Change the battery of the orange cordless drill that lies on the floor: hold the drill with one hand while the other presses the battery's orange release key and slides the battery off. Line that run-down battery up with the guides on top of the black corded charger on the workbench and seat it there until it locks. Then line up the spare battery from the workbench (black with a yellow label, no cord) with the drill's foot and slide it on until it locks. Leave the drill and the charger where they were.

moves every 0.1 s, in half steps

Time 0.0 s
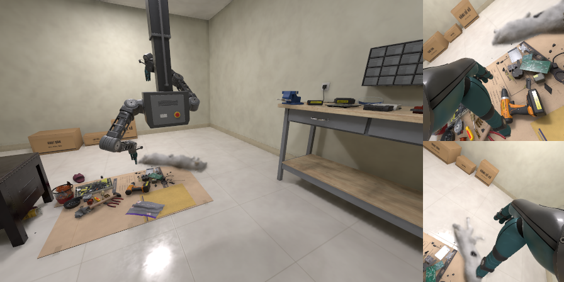C518 R333478712500600500454500589096t515488623i521606624m504606625r487607622e418482674 L314665618499600501545501411096t515512623i521394624m504394625r487393622e332587510

hold
B500502502
B500509508
B500518517
B501528526
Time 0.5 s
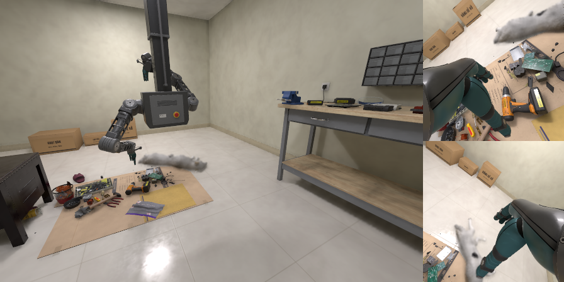C518 R327478708500600500452500588096t515488623i521606624m504606625r487607622e413482673 L310666614500600501548501412096t515512623i521394624m504394625r487393622e331587507

B501537535
B502545542
B504553549
B507560555
B509565560
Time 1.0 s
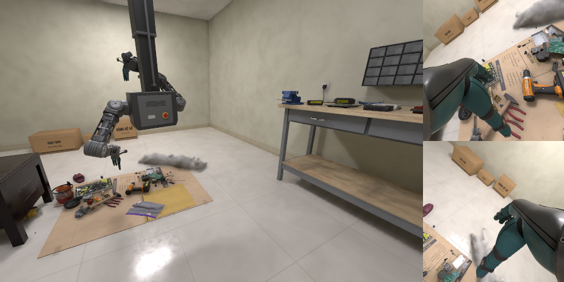C518 R290478685500600500440500580096t515488623i521606624m504606625r487607622e379482662 L287666590499600501560501420096t515512623i521394624m504394625r487393622e323587487

B512569564
B516571566
B520572567
B523571567
B526569567
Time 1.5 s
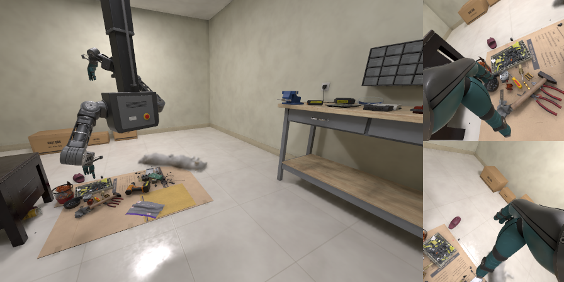C518 R235478644500600500423500564096t515488623i521606624m504606625r487607622e328482642 L254665551499600500577501436096t515512623i521394624m504394625r487393622e312587459

B528565564
B529559561
B529553556
B528546550
B526539543
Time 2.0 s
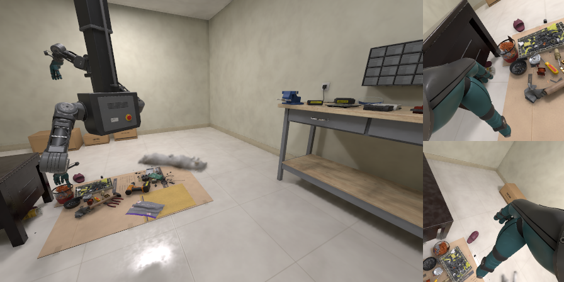C518 R189478601500600500411500546096t515488623i521606624m504606625r487607622e282482621 L227665513499600500589501454096t515512623i521394624m504394625r487393622e305587438

B522531536
B518523528
B512515519
B506508510
hold
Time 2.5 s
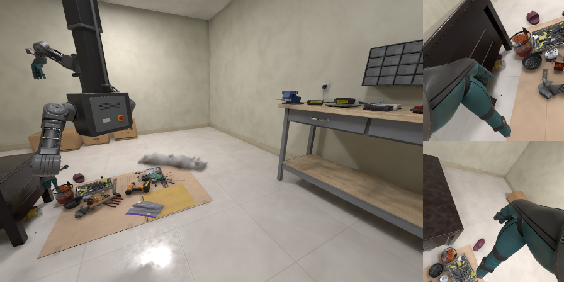C518 R175478586500600500408500539096t515488623i521606624m504606625r487607622e264482611 L220665501499600500592501461096t515512623i521394624m504394625r487393622e303587431

hold
hold
hold
hold
hold
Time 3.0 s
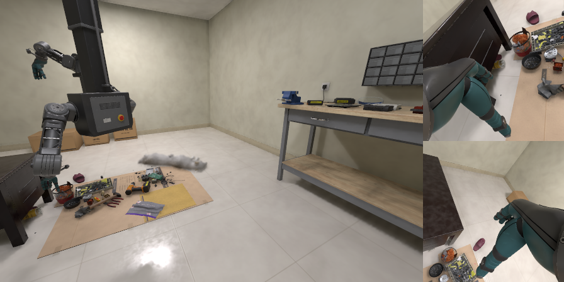C518 R175478586500600500408500539096t515488623i521606624m504606625r487607622e264482612 L220665502499600500592501461096t515512623i521394624m504394625r487393622e303587431

hold
hold
hold
hold
hold
R500508500e500508500 L500508500e500508500
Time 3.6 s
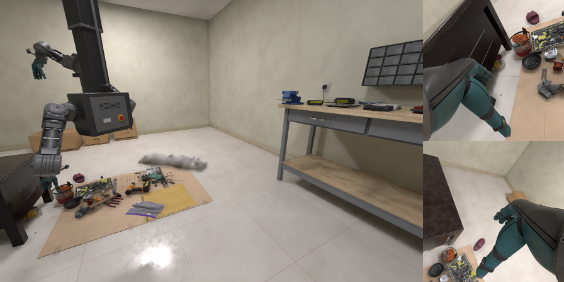C518 R175478586500600500408500539096t515488623i521606624m504606625r487607622e264482612 L220665502499600500592501461096t515512623i521394624m504394625r487393622e303587431

R500518500e500518500 L500518500e500518500
R500520500e500520500 L500520500e500520500
R500510500e500510498
hold
R500500500 L500500500
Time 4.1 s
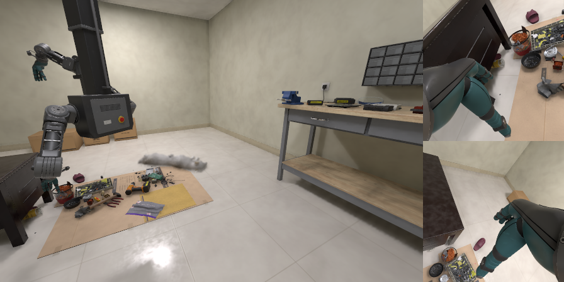C518 R175481586500600500408500539096t515488623i521606624m504606625r487607622e264485611 L220668502499600500592501461096t515512623i521394624m504394625r487393622e303590431

hold
hold
hold
hold
R498502498498500500500
R495506495494500501500
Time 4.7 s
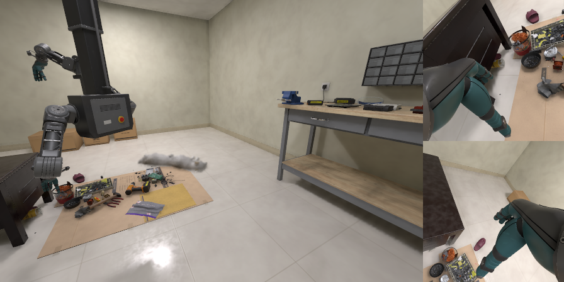C518 R175481586500600499408500539096t515488623i521606624m504606625r487607622e264485612 L220668502499600500592501461096t515512623i521394624m504394625r487393622e303590431

R490512490490498500500
R485518485486498501500
R482522481482498502500
R479526478478498500500
R478528474474498501500
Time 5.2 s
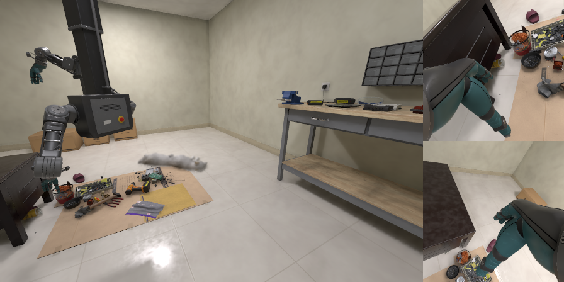C518 R171486582499599487407504537096t515488623i521606624m504606625r487607622e262488614 L220668502499600500592501461096t515512623i521394624m504394625r487393622e303590431

R477532468467498501500
R476534464463500499500
R476536460458502496500
R477538456456502495500
R478540453452504493500
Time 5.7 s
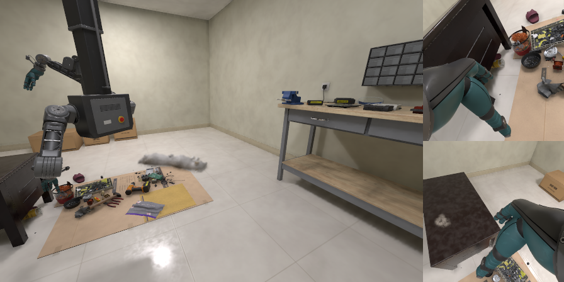C518 R165495570501588452408520533096t515488623i521606624m504606625r487607622e257496618 L220668502499600500592501461096t515512623i521394624m504394625r487393622e303590431

R480540451447508490500
R483540448444510485500
R489538447441512479500
R493538446438512474500
R496534448435514470500
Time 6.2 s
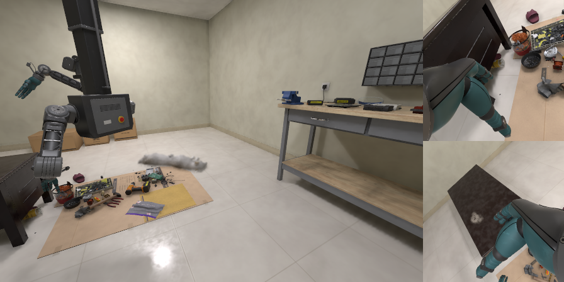C518 R162503555507553415417550524096t515488623i521606624m504606625r487607622e252510624 L220668502499600500592501461096t515512623i521394624m504394625r487393622e303590431

R498532451434516465500
R503526456432518457500
R505522464429518451500
R507518472428516445500
R507516482427516441500e498598511 Le500500498
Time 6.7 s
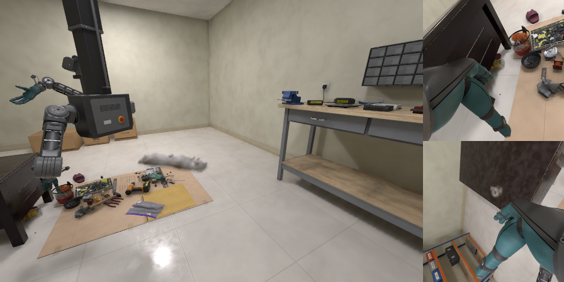C518 R163506545501493400447585493096t515488623i521606624m504606625r487607622e249530629 L220668502499600500592501461096t515512623i521394624m504394625r487393622e303590431

R507512494426514436500
R506510507422512430500
R504510520422508426500
R504514532423506422500e521604504
R503518544422502418500e529606500
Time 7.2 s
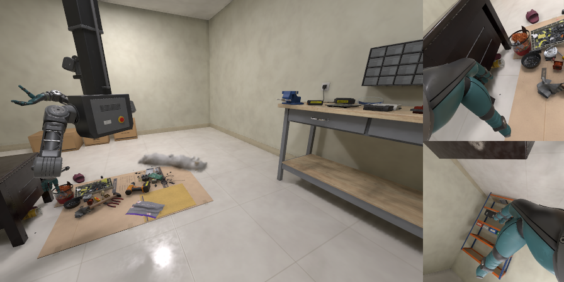C518 R163507550469441425500578438096t515488623i521606624m504606625r487607622e252555631 L220668502499600500592501461096t515512623i521394624m504394625r487393622e303590431

R505524554420498416500e536608497
R505530564419494414500e544604495
R508538572419490414500e552602494
R512544577418484417500e557600490
R515554583416482419500e565598487
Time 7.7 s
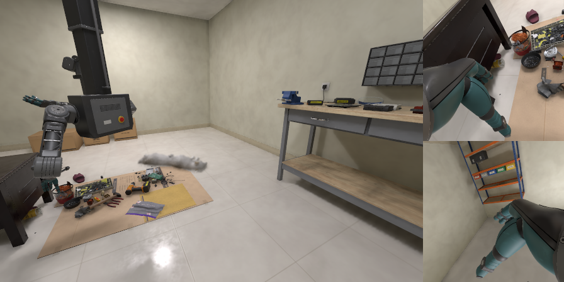C518 R163516569426443465540503409096t515488623i521606624m504606625r487607622e263581630 L220669502499600500592501461096t515512623i521394624m504394625r487393622e303590431

R520562586414478419500e573594485
R523572585413474422500e580586484
R525586581413470424500e584578483
R525604571415464423500e587568488
R526624556419460423500e587558497
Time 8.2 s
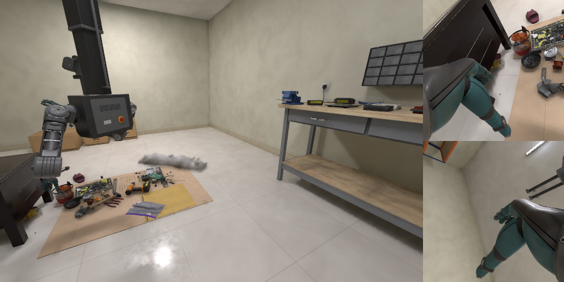C518 R168539589406483472530418451096t515488623i521606624m504606625r487607622e283602628 L220668502499600500592501461096t515512623i521394624m504394625r487393622e303590431

R527642541421456422500e588548502
R528656529421452422500
R532668518419452423500
R539678512419452421500
R548684513418456419500e583512526
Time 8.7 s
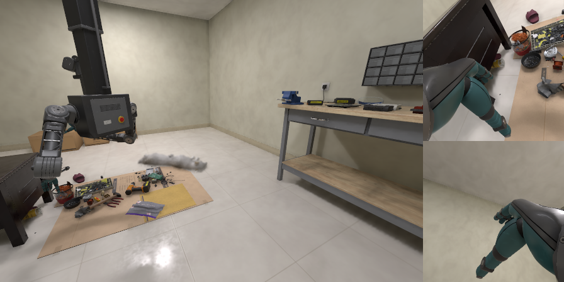C518 R176576593421510439478403513096t515488623i521606624m504606625r487607622e305610631 L220668502499600500592501461096t515512623i521394624m504394625r487393622e303590431

R557686517418460419500e581506528
R568688521418468417500e580500531
R577690527416476417500e578492533
R587694537416484417500e578488531
R599700545417494415500e577486527
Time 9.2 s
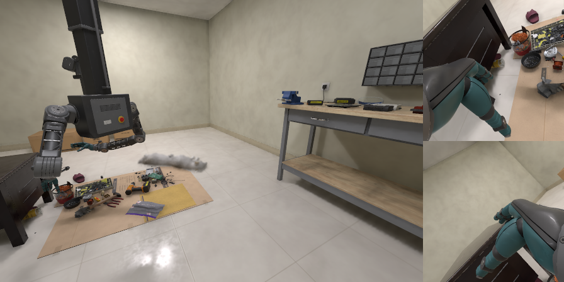C518 R197629600447499415417479552096t515488623i521606624m504606625r487607622e325610638 L220668502499600500592501461096t515512623i521394624m504394625r487393622e303590431

R615710554420508410500e580484522
R634726558430522406500e584484511
R646730554455534407500e582490491
R635704540485534417500e572498471
R607660525513526434500
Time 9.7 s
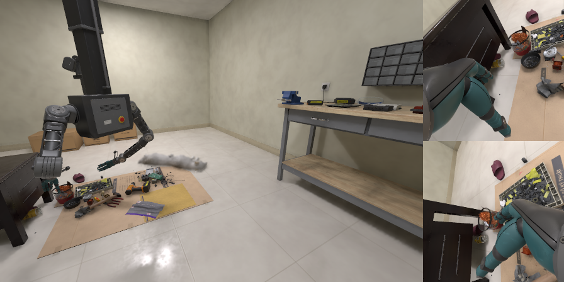C518 R230682613430513429448558562096t515488623i521606624m504606625r487607622e345607639 L221669502499600500592501461096t515512623i521394624m504394625r487393622e303590431

R581622518530518449500
R567598519538510456500
R566582523540506457500
R569570529541504459500
R573562530539504459500
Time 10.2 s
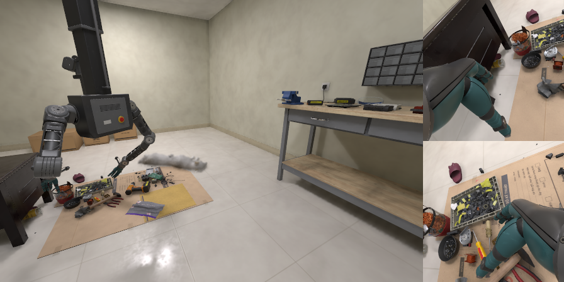C518 R246705618437554444472551581096t515488623i521606624m504606625r487607622e353610625 L220668502499600500592501461096t515512623i521394624m504394625r487393622e303590431

R578554531537504460500
R580546531533502461500e520504449
R582540530529502461500e518502449
R583534528525502460500e517502452
R585528526523504463500e516500456
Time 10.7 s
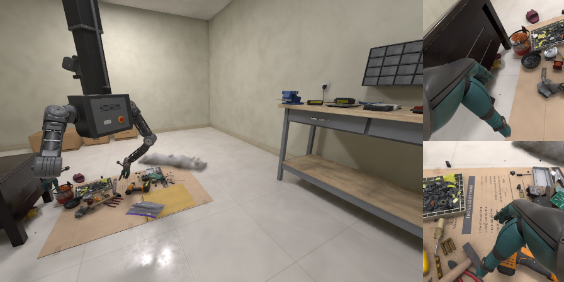C518 R270719627464587466490533594096t515488623i521606624m504606625r487607622e359611613 L220668502499600500592501461096t515512623i521394624m504394625r487393622e303590431

R582522524519502463500e515500462
R580518521518502466500e511498465
R573514516514502469500e510498469
R566510513513502473500e509496472
R560506512509502476500e507496476
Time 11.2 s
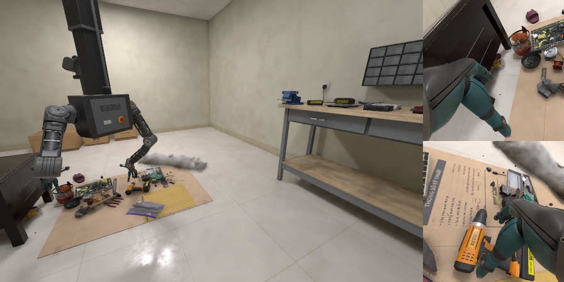C518 R290723632488597478500522598096t515488623i521606624m504606625r487607622e362610605 L220668502499600500592501461096t515512623i521394624m504394625r487393622e303590431

R553504510508502480500e506496480
R542502508507502484500e505498485
R531502504503502487500e504498489
R521500502502502491500e502500491
hold
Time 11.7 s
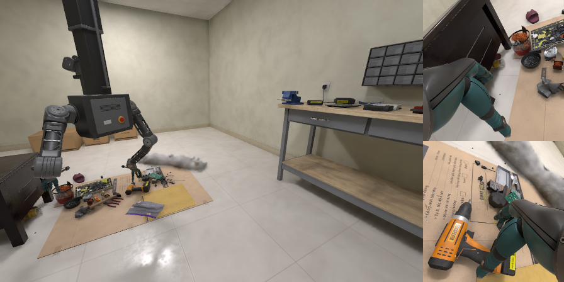C518 R299723634499598482503518598096t515488623i521606624m504606625r487607622e363609601 L220668502499600500592501461096t515512623i521394624m504394625r487393622e303590431

R504500501
hold
hold
hold
R499514496t500509501i500491501m500490500r500491500e492504512
R501530494t500512501i500488501m500488500r500488500e482508524
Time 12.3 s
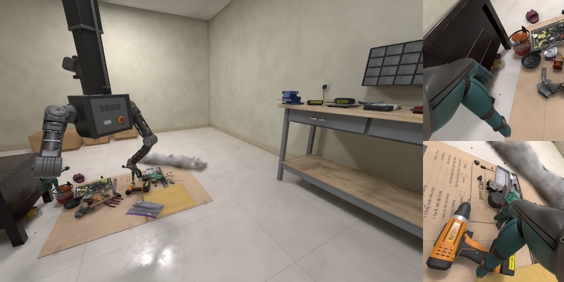C518 R300724634499598483503517598096t515490624i521603625m504604625r488605622e363609601 L220668502499600500592501461096t515512623i521394624m504394625r487393622e303590431

R502550491t500507501i500493501m500489500r500489500e468514525
R504564489t500505500i500496500r500495500e456518525
R503574483t500508501i500496500e443524522
R503574485500500498500t500502500i500498500e435524521
R502570487500502498500t500509501i500496501m500497500e431524512
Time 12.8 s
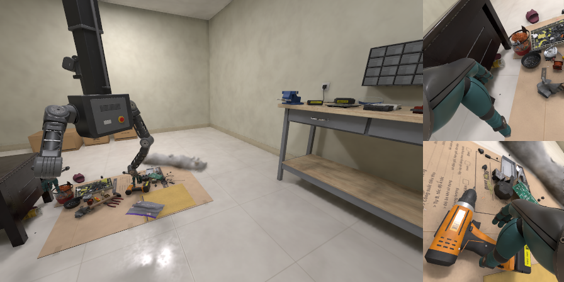C518 R300740631499598483503517598075t515503625i521592626m504594625r488594622e352614607 L220668502499600500592501461096t515512623i521394624m504394625r487393622e303590431

R502560489t500497500i500501500m500499500e431520502
R502548489m500501500
R502536491t500495499
R501526494m500501500
R499518496
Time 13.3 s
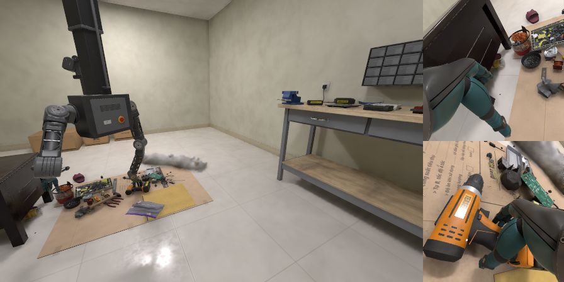C518 R301752629500598483504517598078t515500625i521593626m504594625r488594622e337618607 L220668502499600500592501461096t515512623i521394624m504394625r487393622e303590431

hold
R500504500
hold
hold
hold
Rt500505500i500496500m500495500r500495500
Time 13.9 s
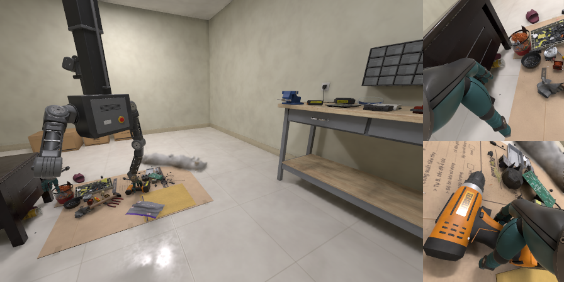C518 R301753628500598483504517598078t515500624i521593626m504594625r488594622e334618607 L220668502499600500592501461096t515512623i521394624m504394625r487393622e303590431

hold
Rt500505500i500496500m500495500r500495500
Rt500505500i500502500m500495500r500495500
Rt500505500m500495500r500495500
Rt500505500i500502500m500495500r500495500
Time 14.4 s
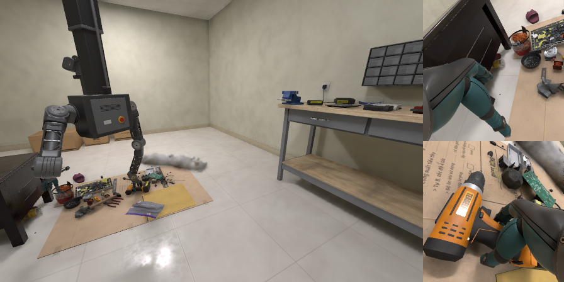C518 R301753629500598483504517598066t515508624i521592626m504586625r488586622e334618607 L220668502499600500592501461096t515512623i521394624m504394625r487393622e303590431

Rt500505500m500500499r500501500
Rt500506500i500497500m500498500r500499500
Rt501520498i500489500m500494499r500497500
Rt502532495i499482500m500489499r500495500
Rt503535493i499481500m500487498r500494500
Rt503536492i499480499m500486498r500494499
R500494500t503536491i500480499r500493499
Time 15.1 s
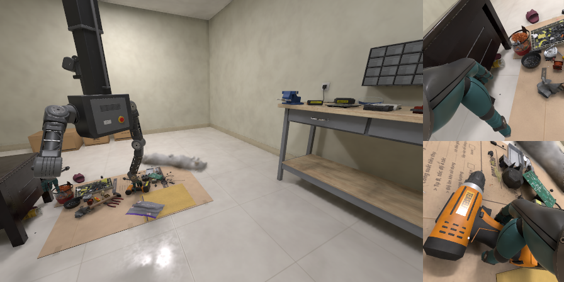C518 R301753628500598483504517598059t515512625i521588625m504584625r487586622e334618607 L220668502499600500592501461096t515512623i521394624m504394625r487393622e303590431

R500484500
R500466502
R499446506
R499426506
R499398506502498502500
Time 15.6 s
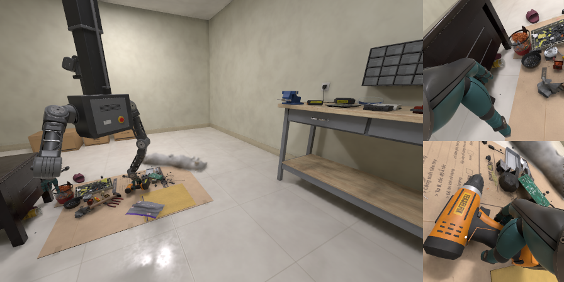C518 R301745628500598482504518598059t516512625i521589625m504583625r487584621e347616607 L220668502499600500592501461096t515512623i521394624m504394625r487393622e303590431

R496394501502494502500t501536491r501494500
R493404493504488501500e571472510
R484428483506478501500e545480511
R476446474507470503500e531486510
R476460470507464503500e518490511
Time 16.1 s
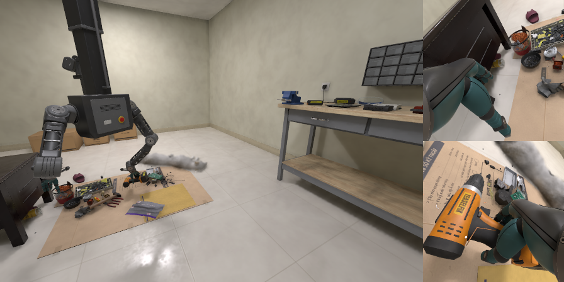C518 R299725625503599484491516598059t516512625i521589625m504583625r488583621e364609609 L220668502499600500592501461096t515512623i521394624m504394625r487393622e303590431

R478468470506462501500t500536491e513492512
R481470467506460501500e511492514
R481470467507460503500e511494516
R481468467507460503500
R480466469508460500500
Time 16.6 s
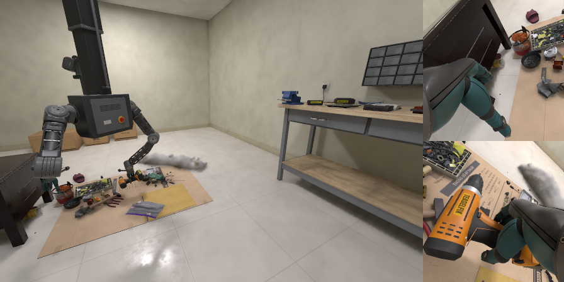C518 R295720617506599489462513591059t515512625i521589626m504583625r488583621e368606613 L220668502499600500592501461096t515512623i521394624m504394625r487393622e303590431

R480466469508460500500 L499498506502502498500
R479468468507462503500 L499494515505508495500
R479468468507462503500 L497488525508514490500
R479466466507460503500 L495482536511520483500
R477466466506460501500 L495478544514524481500
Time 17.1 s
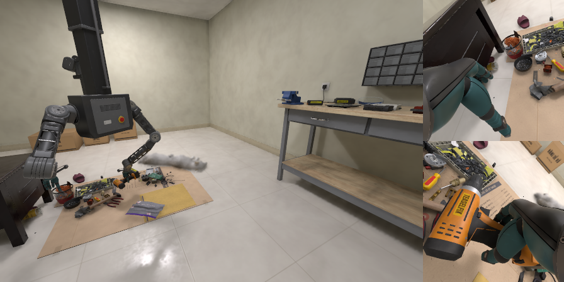C518 R290712608509600498430508571059t515512625i521589626m504583625r488583622e369604617 L221666506506600505588497453096t515512623i521394624m504394625r487393622e294588427

R477466466506462501500 L493476548516528478500
R478468470507462503500e495496527 L496476550516528476500
R481468467505460503500 L496476550516528476500
R481466469505460503500 L498476551516528476500
R481466467504460501500 L499476553518528478500
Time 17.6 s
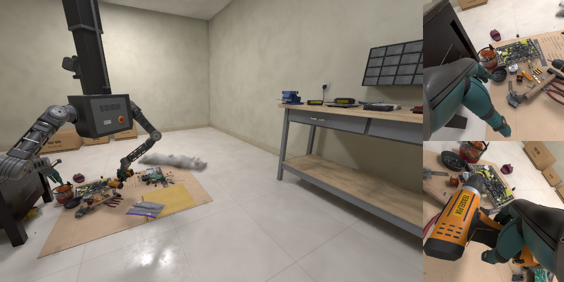C518 R286707600509600504412506547059t515512625i521589626m504583625r488583622e368603624 L220661518525596513575489435096t515512623i521394624m504394625r487393622e269584422

R479466468507462503500 L496476552518528478500
R481468465507462503500 L494476552518528476500
R481466465505462503500 L494476552516530476500
R481466467504460501500 L497476554516530476500
R481466469504460501500 L497476556518528478500
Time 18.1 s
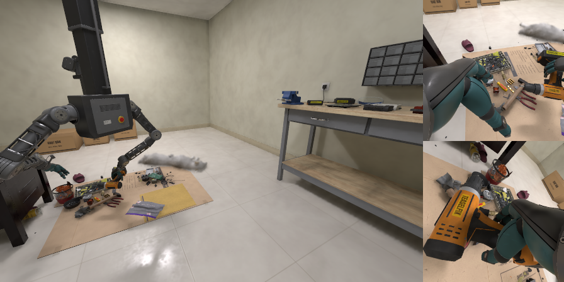C518 R281699591506599512401505511058t515512625i521589626m504582625r488583622e365603629 L220654532549586516552486415096t515512623i521394624m504394625r487393622e253588429

R481468469504462501500 L497476556518528478500
R481468467505462503500e475500530 L497476556516528478500
R481466465505462503500 L497476554516528476500
R481466465505460503500 L497476554516528476500
R481466467502460502500 L495478554516528478500
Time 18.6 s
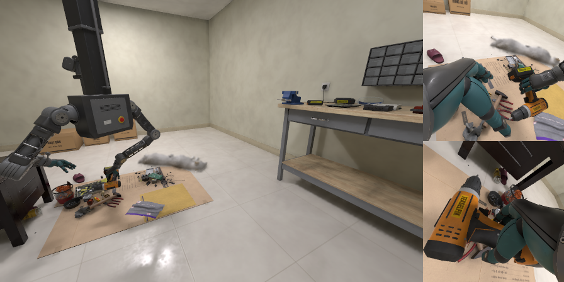C518 R276693583501598519403505478058t515512624i522589626m504582625r488582622e359603636 L221648545568572513527492404096t515512623i521394624m504394625r487393622e245598444

R481466467502460502500 L497478556516528478500
R481466467502462502500 L497478556516528478500
R481466465502462502500 L497476554516528478500
R481468465502462502500 L496478552514528479500
R481466465502460502500 L503484546512524481500
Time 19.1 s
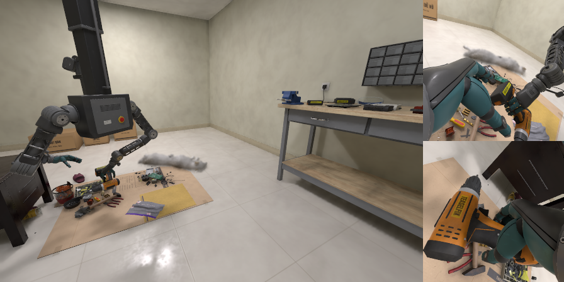C518 R272687575494597522416507446058t515512624i522589626m504582625r488582622e350604642 L221642558583556504502503400096t515512623i521394624m504394625r487393622e236604465

R481466465504460501500 L513492534511520485500
R481466465502462502500 L526504519508512490500
R482466463502462502500e447500519 L537516503503506493500
R485468464502462502500e445498519 L545526493
R485468466502462502500 L545526489500500500500
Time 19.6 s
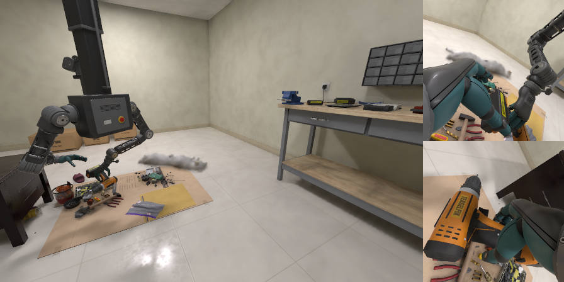C518 R267680566486596523439510421058t514512624i522589626m504582625r488582622e337605646 L228643562587549498493508401096t515512623i521394624m504394625r487393622e237606472

R484472473502468500500 L537522492
R487476478500476500500 L529518494
R491482486498484500500t503536491i498479499m501489498r499495500 L518512496
hold
hold
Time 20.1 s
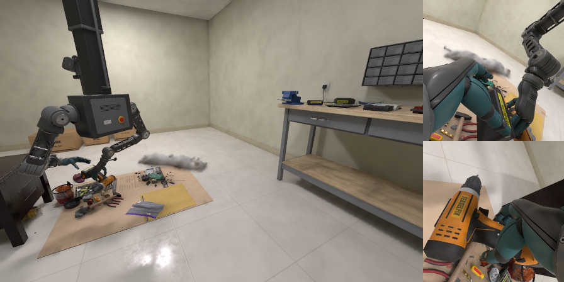C518 R264676562482596522455512411058t515512625i521589626m504582625r487582622e329605647 L234647561587549498493509401096t515512623i521394624m504394625r487393622e241608469

R500492500
hold
hold
R500492500496500501500
hold
L498500500
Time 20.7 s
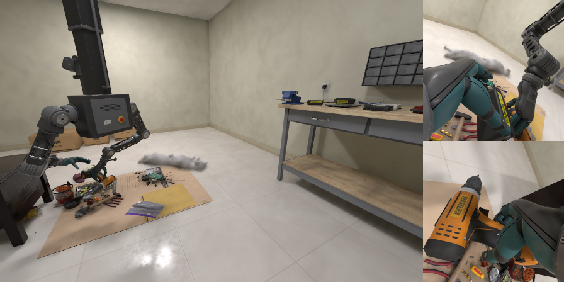C518 R265676562482596522455512411058t515512625i521589626m504582625r487581622e329605648 L234647561587549498493509401096t515512623i521394624m504394625r487393622e241608469

hold
hold
hold
R500490498 L500496500
R500484498e498490502 L500490500e496488499
R500474498e498480502 L498484500e496480499
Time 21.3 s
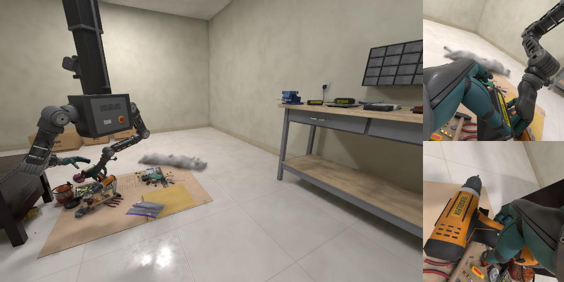C518 R265676562482596522455512411058t515512625i521589626m504582625r487581622e329604648 L234646561587549498493509401096t515512623i521394624m504394625r487393622e241607469

R498466498e500472502 L498476500e498472502
R498462500e500468502 L498470500e500470502
R498456500e500460502 L500462500e500462502
R500450500e500456502 L500456500e500456500
R500442498e500452502 L500450500e500454500
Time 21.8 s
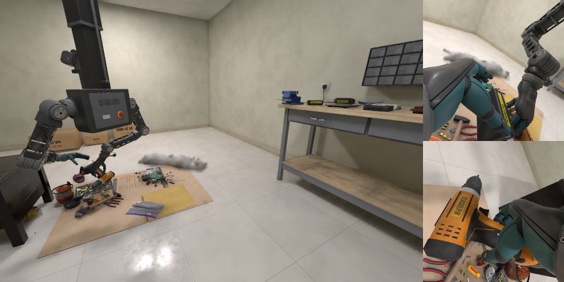C518 R265666562482596522455512411058t515512625i521589626m504582625r487581622e329596648 L234636561587549498493509401096t515512623i521394624m504394625r487393622e240598469

R500438498e501452504 L498446500e500454498
R500440500e501452504 L498448500e500454498
R498442500e501452504 L500452500e500454498
R500448500e500454502 L500456500e500454500
R500448498e500454502 L500456500e500456502
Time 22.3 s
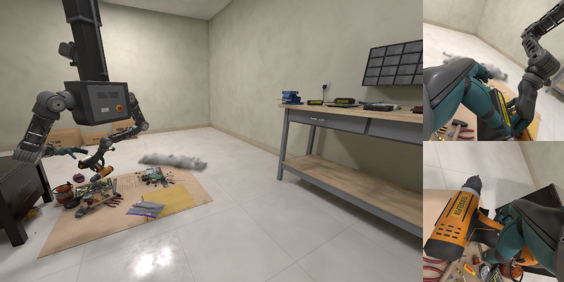C518 R265654562482596522455512411058t515512625i521589626m504582625r487581622e329584648 L234624561587549498493509401096t515512623i521394624m504394625r487393622e240587468

R500450498e500454502 L498456500e500456502
R500446498r501495499e500454502 L498454500e500456502
R500446500e500454502 L498454500e498454500
R500448500e500454502 L500456500e500456500
R500452500e500454502 L500458500e500456500
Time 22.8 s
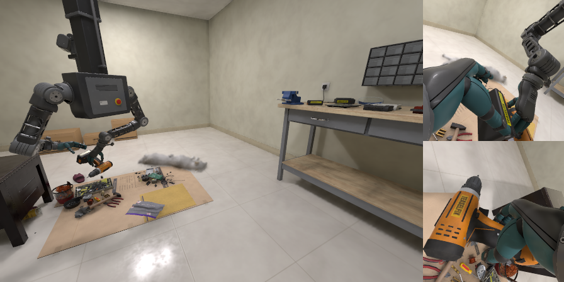C518 R265642562482596522455512411058t515512625i521589626m504582625r488581621e329573648 L234613561587549498493509401096t515512623i521394624m504394625r487393622e240576468

R500448498e500454502 L500456500e500456500
R500448498e500454502 L500456500e498456500
R498448498e500454502 L498456500e500456502
R498450500e500454502 L498456500e500456502
R500446500e500454502 L500454500e500456500
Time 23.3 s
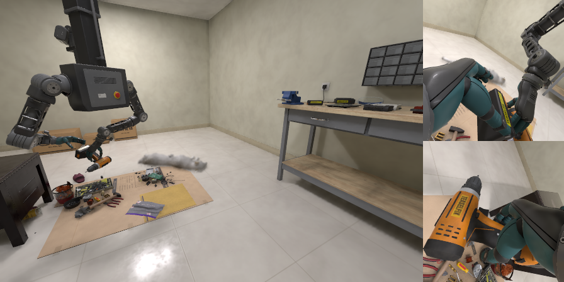C518 R264631562482596522455512411058t516512625i521589626m504582625r488581621e329562648 L234602561587549498493509401096t515512623i521394624m504394625r487393622e240565468

R502450500e500454502 L500458500e498456500
R500448498e500454502 L500456500e500456500
R500448498e500454502 L498454500e500456502
R498446498e500454502 L498454500e500456502
R500450500e500454502 L498458500e498456502
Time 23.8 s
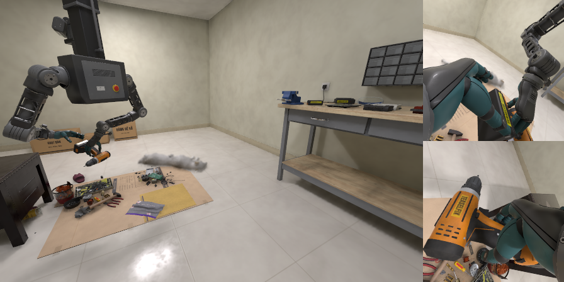C518 R264620562482596522455512411058t516512625i521589626m504582625r488581621e329551648 L234591560587549498493509401096t515512623i521394624m504394625r487393622e240554468

R500450500e500454502 L500458500e498456502
R500446500e500454502 L500454500e500456500
R500448500e500454502 L500454500e500456500
R500450498e500454502 L498458500e498456502
R500450498e500454502 L498456500e498456502
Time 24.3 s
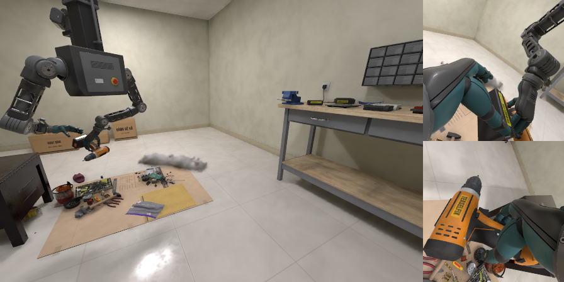C518 R265609562482596522455512411058t516512625i521589626m504582625r488581621e329540648 L234580561587549498493509401096t515512623i521394624m504394625r487393622e240543468

R500446498e500454502 L500454500e500456500
R500448500t501536491e500454502 L500456500e500456500
R500448500e500454502 L500458500e500456502
R500450500e500454502 L500456502e498456502
R500446500e500454502 L500454500e498456500
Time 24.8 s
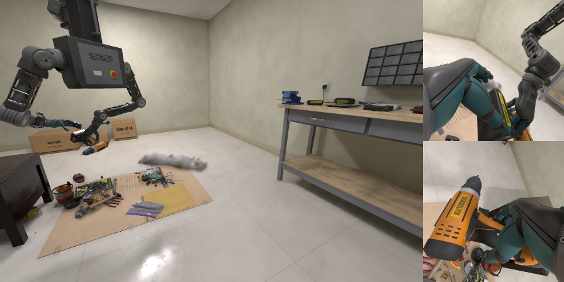C518 R265598562482596522455512411058t515512625i521589626m504582625r488581621e329529648 L234569561587549498493509401096t515512623i521394624m504394625r487393622e240531468

R500448498e500454502 L498456500e498456500
R500448498e500454502 L498456500e500456502
R498448498e500454502 L498454500e500456502
R498450500e500454502 L500456500e500456500
R500448500e500454502 L500458500e500456500
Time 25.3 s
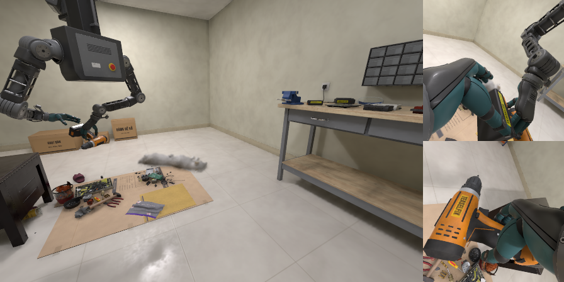C518 R264587562482596522455512411058t515512625i521589626m504582625r488581621e329518648 L234557561587549498493509401096t515512623i521394624m504394625r487393622e240520468

R502448500e500454502 L500458500e500456500
R500450498e500454502 L500458500e500456502
R500456500e500456500 L500462500e501456504
R500464498e500458500 L498470500e501460504
R500470500e500470500 L498478500e499470504
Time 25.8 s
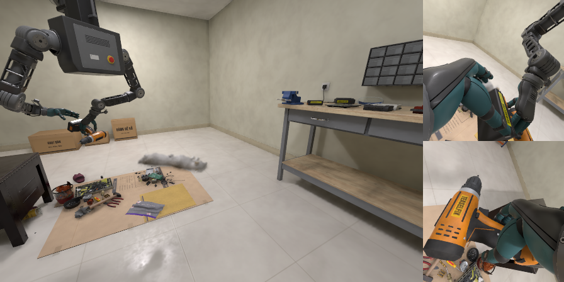C518 R265578562482596522455512411058t515512625i521589626m504582625r488581621e329507648 L234548561587549498493509401096t515512623i521394624m504394625r487393622e240510469

R500478500e500482500 L500484500e498482502
R500484500e500492502
Re500496502
hold
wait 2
R498486500e500492502 L498494500e500494502
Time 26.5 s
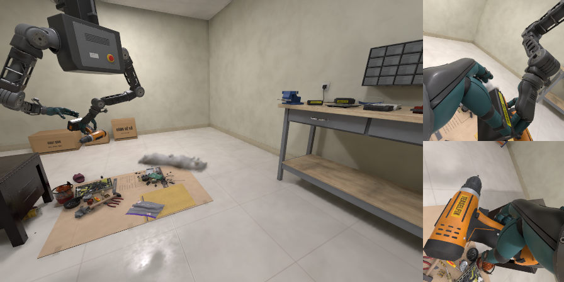C518 R265577562482596522455512411058t515512625i521589626m504582625r488581621e329505648 L234547561587549498493509401096t515512623i521394624m504394625r487393622e240507469

R500474498e500480502 L498482500e500482502
R500456498e500464502 L498464500e500466500
R500442498e499454504 L500450500e498456498
R498434500e499450506 L500442500e497452496
R500442500e501452504 L498448500e500454498
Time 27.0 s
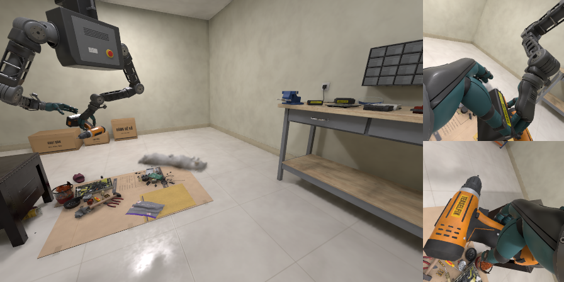C518 R265567562482596522455512411058t515512625i521589626m504582625r488581621e329497648 L234538560587549498493509401096t515512623i521394624m504394625r487393622e240499468

R500444500e500454502 L498452500e500456500
R500450498e500456502 L500458500e500456502
R500448498e500454502 L500458500e500456502
R500448498e500454502 L500456500e500454502
R500448500e500452502 L500454500e500454502
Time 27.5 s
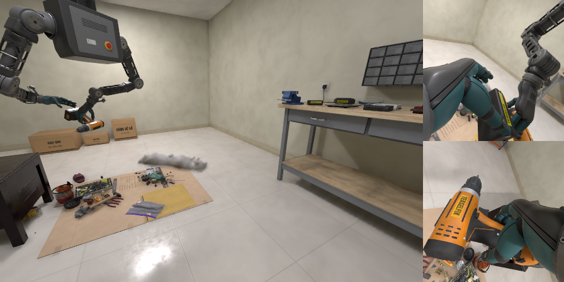C518 R265557562482596522455512411058t515512625i521589626m504582625r488581621e329485648 L234528561587549498493509401096t515512623i521394624m504394625r487393622e240488468

R500456500e500454500 L500462500e501454504
R500470500e500466500 L498478500e499468506
hold
hold
hold
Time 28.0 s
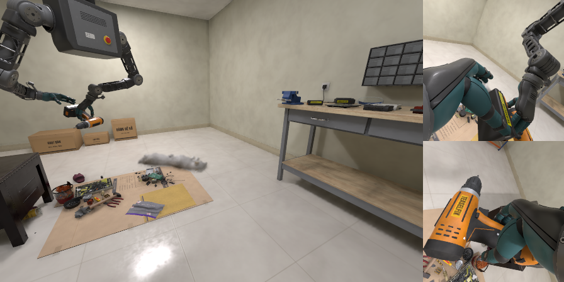C518 R265551562482596522455512411058t515512625i521589626m504582625r488581621e329479648 L234522561587549498493509401096t515512623i521394624m504394625r487393622e240482469

hold
hold
Rt500536491r500496500
Lt500504499i500495498m500498499
Lt498512494i500487493m500491495r500495497
Lt501519489i500481488m500485491r500486492
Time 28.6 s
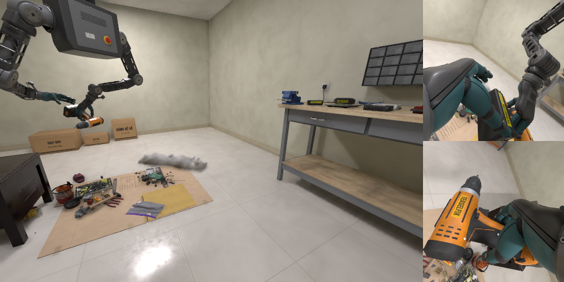C518 R265551562482596522455512411058t515512624i521589626m504582625r487581622e329479648 L234521561587549498493509401096t515517621i521390622m504391624r487392621e240482469

Lt501519486i500482486m500484488r500483489
Lt502513489i500488489m500485488r500483487
Lt499507493i500493492
Lt497502497m500494495r500493494
Lt499501498
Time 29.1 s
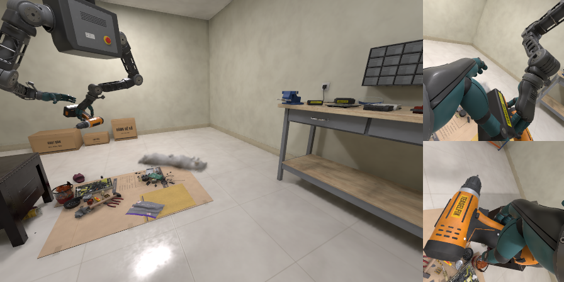C518 R265551562482596522455512411058t515512624i521589626m504582625r487581622e329479648 L234521561587549498493509401096t515536607i521371607m504371609r487371606e240482469

L500502500t500500499i500499500
L502514498502500500500
L505528497504500497500
L509544494504498497500
L511552492505496497500
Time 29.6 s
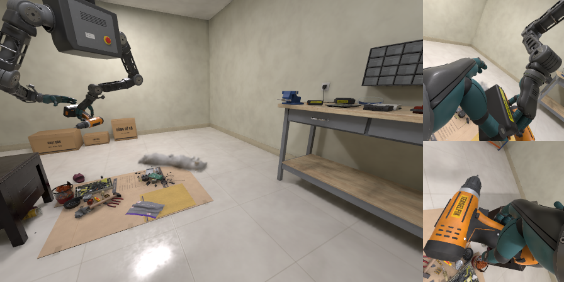C518 R265551562482596522455511411058t515512624i521589626m504582625r487581622e329479648 L235525560588548499493510401096t515536606i521370607m504370608r487369605e242483470

L516552491
L521542492504498497500
L523528491502500500500
L523518491
Rt502536491 L519512492
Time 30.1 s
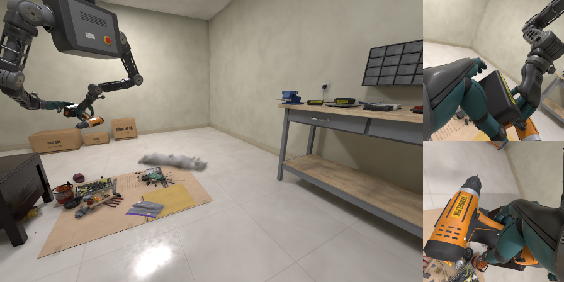C518 R265551562482596522455511411058t515512624i521589626m504582625r487581622e329479648 L240536558588547502495513401096t515536606i521370607m504370608r487369605e246485470

L511508496
hold
hold
hold
Lt500496505i500507505m500505504r500505505
hold
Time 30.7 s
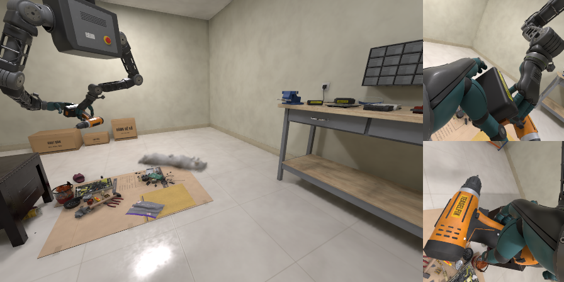C518 R265551562482596522455511411058t515512624i521589626m504582625r487581622e329479648 L242537557588547502495513401096t515535607i521371608m504371609r487370606e247485469

Li500506505m500504504r500506505
Lt500497503i500499500m500504504r500507505
Lt501497502i500499499m500504504r500507505
Lt500497502m500505504r500501501
Lt500497502m500505504
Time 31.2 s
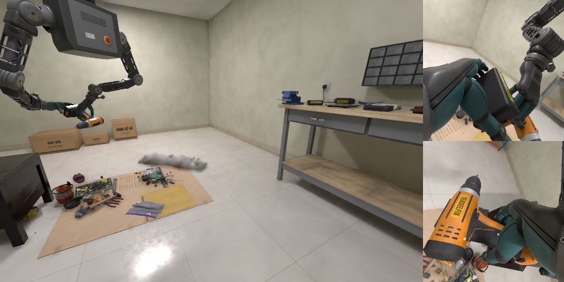C518 R265551562482596522455512411058t515512624i521589626m504582625r488582622e329479648 L241537557588547502495513401096t515530613i521374611m504378615r487377612e247485469

Lt500497502m500501500
Lt500497502
Lm500500499
Lt500498501
Lt500500499i500501501m500501501r500503501
Rt503536491 Lt500491504i500506503m500505501r500504502
Lt501480508i499512506m500508503r500505502
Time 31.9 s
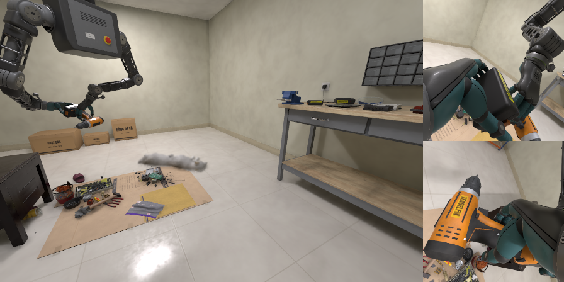C518 R265551562482596522456512411058t515512624i521589626m504582626r488582622e329479648 L242537557588547502495513401096t515522617i521377612m504379615r487378612e247485469

Lt501472510i499515507m500510503r500505502
R498492500496502501500 Lt501477507i499513506m500510503r500505502
Lt500480505i500514506m500511503r500505502
Lt500481504i500516506m500513503r500506503
Lt500481504i500517507m500513504
Lm500513504
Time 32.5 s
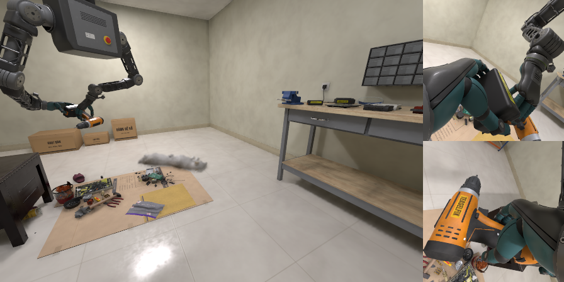C518 R265551562481596522456511411058t515512624i521589626m504582626r488582622e329479648 L241537557588547502495513401096t515511621i521381614m504382617r487381613e247485469

hold
Lr501506502
hold
Lt499480503i499517507m500513504r500505502
hold
Rt504536490i497478498
hold
L502504491498498500500
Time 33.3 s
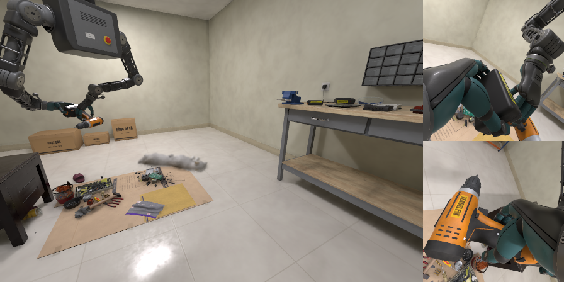C518 R265551561481596521456511411058t515513624i521589625m504582626r488582622e329479648 L241537558588547503495514401096t515510622i521382616m504384619r488383614e247485470

L502504487500496500500
L500504482502494500500
R496492503 L498504478502492500500
L497504476502492500500t498481503i500517506r500505502
Rt507535491r499495500 L499506474502490500500
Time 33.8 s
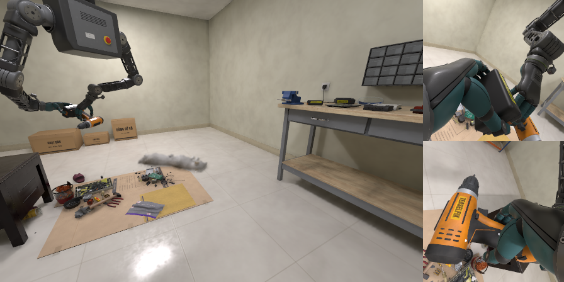C518 R265551561481596521457511411057t512513624i521589625m504583626r489584622e329479647 L241537555588546509502517401096t516509622i521382616m504383619r487383614e250485466

Rt506535492i500479499r499495500 L499506474504490499500
L499506474504490499500
Rr499495500 L497504474504490499500
L497504474504490499500m501513503r501506503
Rt510534492r498495500 L495504475504490499500
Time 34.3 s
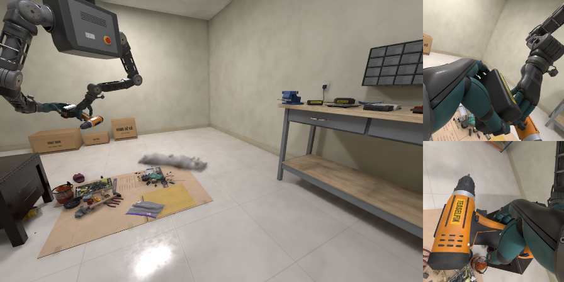C518 R265550560481596522458512410057t506514623i523589625m505584626r491588621e328480647 L241537551588544521512522403096t516509622i521381616m504383619r487382614e255485461

L496504478504494499500
Lt497481503i500518507m501514504r501508503
Rt506535492 Lt499477504i500515505
Lt500476504
Rt505535492 Lm501510502r500505502
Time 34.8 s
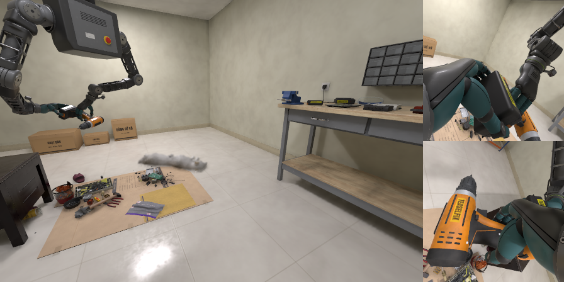C518 R265551562481596522456512411057t509514624i523589625m505583626r490586622e329479648 L240537549587543524515523404096t513513621i521385618m504387621r487386616e256485459

hold
L499498494
Rt505535492 L495498487
L488496472
L479494459t501475504i500513504r500505502
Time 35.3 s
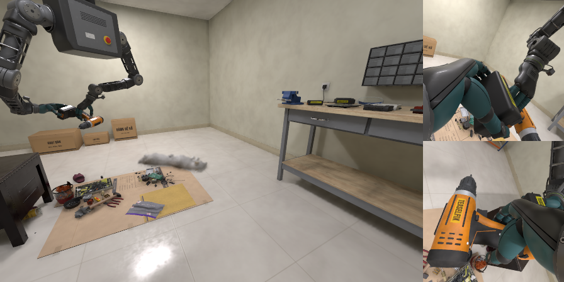C518 R264551562480596522455511411057t507514624i522589625m504583626r489586622e329479648 L239537546587543523514523404096t513513621i521386618m504387621r487386616e256484457

L471490447
Rt504534492 L463488440498500502500
L464482442497500507500t503474504m500509501r500506502e484474462
L461474447496500511500
R495486505t503534492r500496500 L462466455497498517500
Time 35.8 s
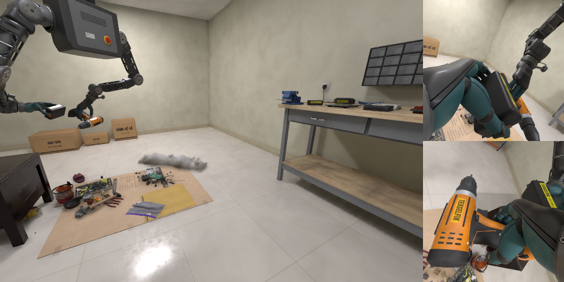C518 R264551562481596521455510411057t507514624i522589625m504583626r489586622e330479648 L231534532585547523514522403096t514513621i521386618m503387621r487386617e253479449

R488472513 L461462461496496521500
R475452526498502498500 L463458467495494524500
R464436536496504499500t502534492 L461454471495494526500
R456422546496504499500 L463454471495494526500
R453416548496504501500 L464454473495494527500
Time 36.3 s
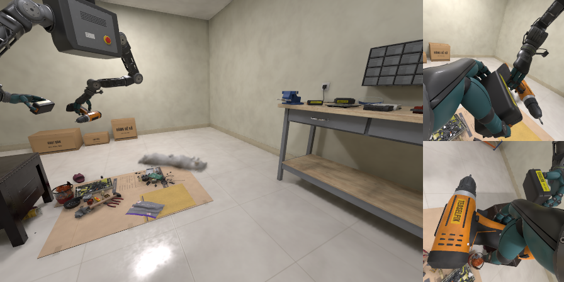C518 R259541567481596521453509412057t506514623i522589625m504583626r490586622e327474654 L222525524574563524513521403096t515513621i521386618m503387621r487386617e253470437

R453414550496504501500 L463454471495494527500
R451412551496506499500 L463454471495494527500
R451412551496506499500 L461454471495494526500
R451412549496504501500 L461454469495494526500
R453414550496504501500 L462454465493496526500
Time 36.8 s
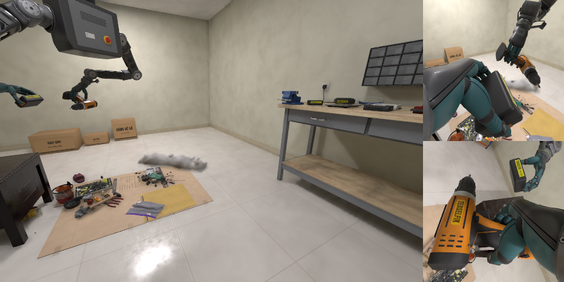C518 R246519581480596519450507414057t505514623i522588626m504583626r490586622e322465664 L211514516554581524514519403096t516513621i521386618m503387621r487386617e253460427

R451412551496504499500 L463454461491496526500t499474503i500512504
R451412551496506499500 L461456457491496524500
R451412549496506501500 L460456453489496525500
R453414548 L459456449486496523500e501436465
R451414551496504501500 L461454449486496523500
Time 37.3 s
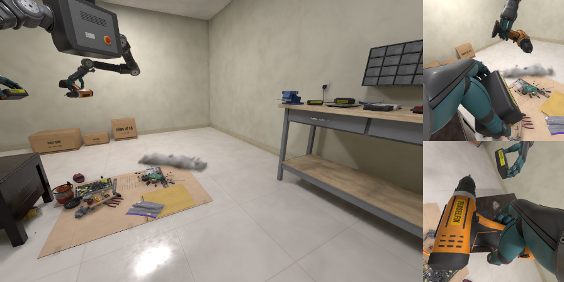C518 R235499594480596518446505416057t505514623i522588626m504583626r490586622e318454671 L201503505534592517513513402096t516512622i520385617m503386620r487386617e253446418

R449412551496504501500 L459454449486496523500t498475503m501510502r501506503
R452412553496506499500 L459456451487496525500
R453412550496506499500 L459456451487496525500
R451412551496506501500 L459456449488494523500t497475503m501510502r501508503
R453414548496504501500t503534492i500480499m501489498r500496500 L462458453488496523500
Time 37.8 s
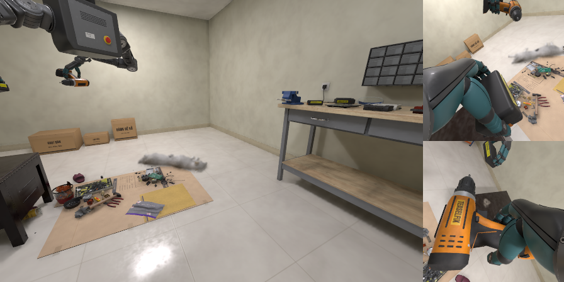C518 R223478607480596517443502418057t504514623i522588626m504583626r490586622e313445675 L191492492513599507515505401096t516512622i521385617m504386620r487386617e258439414

R455418548496504501500 L465464458488496521500
R461430541 L473470467489498517500
R470446531498504498500 L481478475494498511500
R481464518498502498500 L489486486497500507500
L495492495498500502500
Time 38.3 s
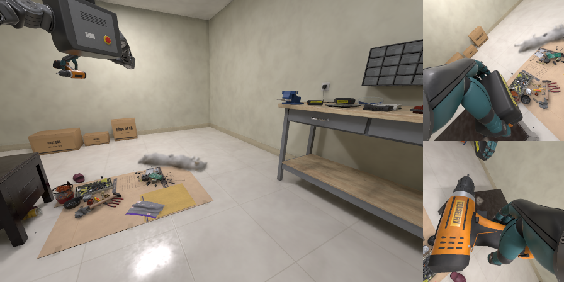C518 R214464615480596517441501419057t503514623i523588626m505583626r490587622e308440676 L185486484501600501517501401096t515512622i521385618m504386621r487386617e261440413

hold
hold
L498498500
hold
Rt505534492i498481499r499496500 B498497504
B495493511
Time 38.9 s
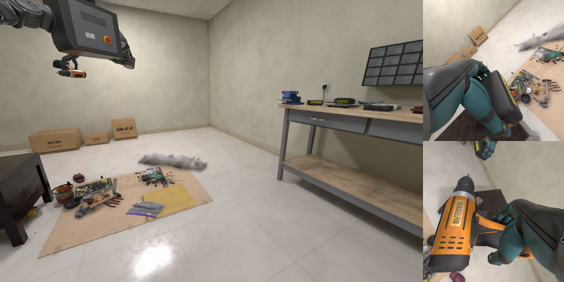C518 R214463616479596517441501419057t503514623i523588626m505583626r490587622e308440676 L184486484501600500517500401096t515512622i521385618m504386621r487386617e262440413

B490488520
B485484528
Lt496474503i501512504r500509503 B481480535
B477475543
B472471550
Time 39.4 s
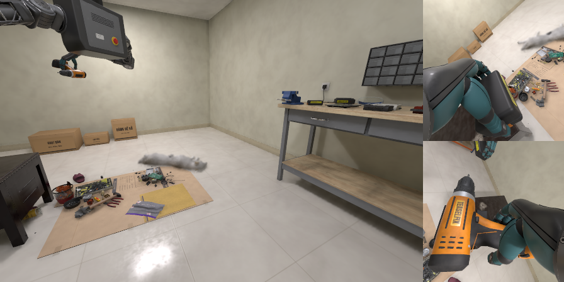C518 R217463610478596515450501414057t503514623i522588626m505583626r490587622e304440680 L201486476500600500527500404096t515512622i521385618m504386621r487386617e285440414

Rt506534492 B466468556
B460465562
B455463567
B449462572
L500498500498500500500 B444463576
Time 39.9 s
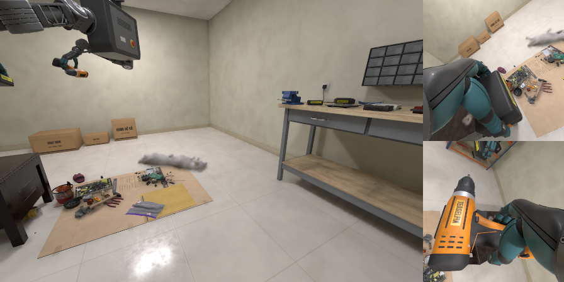C518 R229463598475596510470502405057t504514623i522588626m505583626r490587622e299440685 L243486464500600500548500412096t514512621i521385618m504386621r487386617e339440421

B439463580
B434465582
R500494502498500500500 B429468584
R502494500 L500498500500500500500 B426472585
B425476585
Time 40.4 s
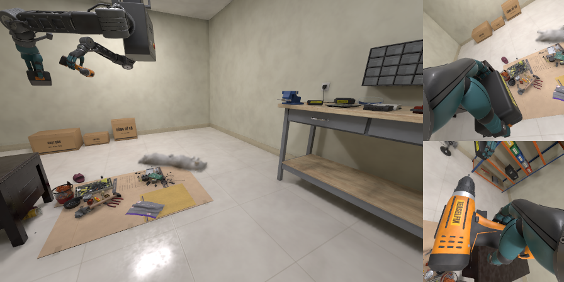C518 R257463580473596502498501400057t504514623i522588626m505583626r490587622e299440684 L309486455500600500571500429096t514512621i521385618m504386621r487386617e412440442

Lt498474503i500512504 B425481584
B426486583
B427490581
B430495578
B434499575
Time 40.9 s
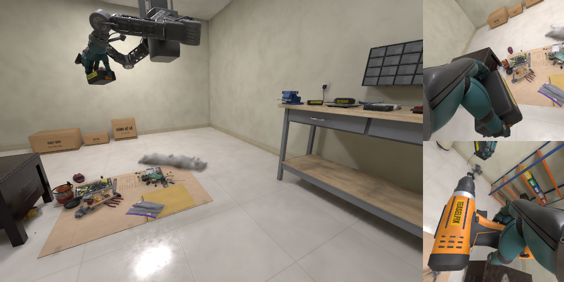C518 R294463563474596494527501404057t504514623i522588626m505583626r490587622e305440674 L379486457500600500588500452096t515512621i521385618m504386621r487386617e482440474

B439502571
B445505565
B451507559
B457508553
B463508547
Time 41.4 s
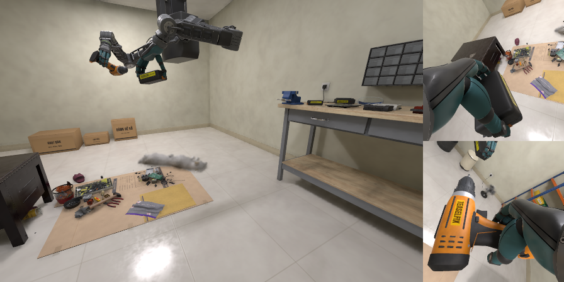C518 R328463549475596488547501412057t504514623i522588626m505583626r490587622e314440660 L434486465500600500596500473096t515512622i521385618m504386621r487386617e531440505

B470508540
B476507532
Lt499474503i500511504 B482506525
B488504517
R498494498500500498500t507534492i499481499m500489498
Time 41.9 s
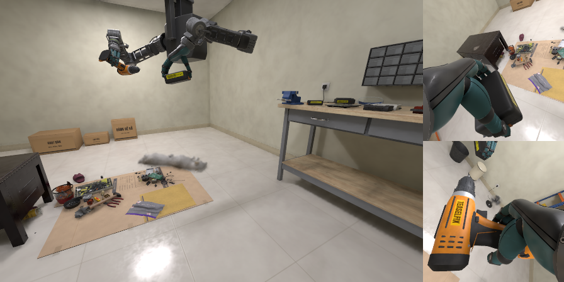C518 R345463543477596486556501417057t504514623i522588626m505583626r490587622e319440652 L460486471500600500599500483096t515512622i521385618m504386621r487386617e552440521

B497502504
B495503508
B488504516
B482507524
B476510532
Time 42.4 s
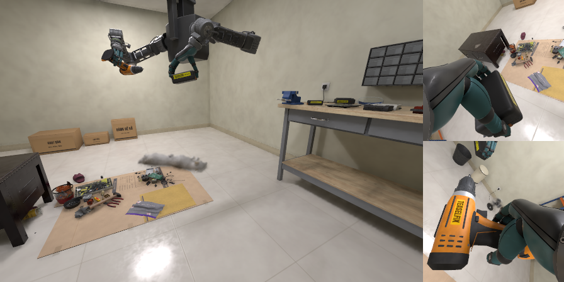C518 R350463541477596485559501419057t505514623i522588626m504583626r490586622e322440649 L467486473500600500599500487096t515512622i521385618m504386621r487386617e560440527

R504494497 B470513539
B465516546
B460520553
Rt505535492 B456524559
B452529565
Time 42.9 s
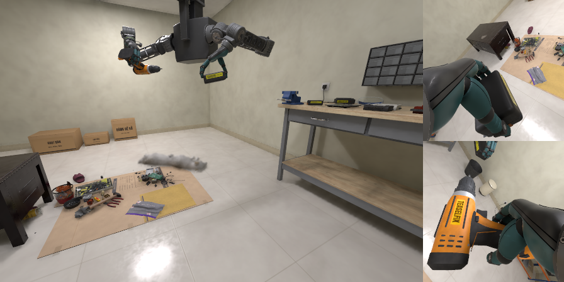C518 R378463535480596481571501429057t505514623i522588626m504583626r490586622e335440635 L505486485500600500600500502096t515512622i521385618m504386621r487386617e590440555

B449534569
B446538574
B445543577
B445549580
R502494500500500500500 B446554582
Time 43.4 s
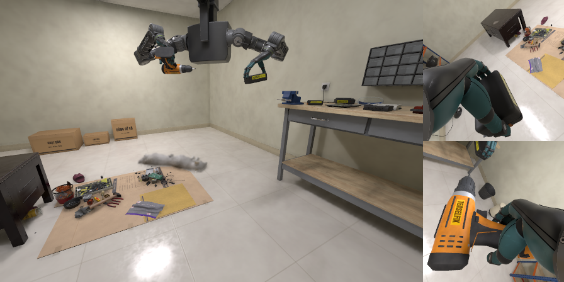C518 R438463530486596477588501452057t505514623i522588626m504583626r490586622e366440615 L573486517500600500595500530096t515512622i521385618m504386621r487386617e633440603

B447558584
B450561585
B455564585
B460566584
Lt497473503r501508503 B465566582
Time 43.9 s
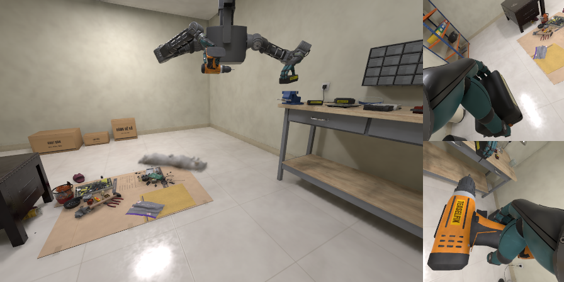C518 R507463534492596473598502479057t505514623i522588626m504583626r490586622e413440594 L639486561500600500583500556096t515512622i521385618m504386621r487386617e672440661

B469565579
B474563576
B480560572
B485556568
Rt504534492 B488551563
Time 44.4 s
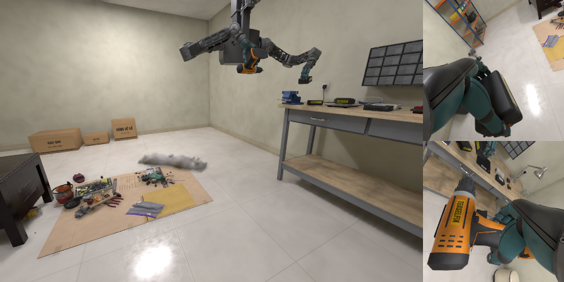C518 R569463545500596472600502506057t505514623i522588626m504583626r490586622e463440580 L690486606500600500565500576096t515512622i521385618m504386621r488386617e695440711

B491546557
B495540551
R500492498502500500500 B497535544
B498529537
R498494500 B499523529
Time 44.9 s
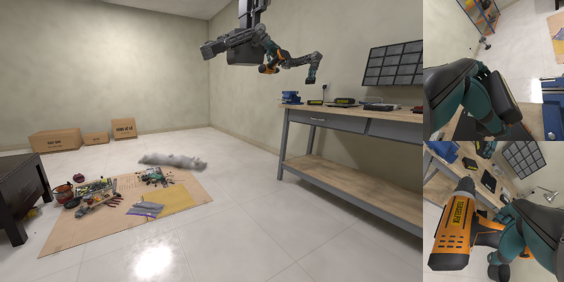C518 R608463557504596472597502523057t504514623i522588626m504583626r490586622e497440572 L716486638500600500551500586096t515512622i521385618m504386621r488386617e703440742

B500516522
B501510514
hold
hold
hold
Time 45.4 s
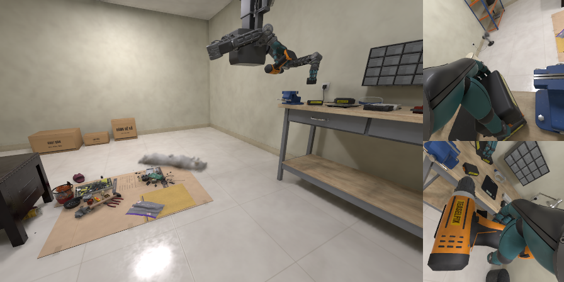C518 R617463560505596472596502527057t504514623i522588626m504583626r490586622e506440571 L722486646500600500547500588096t515512622i521385618m504386621r488386617e705440749

hold
hold
R500492500498500500500 L514504509498498500500
R500492500 L529514523496496501500
L551524541495494503500
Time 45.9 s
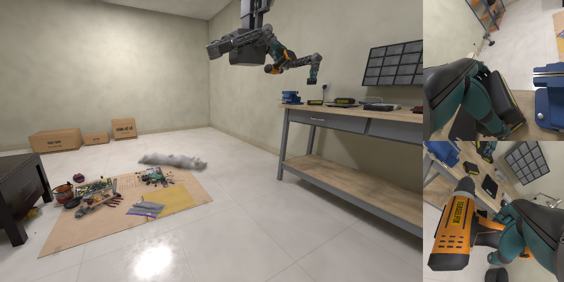C518 R617463560505595470596503527057t504514623i522588626m504583626r490586622e506440571 L724487648500600499546501589096t515512622i521385618m504386621r488386617e703442750

L566530552495494503500
L577536560493492504500
L580538561492490502500e479518508
L580538563492490502500e487514505
L580538563492492502500e494510499
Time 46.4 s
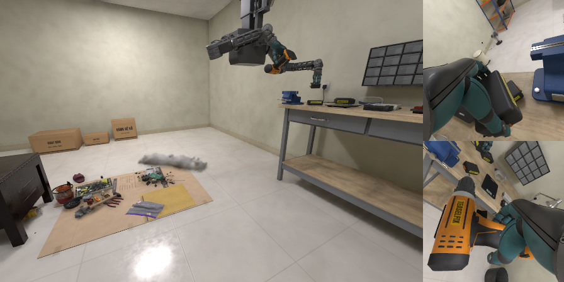C518 R617463560505595470596503527057t504514623i522588626m504583626r490586622e506440571 L743496662497600493540508591096t515512622i521385618m504386621r488386617e697447752

R500494500502500500500 L582540563493492504500e500512492
L580538561493490504500e507510484
L579538559493490504500e512508481
R502494500 L573534557492492502500e518504478
L561526547494494501500
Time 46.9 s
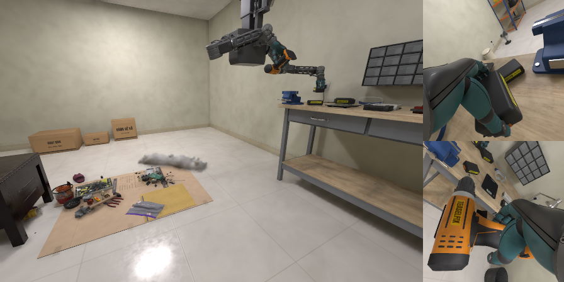C518 R617463560505595470596503527057t504514623i522588626m504583626r490586622e506440571 L762506678495599485532516593096t515512622i521385618m504386621r488386617e699450748

L543518532498496500500
L524510516
hold
hold
hold
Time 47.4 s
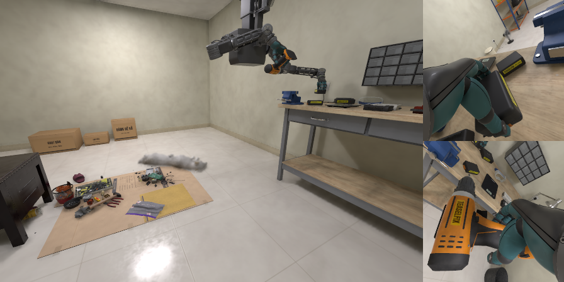C518 R617463560505595470596503527057t504514623i522588626m504583626r490586622e506440571 L768509682495599484531517594096t515512622i521385618m504386621r488386617e702450746

L502496500
hold
L502506498
L499522496
L499544494
L498566492498502500500t499473503i500510503m501511502r499509503
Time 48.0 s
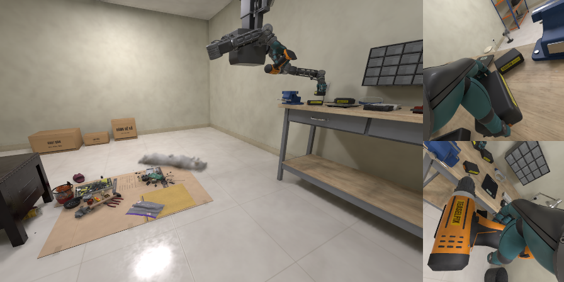C518 R617463560505595470596503527057t504514623i522588626m504583626r490586622e506440571 L768514682495599484531517594096t515512622i521385618m504386621r488386617e702452744

L500574490
L500572490500502502500
L500556492
L501540494
L500528498
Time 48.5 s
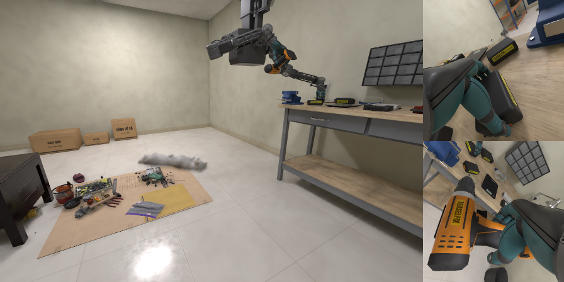C518 R617463560505595470596503527057t504514623i522588626m504583626r490586622e506440571 L768531680493598484532517593096t516512622i521385617m504386621r487386617e703458735

L500520500
L502516500t497473503r501508503
L504510497
hold
L498508500
hold
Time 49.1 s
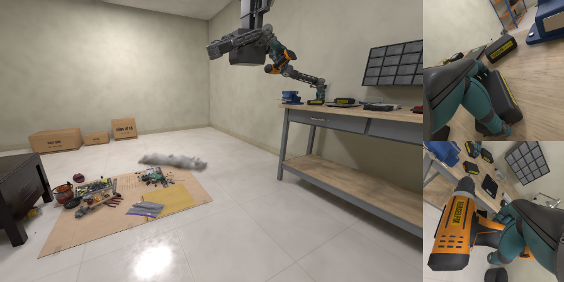C518 R617463560505595470596503527057t504514623i522588626m504583626r490586622e506440571 L768533680494598484532517593096t516512622i522384617m505386621r488385617e703459733

hold
L498510500t498486502i500505502m500505501r500504502
Lt500501500i500500501m500500501r500500501
Lt500503499i500498499m500498499r500498499
Lt499505498i500497497m500497497r500497497
L496508499t499507496i500491492m500494494r500488491
Lt500518487i499489491m500489490r500485487
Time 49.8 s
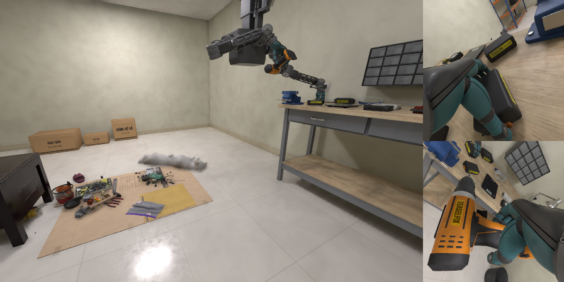C518 R617463560505595470596503527057t504514623i522588626m504583626r490586622e506440571 L768534680494599484532517593096t516518620i522381615m505383618r488382615e703460733

Lt500518486m500488491r500489490
Lt497511491r500496495
Lt499503496i500499500
hold
L500494498
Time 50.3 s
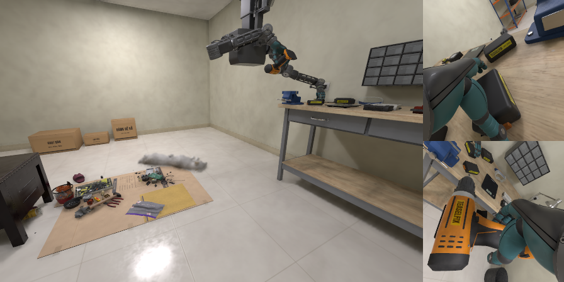C518 R617463560505595470596503527057t504514623i522588626m504583626r490586622e506440571 L768534680493599484532517593096t515536606i521370607m505370608r488369604e703460733

L500484498m499500500e503488514
L502468500
L502450502
L504432499
L504422497500496500500
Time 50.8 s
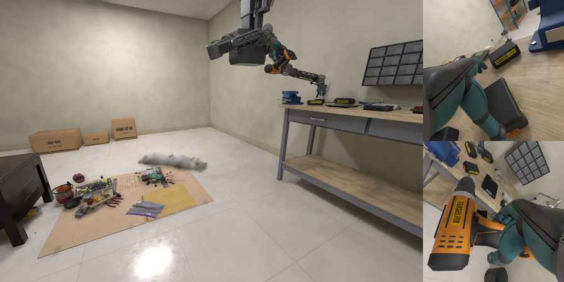C518 R617463560505595470596503527057t504514623i522588626m504583626r490586622e506440571 L768525680494599484532517593096t515536606i521370607m504370608r488369604e703455738

Rr498496499 L510430490502488502500
L519452482503478504500
L527476472503470505500
L530490467503464505500
L532496467505460505500e507496496
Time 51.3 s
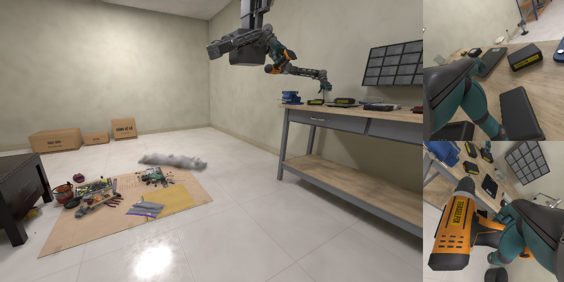C518 R617463560505595470596503527057t504514623i522588626m504583626r490586621e506440571 L773514674493599485508515598096t515536606i521370607m504370608r488369604e703452742

L532498467505460505500e508492498
L534496469505460505500
L533498471505460505500
L532498475505460503500
L531498480505460503500
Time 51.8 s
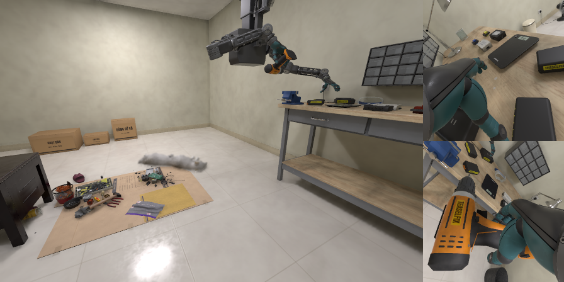C518 R617463560505595470596503527057t504514623i522588626m504583626r490586621e506440571 L782514668494599488473510596096t515536606i521370607m504370608r488369604e705450741

L531498483505460503500
L532498485505460503500
L530498488505460503500
L528498488507460503500e518470498
L528498488507460503500e520466496
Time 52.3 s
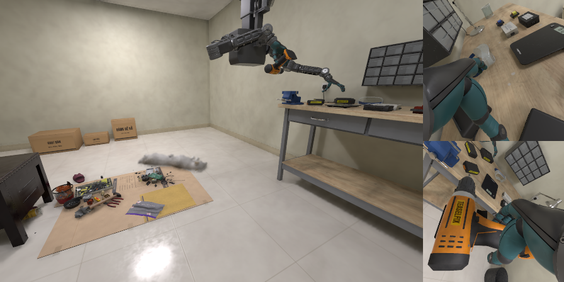C518 R617463560505595470596503527057t504514623i522588626m504583626r490586621e506440571 L789513664494599490442505581096t515536606i521370607m504370608r488369604e708446740

L529496490505460503500e520466496
L525496495505460503500
L520498500504460501500
L519496502504460501500
L517498503505460503500
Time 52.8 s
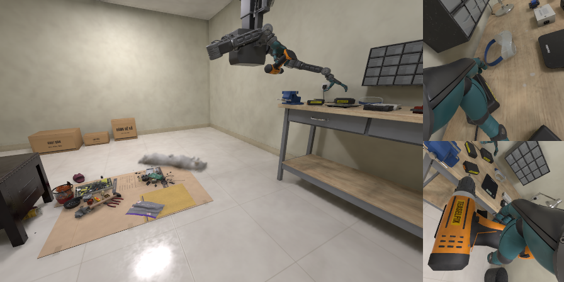C518 R617463560505595470596503527057t504514623i522588626m504583626r490586621e506440571 L794512664495599492420501560096t515536606i521370607m504370608r488369604e712438739

L519496502505458503500
L519496502504458501500
L515498505504460501500
L509498506504460501500
L506498509504460501500
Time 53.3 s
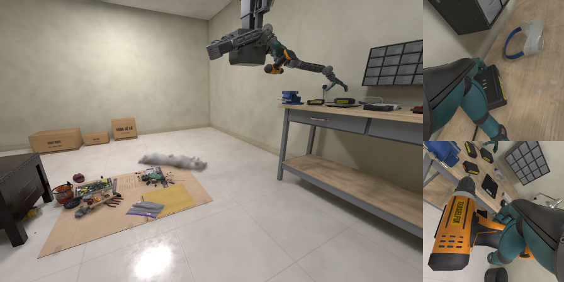C518 R617463560505595470596503527057t504514623i522588626m504583626r490586621e506440571 L798512665495600493404497528096t515536606i521370607m504370608r488369604e714438737

L502496510504460501500
L500496510504460501500
L500498510504460501500
L500498510504460501500
L496496511504460501500
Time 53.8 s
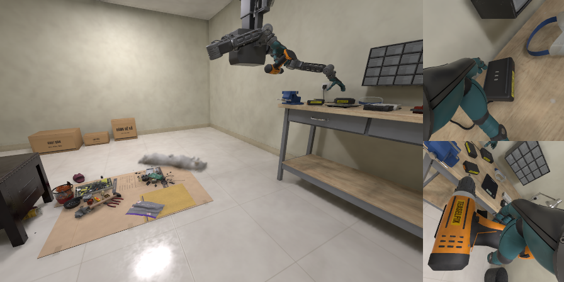C518 R617463560505595470596503527057t504514623i522588626m504583626r490586621e506440571 L798511669496600495401495490096t515536606i521370607m504370608r488369604e714442734

L492496512504460501500
L488498511504460499500
L484498509504460499500
L480498510504460501500
L480496510504460501500
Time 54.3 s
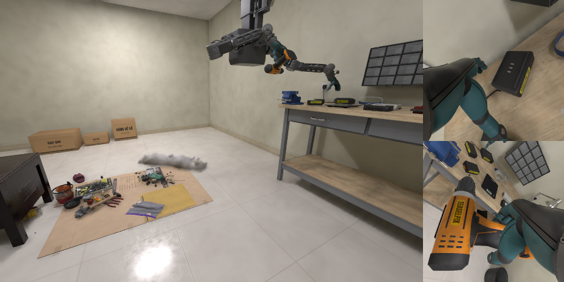C518 R617463560505595470596503527057t504514623i522588626m504583626r490586621e506440571 L794510672497600496411496456096t515536606i521370607m504370608r488369604e713446731

L480496510504460499500
L480496510504460499500e501510484
L475498509504460501500
L473496506504460501500
L466498503504460499500
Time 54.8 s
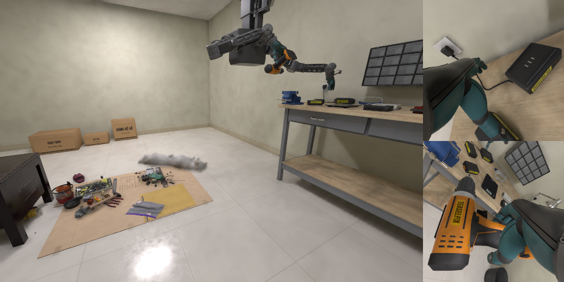C518 R617463560505595470596503527057t504514623i522588626m504583626r490586621e506440571 L788510675498600498432497427096t515536606i521370607m504370608r488369604e713449727

L464496501504460499500
L464498501502460500500
L465496501502462500500
L464498501504462499500
L468498502504468499500
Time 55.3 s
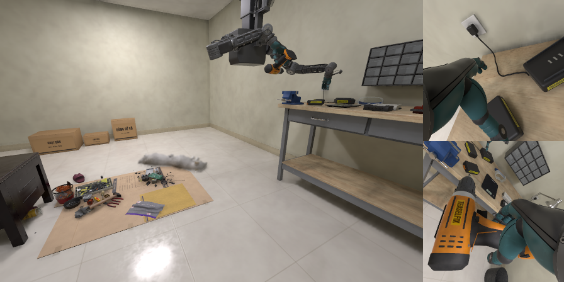C518 R617463560505595470596503527057t504514623i522588626m504583626r490586621e506440571 L779509676500600500460500408096t515536606i521370607m504370608r488369604e711454723

L476498501502474500500
L486498501500484500500
L494500499500492500500
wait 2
L502498500
L500500500t500496504i500506505m500505504r500505505
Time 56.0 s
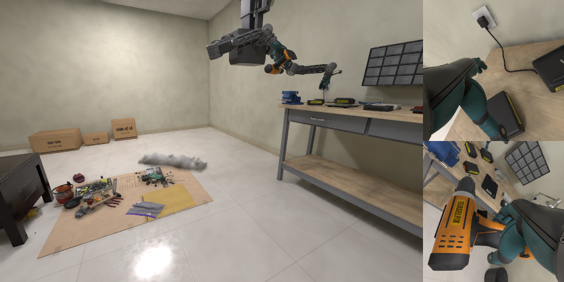C518 R617463560505595470596503527057t504514623i522588626m504583626r490586621e506440571 L776509676500600500469500405096t515536606i521370607m504370608r488369604e710457721

L494514501t500496505
L486530503i500506504m500505504r500505504
L476548505t500497503i500503503m500504504r500504503e488512511
L471560506t500497502m500502502
L473564506t500496502i500503502
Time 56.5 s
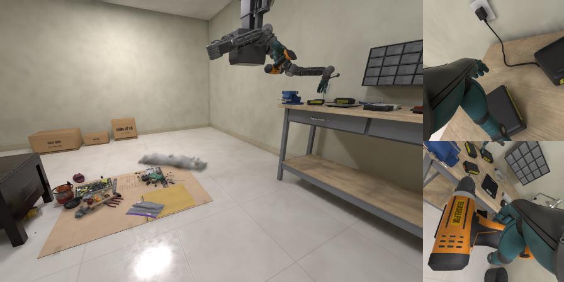C518 R617463560505595470596503527057t504514623i522588626m504583626r490586621e506440571 L773517677500600500469500405096t515531612i521377613m504377614r488376610e708459723

L478560502t500499500i500501500
L490548500t500496502i500504502m500503501
L496540501t500489506i500507503m500505502
L500534498t500485507i500510504m500506502
L500532498t500504498i500497499m500498500
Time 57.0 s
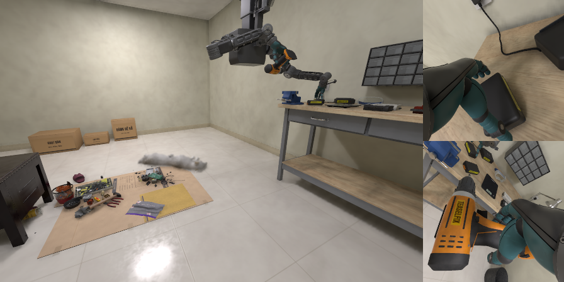C518 R617463560505595470596503527057t504514623i522588626m504583626r490586621e506440571 L770529678500600500469500405096t516523617i521384616m504380616r488376611e705463722

L500526498i500492496
L502520500
L502510500i500497498
Lm500499499
Rt504534492r500496500
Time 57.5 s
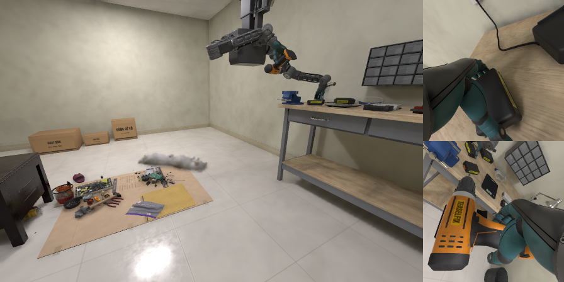C518 R617463560505595470596503527057t504514623i522588626m504583626r490586621e506440571 L770534678500600500469500405096t515529613i521378613m504377615r488376611e704465720

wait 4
L500500498
hold
hold
L500498498t500495503i500504504m500505504r499505504
hold
Li500506504m500505504r500505504
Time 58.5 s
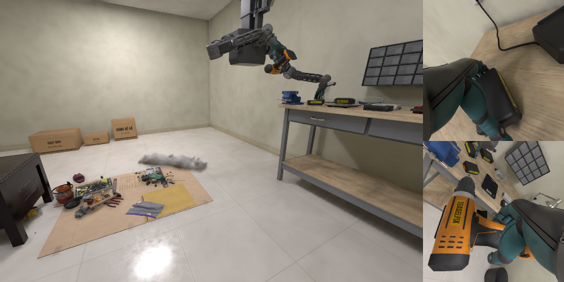C518 R617463560505595470596503527057t504514623i522588626m504583626r490586621e506440571 L770534677500600500469500405096t515527614i521379615m504379616r487379613e704465720

Li500504502m500506503r500505503
Lt500499501i500502501m500506504r500505503
Lt500499501m500505503r500505503
Lt500497502m500505503r500504503
Lt500496502m500503502r500504503
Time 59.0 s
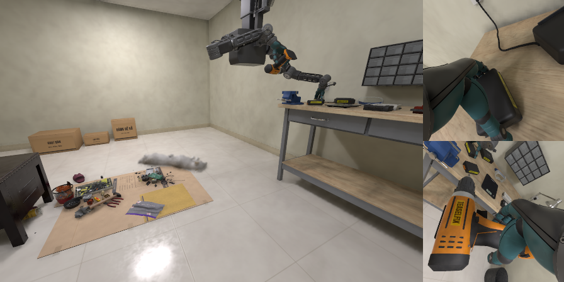C518 R617463560505595470596503527057t504514623i522588626m504583626r490586621e506440571 L770534678500600500469500405096t515523617i521382617m504387622r487387618e704465720

Lt500496502m500501500r500505503
Lt500496502m500500499r500500499
Lr500499499
Lt500502499i500502501m500501500r500502501
L500502498t500490503i500509504m500506502r500503501
Lt500477505i500516506m500510502r500506502
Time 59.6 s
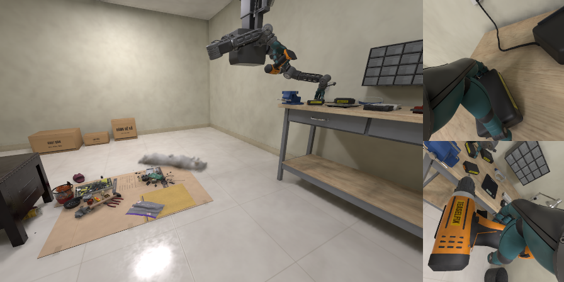C518 R617463560505595470596503527057t504514623i522588626m504583626r490586621e506440571 L770534678500600500469500405096t515517620i521385619m504389622r487389619e704465720

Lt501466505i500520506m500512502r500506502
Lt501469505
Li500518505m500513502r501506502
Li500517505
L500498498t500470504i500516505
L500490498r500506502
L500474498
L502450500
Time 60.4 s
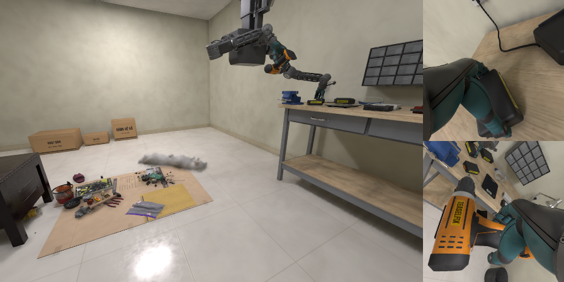C518 R617463560505595470596503527057t504514623i522588626m504583626r490586621e506440571 L769532677500600500469500405096t516514621i521388619m504390623r487390620e704464721

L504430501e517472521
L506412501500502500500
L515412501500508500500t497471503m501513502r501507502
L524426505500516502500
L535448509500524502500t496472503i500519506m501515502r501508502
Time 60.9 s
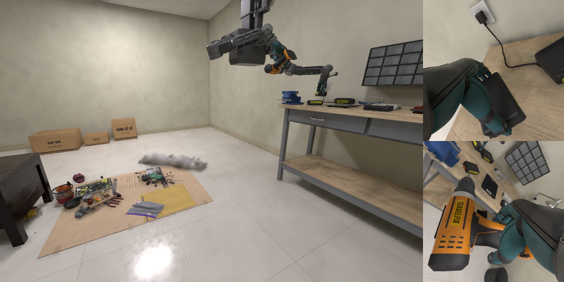C518 R617463560505595470596503527057t504514623i522588626m504583626r490586621e506440571 L772511678500600500462500407091t515501624i521396622m504395624r488393620e708457727

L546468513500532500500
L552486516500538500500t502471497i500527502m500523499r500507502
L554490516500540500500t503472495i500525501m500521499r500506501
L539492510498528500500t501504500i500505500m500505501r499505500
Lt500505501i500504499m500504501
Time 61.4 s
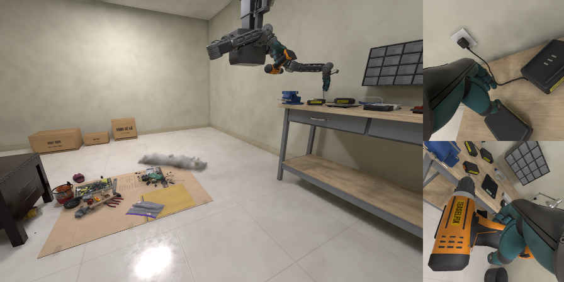C518 R617463560505595470596503527057t504514623i522588626m504583626r490586621e506440571 L784507682500600500438500422037t516472623i521421626m504418625r488402622e711448732

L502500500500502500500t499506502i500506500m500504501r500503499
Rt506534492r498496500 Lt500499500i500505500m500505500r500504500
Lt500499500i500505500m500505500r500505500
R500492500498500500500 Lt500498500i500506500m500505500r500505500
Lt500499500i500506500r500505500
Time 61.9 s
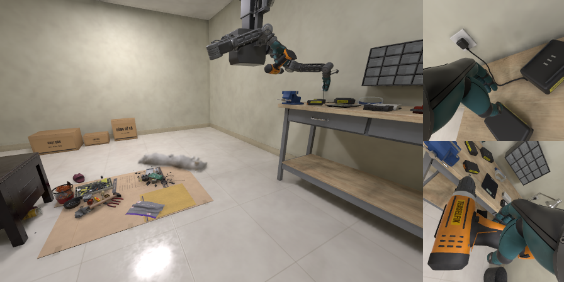C518 R617463560505595468596504527057t504514623i522588626m504583626r490586621e506440571 L784508681500600500438500422030t515473624i521431626m504426625r487409621e711448732

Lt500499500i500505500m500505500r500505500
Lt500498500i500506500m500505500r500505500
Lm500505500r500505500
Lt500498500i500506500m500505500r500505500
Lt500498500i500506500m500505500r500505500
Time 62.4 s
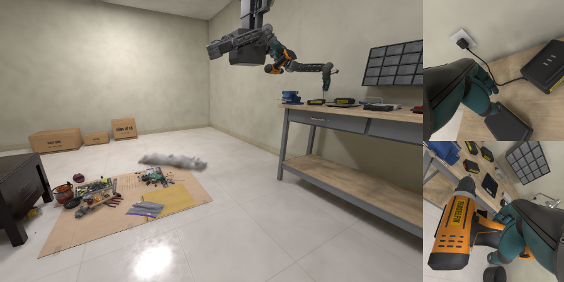C518 R617463560505595468596504527057t504514623i522588626m504583626r490586621e506440570 L784508681500600500438500422020t515471624i521439626m504433625r488416622e711448732

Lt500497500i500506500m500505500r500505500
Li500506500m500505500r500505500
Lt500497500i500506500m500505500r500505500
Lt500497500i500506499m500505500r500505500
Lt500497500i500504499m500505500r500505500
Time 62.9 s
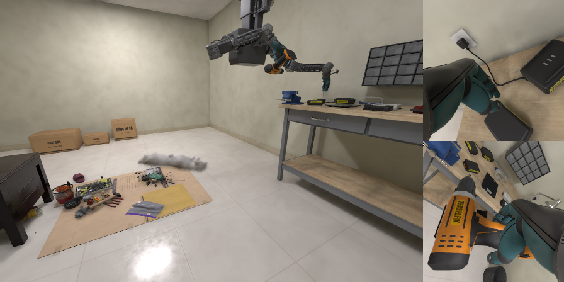C518 R617463560505595468596504527057t504514623i522588626m504583626r490586621e506440570 L784508681500600500438500422007t515467624i521449625m504441625r488424622e711448732

Lt500497500m500505500r500505500
Lt500497500m500505500r500505500
Rt504534492r499496500 Lt500496500m500505500r500505500
Lt500503500i500494501m499495500r500510500
Lt500516500i500481501m500480500r500496500
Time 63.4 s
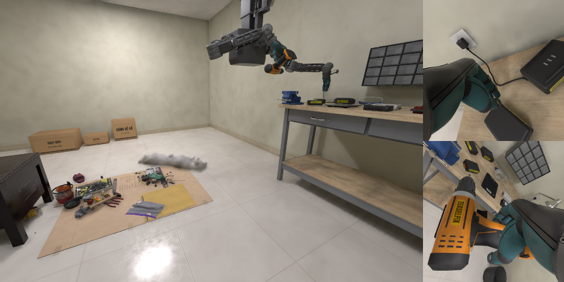C518 R617463560505595468596504527057t504514623i522588626m504583626r490586621e506440570 L784508681500600500438500422005t515465624i521446626m504444625r488434622e711448732

Lt500528500i500469501m500468500r500487500
Lt500536500i500461500m500467500r500474501
Lt500533499i500460497m500467500r500463498
Lt500533493i500464490m500463491r500462490
Lt501529488i500474487m500468487r500472490
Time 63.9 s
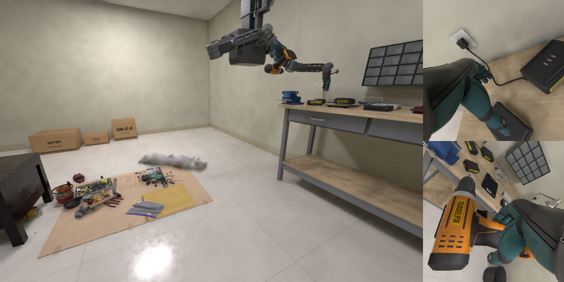C518 R617463560505595468596504527057t504514623i522588626m504583626r490586621e506440570 L784508681500600500438500422096t516515622i521390621m504389622r487388617e711448732

Lt500521488i500484490
Lt497512492i500489493r500490494
Lt499504496
Lt500501499m500499499
L496504499500494500500
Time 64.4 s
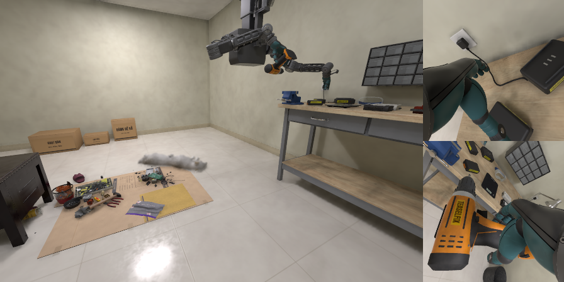C518 R617463560505595468596504527057t504514623i522588626m504583626r490586621e506440570 L784508681500600500438500421096t515531612i521375612m504375613r487374609e711448732

L489508498500488500500
L483514497500478500500
L477518497500470500500
L473522495500464500500
L471526496500462500500
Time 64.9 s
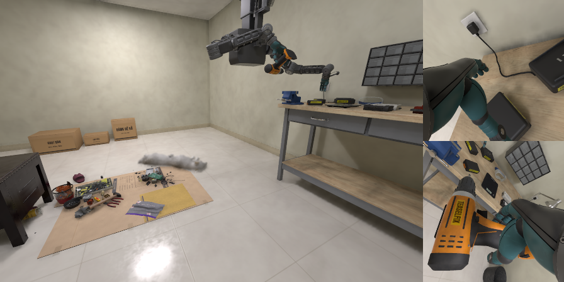C518 R617463560505595468596504527057t504514623i522588626m504583626r490586621e506440570 L779511681500600500455500411096t515531612i521375612m504375613r487374609e710454728

L473526497500464500500
L475528497500466500500
L481532496500474500500
L487536497502482500500
L494540499502490500500
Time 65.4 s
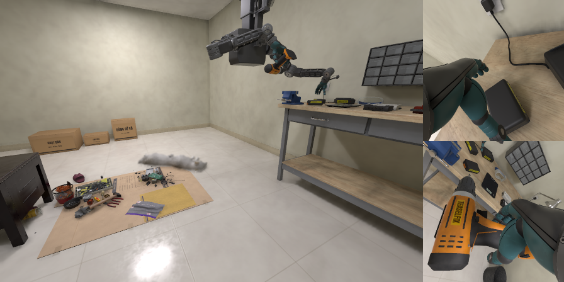C518 R617463560505595468596504527057t504514623i522588626m504583626r490586621e506440570 L773519681500600500480500402096t515531612i521375612m504375613r487374609e707461722

L498542500
L500544498
L500542498
L500538498
L500534500e499504494
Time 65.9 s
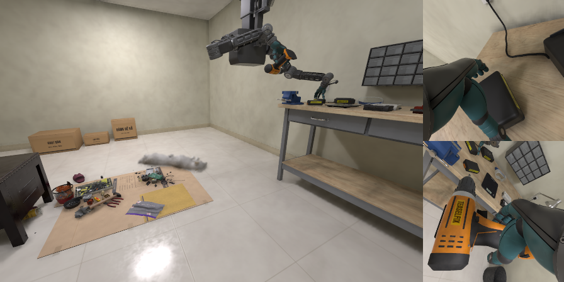C518 R617463560505595468596504527057t504514623i522588626m504583626r490586621e506440570 L773531681500600500482500402096t515531612i521375612m504375613r487374609e705464719

L500526498
L500520500
hold
L500506498
L502500498
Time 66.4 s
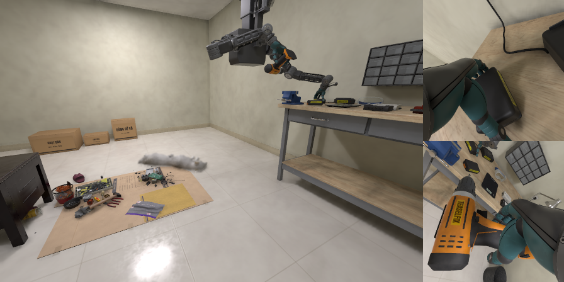C518 R617463560505595468596504527057t504514623i522588626m504583626r490586621e506440570 L773534681500600500481500402096t515531612i521375612m504375613r487374609e705465717

hold
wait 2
Lt500497502i500507505m500505504r500505504
Rt503534492 Lt500495503
Lt500495503i500507505m500505504r500505504
Li500501501m500505504r500506504
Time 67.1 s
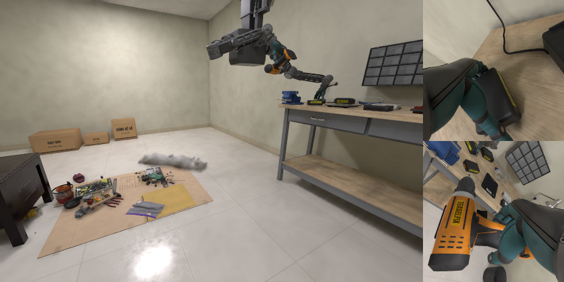C518 R617463560505595468596504527057t504514623i522588626m504583626r490586621e506440570 L773534681500600501482500402096t515527614i521380616m504380617r487379613e705465717

Lm500505504r500506504
Lt500499501m500505504r500506504
Lt500498502i500501500m500506503r500505503
Lt500496502m500506503r500501500
Lt500496502m500506503
Lt500496502m500501500r500499499
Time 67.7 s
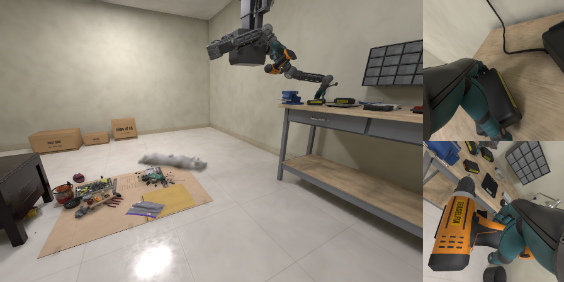C518 R617463560505595468596504527057t503514623i522588626m504583626r490586621e506440570 L773534681500600501481501402096t515522617i521380616m504386622r487386617e705465717

Lt500497502
R500494500 Lt500497502r500499500
Lt500497502
hold
Lt500496501i500503501m500502500r500501500
Lt500483504i500510504m500507501r500503501
Lt501470505i500516506m500511502r500504502
Lt501466504i500518506m500514502r500504502
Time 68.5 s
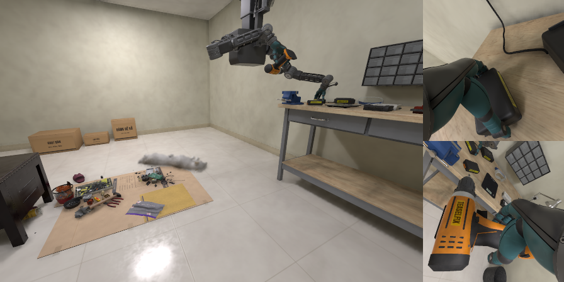C518 R617463560505595468596504527057t503514623i522588626m504583626r490586621e506440570 L773534681500600500481500402096t515512621i521384617m504387621r487386617e705465717

Lt501470504m500514503r500505502
Lr500506502
Lt500472504
Lm500514502
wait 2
L500494498
L500482498
L500462500
Rt505534492 L504442501
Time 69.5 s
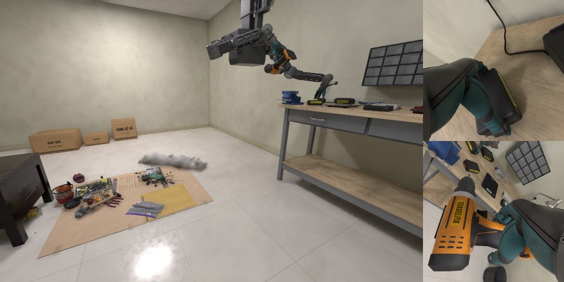C518 R617463560505595468596504527057t503514623i522588626m504583626r490586621e506440570 L773531681500600500481500402096t516511621i521386617m504387622r487387618e706464719

L506422501
L508412500500504500500
L515418503500512500500t498471503i500514505r501505502
L526434509500518500500
L537458513500528500500
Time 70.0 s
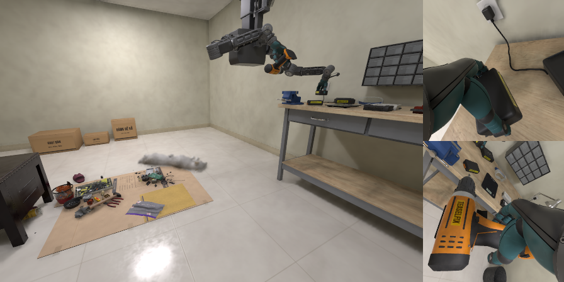C518 R617463560505595468596504527057t504514623i522588626m504583626r490586621e506440570 L776512682500600500474500403096t516511622i521385617m504387621r487387618e709457725

L546474513498536502500
L548484517500540502500e514460528
L552484516500540500500t497472503m501515502r501506502
L552484516500540498500
L550484516498540500500
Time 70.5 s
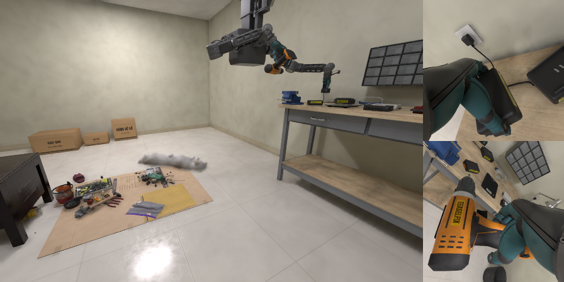C518 R617463560505595468596504527057t504514623i522588626m504583626r490586621e506440570 L786508685500600500447500415096t516511622i521385617m504387621r488386618e712449731

L546486515498538500500
L544486514500538500500
L537488511500540498500
L533486510500540498500
L528488509500540500500t496473503m501515503
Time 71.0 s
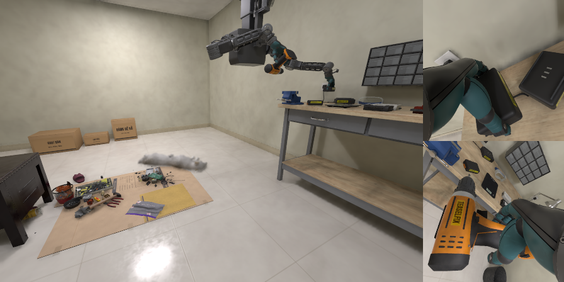C518 R617463560505595468596504527057t504514623i522588626m504583626r490586621e506440570 L797505688500600500421500438096t516511622i521385617m504387621r488386618e712442737

L528488509500540500500
L528490509498540500500
L528490509498538500500
L526490507498538500500
L524490505500540498500e493490516
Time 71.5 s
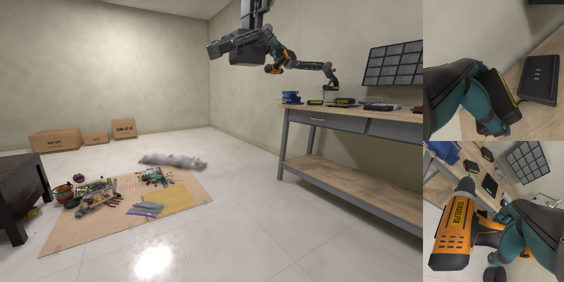C518 R617463560505595468596504527057t504514623i522588626m504583626r490586621e506440570 L804503691499600500404499472096t515511622i521385617m505387622r488386618e710440742

L516492509500540498500
L510492508500540500500
L504494509498540500500
L502494508498540500500
L500494510500540500500
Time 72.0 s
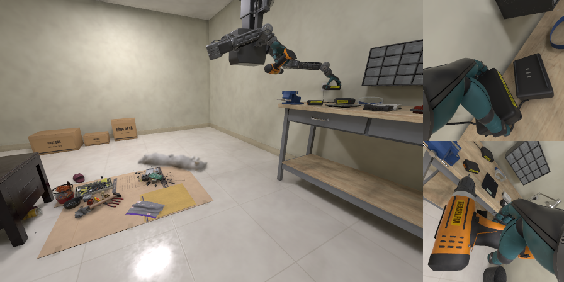C518 R617463560505595468596504527057t504514623i522588626m504583626r490586621e506440571 L806502693500600500400500507096t515511622i521385617m505387622r488386618e707439746

L500492508500540500500
L500492508500538500500
L500494508498536500500
L501496506498528500500t498473503i499514505m500516502r500507502
L503496504500522498500
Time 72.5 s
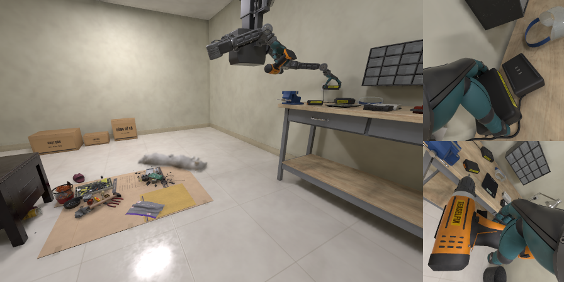C518 R617463560505595468596504527057t504514623i522588626m504583626r490586621e506440571 L806501695500600500407500538096t515511622i521385617m504387622r488387618e705440748

L502496502
L500496500500504500500
hold
hold
hold
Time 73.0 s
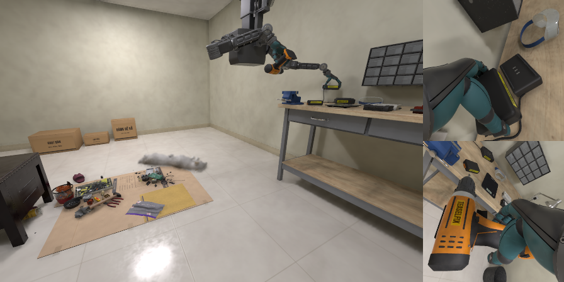C518 R617463560505595468596504527057t504514623i522588626m504583626r490586621e506440571 L806501696500600500410500543096t515511622i521385617m504387622r488387617e705440749

L516506476504500497500e523482483
L527512454505500497500e540470465
L533512442505502495500e546468456
L530510449504502497500
L528512456505500497500
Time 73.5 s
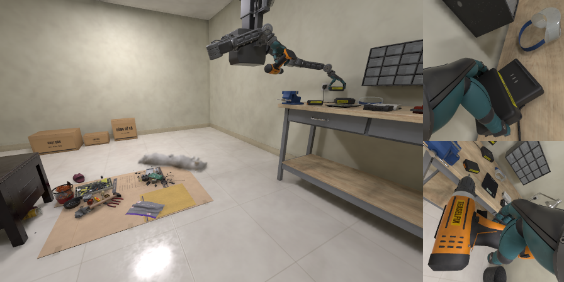C518 R617463560505595468596504527057t504514623i522588626m504583626r490586621e506440570 L812504685502600504410500543096t515511622i521385617m504387622r488387617e713435741

L530510455505500495500
L531510451505500495500
L530512447505502495500e508554437
L531512443505502495500t498474503i500513505m501517503e505562425
L531514441505502495500e504556418
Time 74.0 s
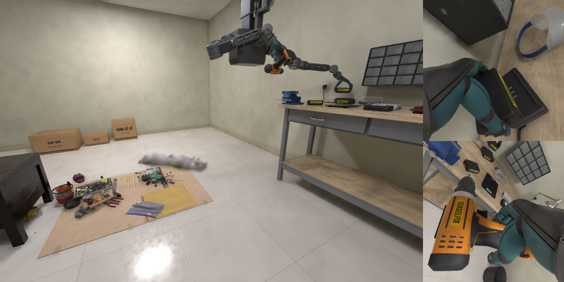C518 R617463560505595468596504527057t504514623i522588626m504583626r490586621e506440570 L819508674505599509410501544096t515511622i521385617m504387622r488387618e717442726

Rt506534492 L531520443505502495500
L528528447505502495500
L519536465
L509538484
L502534500
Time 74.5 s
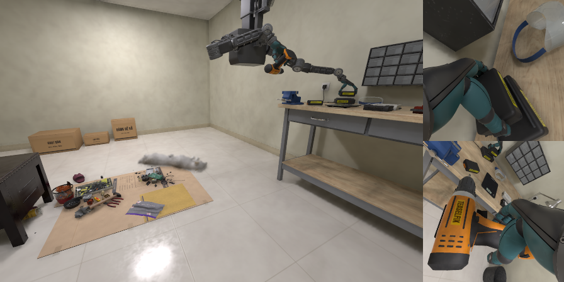C518 R617463560505595468596504527057t504514623i522588626m504583626r490586621e506440570 L824517666507599511410501544096t515511622i521385617m504387622r488387618e718449707

L500524500
L502516498500500498500
L501510496
L501504494
L498500490t497475503
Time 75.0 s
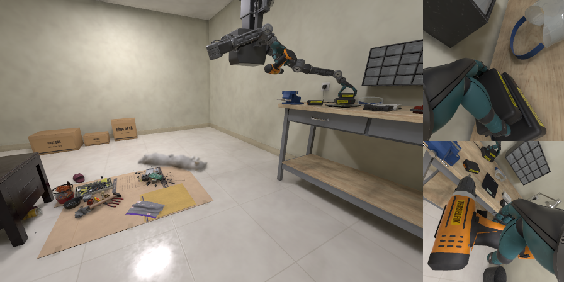C518 R617463560505595468596504527057t504514623i522588626m504583626r490586621e506440570 L824521666508599511410502544096t515511622i521385617m504387622r487387618e718450704

L498498490498500500500
L498498490496500501500
L499498496495500503500
L502500498493500504500
L502500500493500504500
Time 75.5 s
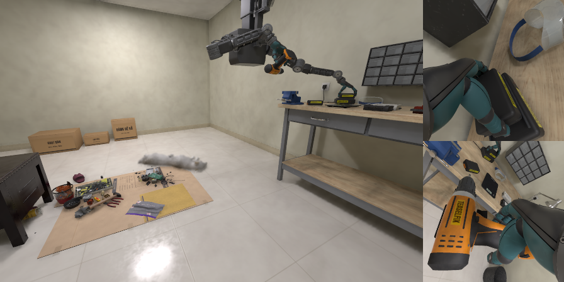C518 R617463560505595468596504527057t504514623i522588626m504583626r490586621e506440570 L823521665506599508410502544096t514511622i521385617m504387622r487387617e718450704

L502498500493500504500
L502498502491500504500
L502498502491500504500
L504498501492500502500r500508503
L504498501494500501500
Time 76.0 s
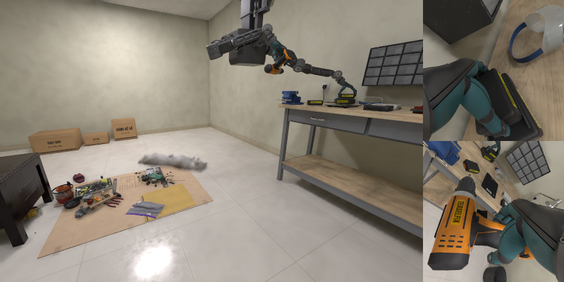C518 R617463560505595468596504527057t504514623i522588626m504583626r490586621e506440570 L823521666503600501410503544096t514511622i521385617m504387622r487387618e718450702

hold
L502496500
Rt504534492r500496500
hold
hold
Lt499476503i499512504r500509503
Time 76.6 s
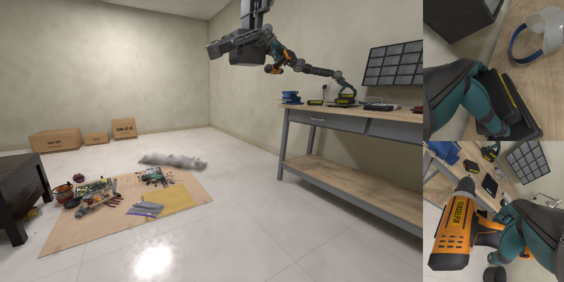C518 R617463560505595468596504527057t504514623i522588626m504583626r490586621e506440570 L823521666503600500410503544096t515511622i521385617m504387622r487387618e718450702

hold
L504496499
L504496499
hold
hold
L500500500
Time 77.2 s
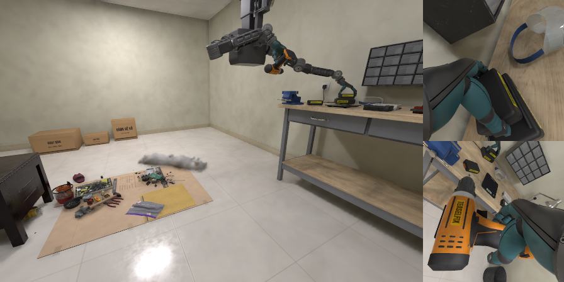C518 R617463560505595468596504527057t504514623i522588626m504583626r490586621e506440570 L824521666503600500410503544096t516511622i520385617m504388622r487387618e718449702

L498502500
L496502503
L494500501
L496500501t496476503m501518503
L498500500
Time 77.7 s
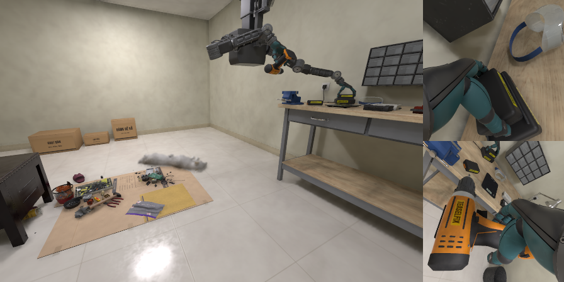C518 R617463560505595468596504527057t504514623i522588626m504583626r490586621e506440570 L823522667503600500410503544096t516511622i520385617m504388622r487387618e717451704

L504502497
L505504497
L505506495
L504508497
L500510498
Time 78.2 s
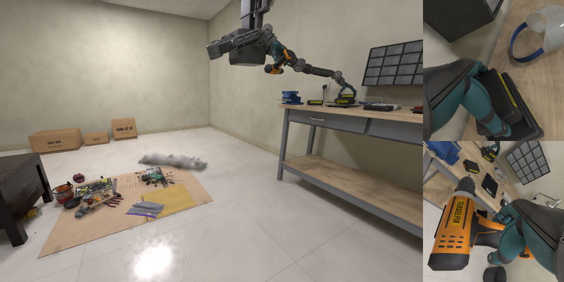C518 R617463560505595468596504527057t504514623i522588626m504583626r490586621e506440570 L824522666503600499410503544096t516512622i520386617m504388623r487388618e718450701

L496514501
L494512501t495476503i501511504m501517502r501508503
L494508501
L494498501
L494488501
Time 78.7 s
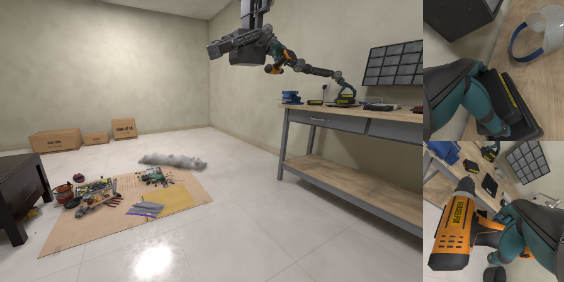C518 R617463560505595468596504527057t504514623i522588626m504583626r490586621e506440570 L823522666503600500410503544096t515512622i521386618m504388623r487387618e718450702

L496480501r501510503
L502474500500500500500
L504480497
hold
L502496498
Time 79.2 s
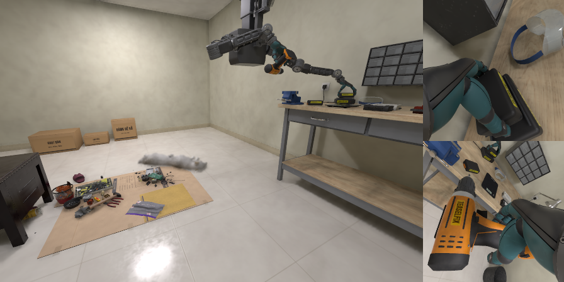C518 R617463560505595468596504527057t504514623i522588626m504583626r490586621e506440570 L823519666503600500410502544096t515512622i521386618m504388623r488387618e718450706

hold
hold
hold
L502500502500502498500
L504504501502502498500
L502508502
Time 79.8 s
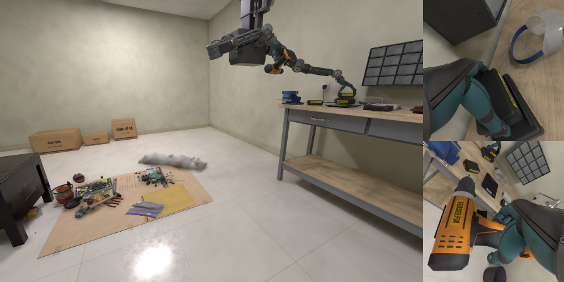C518 R617463560505595468596504527057t504514623i522588626m504583626r490586621e506440570 L823519667503600500410503544096t515512622i521386618m504388623r488387618e718450706

L502510498
L498510500
L496506501
L493506504
L491508504
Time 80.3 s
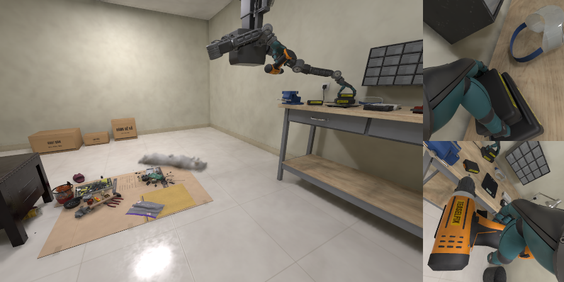C518 R617463560505595468596504527057t504514623i522588626m504583626r490586621e506440570 L823521667504600501411503545096t514512622i521386618m504388623r488387618e717451706

L493508504
L495508503
L500508500
L502510500
L502512498
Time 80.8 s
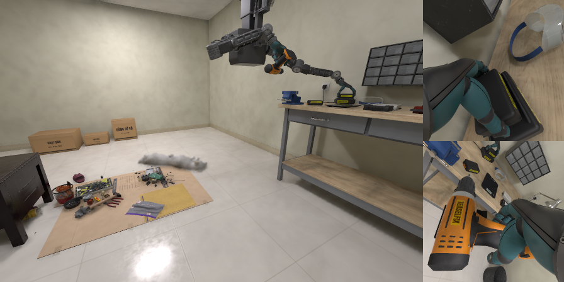C518 R617463560505595468596504527057t504514623i522588626m504583626r490586621e506440570 L823521667505600501411504545096t514512621i522386618m504388623r488387618e717451706

L500514498t498476503i498510504m501518503r499510503
L494516501
L492520502
hold
L490522502t502468504i500515505m501510501r500504501
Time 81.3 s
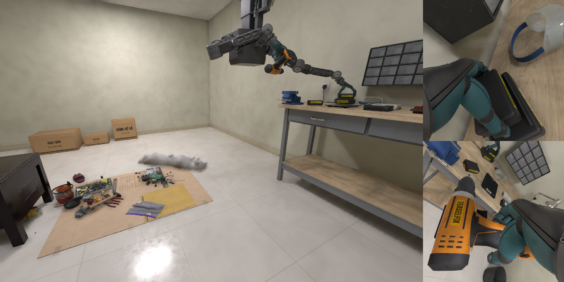C518 R617463560505595468596504527057t504514623i522588626m504583626r490586621e506440570 L824521667505600501411504544096t514512621i521386618m503388623r487388618e717451705

hold
hold
L492514502t501468503r500503501
L492508500
L494502499
L495498497
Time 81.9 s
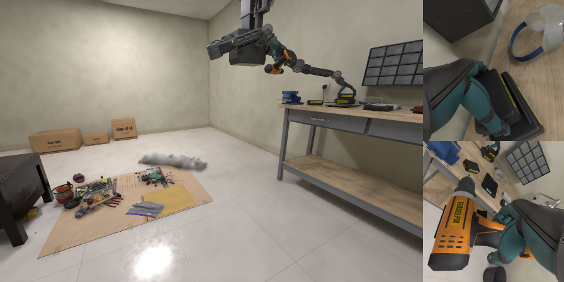C518 R617463560505595468596504527057t504514623i522588626m504583626r490586621e506440570 L823521667504600501411503545096t515510622i521385617m503386622r488385617e717451705

L495498495
Rr498496500 L496500493
hold
L501502496
L500504498
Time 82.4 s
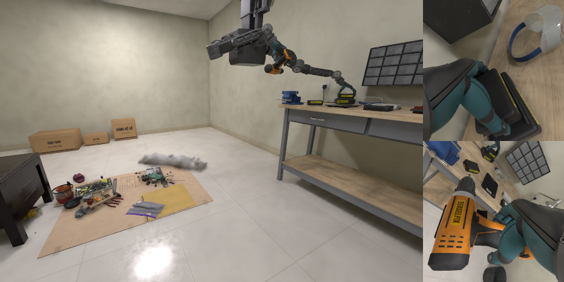C518 R617463560505595468596504527057t504514623i522588626m504583626r490586621e506440570 L822521666504600501410503544096t515510622i521385617m503386622r488385617e717451705

L498504500t500471503i499517506m501513502
L494504501
L492504502
L493504504
L492506502
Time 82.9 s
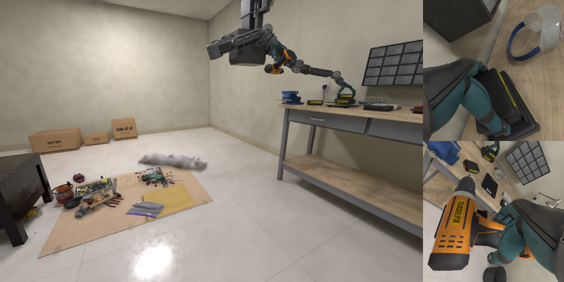C518 R617463560505595468596504527057t504514623i522588626m504583626r490586621e506440570 L822522667503600500410503544096t516510622i520384617m504386622r487386617e717452707

L498506498t499471503i501518506m500513502
L502508498
L499510496
L497512496
L497514496
L495516497t498470503
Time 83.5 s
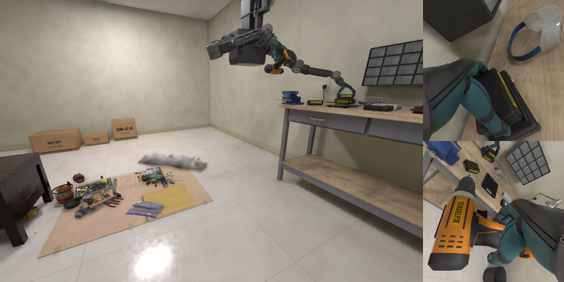C518 R617463560505595468596504527057t504514623i522588626m504583626r490586621e506440570 L822522667504600500410503544096t516511622i521386617m504387622r487387617e717452707

hold
L495518497t500469503i500515505m500511501
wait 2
L498512498
L500504498
L502496500
L504488499
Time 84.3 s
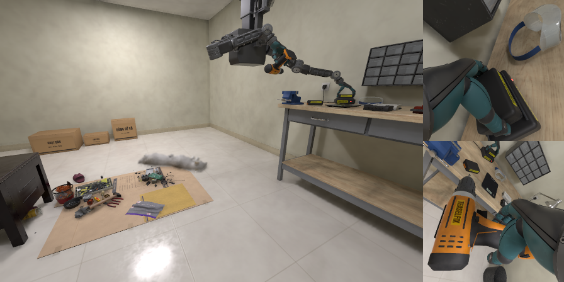C518 R617463560505595468596504527057t504514623i522588626m504583626r490586621e506440570 L822522667503600500411503545096t516510622i520385617m504386621r487386617e717451707

L504482499
L506478499
L506480499
hold
hold
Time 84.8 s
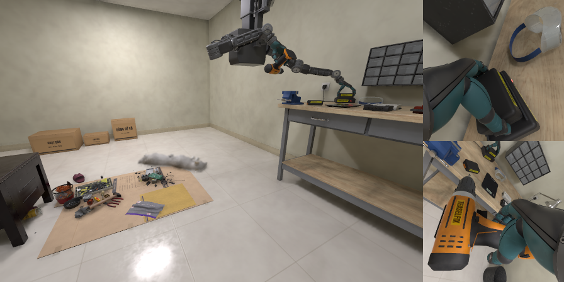C518 R617463560505595468596504527057t504514623i522588626m504583626r490586621e506440570 L822520667503600501411503545096t517510622i521385617m503386621r487386617e717451709

L504492499
hold
L506494499
L504500499
L504506497
L502508498
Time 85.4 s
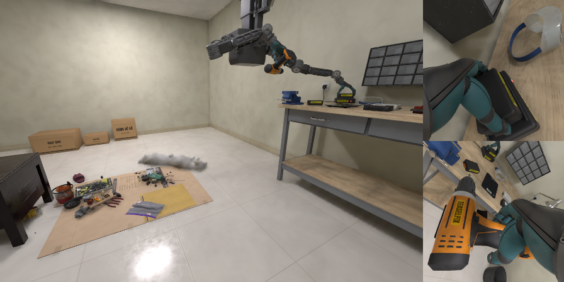C518 R617463560505595468596504527057t504514623i522588626m504583626r490586621e506440570 L822521667503600501410503544096t517510622i521385617m503386621r487386617e717451708

L504504497t498471503i500516506m501513503
L504500497
hold
hold
L502502498t499485503i500508503m500506501r500502501
Lt500499500i500499500m500499500r500499500
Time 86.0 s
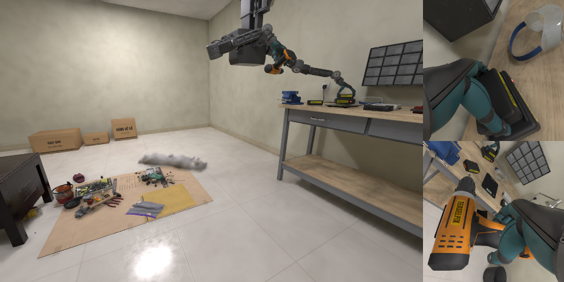C518 R617463560505595468596504527057t504514623i522588626m504583626r490586621e506440570 L822522668504600500410503544096t516511622i520385617m504387622r487386617e717451707

L499500496t500502499i500497498m500497498r500497498
Lt500503498i500496497m500495497r500496497
Lt501509496i501490492m500491492r500490492
Lt505520488i501489492m500490492
Lt500517491i501493495m500492493r500492494
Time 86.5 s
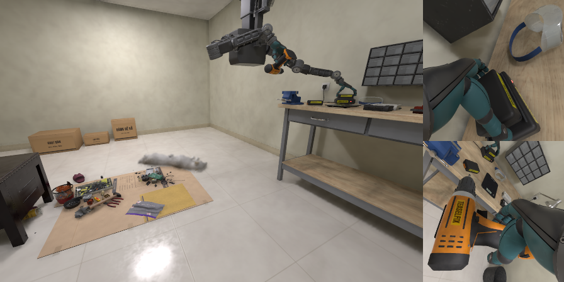C518 R617463560505595468596504527057t504514623i522588626m504583626r490586621e506440570 L822521667504600500411503545096t517523617i521374610m504378615r487377610e717451707

Lt497510493i500500501
Lt496503497i500502502
hold
L500496500
L500486500
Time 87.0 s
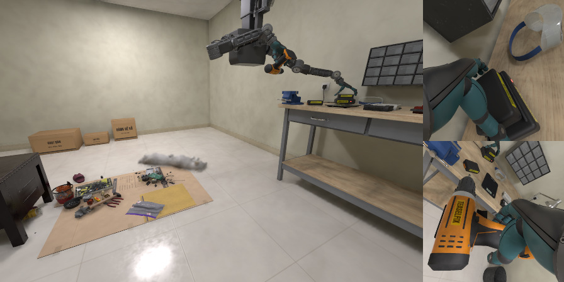C518 R617463560505595468596504527057t504514623i522588626m504583626r490586621e506440570 L822522667504600501411503545096t515532610i521374610m504373612r487373608e717451707

L500470500
L496456499
L485444495t500501500
L467438490e497476574
L447436482
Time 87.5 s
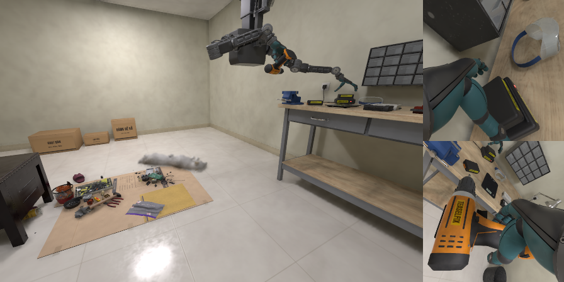C518 R617463560505595468596504527057t504514623i522588626m504583626r490586621e506440570 L820512667504600501411503545096t515533610i521374610m504373612r487373608e716449718

L430444476498498502500
L416460468498496502500
L407480464498496502500
L402496461500496502500
L401502457500494502500
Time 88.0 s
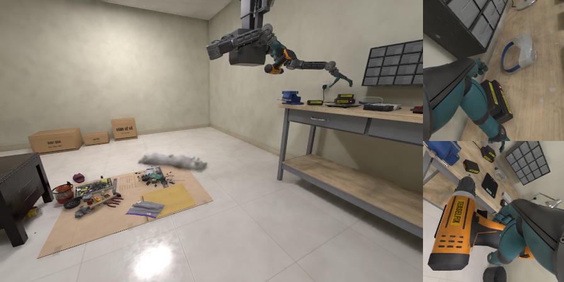C518 R617463560505595468596504527057t504514623i522588626m504583626r490586621e506440570 L801501659504600500410503543096t515533610i521374610m504373612r487373608e713442735

L401506455498494502500
L399506455498494502500
L399508457498494502500
L401506455500494502500
L401508455501494504500
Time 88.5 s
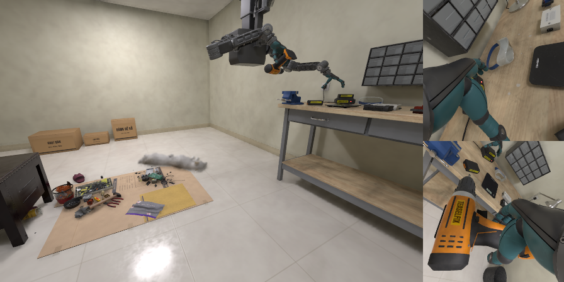C518 R617463560505595468596504527057t504514623i522588626m504583626r490586621e506440570 L773503647503600500407502537096t515533610i521374610m504373612r487373608e708448738

Rt503534492r499496500 L399506455500494502500
L399508455500494502500
L399506455498496502500
L403506454498496502500e491532475
L406506458500496502500e490534471
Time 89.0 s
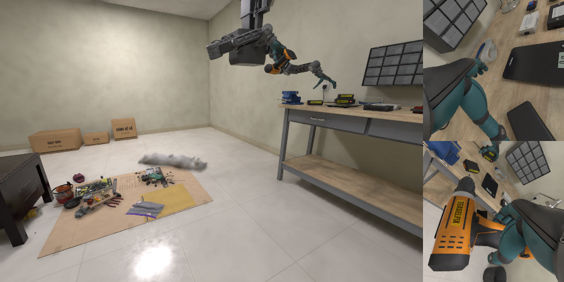C518 R617463560505595468596504527057t503514623i522588626m504583626r490586621e506440570 L750505637501600500406501533096t515533610i521374610m504373612r487373608e705456735

L419506461500496502500e490534469
L435504470500496502500e490528473
L460502482
L482500491
hold
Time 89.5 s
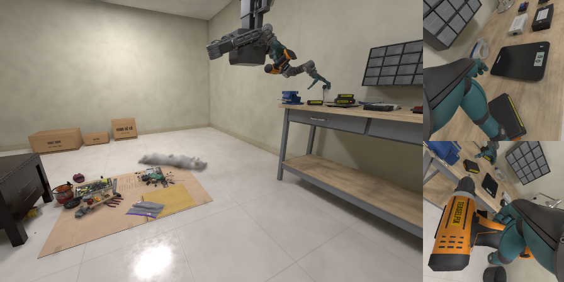C518 R617463560505595468596504527057t503514623i522588626m504583626r490586621e506440570 L733506630500600500405500530096t515533610i521374610m504373612r487373608e703462729

hold
hold
hold
L501516506t500497502r500503503
L503534514t500492505i500504502m500503501
L503556524t500497502i500504503m500504503
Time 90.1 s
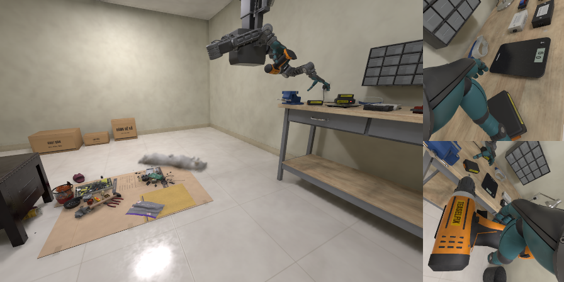C518 R617463560505595468596504527057t503514623i522588626m504583626r490586621e506440570 L734511632500600500405500530096t515529613i521376611m504375612r487376610e702462731

L504568528498500502500t500495503i500503502m500502501
L504572528t500486507i500507504m500504502
L502566522t500499500i500499500m501500500
L500554512t500493503i500505503m500504502
L499544504t500508496i500497499m500499501
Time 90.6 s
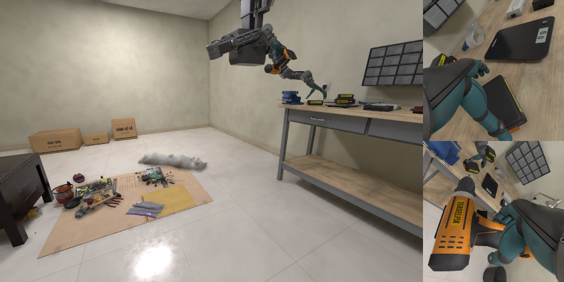C518 R617463560505595468596504527057t503514623i522588626m504583626r490586621e506440570 L734526638499600500405499530096t515523616i521380614m504378614r487376611e698464735

L500538500t500499501i500502501m500501501
L500536498t500491504i500506503m500503501
L500528498t500505497i500498499m500499500
Rt505534492 L500520498
Lm500497499
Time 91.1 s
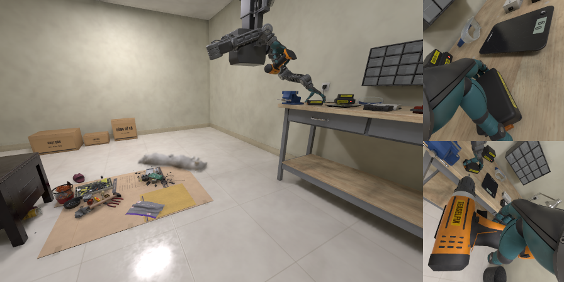C518 R617463560505595468596504527057t504514623i522588626m504583626r490586621e506440570 L734534638499600500405499530096t515527614i521379614m504378615r487376611e695467734

hold
hold
Lt500496503i500505504m500505504r500505504
hold
Li500505504m500505504r500505504
Lt500498501i500501500m500506503r500506504
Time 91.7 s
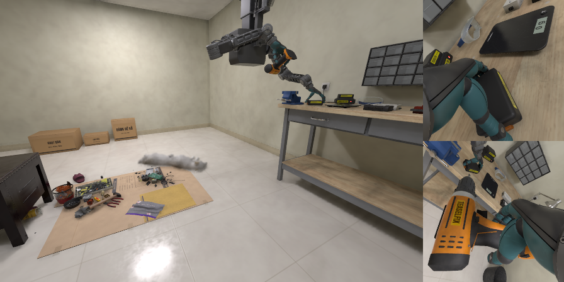C518 R617463560505595468596504527057t504514623i522588626m504583626r490586621e506440570 L735534638499600500405499530096t515525616i521382617m504382619r487382615e695467734

L500502500t500498501m500506504r500506504
Lt500498501m500505503r500506503e504496501
Lt500497502m500505503r500506503
Lt500496502i500499500m500501500r500501500
Lt500496502
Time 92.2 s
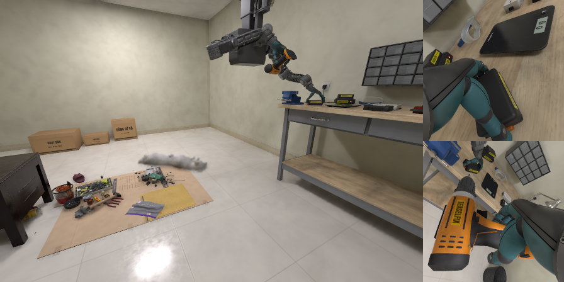C518 R617463560505595468596504527057t504514623i522588626m504583626r490586621e506440570 L735534638499600500405499530096t515521618i521381616m504388622r487388618e696466734

Lt500496502m500499499
hold
L500500498t500497501i500505503m500503501
Lt501484504i500512505m500508502r500502501
Lt501470505i499519506m500512502r500504502
Lt501467505i499519506m500513502r500504502
Lm500513502r500505502
hold
L498496498i500515505r501505502
L498486498
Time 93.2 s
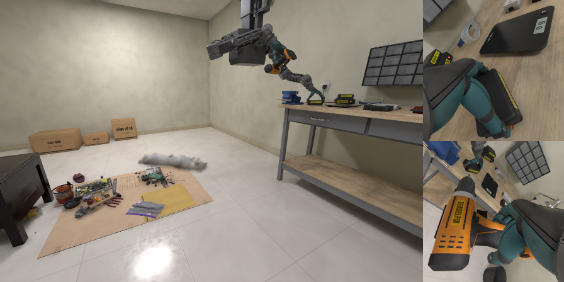C518 R617463560505595468596504527057t504514623i522588626m504583626r490586621e506440570 L734534638499600500405499530096t515513621i521387619m504389622r487389619e696466734

L500470498
L504452499
L506434499
L504420499t498470504i500514505r500505502
L504408497e526466509
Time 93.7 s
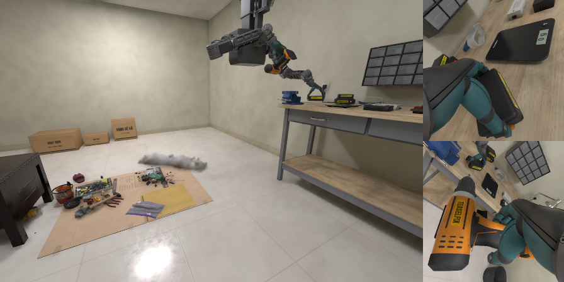C518 R617463560505595468596504527057t504514623i522588626m504583626r490586621e506440570 L734524638499600500405499530096t516513621i521387619m504389623r487389619e699462736

L504402497e528462507
L504398499t497471503m501514502r501507502e527464505
L502398500e525466503
L502404498e522472500
L502412498e520474496
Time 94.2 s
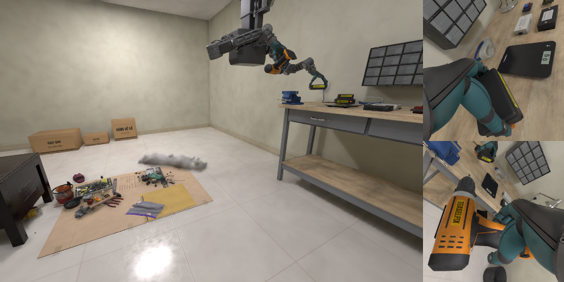C518 R617463560505595468596504527057t504514623i522588626m504583626r490586621e506440570 L734497638499600499405499530096t516512622i521385618m504388623r488388619e705454737

L502430498t495472502e515482495
L502448500e511486496
L502472500e507494496
L502486498e504496499
hold
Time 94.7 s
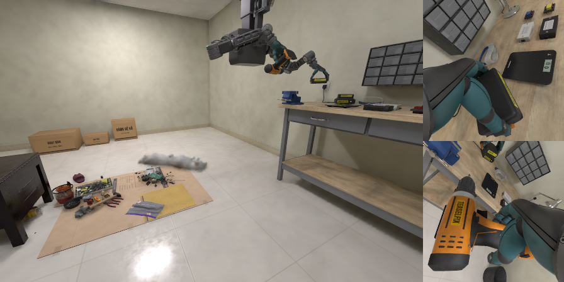C518 R617463560505595468596504527057t504514623i522588626m504583626r490586621e506440570 L734487638499600500405499530096t516512622i521385618m504388623r488387619e707451736

hold
Lt495474502m501516502r500509503
hold
hold
L496498493500504500500
L483500479500516500500
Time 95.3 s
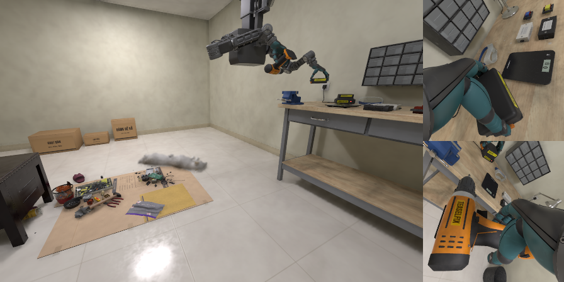C518 R617463560505595468596504527057t504514623i522588626m504583626r490586621e506440571 L734487637499600500405499532096t516512622i521385618m504388623r487387619e707451736

L465500458500534500500t494474502i501517505r501509503
L444498438500552500500
L428494425500568498500e523486473
L417492421498578500500e529478470
Rt506534492 L414490428498580500500e530472469
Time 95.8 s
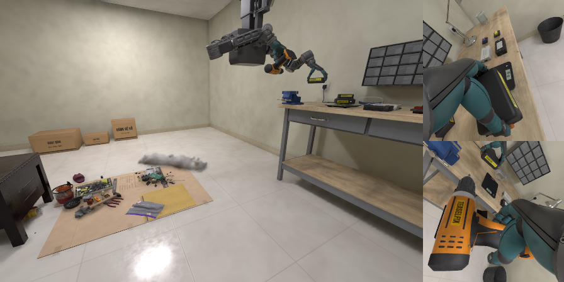C518 R617463560505595468596504527057t504514623i522588626m504583626r490586621e506440570 L717487621500600501434499575096t515512622i522386618m505388622r488387619e712449730

L418488439498576500500e529472470
L425488450498570500500e527470470
L434488458498562502500e523474471
L444488466498554502500e519476474
L456488474498544500500e516480476
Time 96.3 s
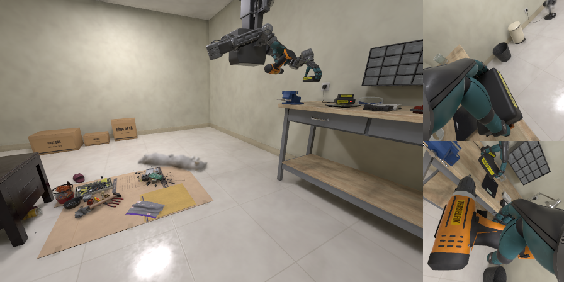C518 R617463560505595468596504527057t504514623i522588626m504583626r490586621e506440570 L702485611500600501479499598096t515512622i522386618m505388622r488387619e718443723

L466490482498536500500e511486482
L475490487500526502500t495475502i500515505m500517502r500511503e509488486
L484492491500516502500e506490491
L493494495500508500500
hold
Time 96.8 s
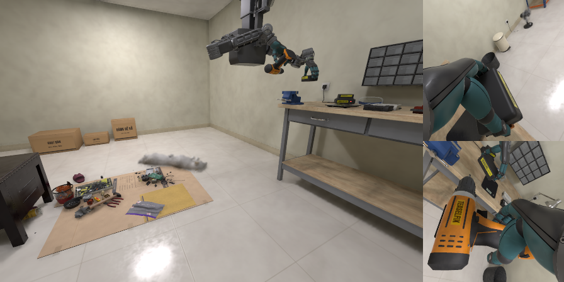C518 R617463560505595468596504527057t504514623i522588626m504583626r490586621e506440570 L696483608500600501500499600096t515512622i522386618m504388622r488388618e720440719

L500498500498500500500
L502496498
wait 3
L500498498
hold
hold
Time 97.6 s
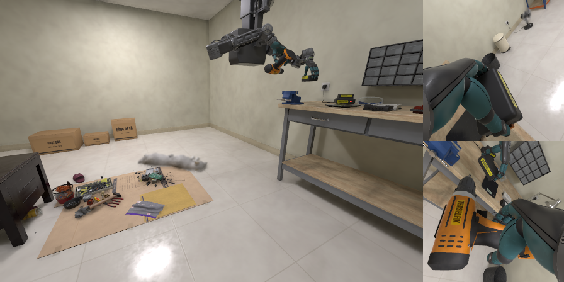C518 R617463560505595468596504527057t504514623i522588626m504583626r490586621e506440571 L696483608500600500500500600096t515512622i522386618m504388622r488388618e720440719

Rt504534492r500496500 Lt495476502m500518502
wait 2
B500499499
B499496495
B499491488
B500485480
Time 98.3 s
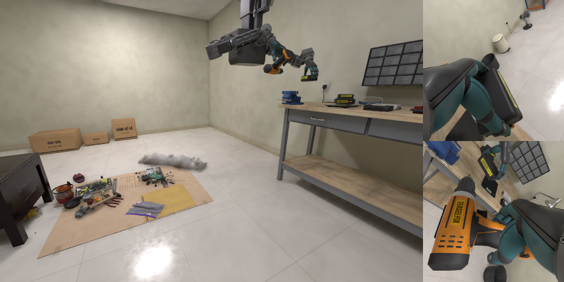C518 R615463560505595468597504526057t504514623i522588626m504583626r490586621e503440571 L695483607500600500500500600096t515512622i521386618m504388622r488388618e719440717

B500478472
B499472464
B500465457
R498494498502500500500 Lt494477502m501518503 B502459450
B503453443
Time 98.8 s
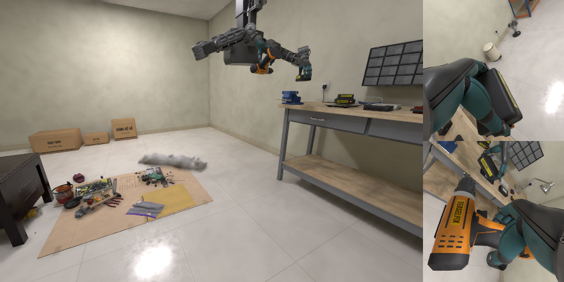C518 R585463550500595468599504513057t504514623i522588626m504583626r490586622e477440576 L670483586500600500514500599096t515512622i521386618m504388623r488388618e710440693

B505448437
R498496502 B508443432
B512438428
B516434424
B521431421
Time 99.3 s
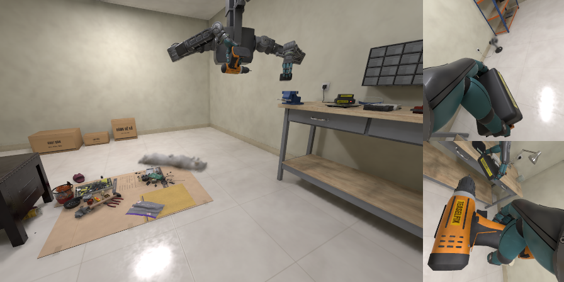C518 R529463537493595468599504489057t504514623i522588626m504583626r490586621e430440588 L620483552500600500537500593096t515512622i521386618m504388623r488388618e684440646

B525429418
R500494498502500498500 Lt495478502i500514505r500512504 B530429416
B535430415
B539432415
B542435416
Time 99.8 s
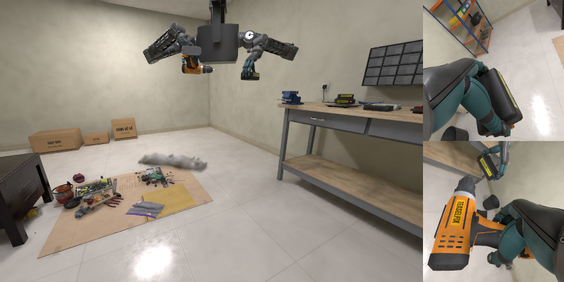C518 R460463529484595471592503460057t504514623i522588626m504583626r490586621e380440608 L552483517500600500562500578096t515512622i521386618m504388623r487388619e640440589

R500494502 B545439418
B547444420
B548449423
B547455426
B546461431
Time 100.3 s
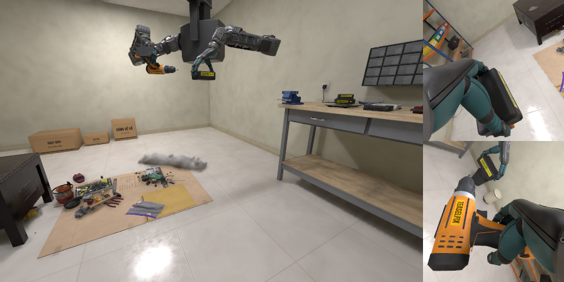C518 R399463532477595477577503437057t504514623i522588626m504583626r490586621e344440629 L483483495500600500581500558096t515512622i521386618m504388623r487388619e589440540

Lr500513504 B543466436
B540471442
B536477448
B532482454
R504496497501500496500 B527486461
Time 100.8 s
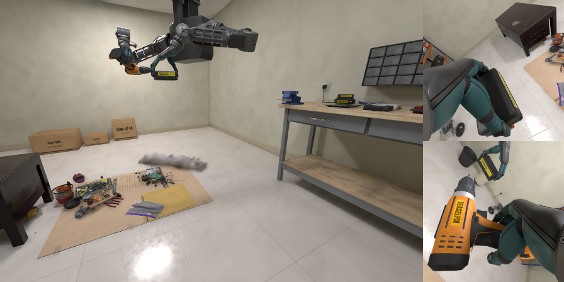C518 R363463538473595481565503424057t504514623i522588626m504583626r490586621e326440645 L440483487500600500591500542096t515512622i521386618m504388623r487388619e548440509

B522489469
B516492478
B511495486
B505498493
B503499495
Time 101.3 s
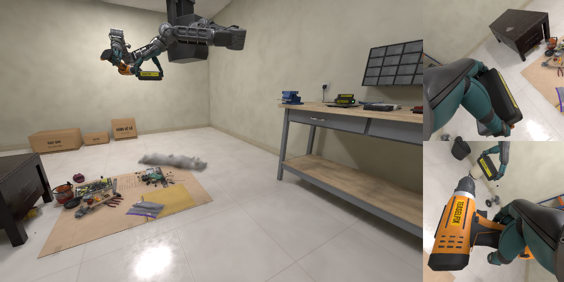C518 R348463542472595484558503418057t504514623i522588626m504583626r490586621e321440651 L419483484500600500594500534096t515512622i521386618m504388623r487388619e533440499

B506498491
Lt496478502m500519502r501514504 B512495483
B519492474
B525491466
B531490459
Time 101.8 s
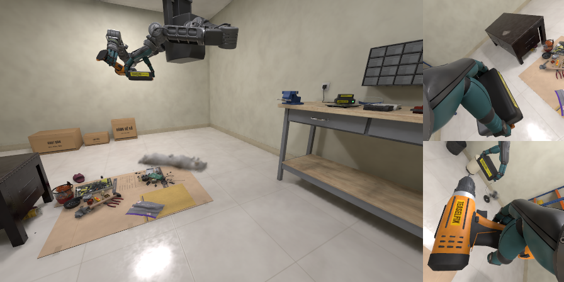C518 R337463546471595486552503415057t504514623i522588626m504583626r490586622e317440656 L405483484500600500596500528096t516512622i521386618m504388623r487388619e519440490

R500492498 B537488453
B543487446
B549487440
B555488434
B560490430
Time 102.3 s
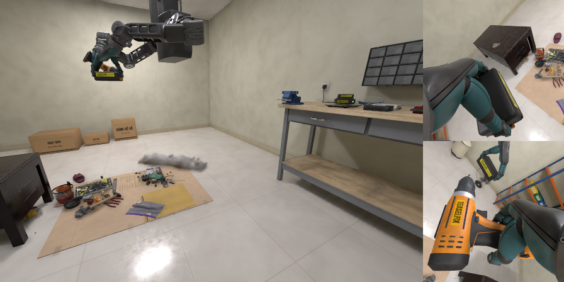C518 R307463557469595492535503406057t504514623i522588626m504583626r490586621e308440669 L361483483500600500600500509096t516512622i521386618m504388623r487388619e474440468

B565492425
B570494422
Lt494478502m501519503r501514504 B574498419
Rr498496500 B576503417
B577508416
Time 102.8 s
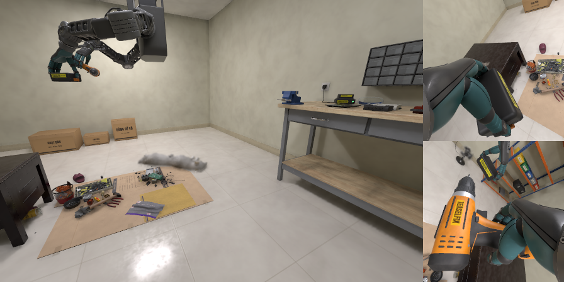C518 R269463574468595500508503400057t504514623i522588626m504583626r490586622e301440682 L301483488500600500598500481096t516512622i521386618m504388623r487388619e406440443

R500496500499500496500 B578512415
B577516415
R498494500 B575520416
B571524418
B566527421
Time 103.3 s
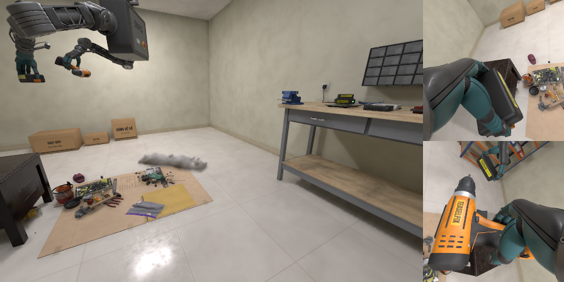C518 R237463593470595509478502402057t504514623i522588626m504583626r490586622e299440686 L242483501500600500589500454096t516512622i521386618m504388623r488388619e330440427

B561529424
B556531428
B550531432
B544530437
B537528443
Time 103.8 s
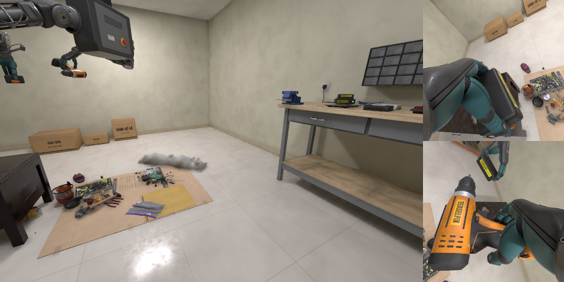C518 R220463607473595516455502411057t504514623i522588626m504583626r490586622e303440683 L202483516500600500574500433096t516512622i521386618m504388623r488388619e269440424

Lt493478502i501514505r501515504 B531527449
R502494498 B526524456
B521520463
B516516471
R502494502497500496500 B511512478
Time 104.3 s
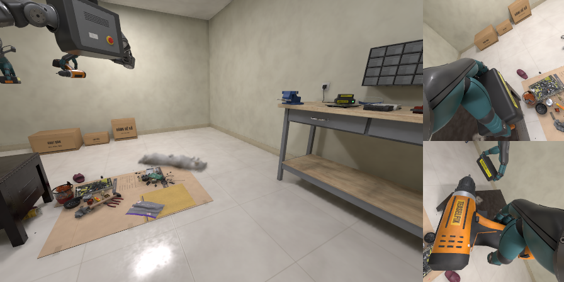C518 R214462615476595520442503418057t504514623i522588626m504583626r490586622e307440677 L184483528500600500564500423096t516512622i522386618m504388623r488388619e236440426

R502496500 B507508486
hold
hold
hold
hold
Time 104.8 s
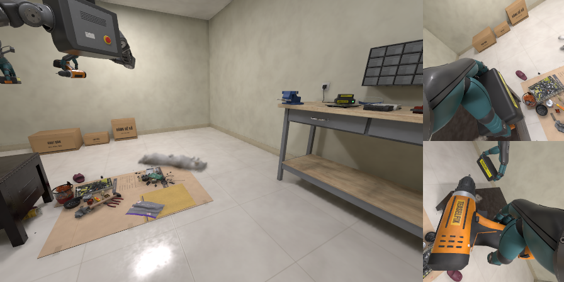C518 R214463616477595520441503420057t504514623i522588626m504583626r490586622e308440676 L181483530500600500562500421096t515512622i522386618m504388623r488388619e231440427

hold
R509508494496500501500 L504506511501504496500
R522528487 L513520522502510489500
R536554478496500503500 L522536538503518483500
R545570470 L528544547503522477500
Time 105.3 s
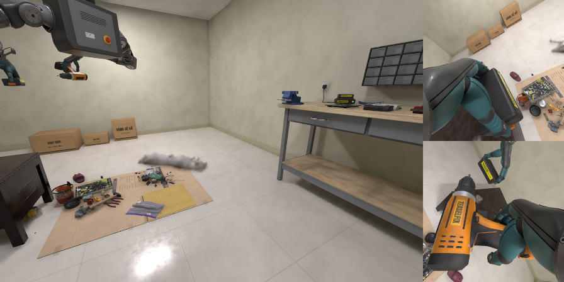C518 R217467615476595520440502420057t504514623i522588626m504583626r490586622e313442676 L183486533505600501558498419096t515512622i522386618m504388623r488388619e230444430

R552582467496498503500 L532550555505524474500
R554586466 L534554558505526473500
R556588466496498503500 L534556558505528473500
R556588464 L535556560505528473500
R556588464496498503500 L534558558505526473500
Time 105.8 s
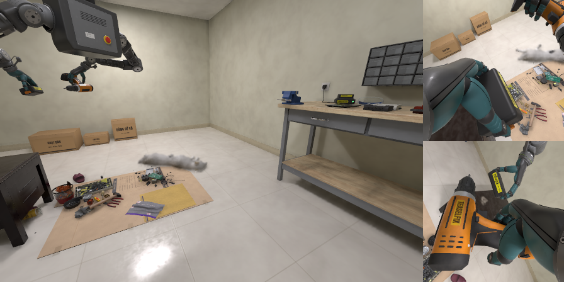C518 R230489606473594519441499419057t504514623i522588626m504583626r490586622e326447675 L192500546528596501537490408096t515512622i522386618m504388623r488388619e226457445

R556588464496498503500 L534558558505526473500
R556588466496498503500 L534558556507526472500
R556586464496498503500 L535556554507524472500
R556588464 L535558550504524471500
R558588464495500503500 L537560550504524471500
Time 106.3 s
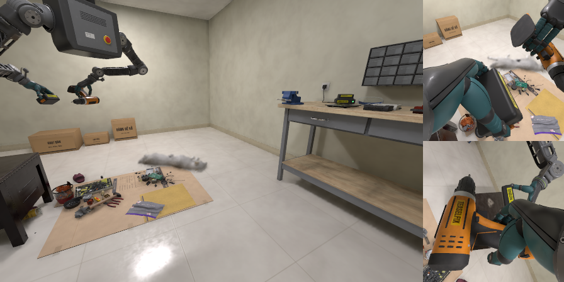C518 R245515597469594517442496419057t504514623i522588626m504583626r490586622e337454670 L203516561553585495510488401096t515512622i522386618m504388623r488388619e224468463

R556588466 L535560550504524471500
R556586466496498503500 L537562550507524472500
R556586464496498503500 L536560548507524472500
R556586464496498503500 L539560543505522474500
R556586466 L546558534504518479500
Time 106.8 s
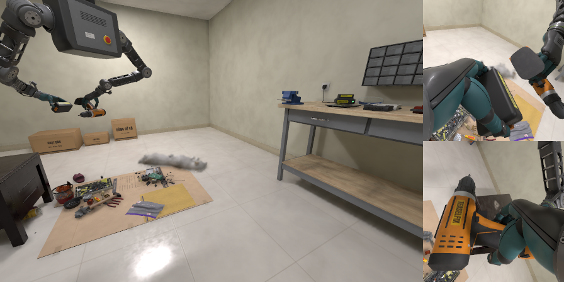C518 R259538588466593516443493418057t504514623i522588626m504583626r490586622e348463661 L214532573571569486487493401096t514512622i521386618m504388623r488388619e225474488

R553580469496498501500 L549556521503514485500
R541564473 L544546505500508492500
R531544480496500501500 L535534499
R514520489 L518518496500500500500t496478502i501512504
hold
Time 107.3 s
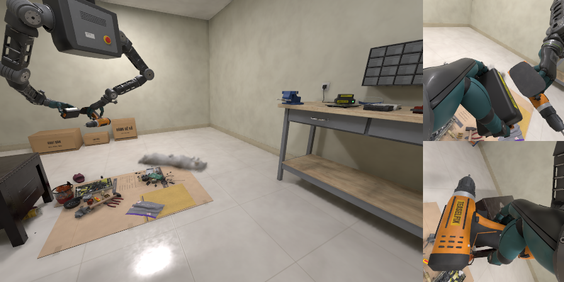C518 R268554582464592514443491418057t504514623i522588626m504583626r490586622e355469652 L224542575575564482480496402096t514512622i522386618m504389623r488388619e229477496

R500494502
hold
hold
L524478495
L547458490
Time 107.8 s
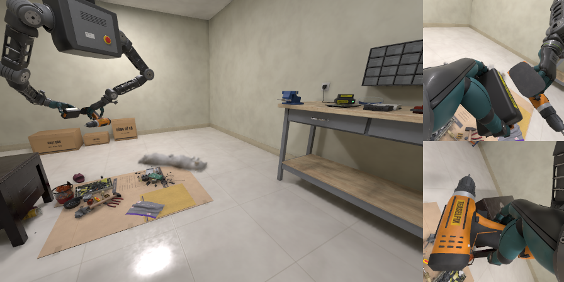C518 R268554582464592515443491418057t504514623i522588626m504583626r490586622e355469652 L224542575575564482480496402096t514512622i522386618m504388623r488388619e230477494

L567448486500500498500
L569452488e516508438
L563462497e513506454
L550476506t497478503m501520503
L534492518
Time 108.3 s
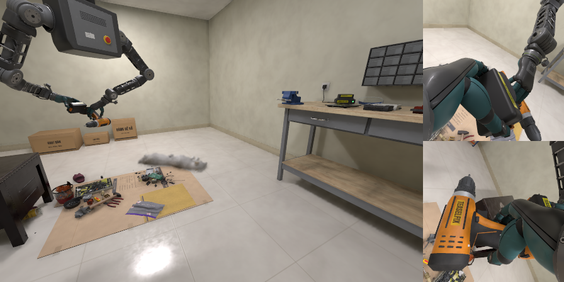C518 R268554582464592514443491418057t504514623i522588626m504583626r490586622e355469652 L241531573575564482480495402096t514513622i522387618m504389623r488388619e234480480

L524500528
L515506532
L511506526
L508504521
L507504515
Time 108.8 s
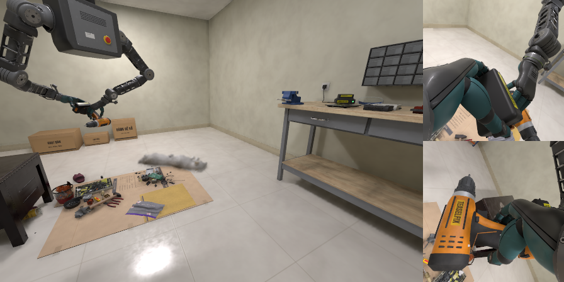C518 R268554582464592515443491418057t504514623i522588626m504583626r490586622e355469652 L245533579575563482480495402096t515513621i522387618m504389624r488389619e235481485

L505502513
L504502511
L504500511
L504500509
L504500509t498477503i500511504m501518502r500514504
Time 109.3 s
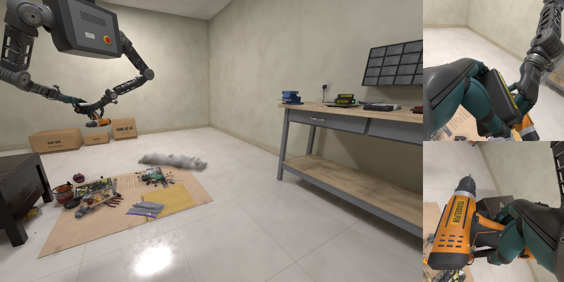C518 R268554582464592514443491418057t505513623i522588626m504583626r489585622e355469652 L247533582575563482480496402096t515514621i522388619m504389624r488389619e236482487

L504500507
L504500501
L503500495
L502502491
Rt502535492m501490498r500497499 L502502491
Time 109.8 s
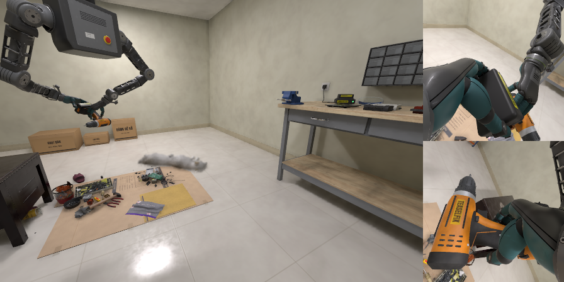C518 R269554582464592514443491418057t505513623i522588626m504583626r490585622e355469652 L247534581575563482480496402096t515513621i521387619m504389624r487389620e236482487

L503502493
L505504497
L507504503
L509504504
L509504502
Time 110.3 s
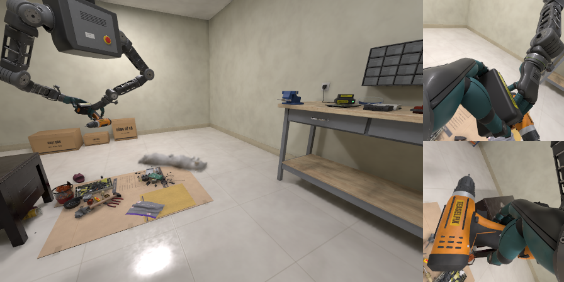C518 R269554582465592514443491418057t504513623i523587626m505582626r491585621e355469652 L247534581575563482480496402096t515514621i521387619m504389624r487389620e236482487

hold
L500498500
L491490504
L483484506
L481484506
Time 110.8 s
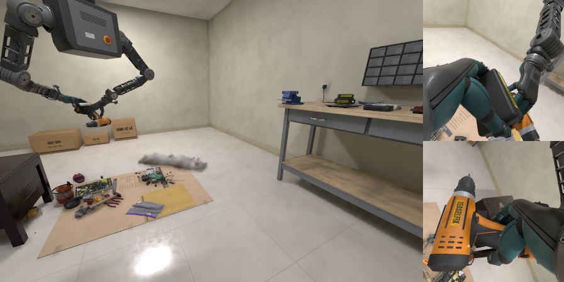C518 R268554582464592514443490418057t504513623i522587626m504582626r490586621e355469652 L246533581575563482480495402096t516514621i521387619m504389624r487389620e236482487

L485486505t496476503i500510504r501514504
hold
L493492506
R508500498500498498500t506534492r499496500
hold
R505498497 L495494503t495476503
R502496498 L499498504
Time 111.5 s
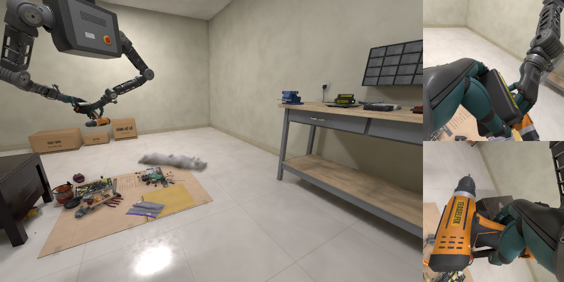C518 R267553582464592514443490418056t503514623i522587626m504582626r489586621e355469652 L245532582575563481480495402096t516514621i521387619m504389624r487389620e235481488

R497492496 L505502503
R491488498 L511506504
R487482497 L519512502
R481478496 L525516501
R477474497t510536492i498481499m500490498r498495500 L529520500
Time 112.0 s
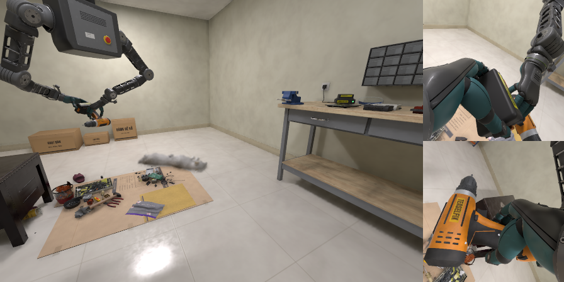C518 R267553582466593515443492418057t509513624i523587626m505581626r490583622e354469653 L247534582575564483481496402096t515514621i521387619m504390624r487389620e236482488

R471470496 L532524498t501469503i499517505m500511500r500506502
R467466497t507536491m499491497r497495499 L536526497
R463462497 L540528494
L540526494
R460462496t503538491r496500499 L538526494500498498500
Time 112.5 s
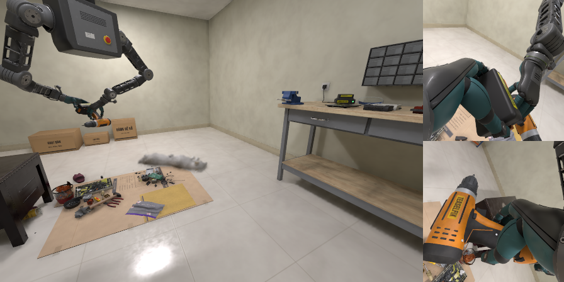C518 R267553582466593515445494417057t515510625i523586626m505579625r492579622e352469654 L248534583574564481479495402096t514513621i521387619m504389622r487388619e236482489

hold
hold
R462460495
R464462495
R469466496e485500505 L531520492
R475472497e488502502 L523516491
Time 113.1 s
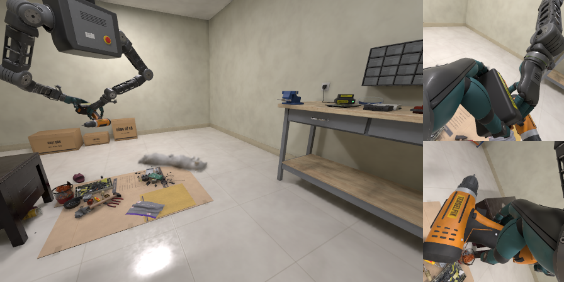C518 R267553582465592515446493416057t516511625i523586626m505579625r491579622e352469654 L248534583574564480479495402096t514513621i521387619m503389622r487388619e236482489

R485478497e496502499 L513508491
R496486499e503500495 L507502493
R502492500r497498499e505498495 L501498494
R504496501r498495499e505498495 L495496495
R504498501e504500497 L493496497
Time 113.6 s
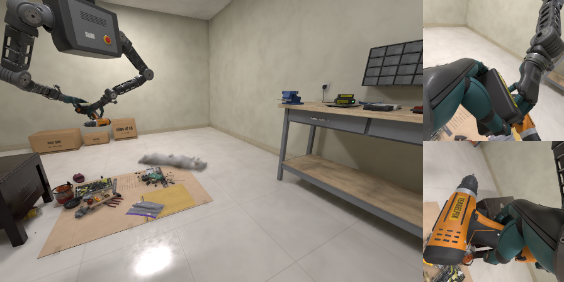C518 R268553582464592515445491417056t511512624i521587626m504581625r490582622e354469653 L247533582575563481479495402096t516511622i520385618m503387622r487387619e236482488

Re502500500
hold
Rt508536492r498495499 Lt498472502i500519506r501508502
hold
L494496499
L490494502t497472502r501506502
Rt509536492 L488490502
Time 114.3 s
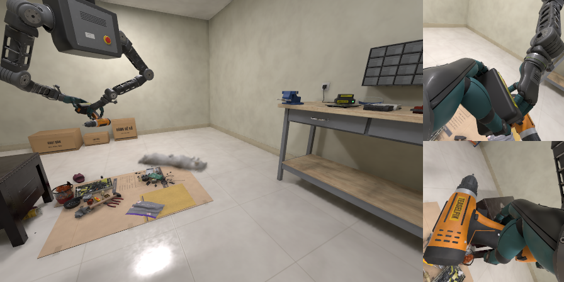C518 R268553582464592515444492417056t511512624i521587626m503581625r489582621e354469653 L247533581575563481480495402096t516511622i520385618m503387622r487387618e236482488

L486488503
L486490501
hold
hold
Ri500479499m501490498
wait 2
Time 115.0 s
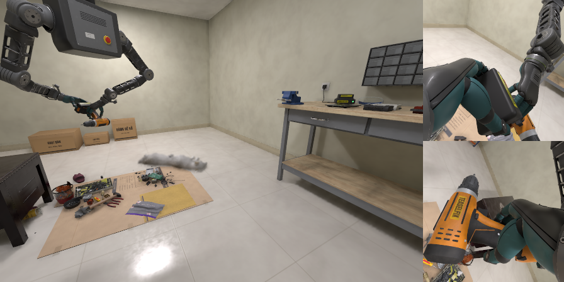C518 R267553582464592515444491418056t512513624i521588625m503581625r489582621e354469653 L246533582576563482480495402096t515511622i521385618m503387622r487387618e236482488

L490494502498502500500
L493496504498504500500
L495498505496508501500
L497498505494510499500
L497500505494510499500
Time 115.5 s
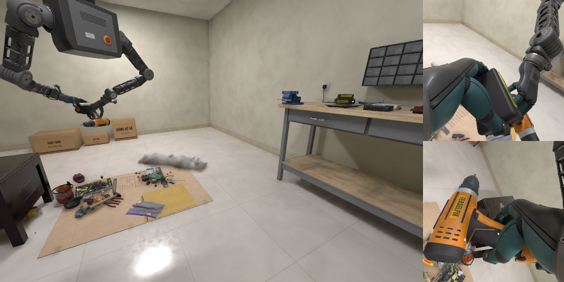C518 R268553582464592515444491418056t513513624i521588626m503581625r489582621e354469653 L247533582575561475475492404096t515511622i521385618m503387622r487386618e235481491

L499502504494510499500
R502496502 L502504502
R498492502 L504504501498504500500
R495490503 L505504497
R490488502 L505506497
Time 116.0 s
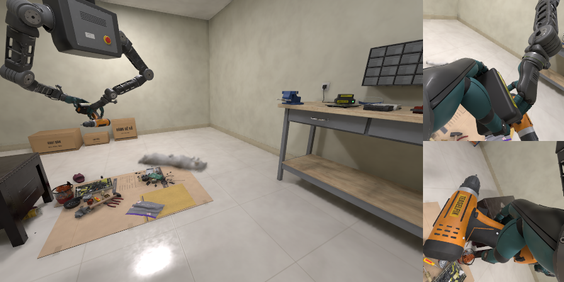C518 R268553582465592515444492418056t516513625i521588626m504581625r489581621e353469653 L248534583574561472471491405096t515511622i521385618m503387622r487386618e234480495

Lt498474502m502514502r501508503
Rt502535491i499479498r498495500
hold
Rt501536491i499480499r498497500
hold
R493486504 L505506495498504498500
R491486504 L507506496496510499500
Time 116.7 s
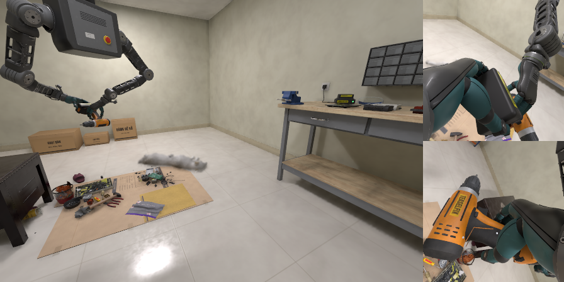C518 R268553582465592515444492418056t516513625i521588625m504581625r490581622e353469653 L247534583574561471471491405096t515511622i521385618m504387622r487386618e234480495

R489484504 L509508496494510499500
R485482507 L513512495496508499500
R483480506 L516516491
R481478506 L518516488
R479478506 L518516488
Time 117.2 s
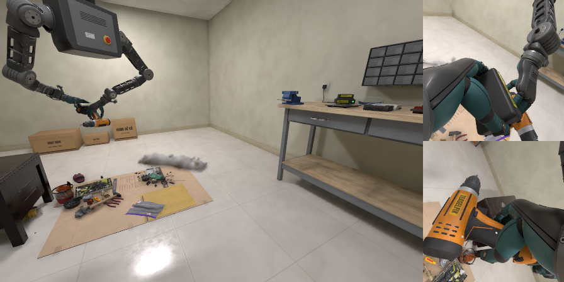C518 R268553582466593515444493417056t518513625i522588626m504580625r490580622e353469653 L248534584573560468467489406096t515511622i521385618m504387622r487386618e234480498

Lt501471502i500518506m500513502r500506502
hold
hold
R479476506t500536491r497499499 L518516486497504496500
R477476507 L520518486
R473472508 L522522485495504495500
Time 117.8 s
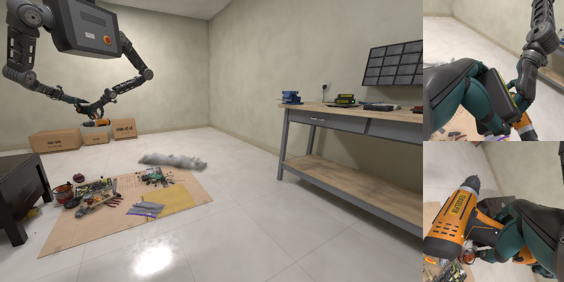C518 R268553582466593515445493417056t518513625i522588626m504580625r490580622e352468654 L248534583573560468467490406096t516510622i521384617m503387622r487386617e234480498

R469472508r498497499 L525524485495504495500
R469470508 L527524484497506495500r501505502
R469470508 L525524485497504495500
hold
R469470508 L525522485
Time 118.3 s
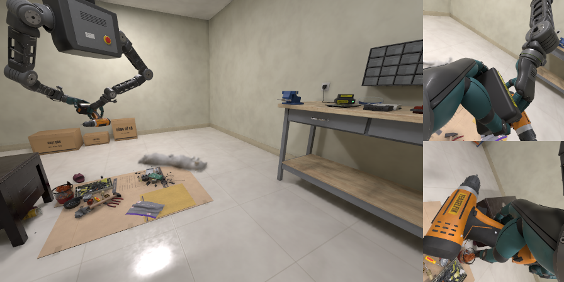C518 R267553583466593516445494417056t519513625i523588626m505580625r491580622e351468654 L248535583575558467466490407096t516510622i521384617m503386621r487386617e234480499

hold
hold
R475474505 L522518487
R480478504 L516512489
R488484502 L509506494
R498492498 L502502498
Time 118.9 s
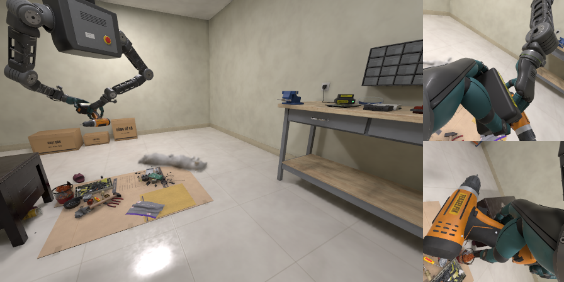C518 R267553583465592516445493417056t518513625i522588626m504580625r490580622e352468654 L248535584575557466465490407096t516510622i521384617m503386621r487386617e234480500

R502496498 L496498501
R506498499 L492496502
R506498499 L490494502
Rt502535491r499495499
hold
hold
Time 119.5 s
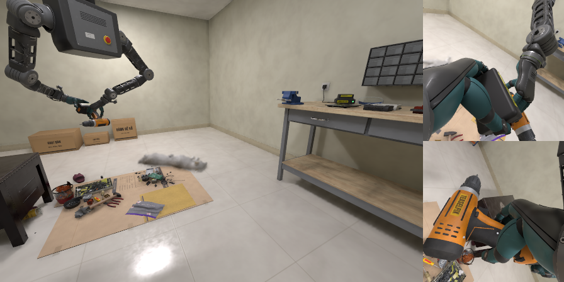C518 R267553582465592515443492418056t515513624i521588625m503581625r489581622e354469653 L248534584575557465465489407096t516510622i521384617m503386622r487386617e234479501

L494496501t499486502i500509504m501507502r500503501
Lt500501500i500500501m500501500r500500501
Rt504535491 Lt500502499i500498499m500498499r500498499
Lt500504498i500497497m500496497r500496497
Lt499509496i500491492m501494494r500488491
Lt500519490i500488490m501483485r500486489
Rt503535491r499497500 Lt498520488i500492493m501485486
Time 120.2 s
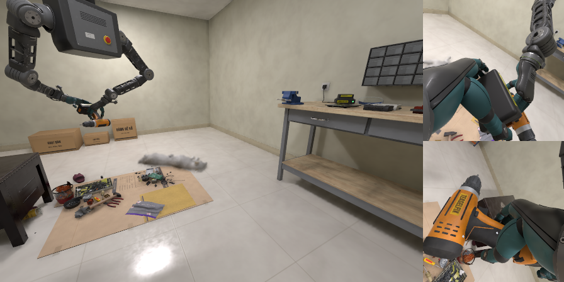C518 R268554582465592515444492418056t517513624i521588625m503580625r489580622e354469653 L247534584575556465464489407096t516522618i521374610m503377614r487374610e234479501

Lm501491493r500495495
Lt499506493m500499500
Lm500502502
L496498503i500499500
L491494506
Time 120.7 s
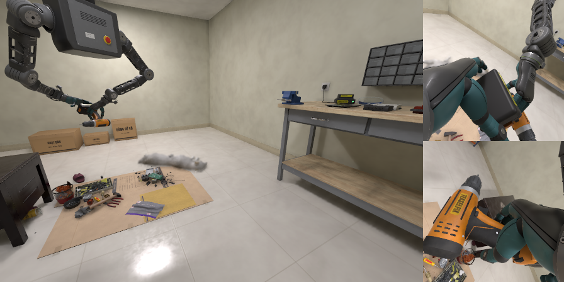C518 R268554582465592515443492418056t517513624i521588625m503580625r489580622e354469653 L247534584575556465464489407096t515536607i521371607m504369608r487369605e234479501

L480486510
L468476515e479480519
L457466521
R500492500 L446458525
L439456529
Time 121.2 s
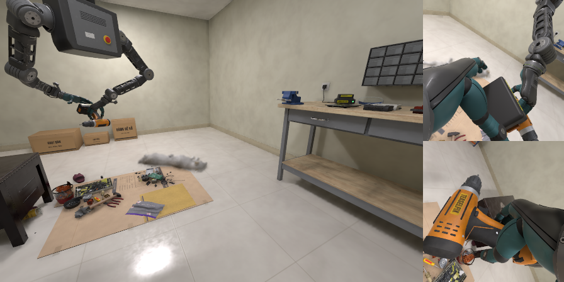C518 R268554582465592515443491418056t517513624i521588625m503580625r489580622e354469652 L239527588575556465464489407096t515536606i521370607m504369608r487369605e229474506

L435452532
L443456530
L454464524
L472480512
L487490505
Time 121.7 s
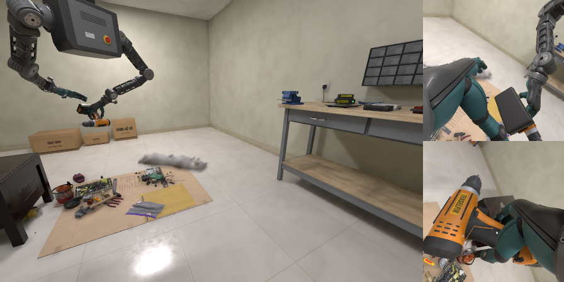C518 R268554582465592515443492418056t517513624i521588625m503580625r489580622e354468652 L226518594575556465464489407096t515536606i521370607m504369608r487369605e224466516

hold
hold
hold
R500494500 L500502502
R500498500e499504504 L500506502e498504500
R500506500e499510504 L500512500e498512500
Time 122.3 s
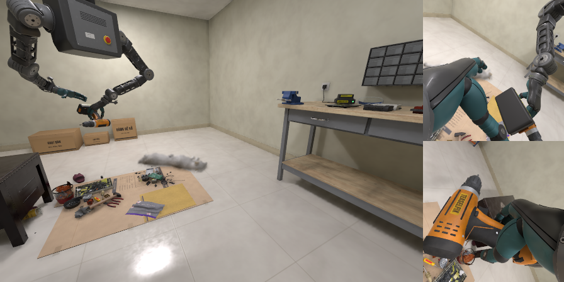C518 R268555582465592515443492418056t517513624i521588625m503580625r489580622e354469652 L226519594575556465464489407096t515536606i521370607m504369608r487369605e224466517

R500512500e499518506 L498520500e498520498
R502518500e501524504 L500526500e500528500
R502526500e501532504 L500534500e500536500
R502534500e500538502 L500540500e500540500
R500540498e500542502 L500546500e500542502
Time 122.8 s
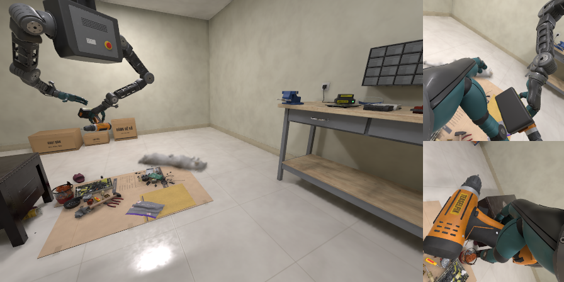C518 R268563582465592515443492418056t517513624i521588625m503580625r489580622e354476653 L226527594575556465464489407096t515536606i521370607m504369608r487369605e224473517

R500544498t501535491r500498499e500544500 L498552500e501542506
R500544500e500544500 L500552500e503542505
R500540500e502542502 L500546500e501542504
R500534500r499496499e501538504 L500540502e500542500
R500532500e501538504 L498540500e500542500
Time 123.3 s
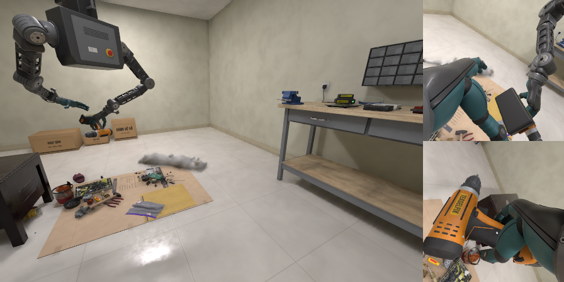C518 R268575582465592515443491418056t517513624i521588625m504580625r489580622e354488652 L226539594575556465464489407096t515536606i521370607m504369608r487369605e224484517

R500534500e501538504 L498542500e500542502
R500536500e500540502 L500544500e500542502
R500534500e501540504 L500542502e500542500
R500536500e501540504 L500544500e498544500
R500534500e501540504 L498542500e500544500
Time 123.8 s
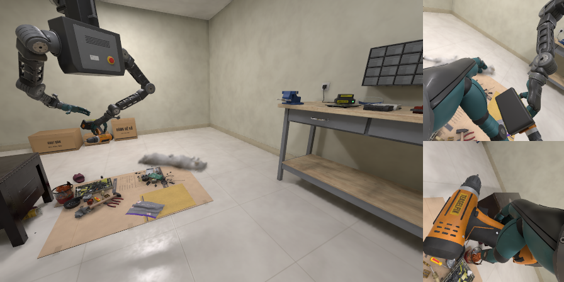C518 R268586582465592515443492418056t517513624i521588625m504580625r489580622e354498652 L226550594575556465464489407096t515536606i521370607m504369608r487369605e224495518

R500534500e501540504 L500542500e500544500
R500536500e501540504 L500544502e500542502
R502538502e501540504 L498544500e500542502
R502536500e501540504 L498542500e500542500
R500534498e501540504 L500542500e500544500
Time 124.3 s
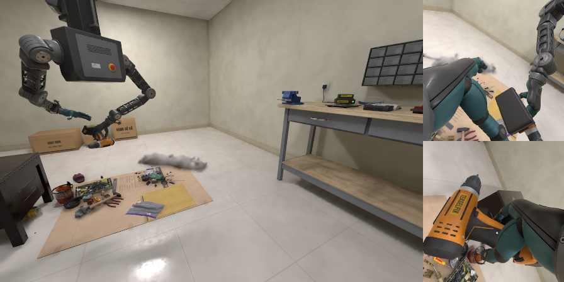C518 R268597582465592515443492418056t517513624i521588625m504580625r489580622e354509652 L226561594575556465464489407096t515536606i521370607m504369608r487369605e224506518

R500534498e501540504 L500542500e500544500
R500536500e501540504 L500542500e500544500
R500534502e503540504 L498542500e498542500
R500536502e503540504 L498544500e498542500
R500534500e501540504 L498542500e500544500
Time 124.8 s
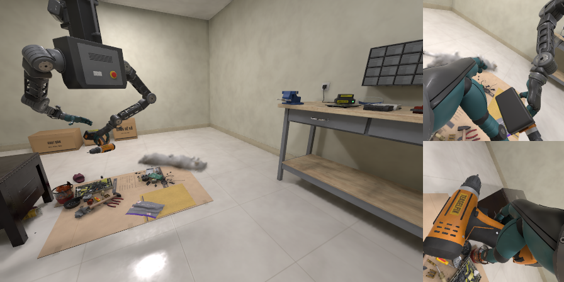C518 R268608582465592515444492418056t517513624i521588625m504580625r489580622e354520652 L226572594575556465464489407096t515536606i521370607m504369608r487369605e224516518

R500534500e501540504 L500542502e500544500
R500534500e501540504 L500542502e500544500
R500538500e501542504 L500544500e500544500
R500538500e499542504 L500544500e500544500
R500536500e501540504 L500542500e500544500
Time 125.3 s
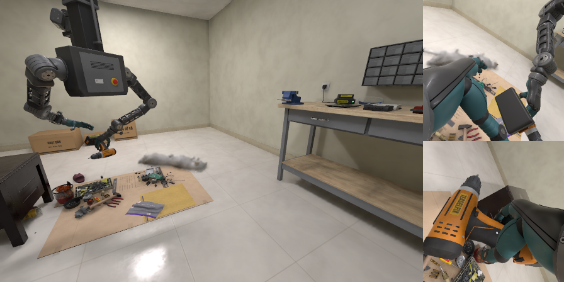C518 R268619582465592515443492418056t517513624i521588625m504580625r489580622e354531652 L226583594575556465464489407096t515536606i521370607m504369608r487369605e224528517

R500536500e501540504 L498544500e500542502
R500534500e501540504 L498542500e500542500
R500536500e501542504 L500544500e500544502
R500536498e501542504 L500544500e500544500
R502538500e500542502 L500544500e500544502
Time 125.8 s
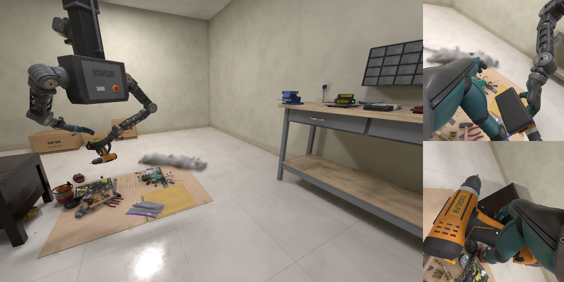C518 R268630582465592515443492418056t517513624i521588625m504580625r489580622e354542652 L226594594575556465464489407096t515536606i521370607m504369608r487369605e224539517

R502536500e501540504 L498542500e500542500
R500534500e501540504 L498540502e500542500
R500534500e501540504 L500542502e500544500
R500534500e501540504 L500542500e500544500
R500534500e501540504 L500542500e500542500
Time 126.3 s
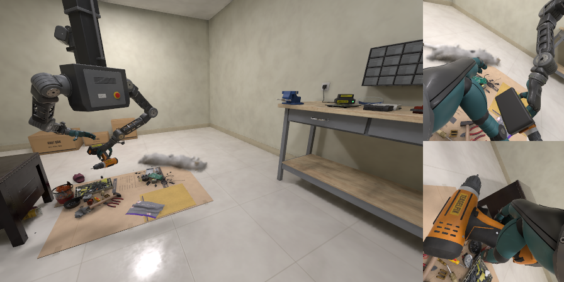C518 R268640582465592515443492418056t517513624i521588625m504580625r489580622e354553652 L226604594575556465464489407096t515536606i521370607m504369608r487369605e224549517

R500534500e501540504 L498542500e498542500
R500536500e501542504 L498544500e498544500
R500536500e501542504 L498544500e500546500
R500532500e501540506 L500538500e500546498
R500524500e502536508 L500532502e497544495
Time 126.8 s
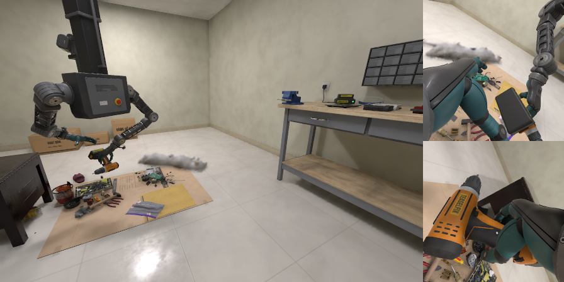C518 R268651582465592515443492418056t517513624i521588625m504580625r489580622e354564652 L226614594575556465464489407096t515536606i521370607m504369608r487369605e224561517

R500516500e502526508 L500524500e497534496
R500510500e501516504 L498518500e498520498
R500504500e498510500 L498510500e500508502
hold
hold
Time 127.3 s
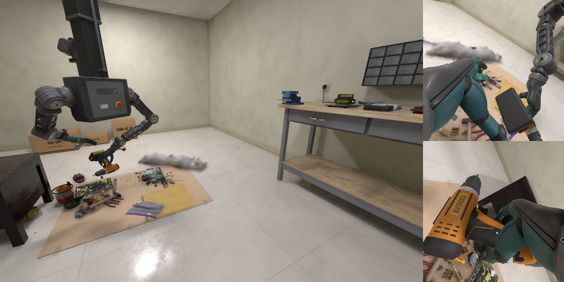C518 R268654582465592515443492418056t517513624i521588625m504580625r489580622e354569653 L226618594575556465464489407096t515536606i521370607m504369608r487369605e224566517

R500492500
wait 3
R500500500e500504502 L500506500e500506502
R500512500e500516502 L500520500e500518502
R500530500e500532502 L500536500e500534502
R500542500e500542500 L500550500e501542506
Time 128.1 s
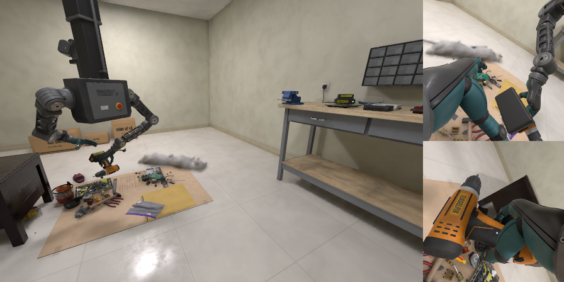C518 R268657582465592515443492418056t517513624i521588625m504580625r489580622e354572652 L226621594575556465464489407096t515536606i521370607m504369608r487369605e224569517

R500546500e500546500 L498554500e502542508
R500540500e500542502 L498548502e501542504
R500538500e500542502 L498544502e500544502
R500536500e501540504 L500542502e500544500
R500536500e501540504 L500544500e500544500
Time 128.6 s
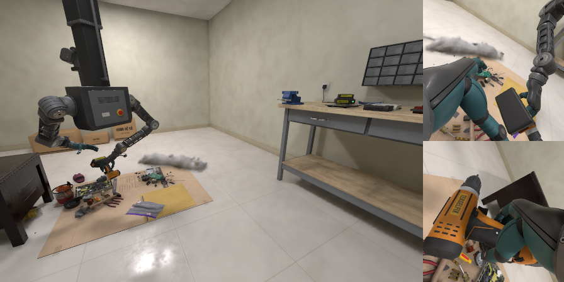C518 R268670582465592515443492418056t517513624i521588625m504580625r489580622e354584652 L226634594575556465464489407096t515536606i521370607m504369608r487369605e224580518

R502536500e501540504 L500544500e500544500
R500536500e501540504 L498542500e500544500
R500530500e501538506 L498536500e497544496
R500518500t503535491m500491498e502530510 L500524500e496540493
R500502500
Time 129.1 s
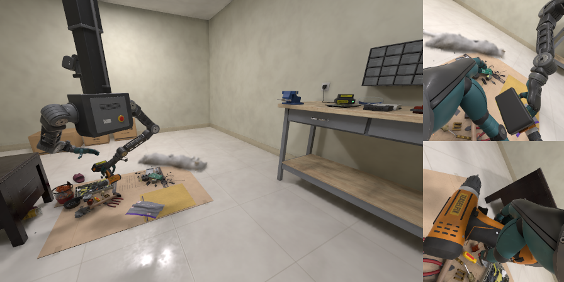C518 R268680582465592515443492418056t517513624i521588625m503580625r489580622e354594652 L226643594575556465464489407096t515536606i521370607m504369608r487369605e224591517

hold
hold
L498502502
hold
hold
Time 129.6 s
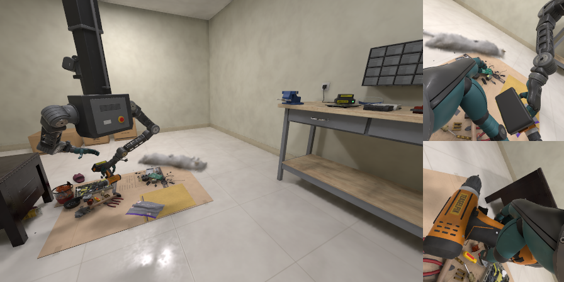C518 R268679582465592515443492418056t518513624i521588625m503580625r489580622e354594653 L226643594575556465464489407096t515536606i521370607m504369608r487369605e224591517

Re491498508
Re481496516
Re472492522
Re464490526 L498500500
R500494502496502501500e463486528
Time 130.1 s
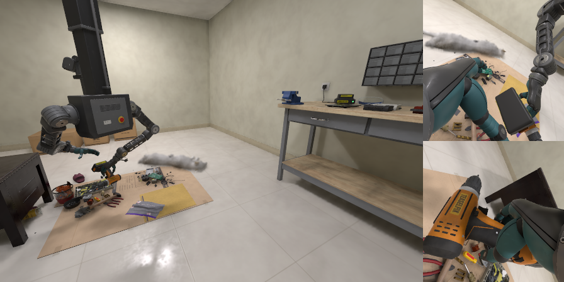C518 R268679582465592515443492418056t518513624i521588625m503580625r489580622e353594654 L226643594575556465464489407096t515536606i521370607m504369608r487369605e224592516

R503498505494508501500e474488522
R505504515492518500500
R514512518487528498500
R520516518485534499500
R522518520485536499500t501535491r500497500
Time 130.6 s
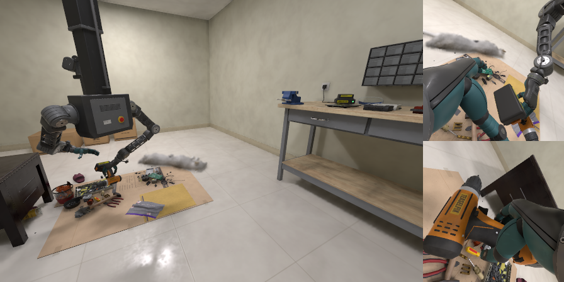C518 R270683585468594515430487430056t518513624i521589625m503580625r489580622e356594652 L226643594575556465464489407096t515536606i521370607m504369608r487369605e224592517

R519518523485538499500
R515518525485538499500
R515518525485538499500e551506441
R517518525487538498500e548506437
R519518525487538498500e545504432
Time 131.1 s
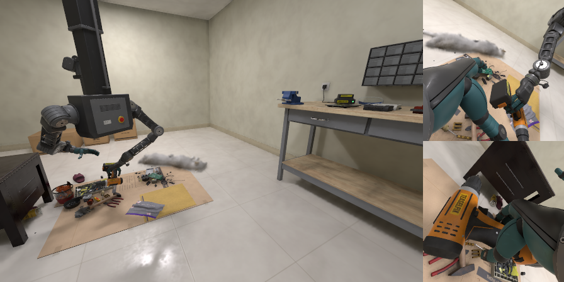C518 R275689591475596514411483458056t517513624i521588625m503580625r489580622e370596638 L226643594575556465464489407096t515536606i521370607m504369608r487369605e224592516

R519518525486538501500e544504426
R517516525486538501500e538502425
R517518525488538500500e531504422
R515516525488538500500e525502423
R517518525485538499500e517502435
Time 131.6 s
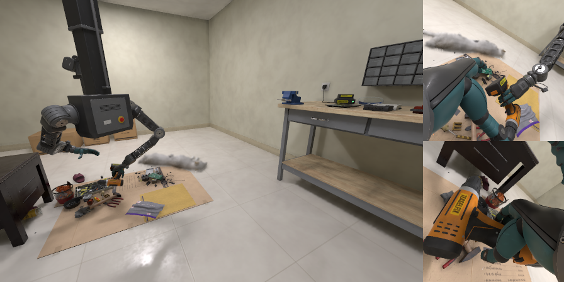C518 R280696598481597511402482491056t517513624i521588625m503580625r489580622e379596620 L226644594575556465464489407096t515536606i521370607m504369608r487369605e224592516

R517516525485538499500e512502440
R517516525488538500500e508504441
R515516525488538500500e504504440
R517516525488538500500e501504445
R517516525488538500500e498504449
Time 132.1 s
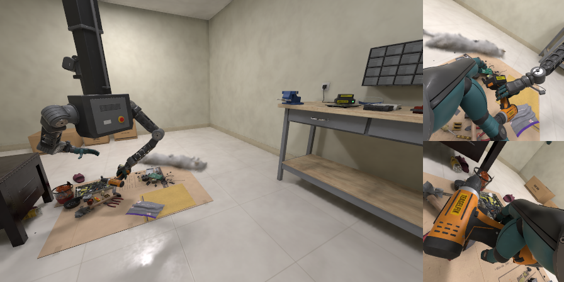C518 R284702603486599506405485526056t517513624i521588625m503580625r489580622e380597606 L226643594575556465464489407096t515536606i521370607m504369608r487369605e224591517

R518516527488538500500e495506454
R518516527488538500500e494506458
R516516527488538500500e490508463
R516518527488538500500e489510478
R516516527490536500500e489510498
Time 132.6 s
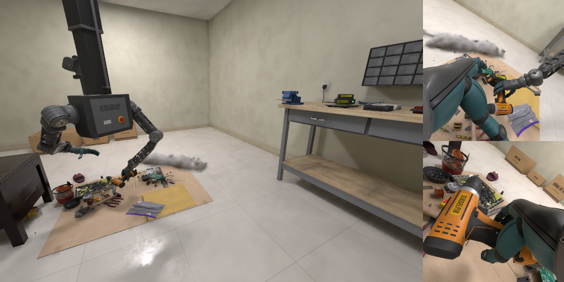C518 R289709609488599499419491557056t517513624i521588625m503580625r489580622e379599597 L226644594575556465464489407096t515536606i521370607m504369608r487369605e224592517

R518516529490536500500e489510498
R516516529490538500500e489510504
R518516529488538500500e489510506
R518516527488538500500e488510500
R518516527490538500500e487512498
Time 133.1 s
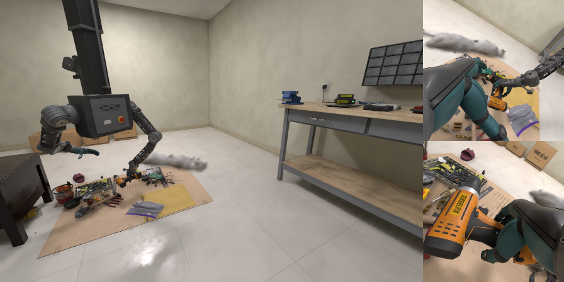C518 R294715616489599492441500581056t517513624i520589625m503580625r489580622e376601598 L226644594575556465464489407096t515536606i521370607m504369608r487369605e224591517

R518518527490538500500e486512509
R518516527490538500500e487512507
R519516531490538500500e484512501
R518516529489538498500e486512509
R520518529489536498500e484512513
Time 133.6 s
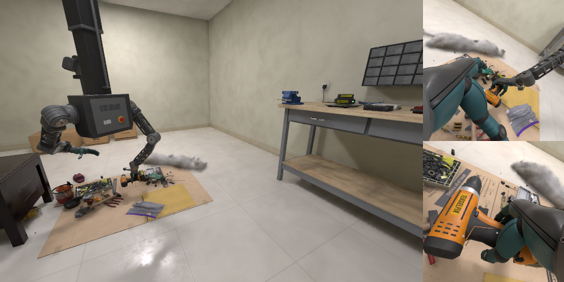C518 R298721621487598486468509594056t517513624i520589625m503580625r489580622e372604600 L226644594575556465464489407096t515536606i521370607m504369608r487369605e224591517

R518518529492536500500e483514506
R520520529492536500500e483516495
R515524522492530500500e477518497
R511536516494522499500e469522510
R506546511498514500500e458526517
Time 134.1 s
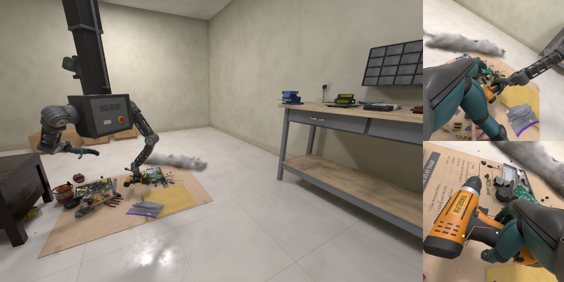C518 R302730627484597480499520598056t517514624i520589625m503580625r489580622e366608602 L226644594575556465464489407096t515536606i521370607m504369608r487369605e224591517

R502556508e447530521
R501558506e440530518
R501556504t500535491r500497499e437530511
R501546504e441528502
R500534502e450522496
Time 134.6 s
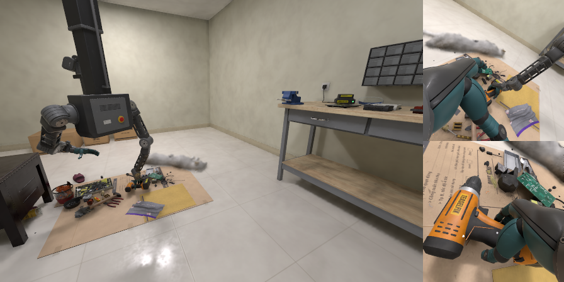C518 R302746627483596480501520598056t516514624i520589625m503581625r489581622e351614606 L226644594575556465464489407096t515536606i521370607m504369608r487369605e224591517

R503524504r500495499e459518498
R503518504e465514499
R501512506e471514500
R501508504e478512500
R500502502e488510500
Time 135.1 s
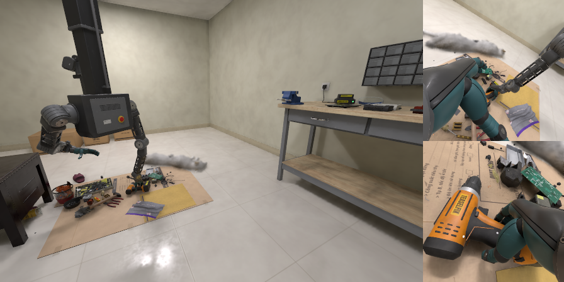C518 R302752628483597480501520598056t516514624i520589625m503581625r489581622e341616606 L226644594575556465464489407096t515536606i521370607m504369608r487369605e224591517

Re498506498
Re502504498
Re504504499
Rt502534491e504506499
Re504506499
Re504506499
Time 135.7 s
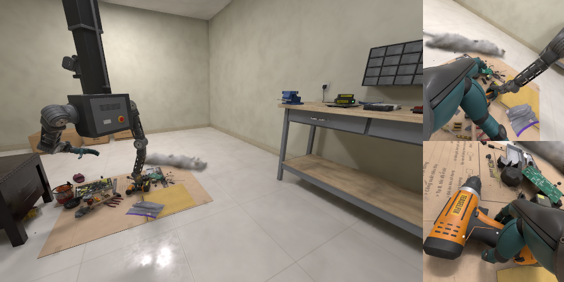C518 R302752627483597480501520598056t516514624i520589625m503581625r489581622e340617606 L226644594575556465464489407096t515536606i521370607m504369608r487369605e224591517

R500500502506500499500t502528494i500483499m501493498r500496500e504506499
Rt501511499i500493500m500497499r500499500
Rt500499500i500501500m500501500r500501500
Rt500497500i500503500m500503500r500503500
Rt500496500i500504501m500504500r500505500
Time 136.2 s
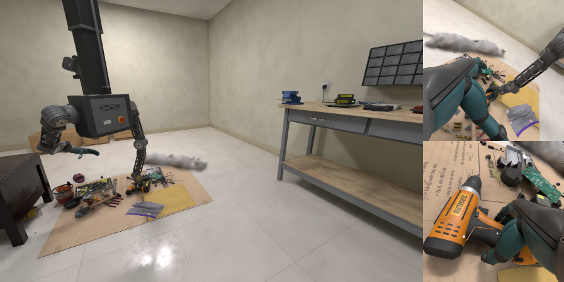C518 R302753627483597482502519598061t516511625i520592625m502583626r488583622e340617606 L226644594575556465464489407096t515536606i521370607m504369608r487369605e224592517

R501496504t500482499i500511500m501515499r500513500
Rt499482499i501511500m501515499r500513499
Rt499488499i501506499m501511499r499510499
R500500498t499499500i501497500m501502500r499503500
R500494500t500503500i500494500m501498500
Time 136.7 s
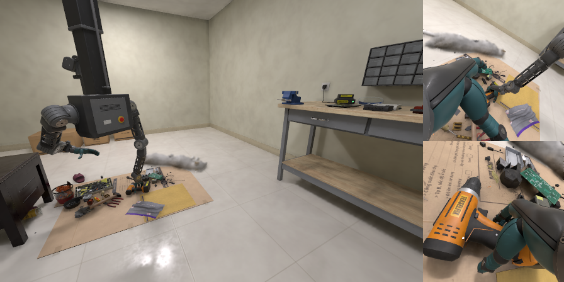C518 R302752628483597483501518598088t515495624i521598627m504598625r488597622e340617606 L226644594575556465464489407096t515536606i521370607m504369608r487369605e224591517

R502486502t500503501
R505476503i500499498
R509466504t500501500i500500499
R510456508
R508446509
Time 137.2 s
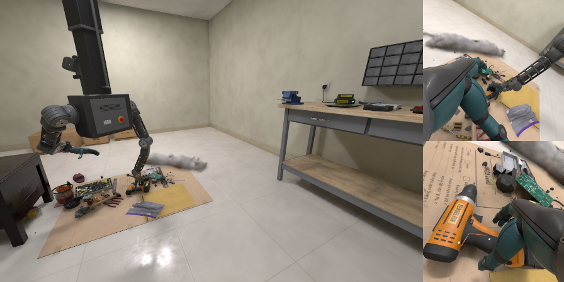C518 R304744629484597483502518598083t515498624i521596625m504597625r487597622e351614605 L226644594575556465464489407096t515536606i521370607m504369608r487369605e224592517

R506432509
R506418509
R508406509e584454520
R507402507e579450525
R507404507e570450524
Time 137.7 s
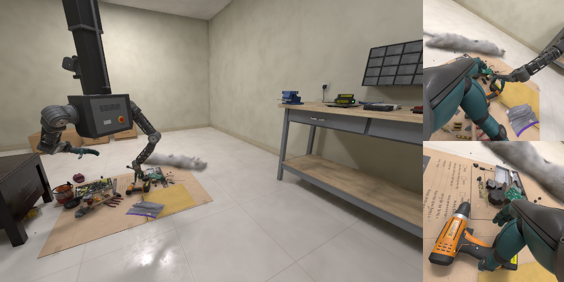C518 R305725631484597483502518598084t515497624i521596625m504597625r487597622e371604609 L226644594575556465464489407096t515536606i521370607m504369608r487369605e224592517

R506410507e559454521
R503426505e544460518
R503446504
R500472502
R500490502
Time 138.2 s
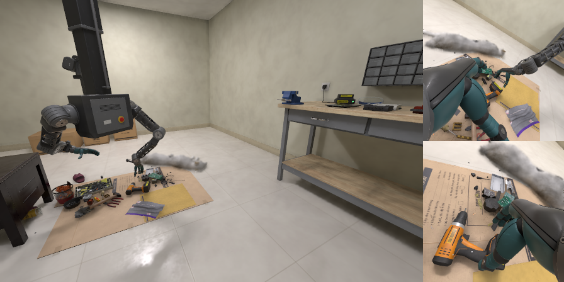C518 R307708632484597483502518598084t515497624i521596625m504597625r487597622e381596612 L226644594575556465464489407096t515536606i521370607m504369608r487369605e224591517

hold
hold
hold
hold
hold
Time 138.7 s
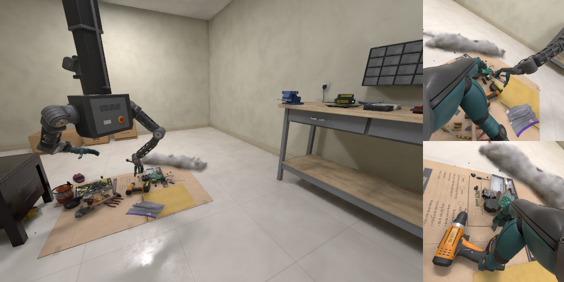C518 R307708632483597483502518598084t515497624i521596625m504597625r487597622e381596612 L226644594575556465464489407096t515536606i521370607m504369608r487369605e224591517

hold
hold
hold
hold
hold
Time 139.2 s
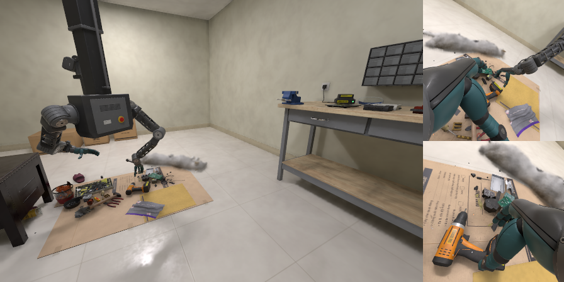C518 R307708632483597483502518598084t515497624i521596625m504597625r487597622e381596612 L226644594575556465464489407096t515536606i521370607m504369608r487369605e224591517

done
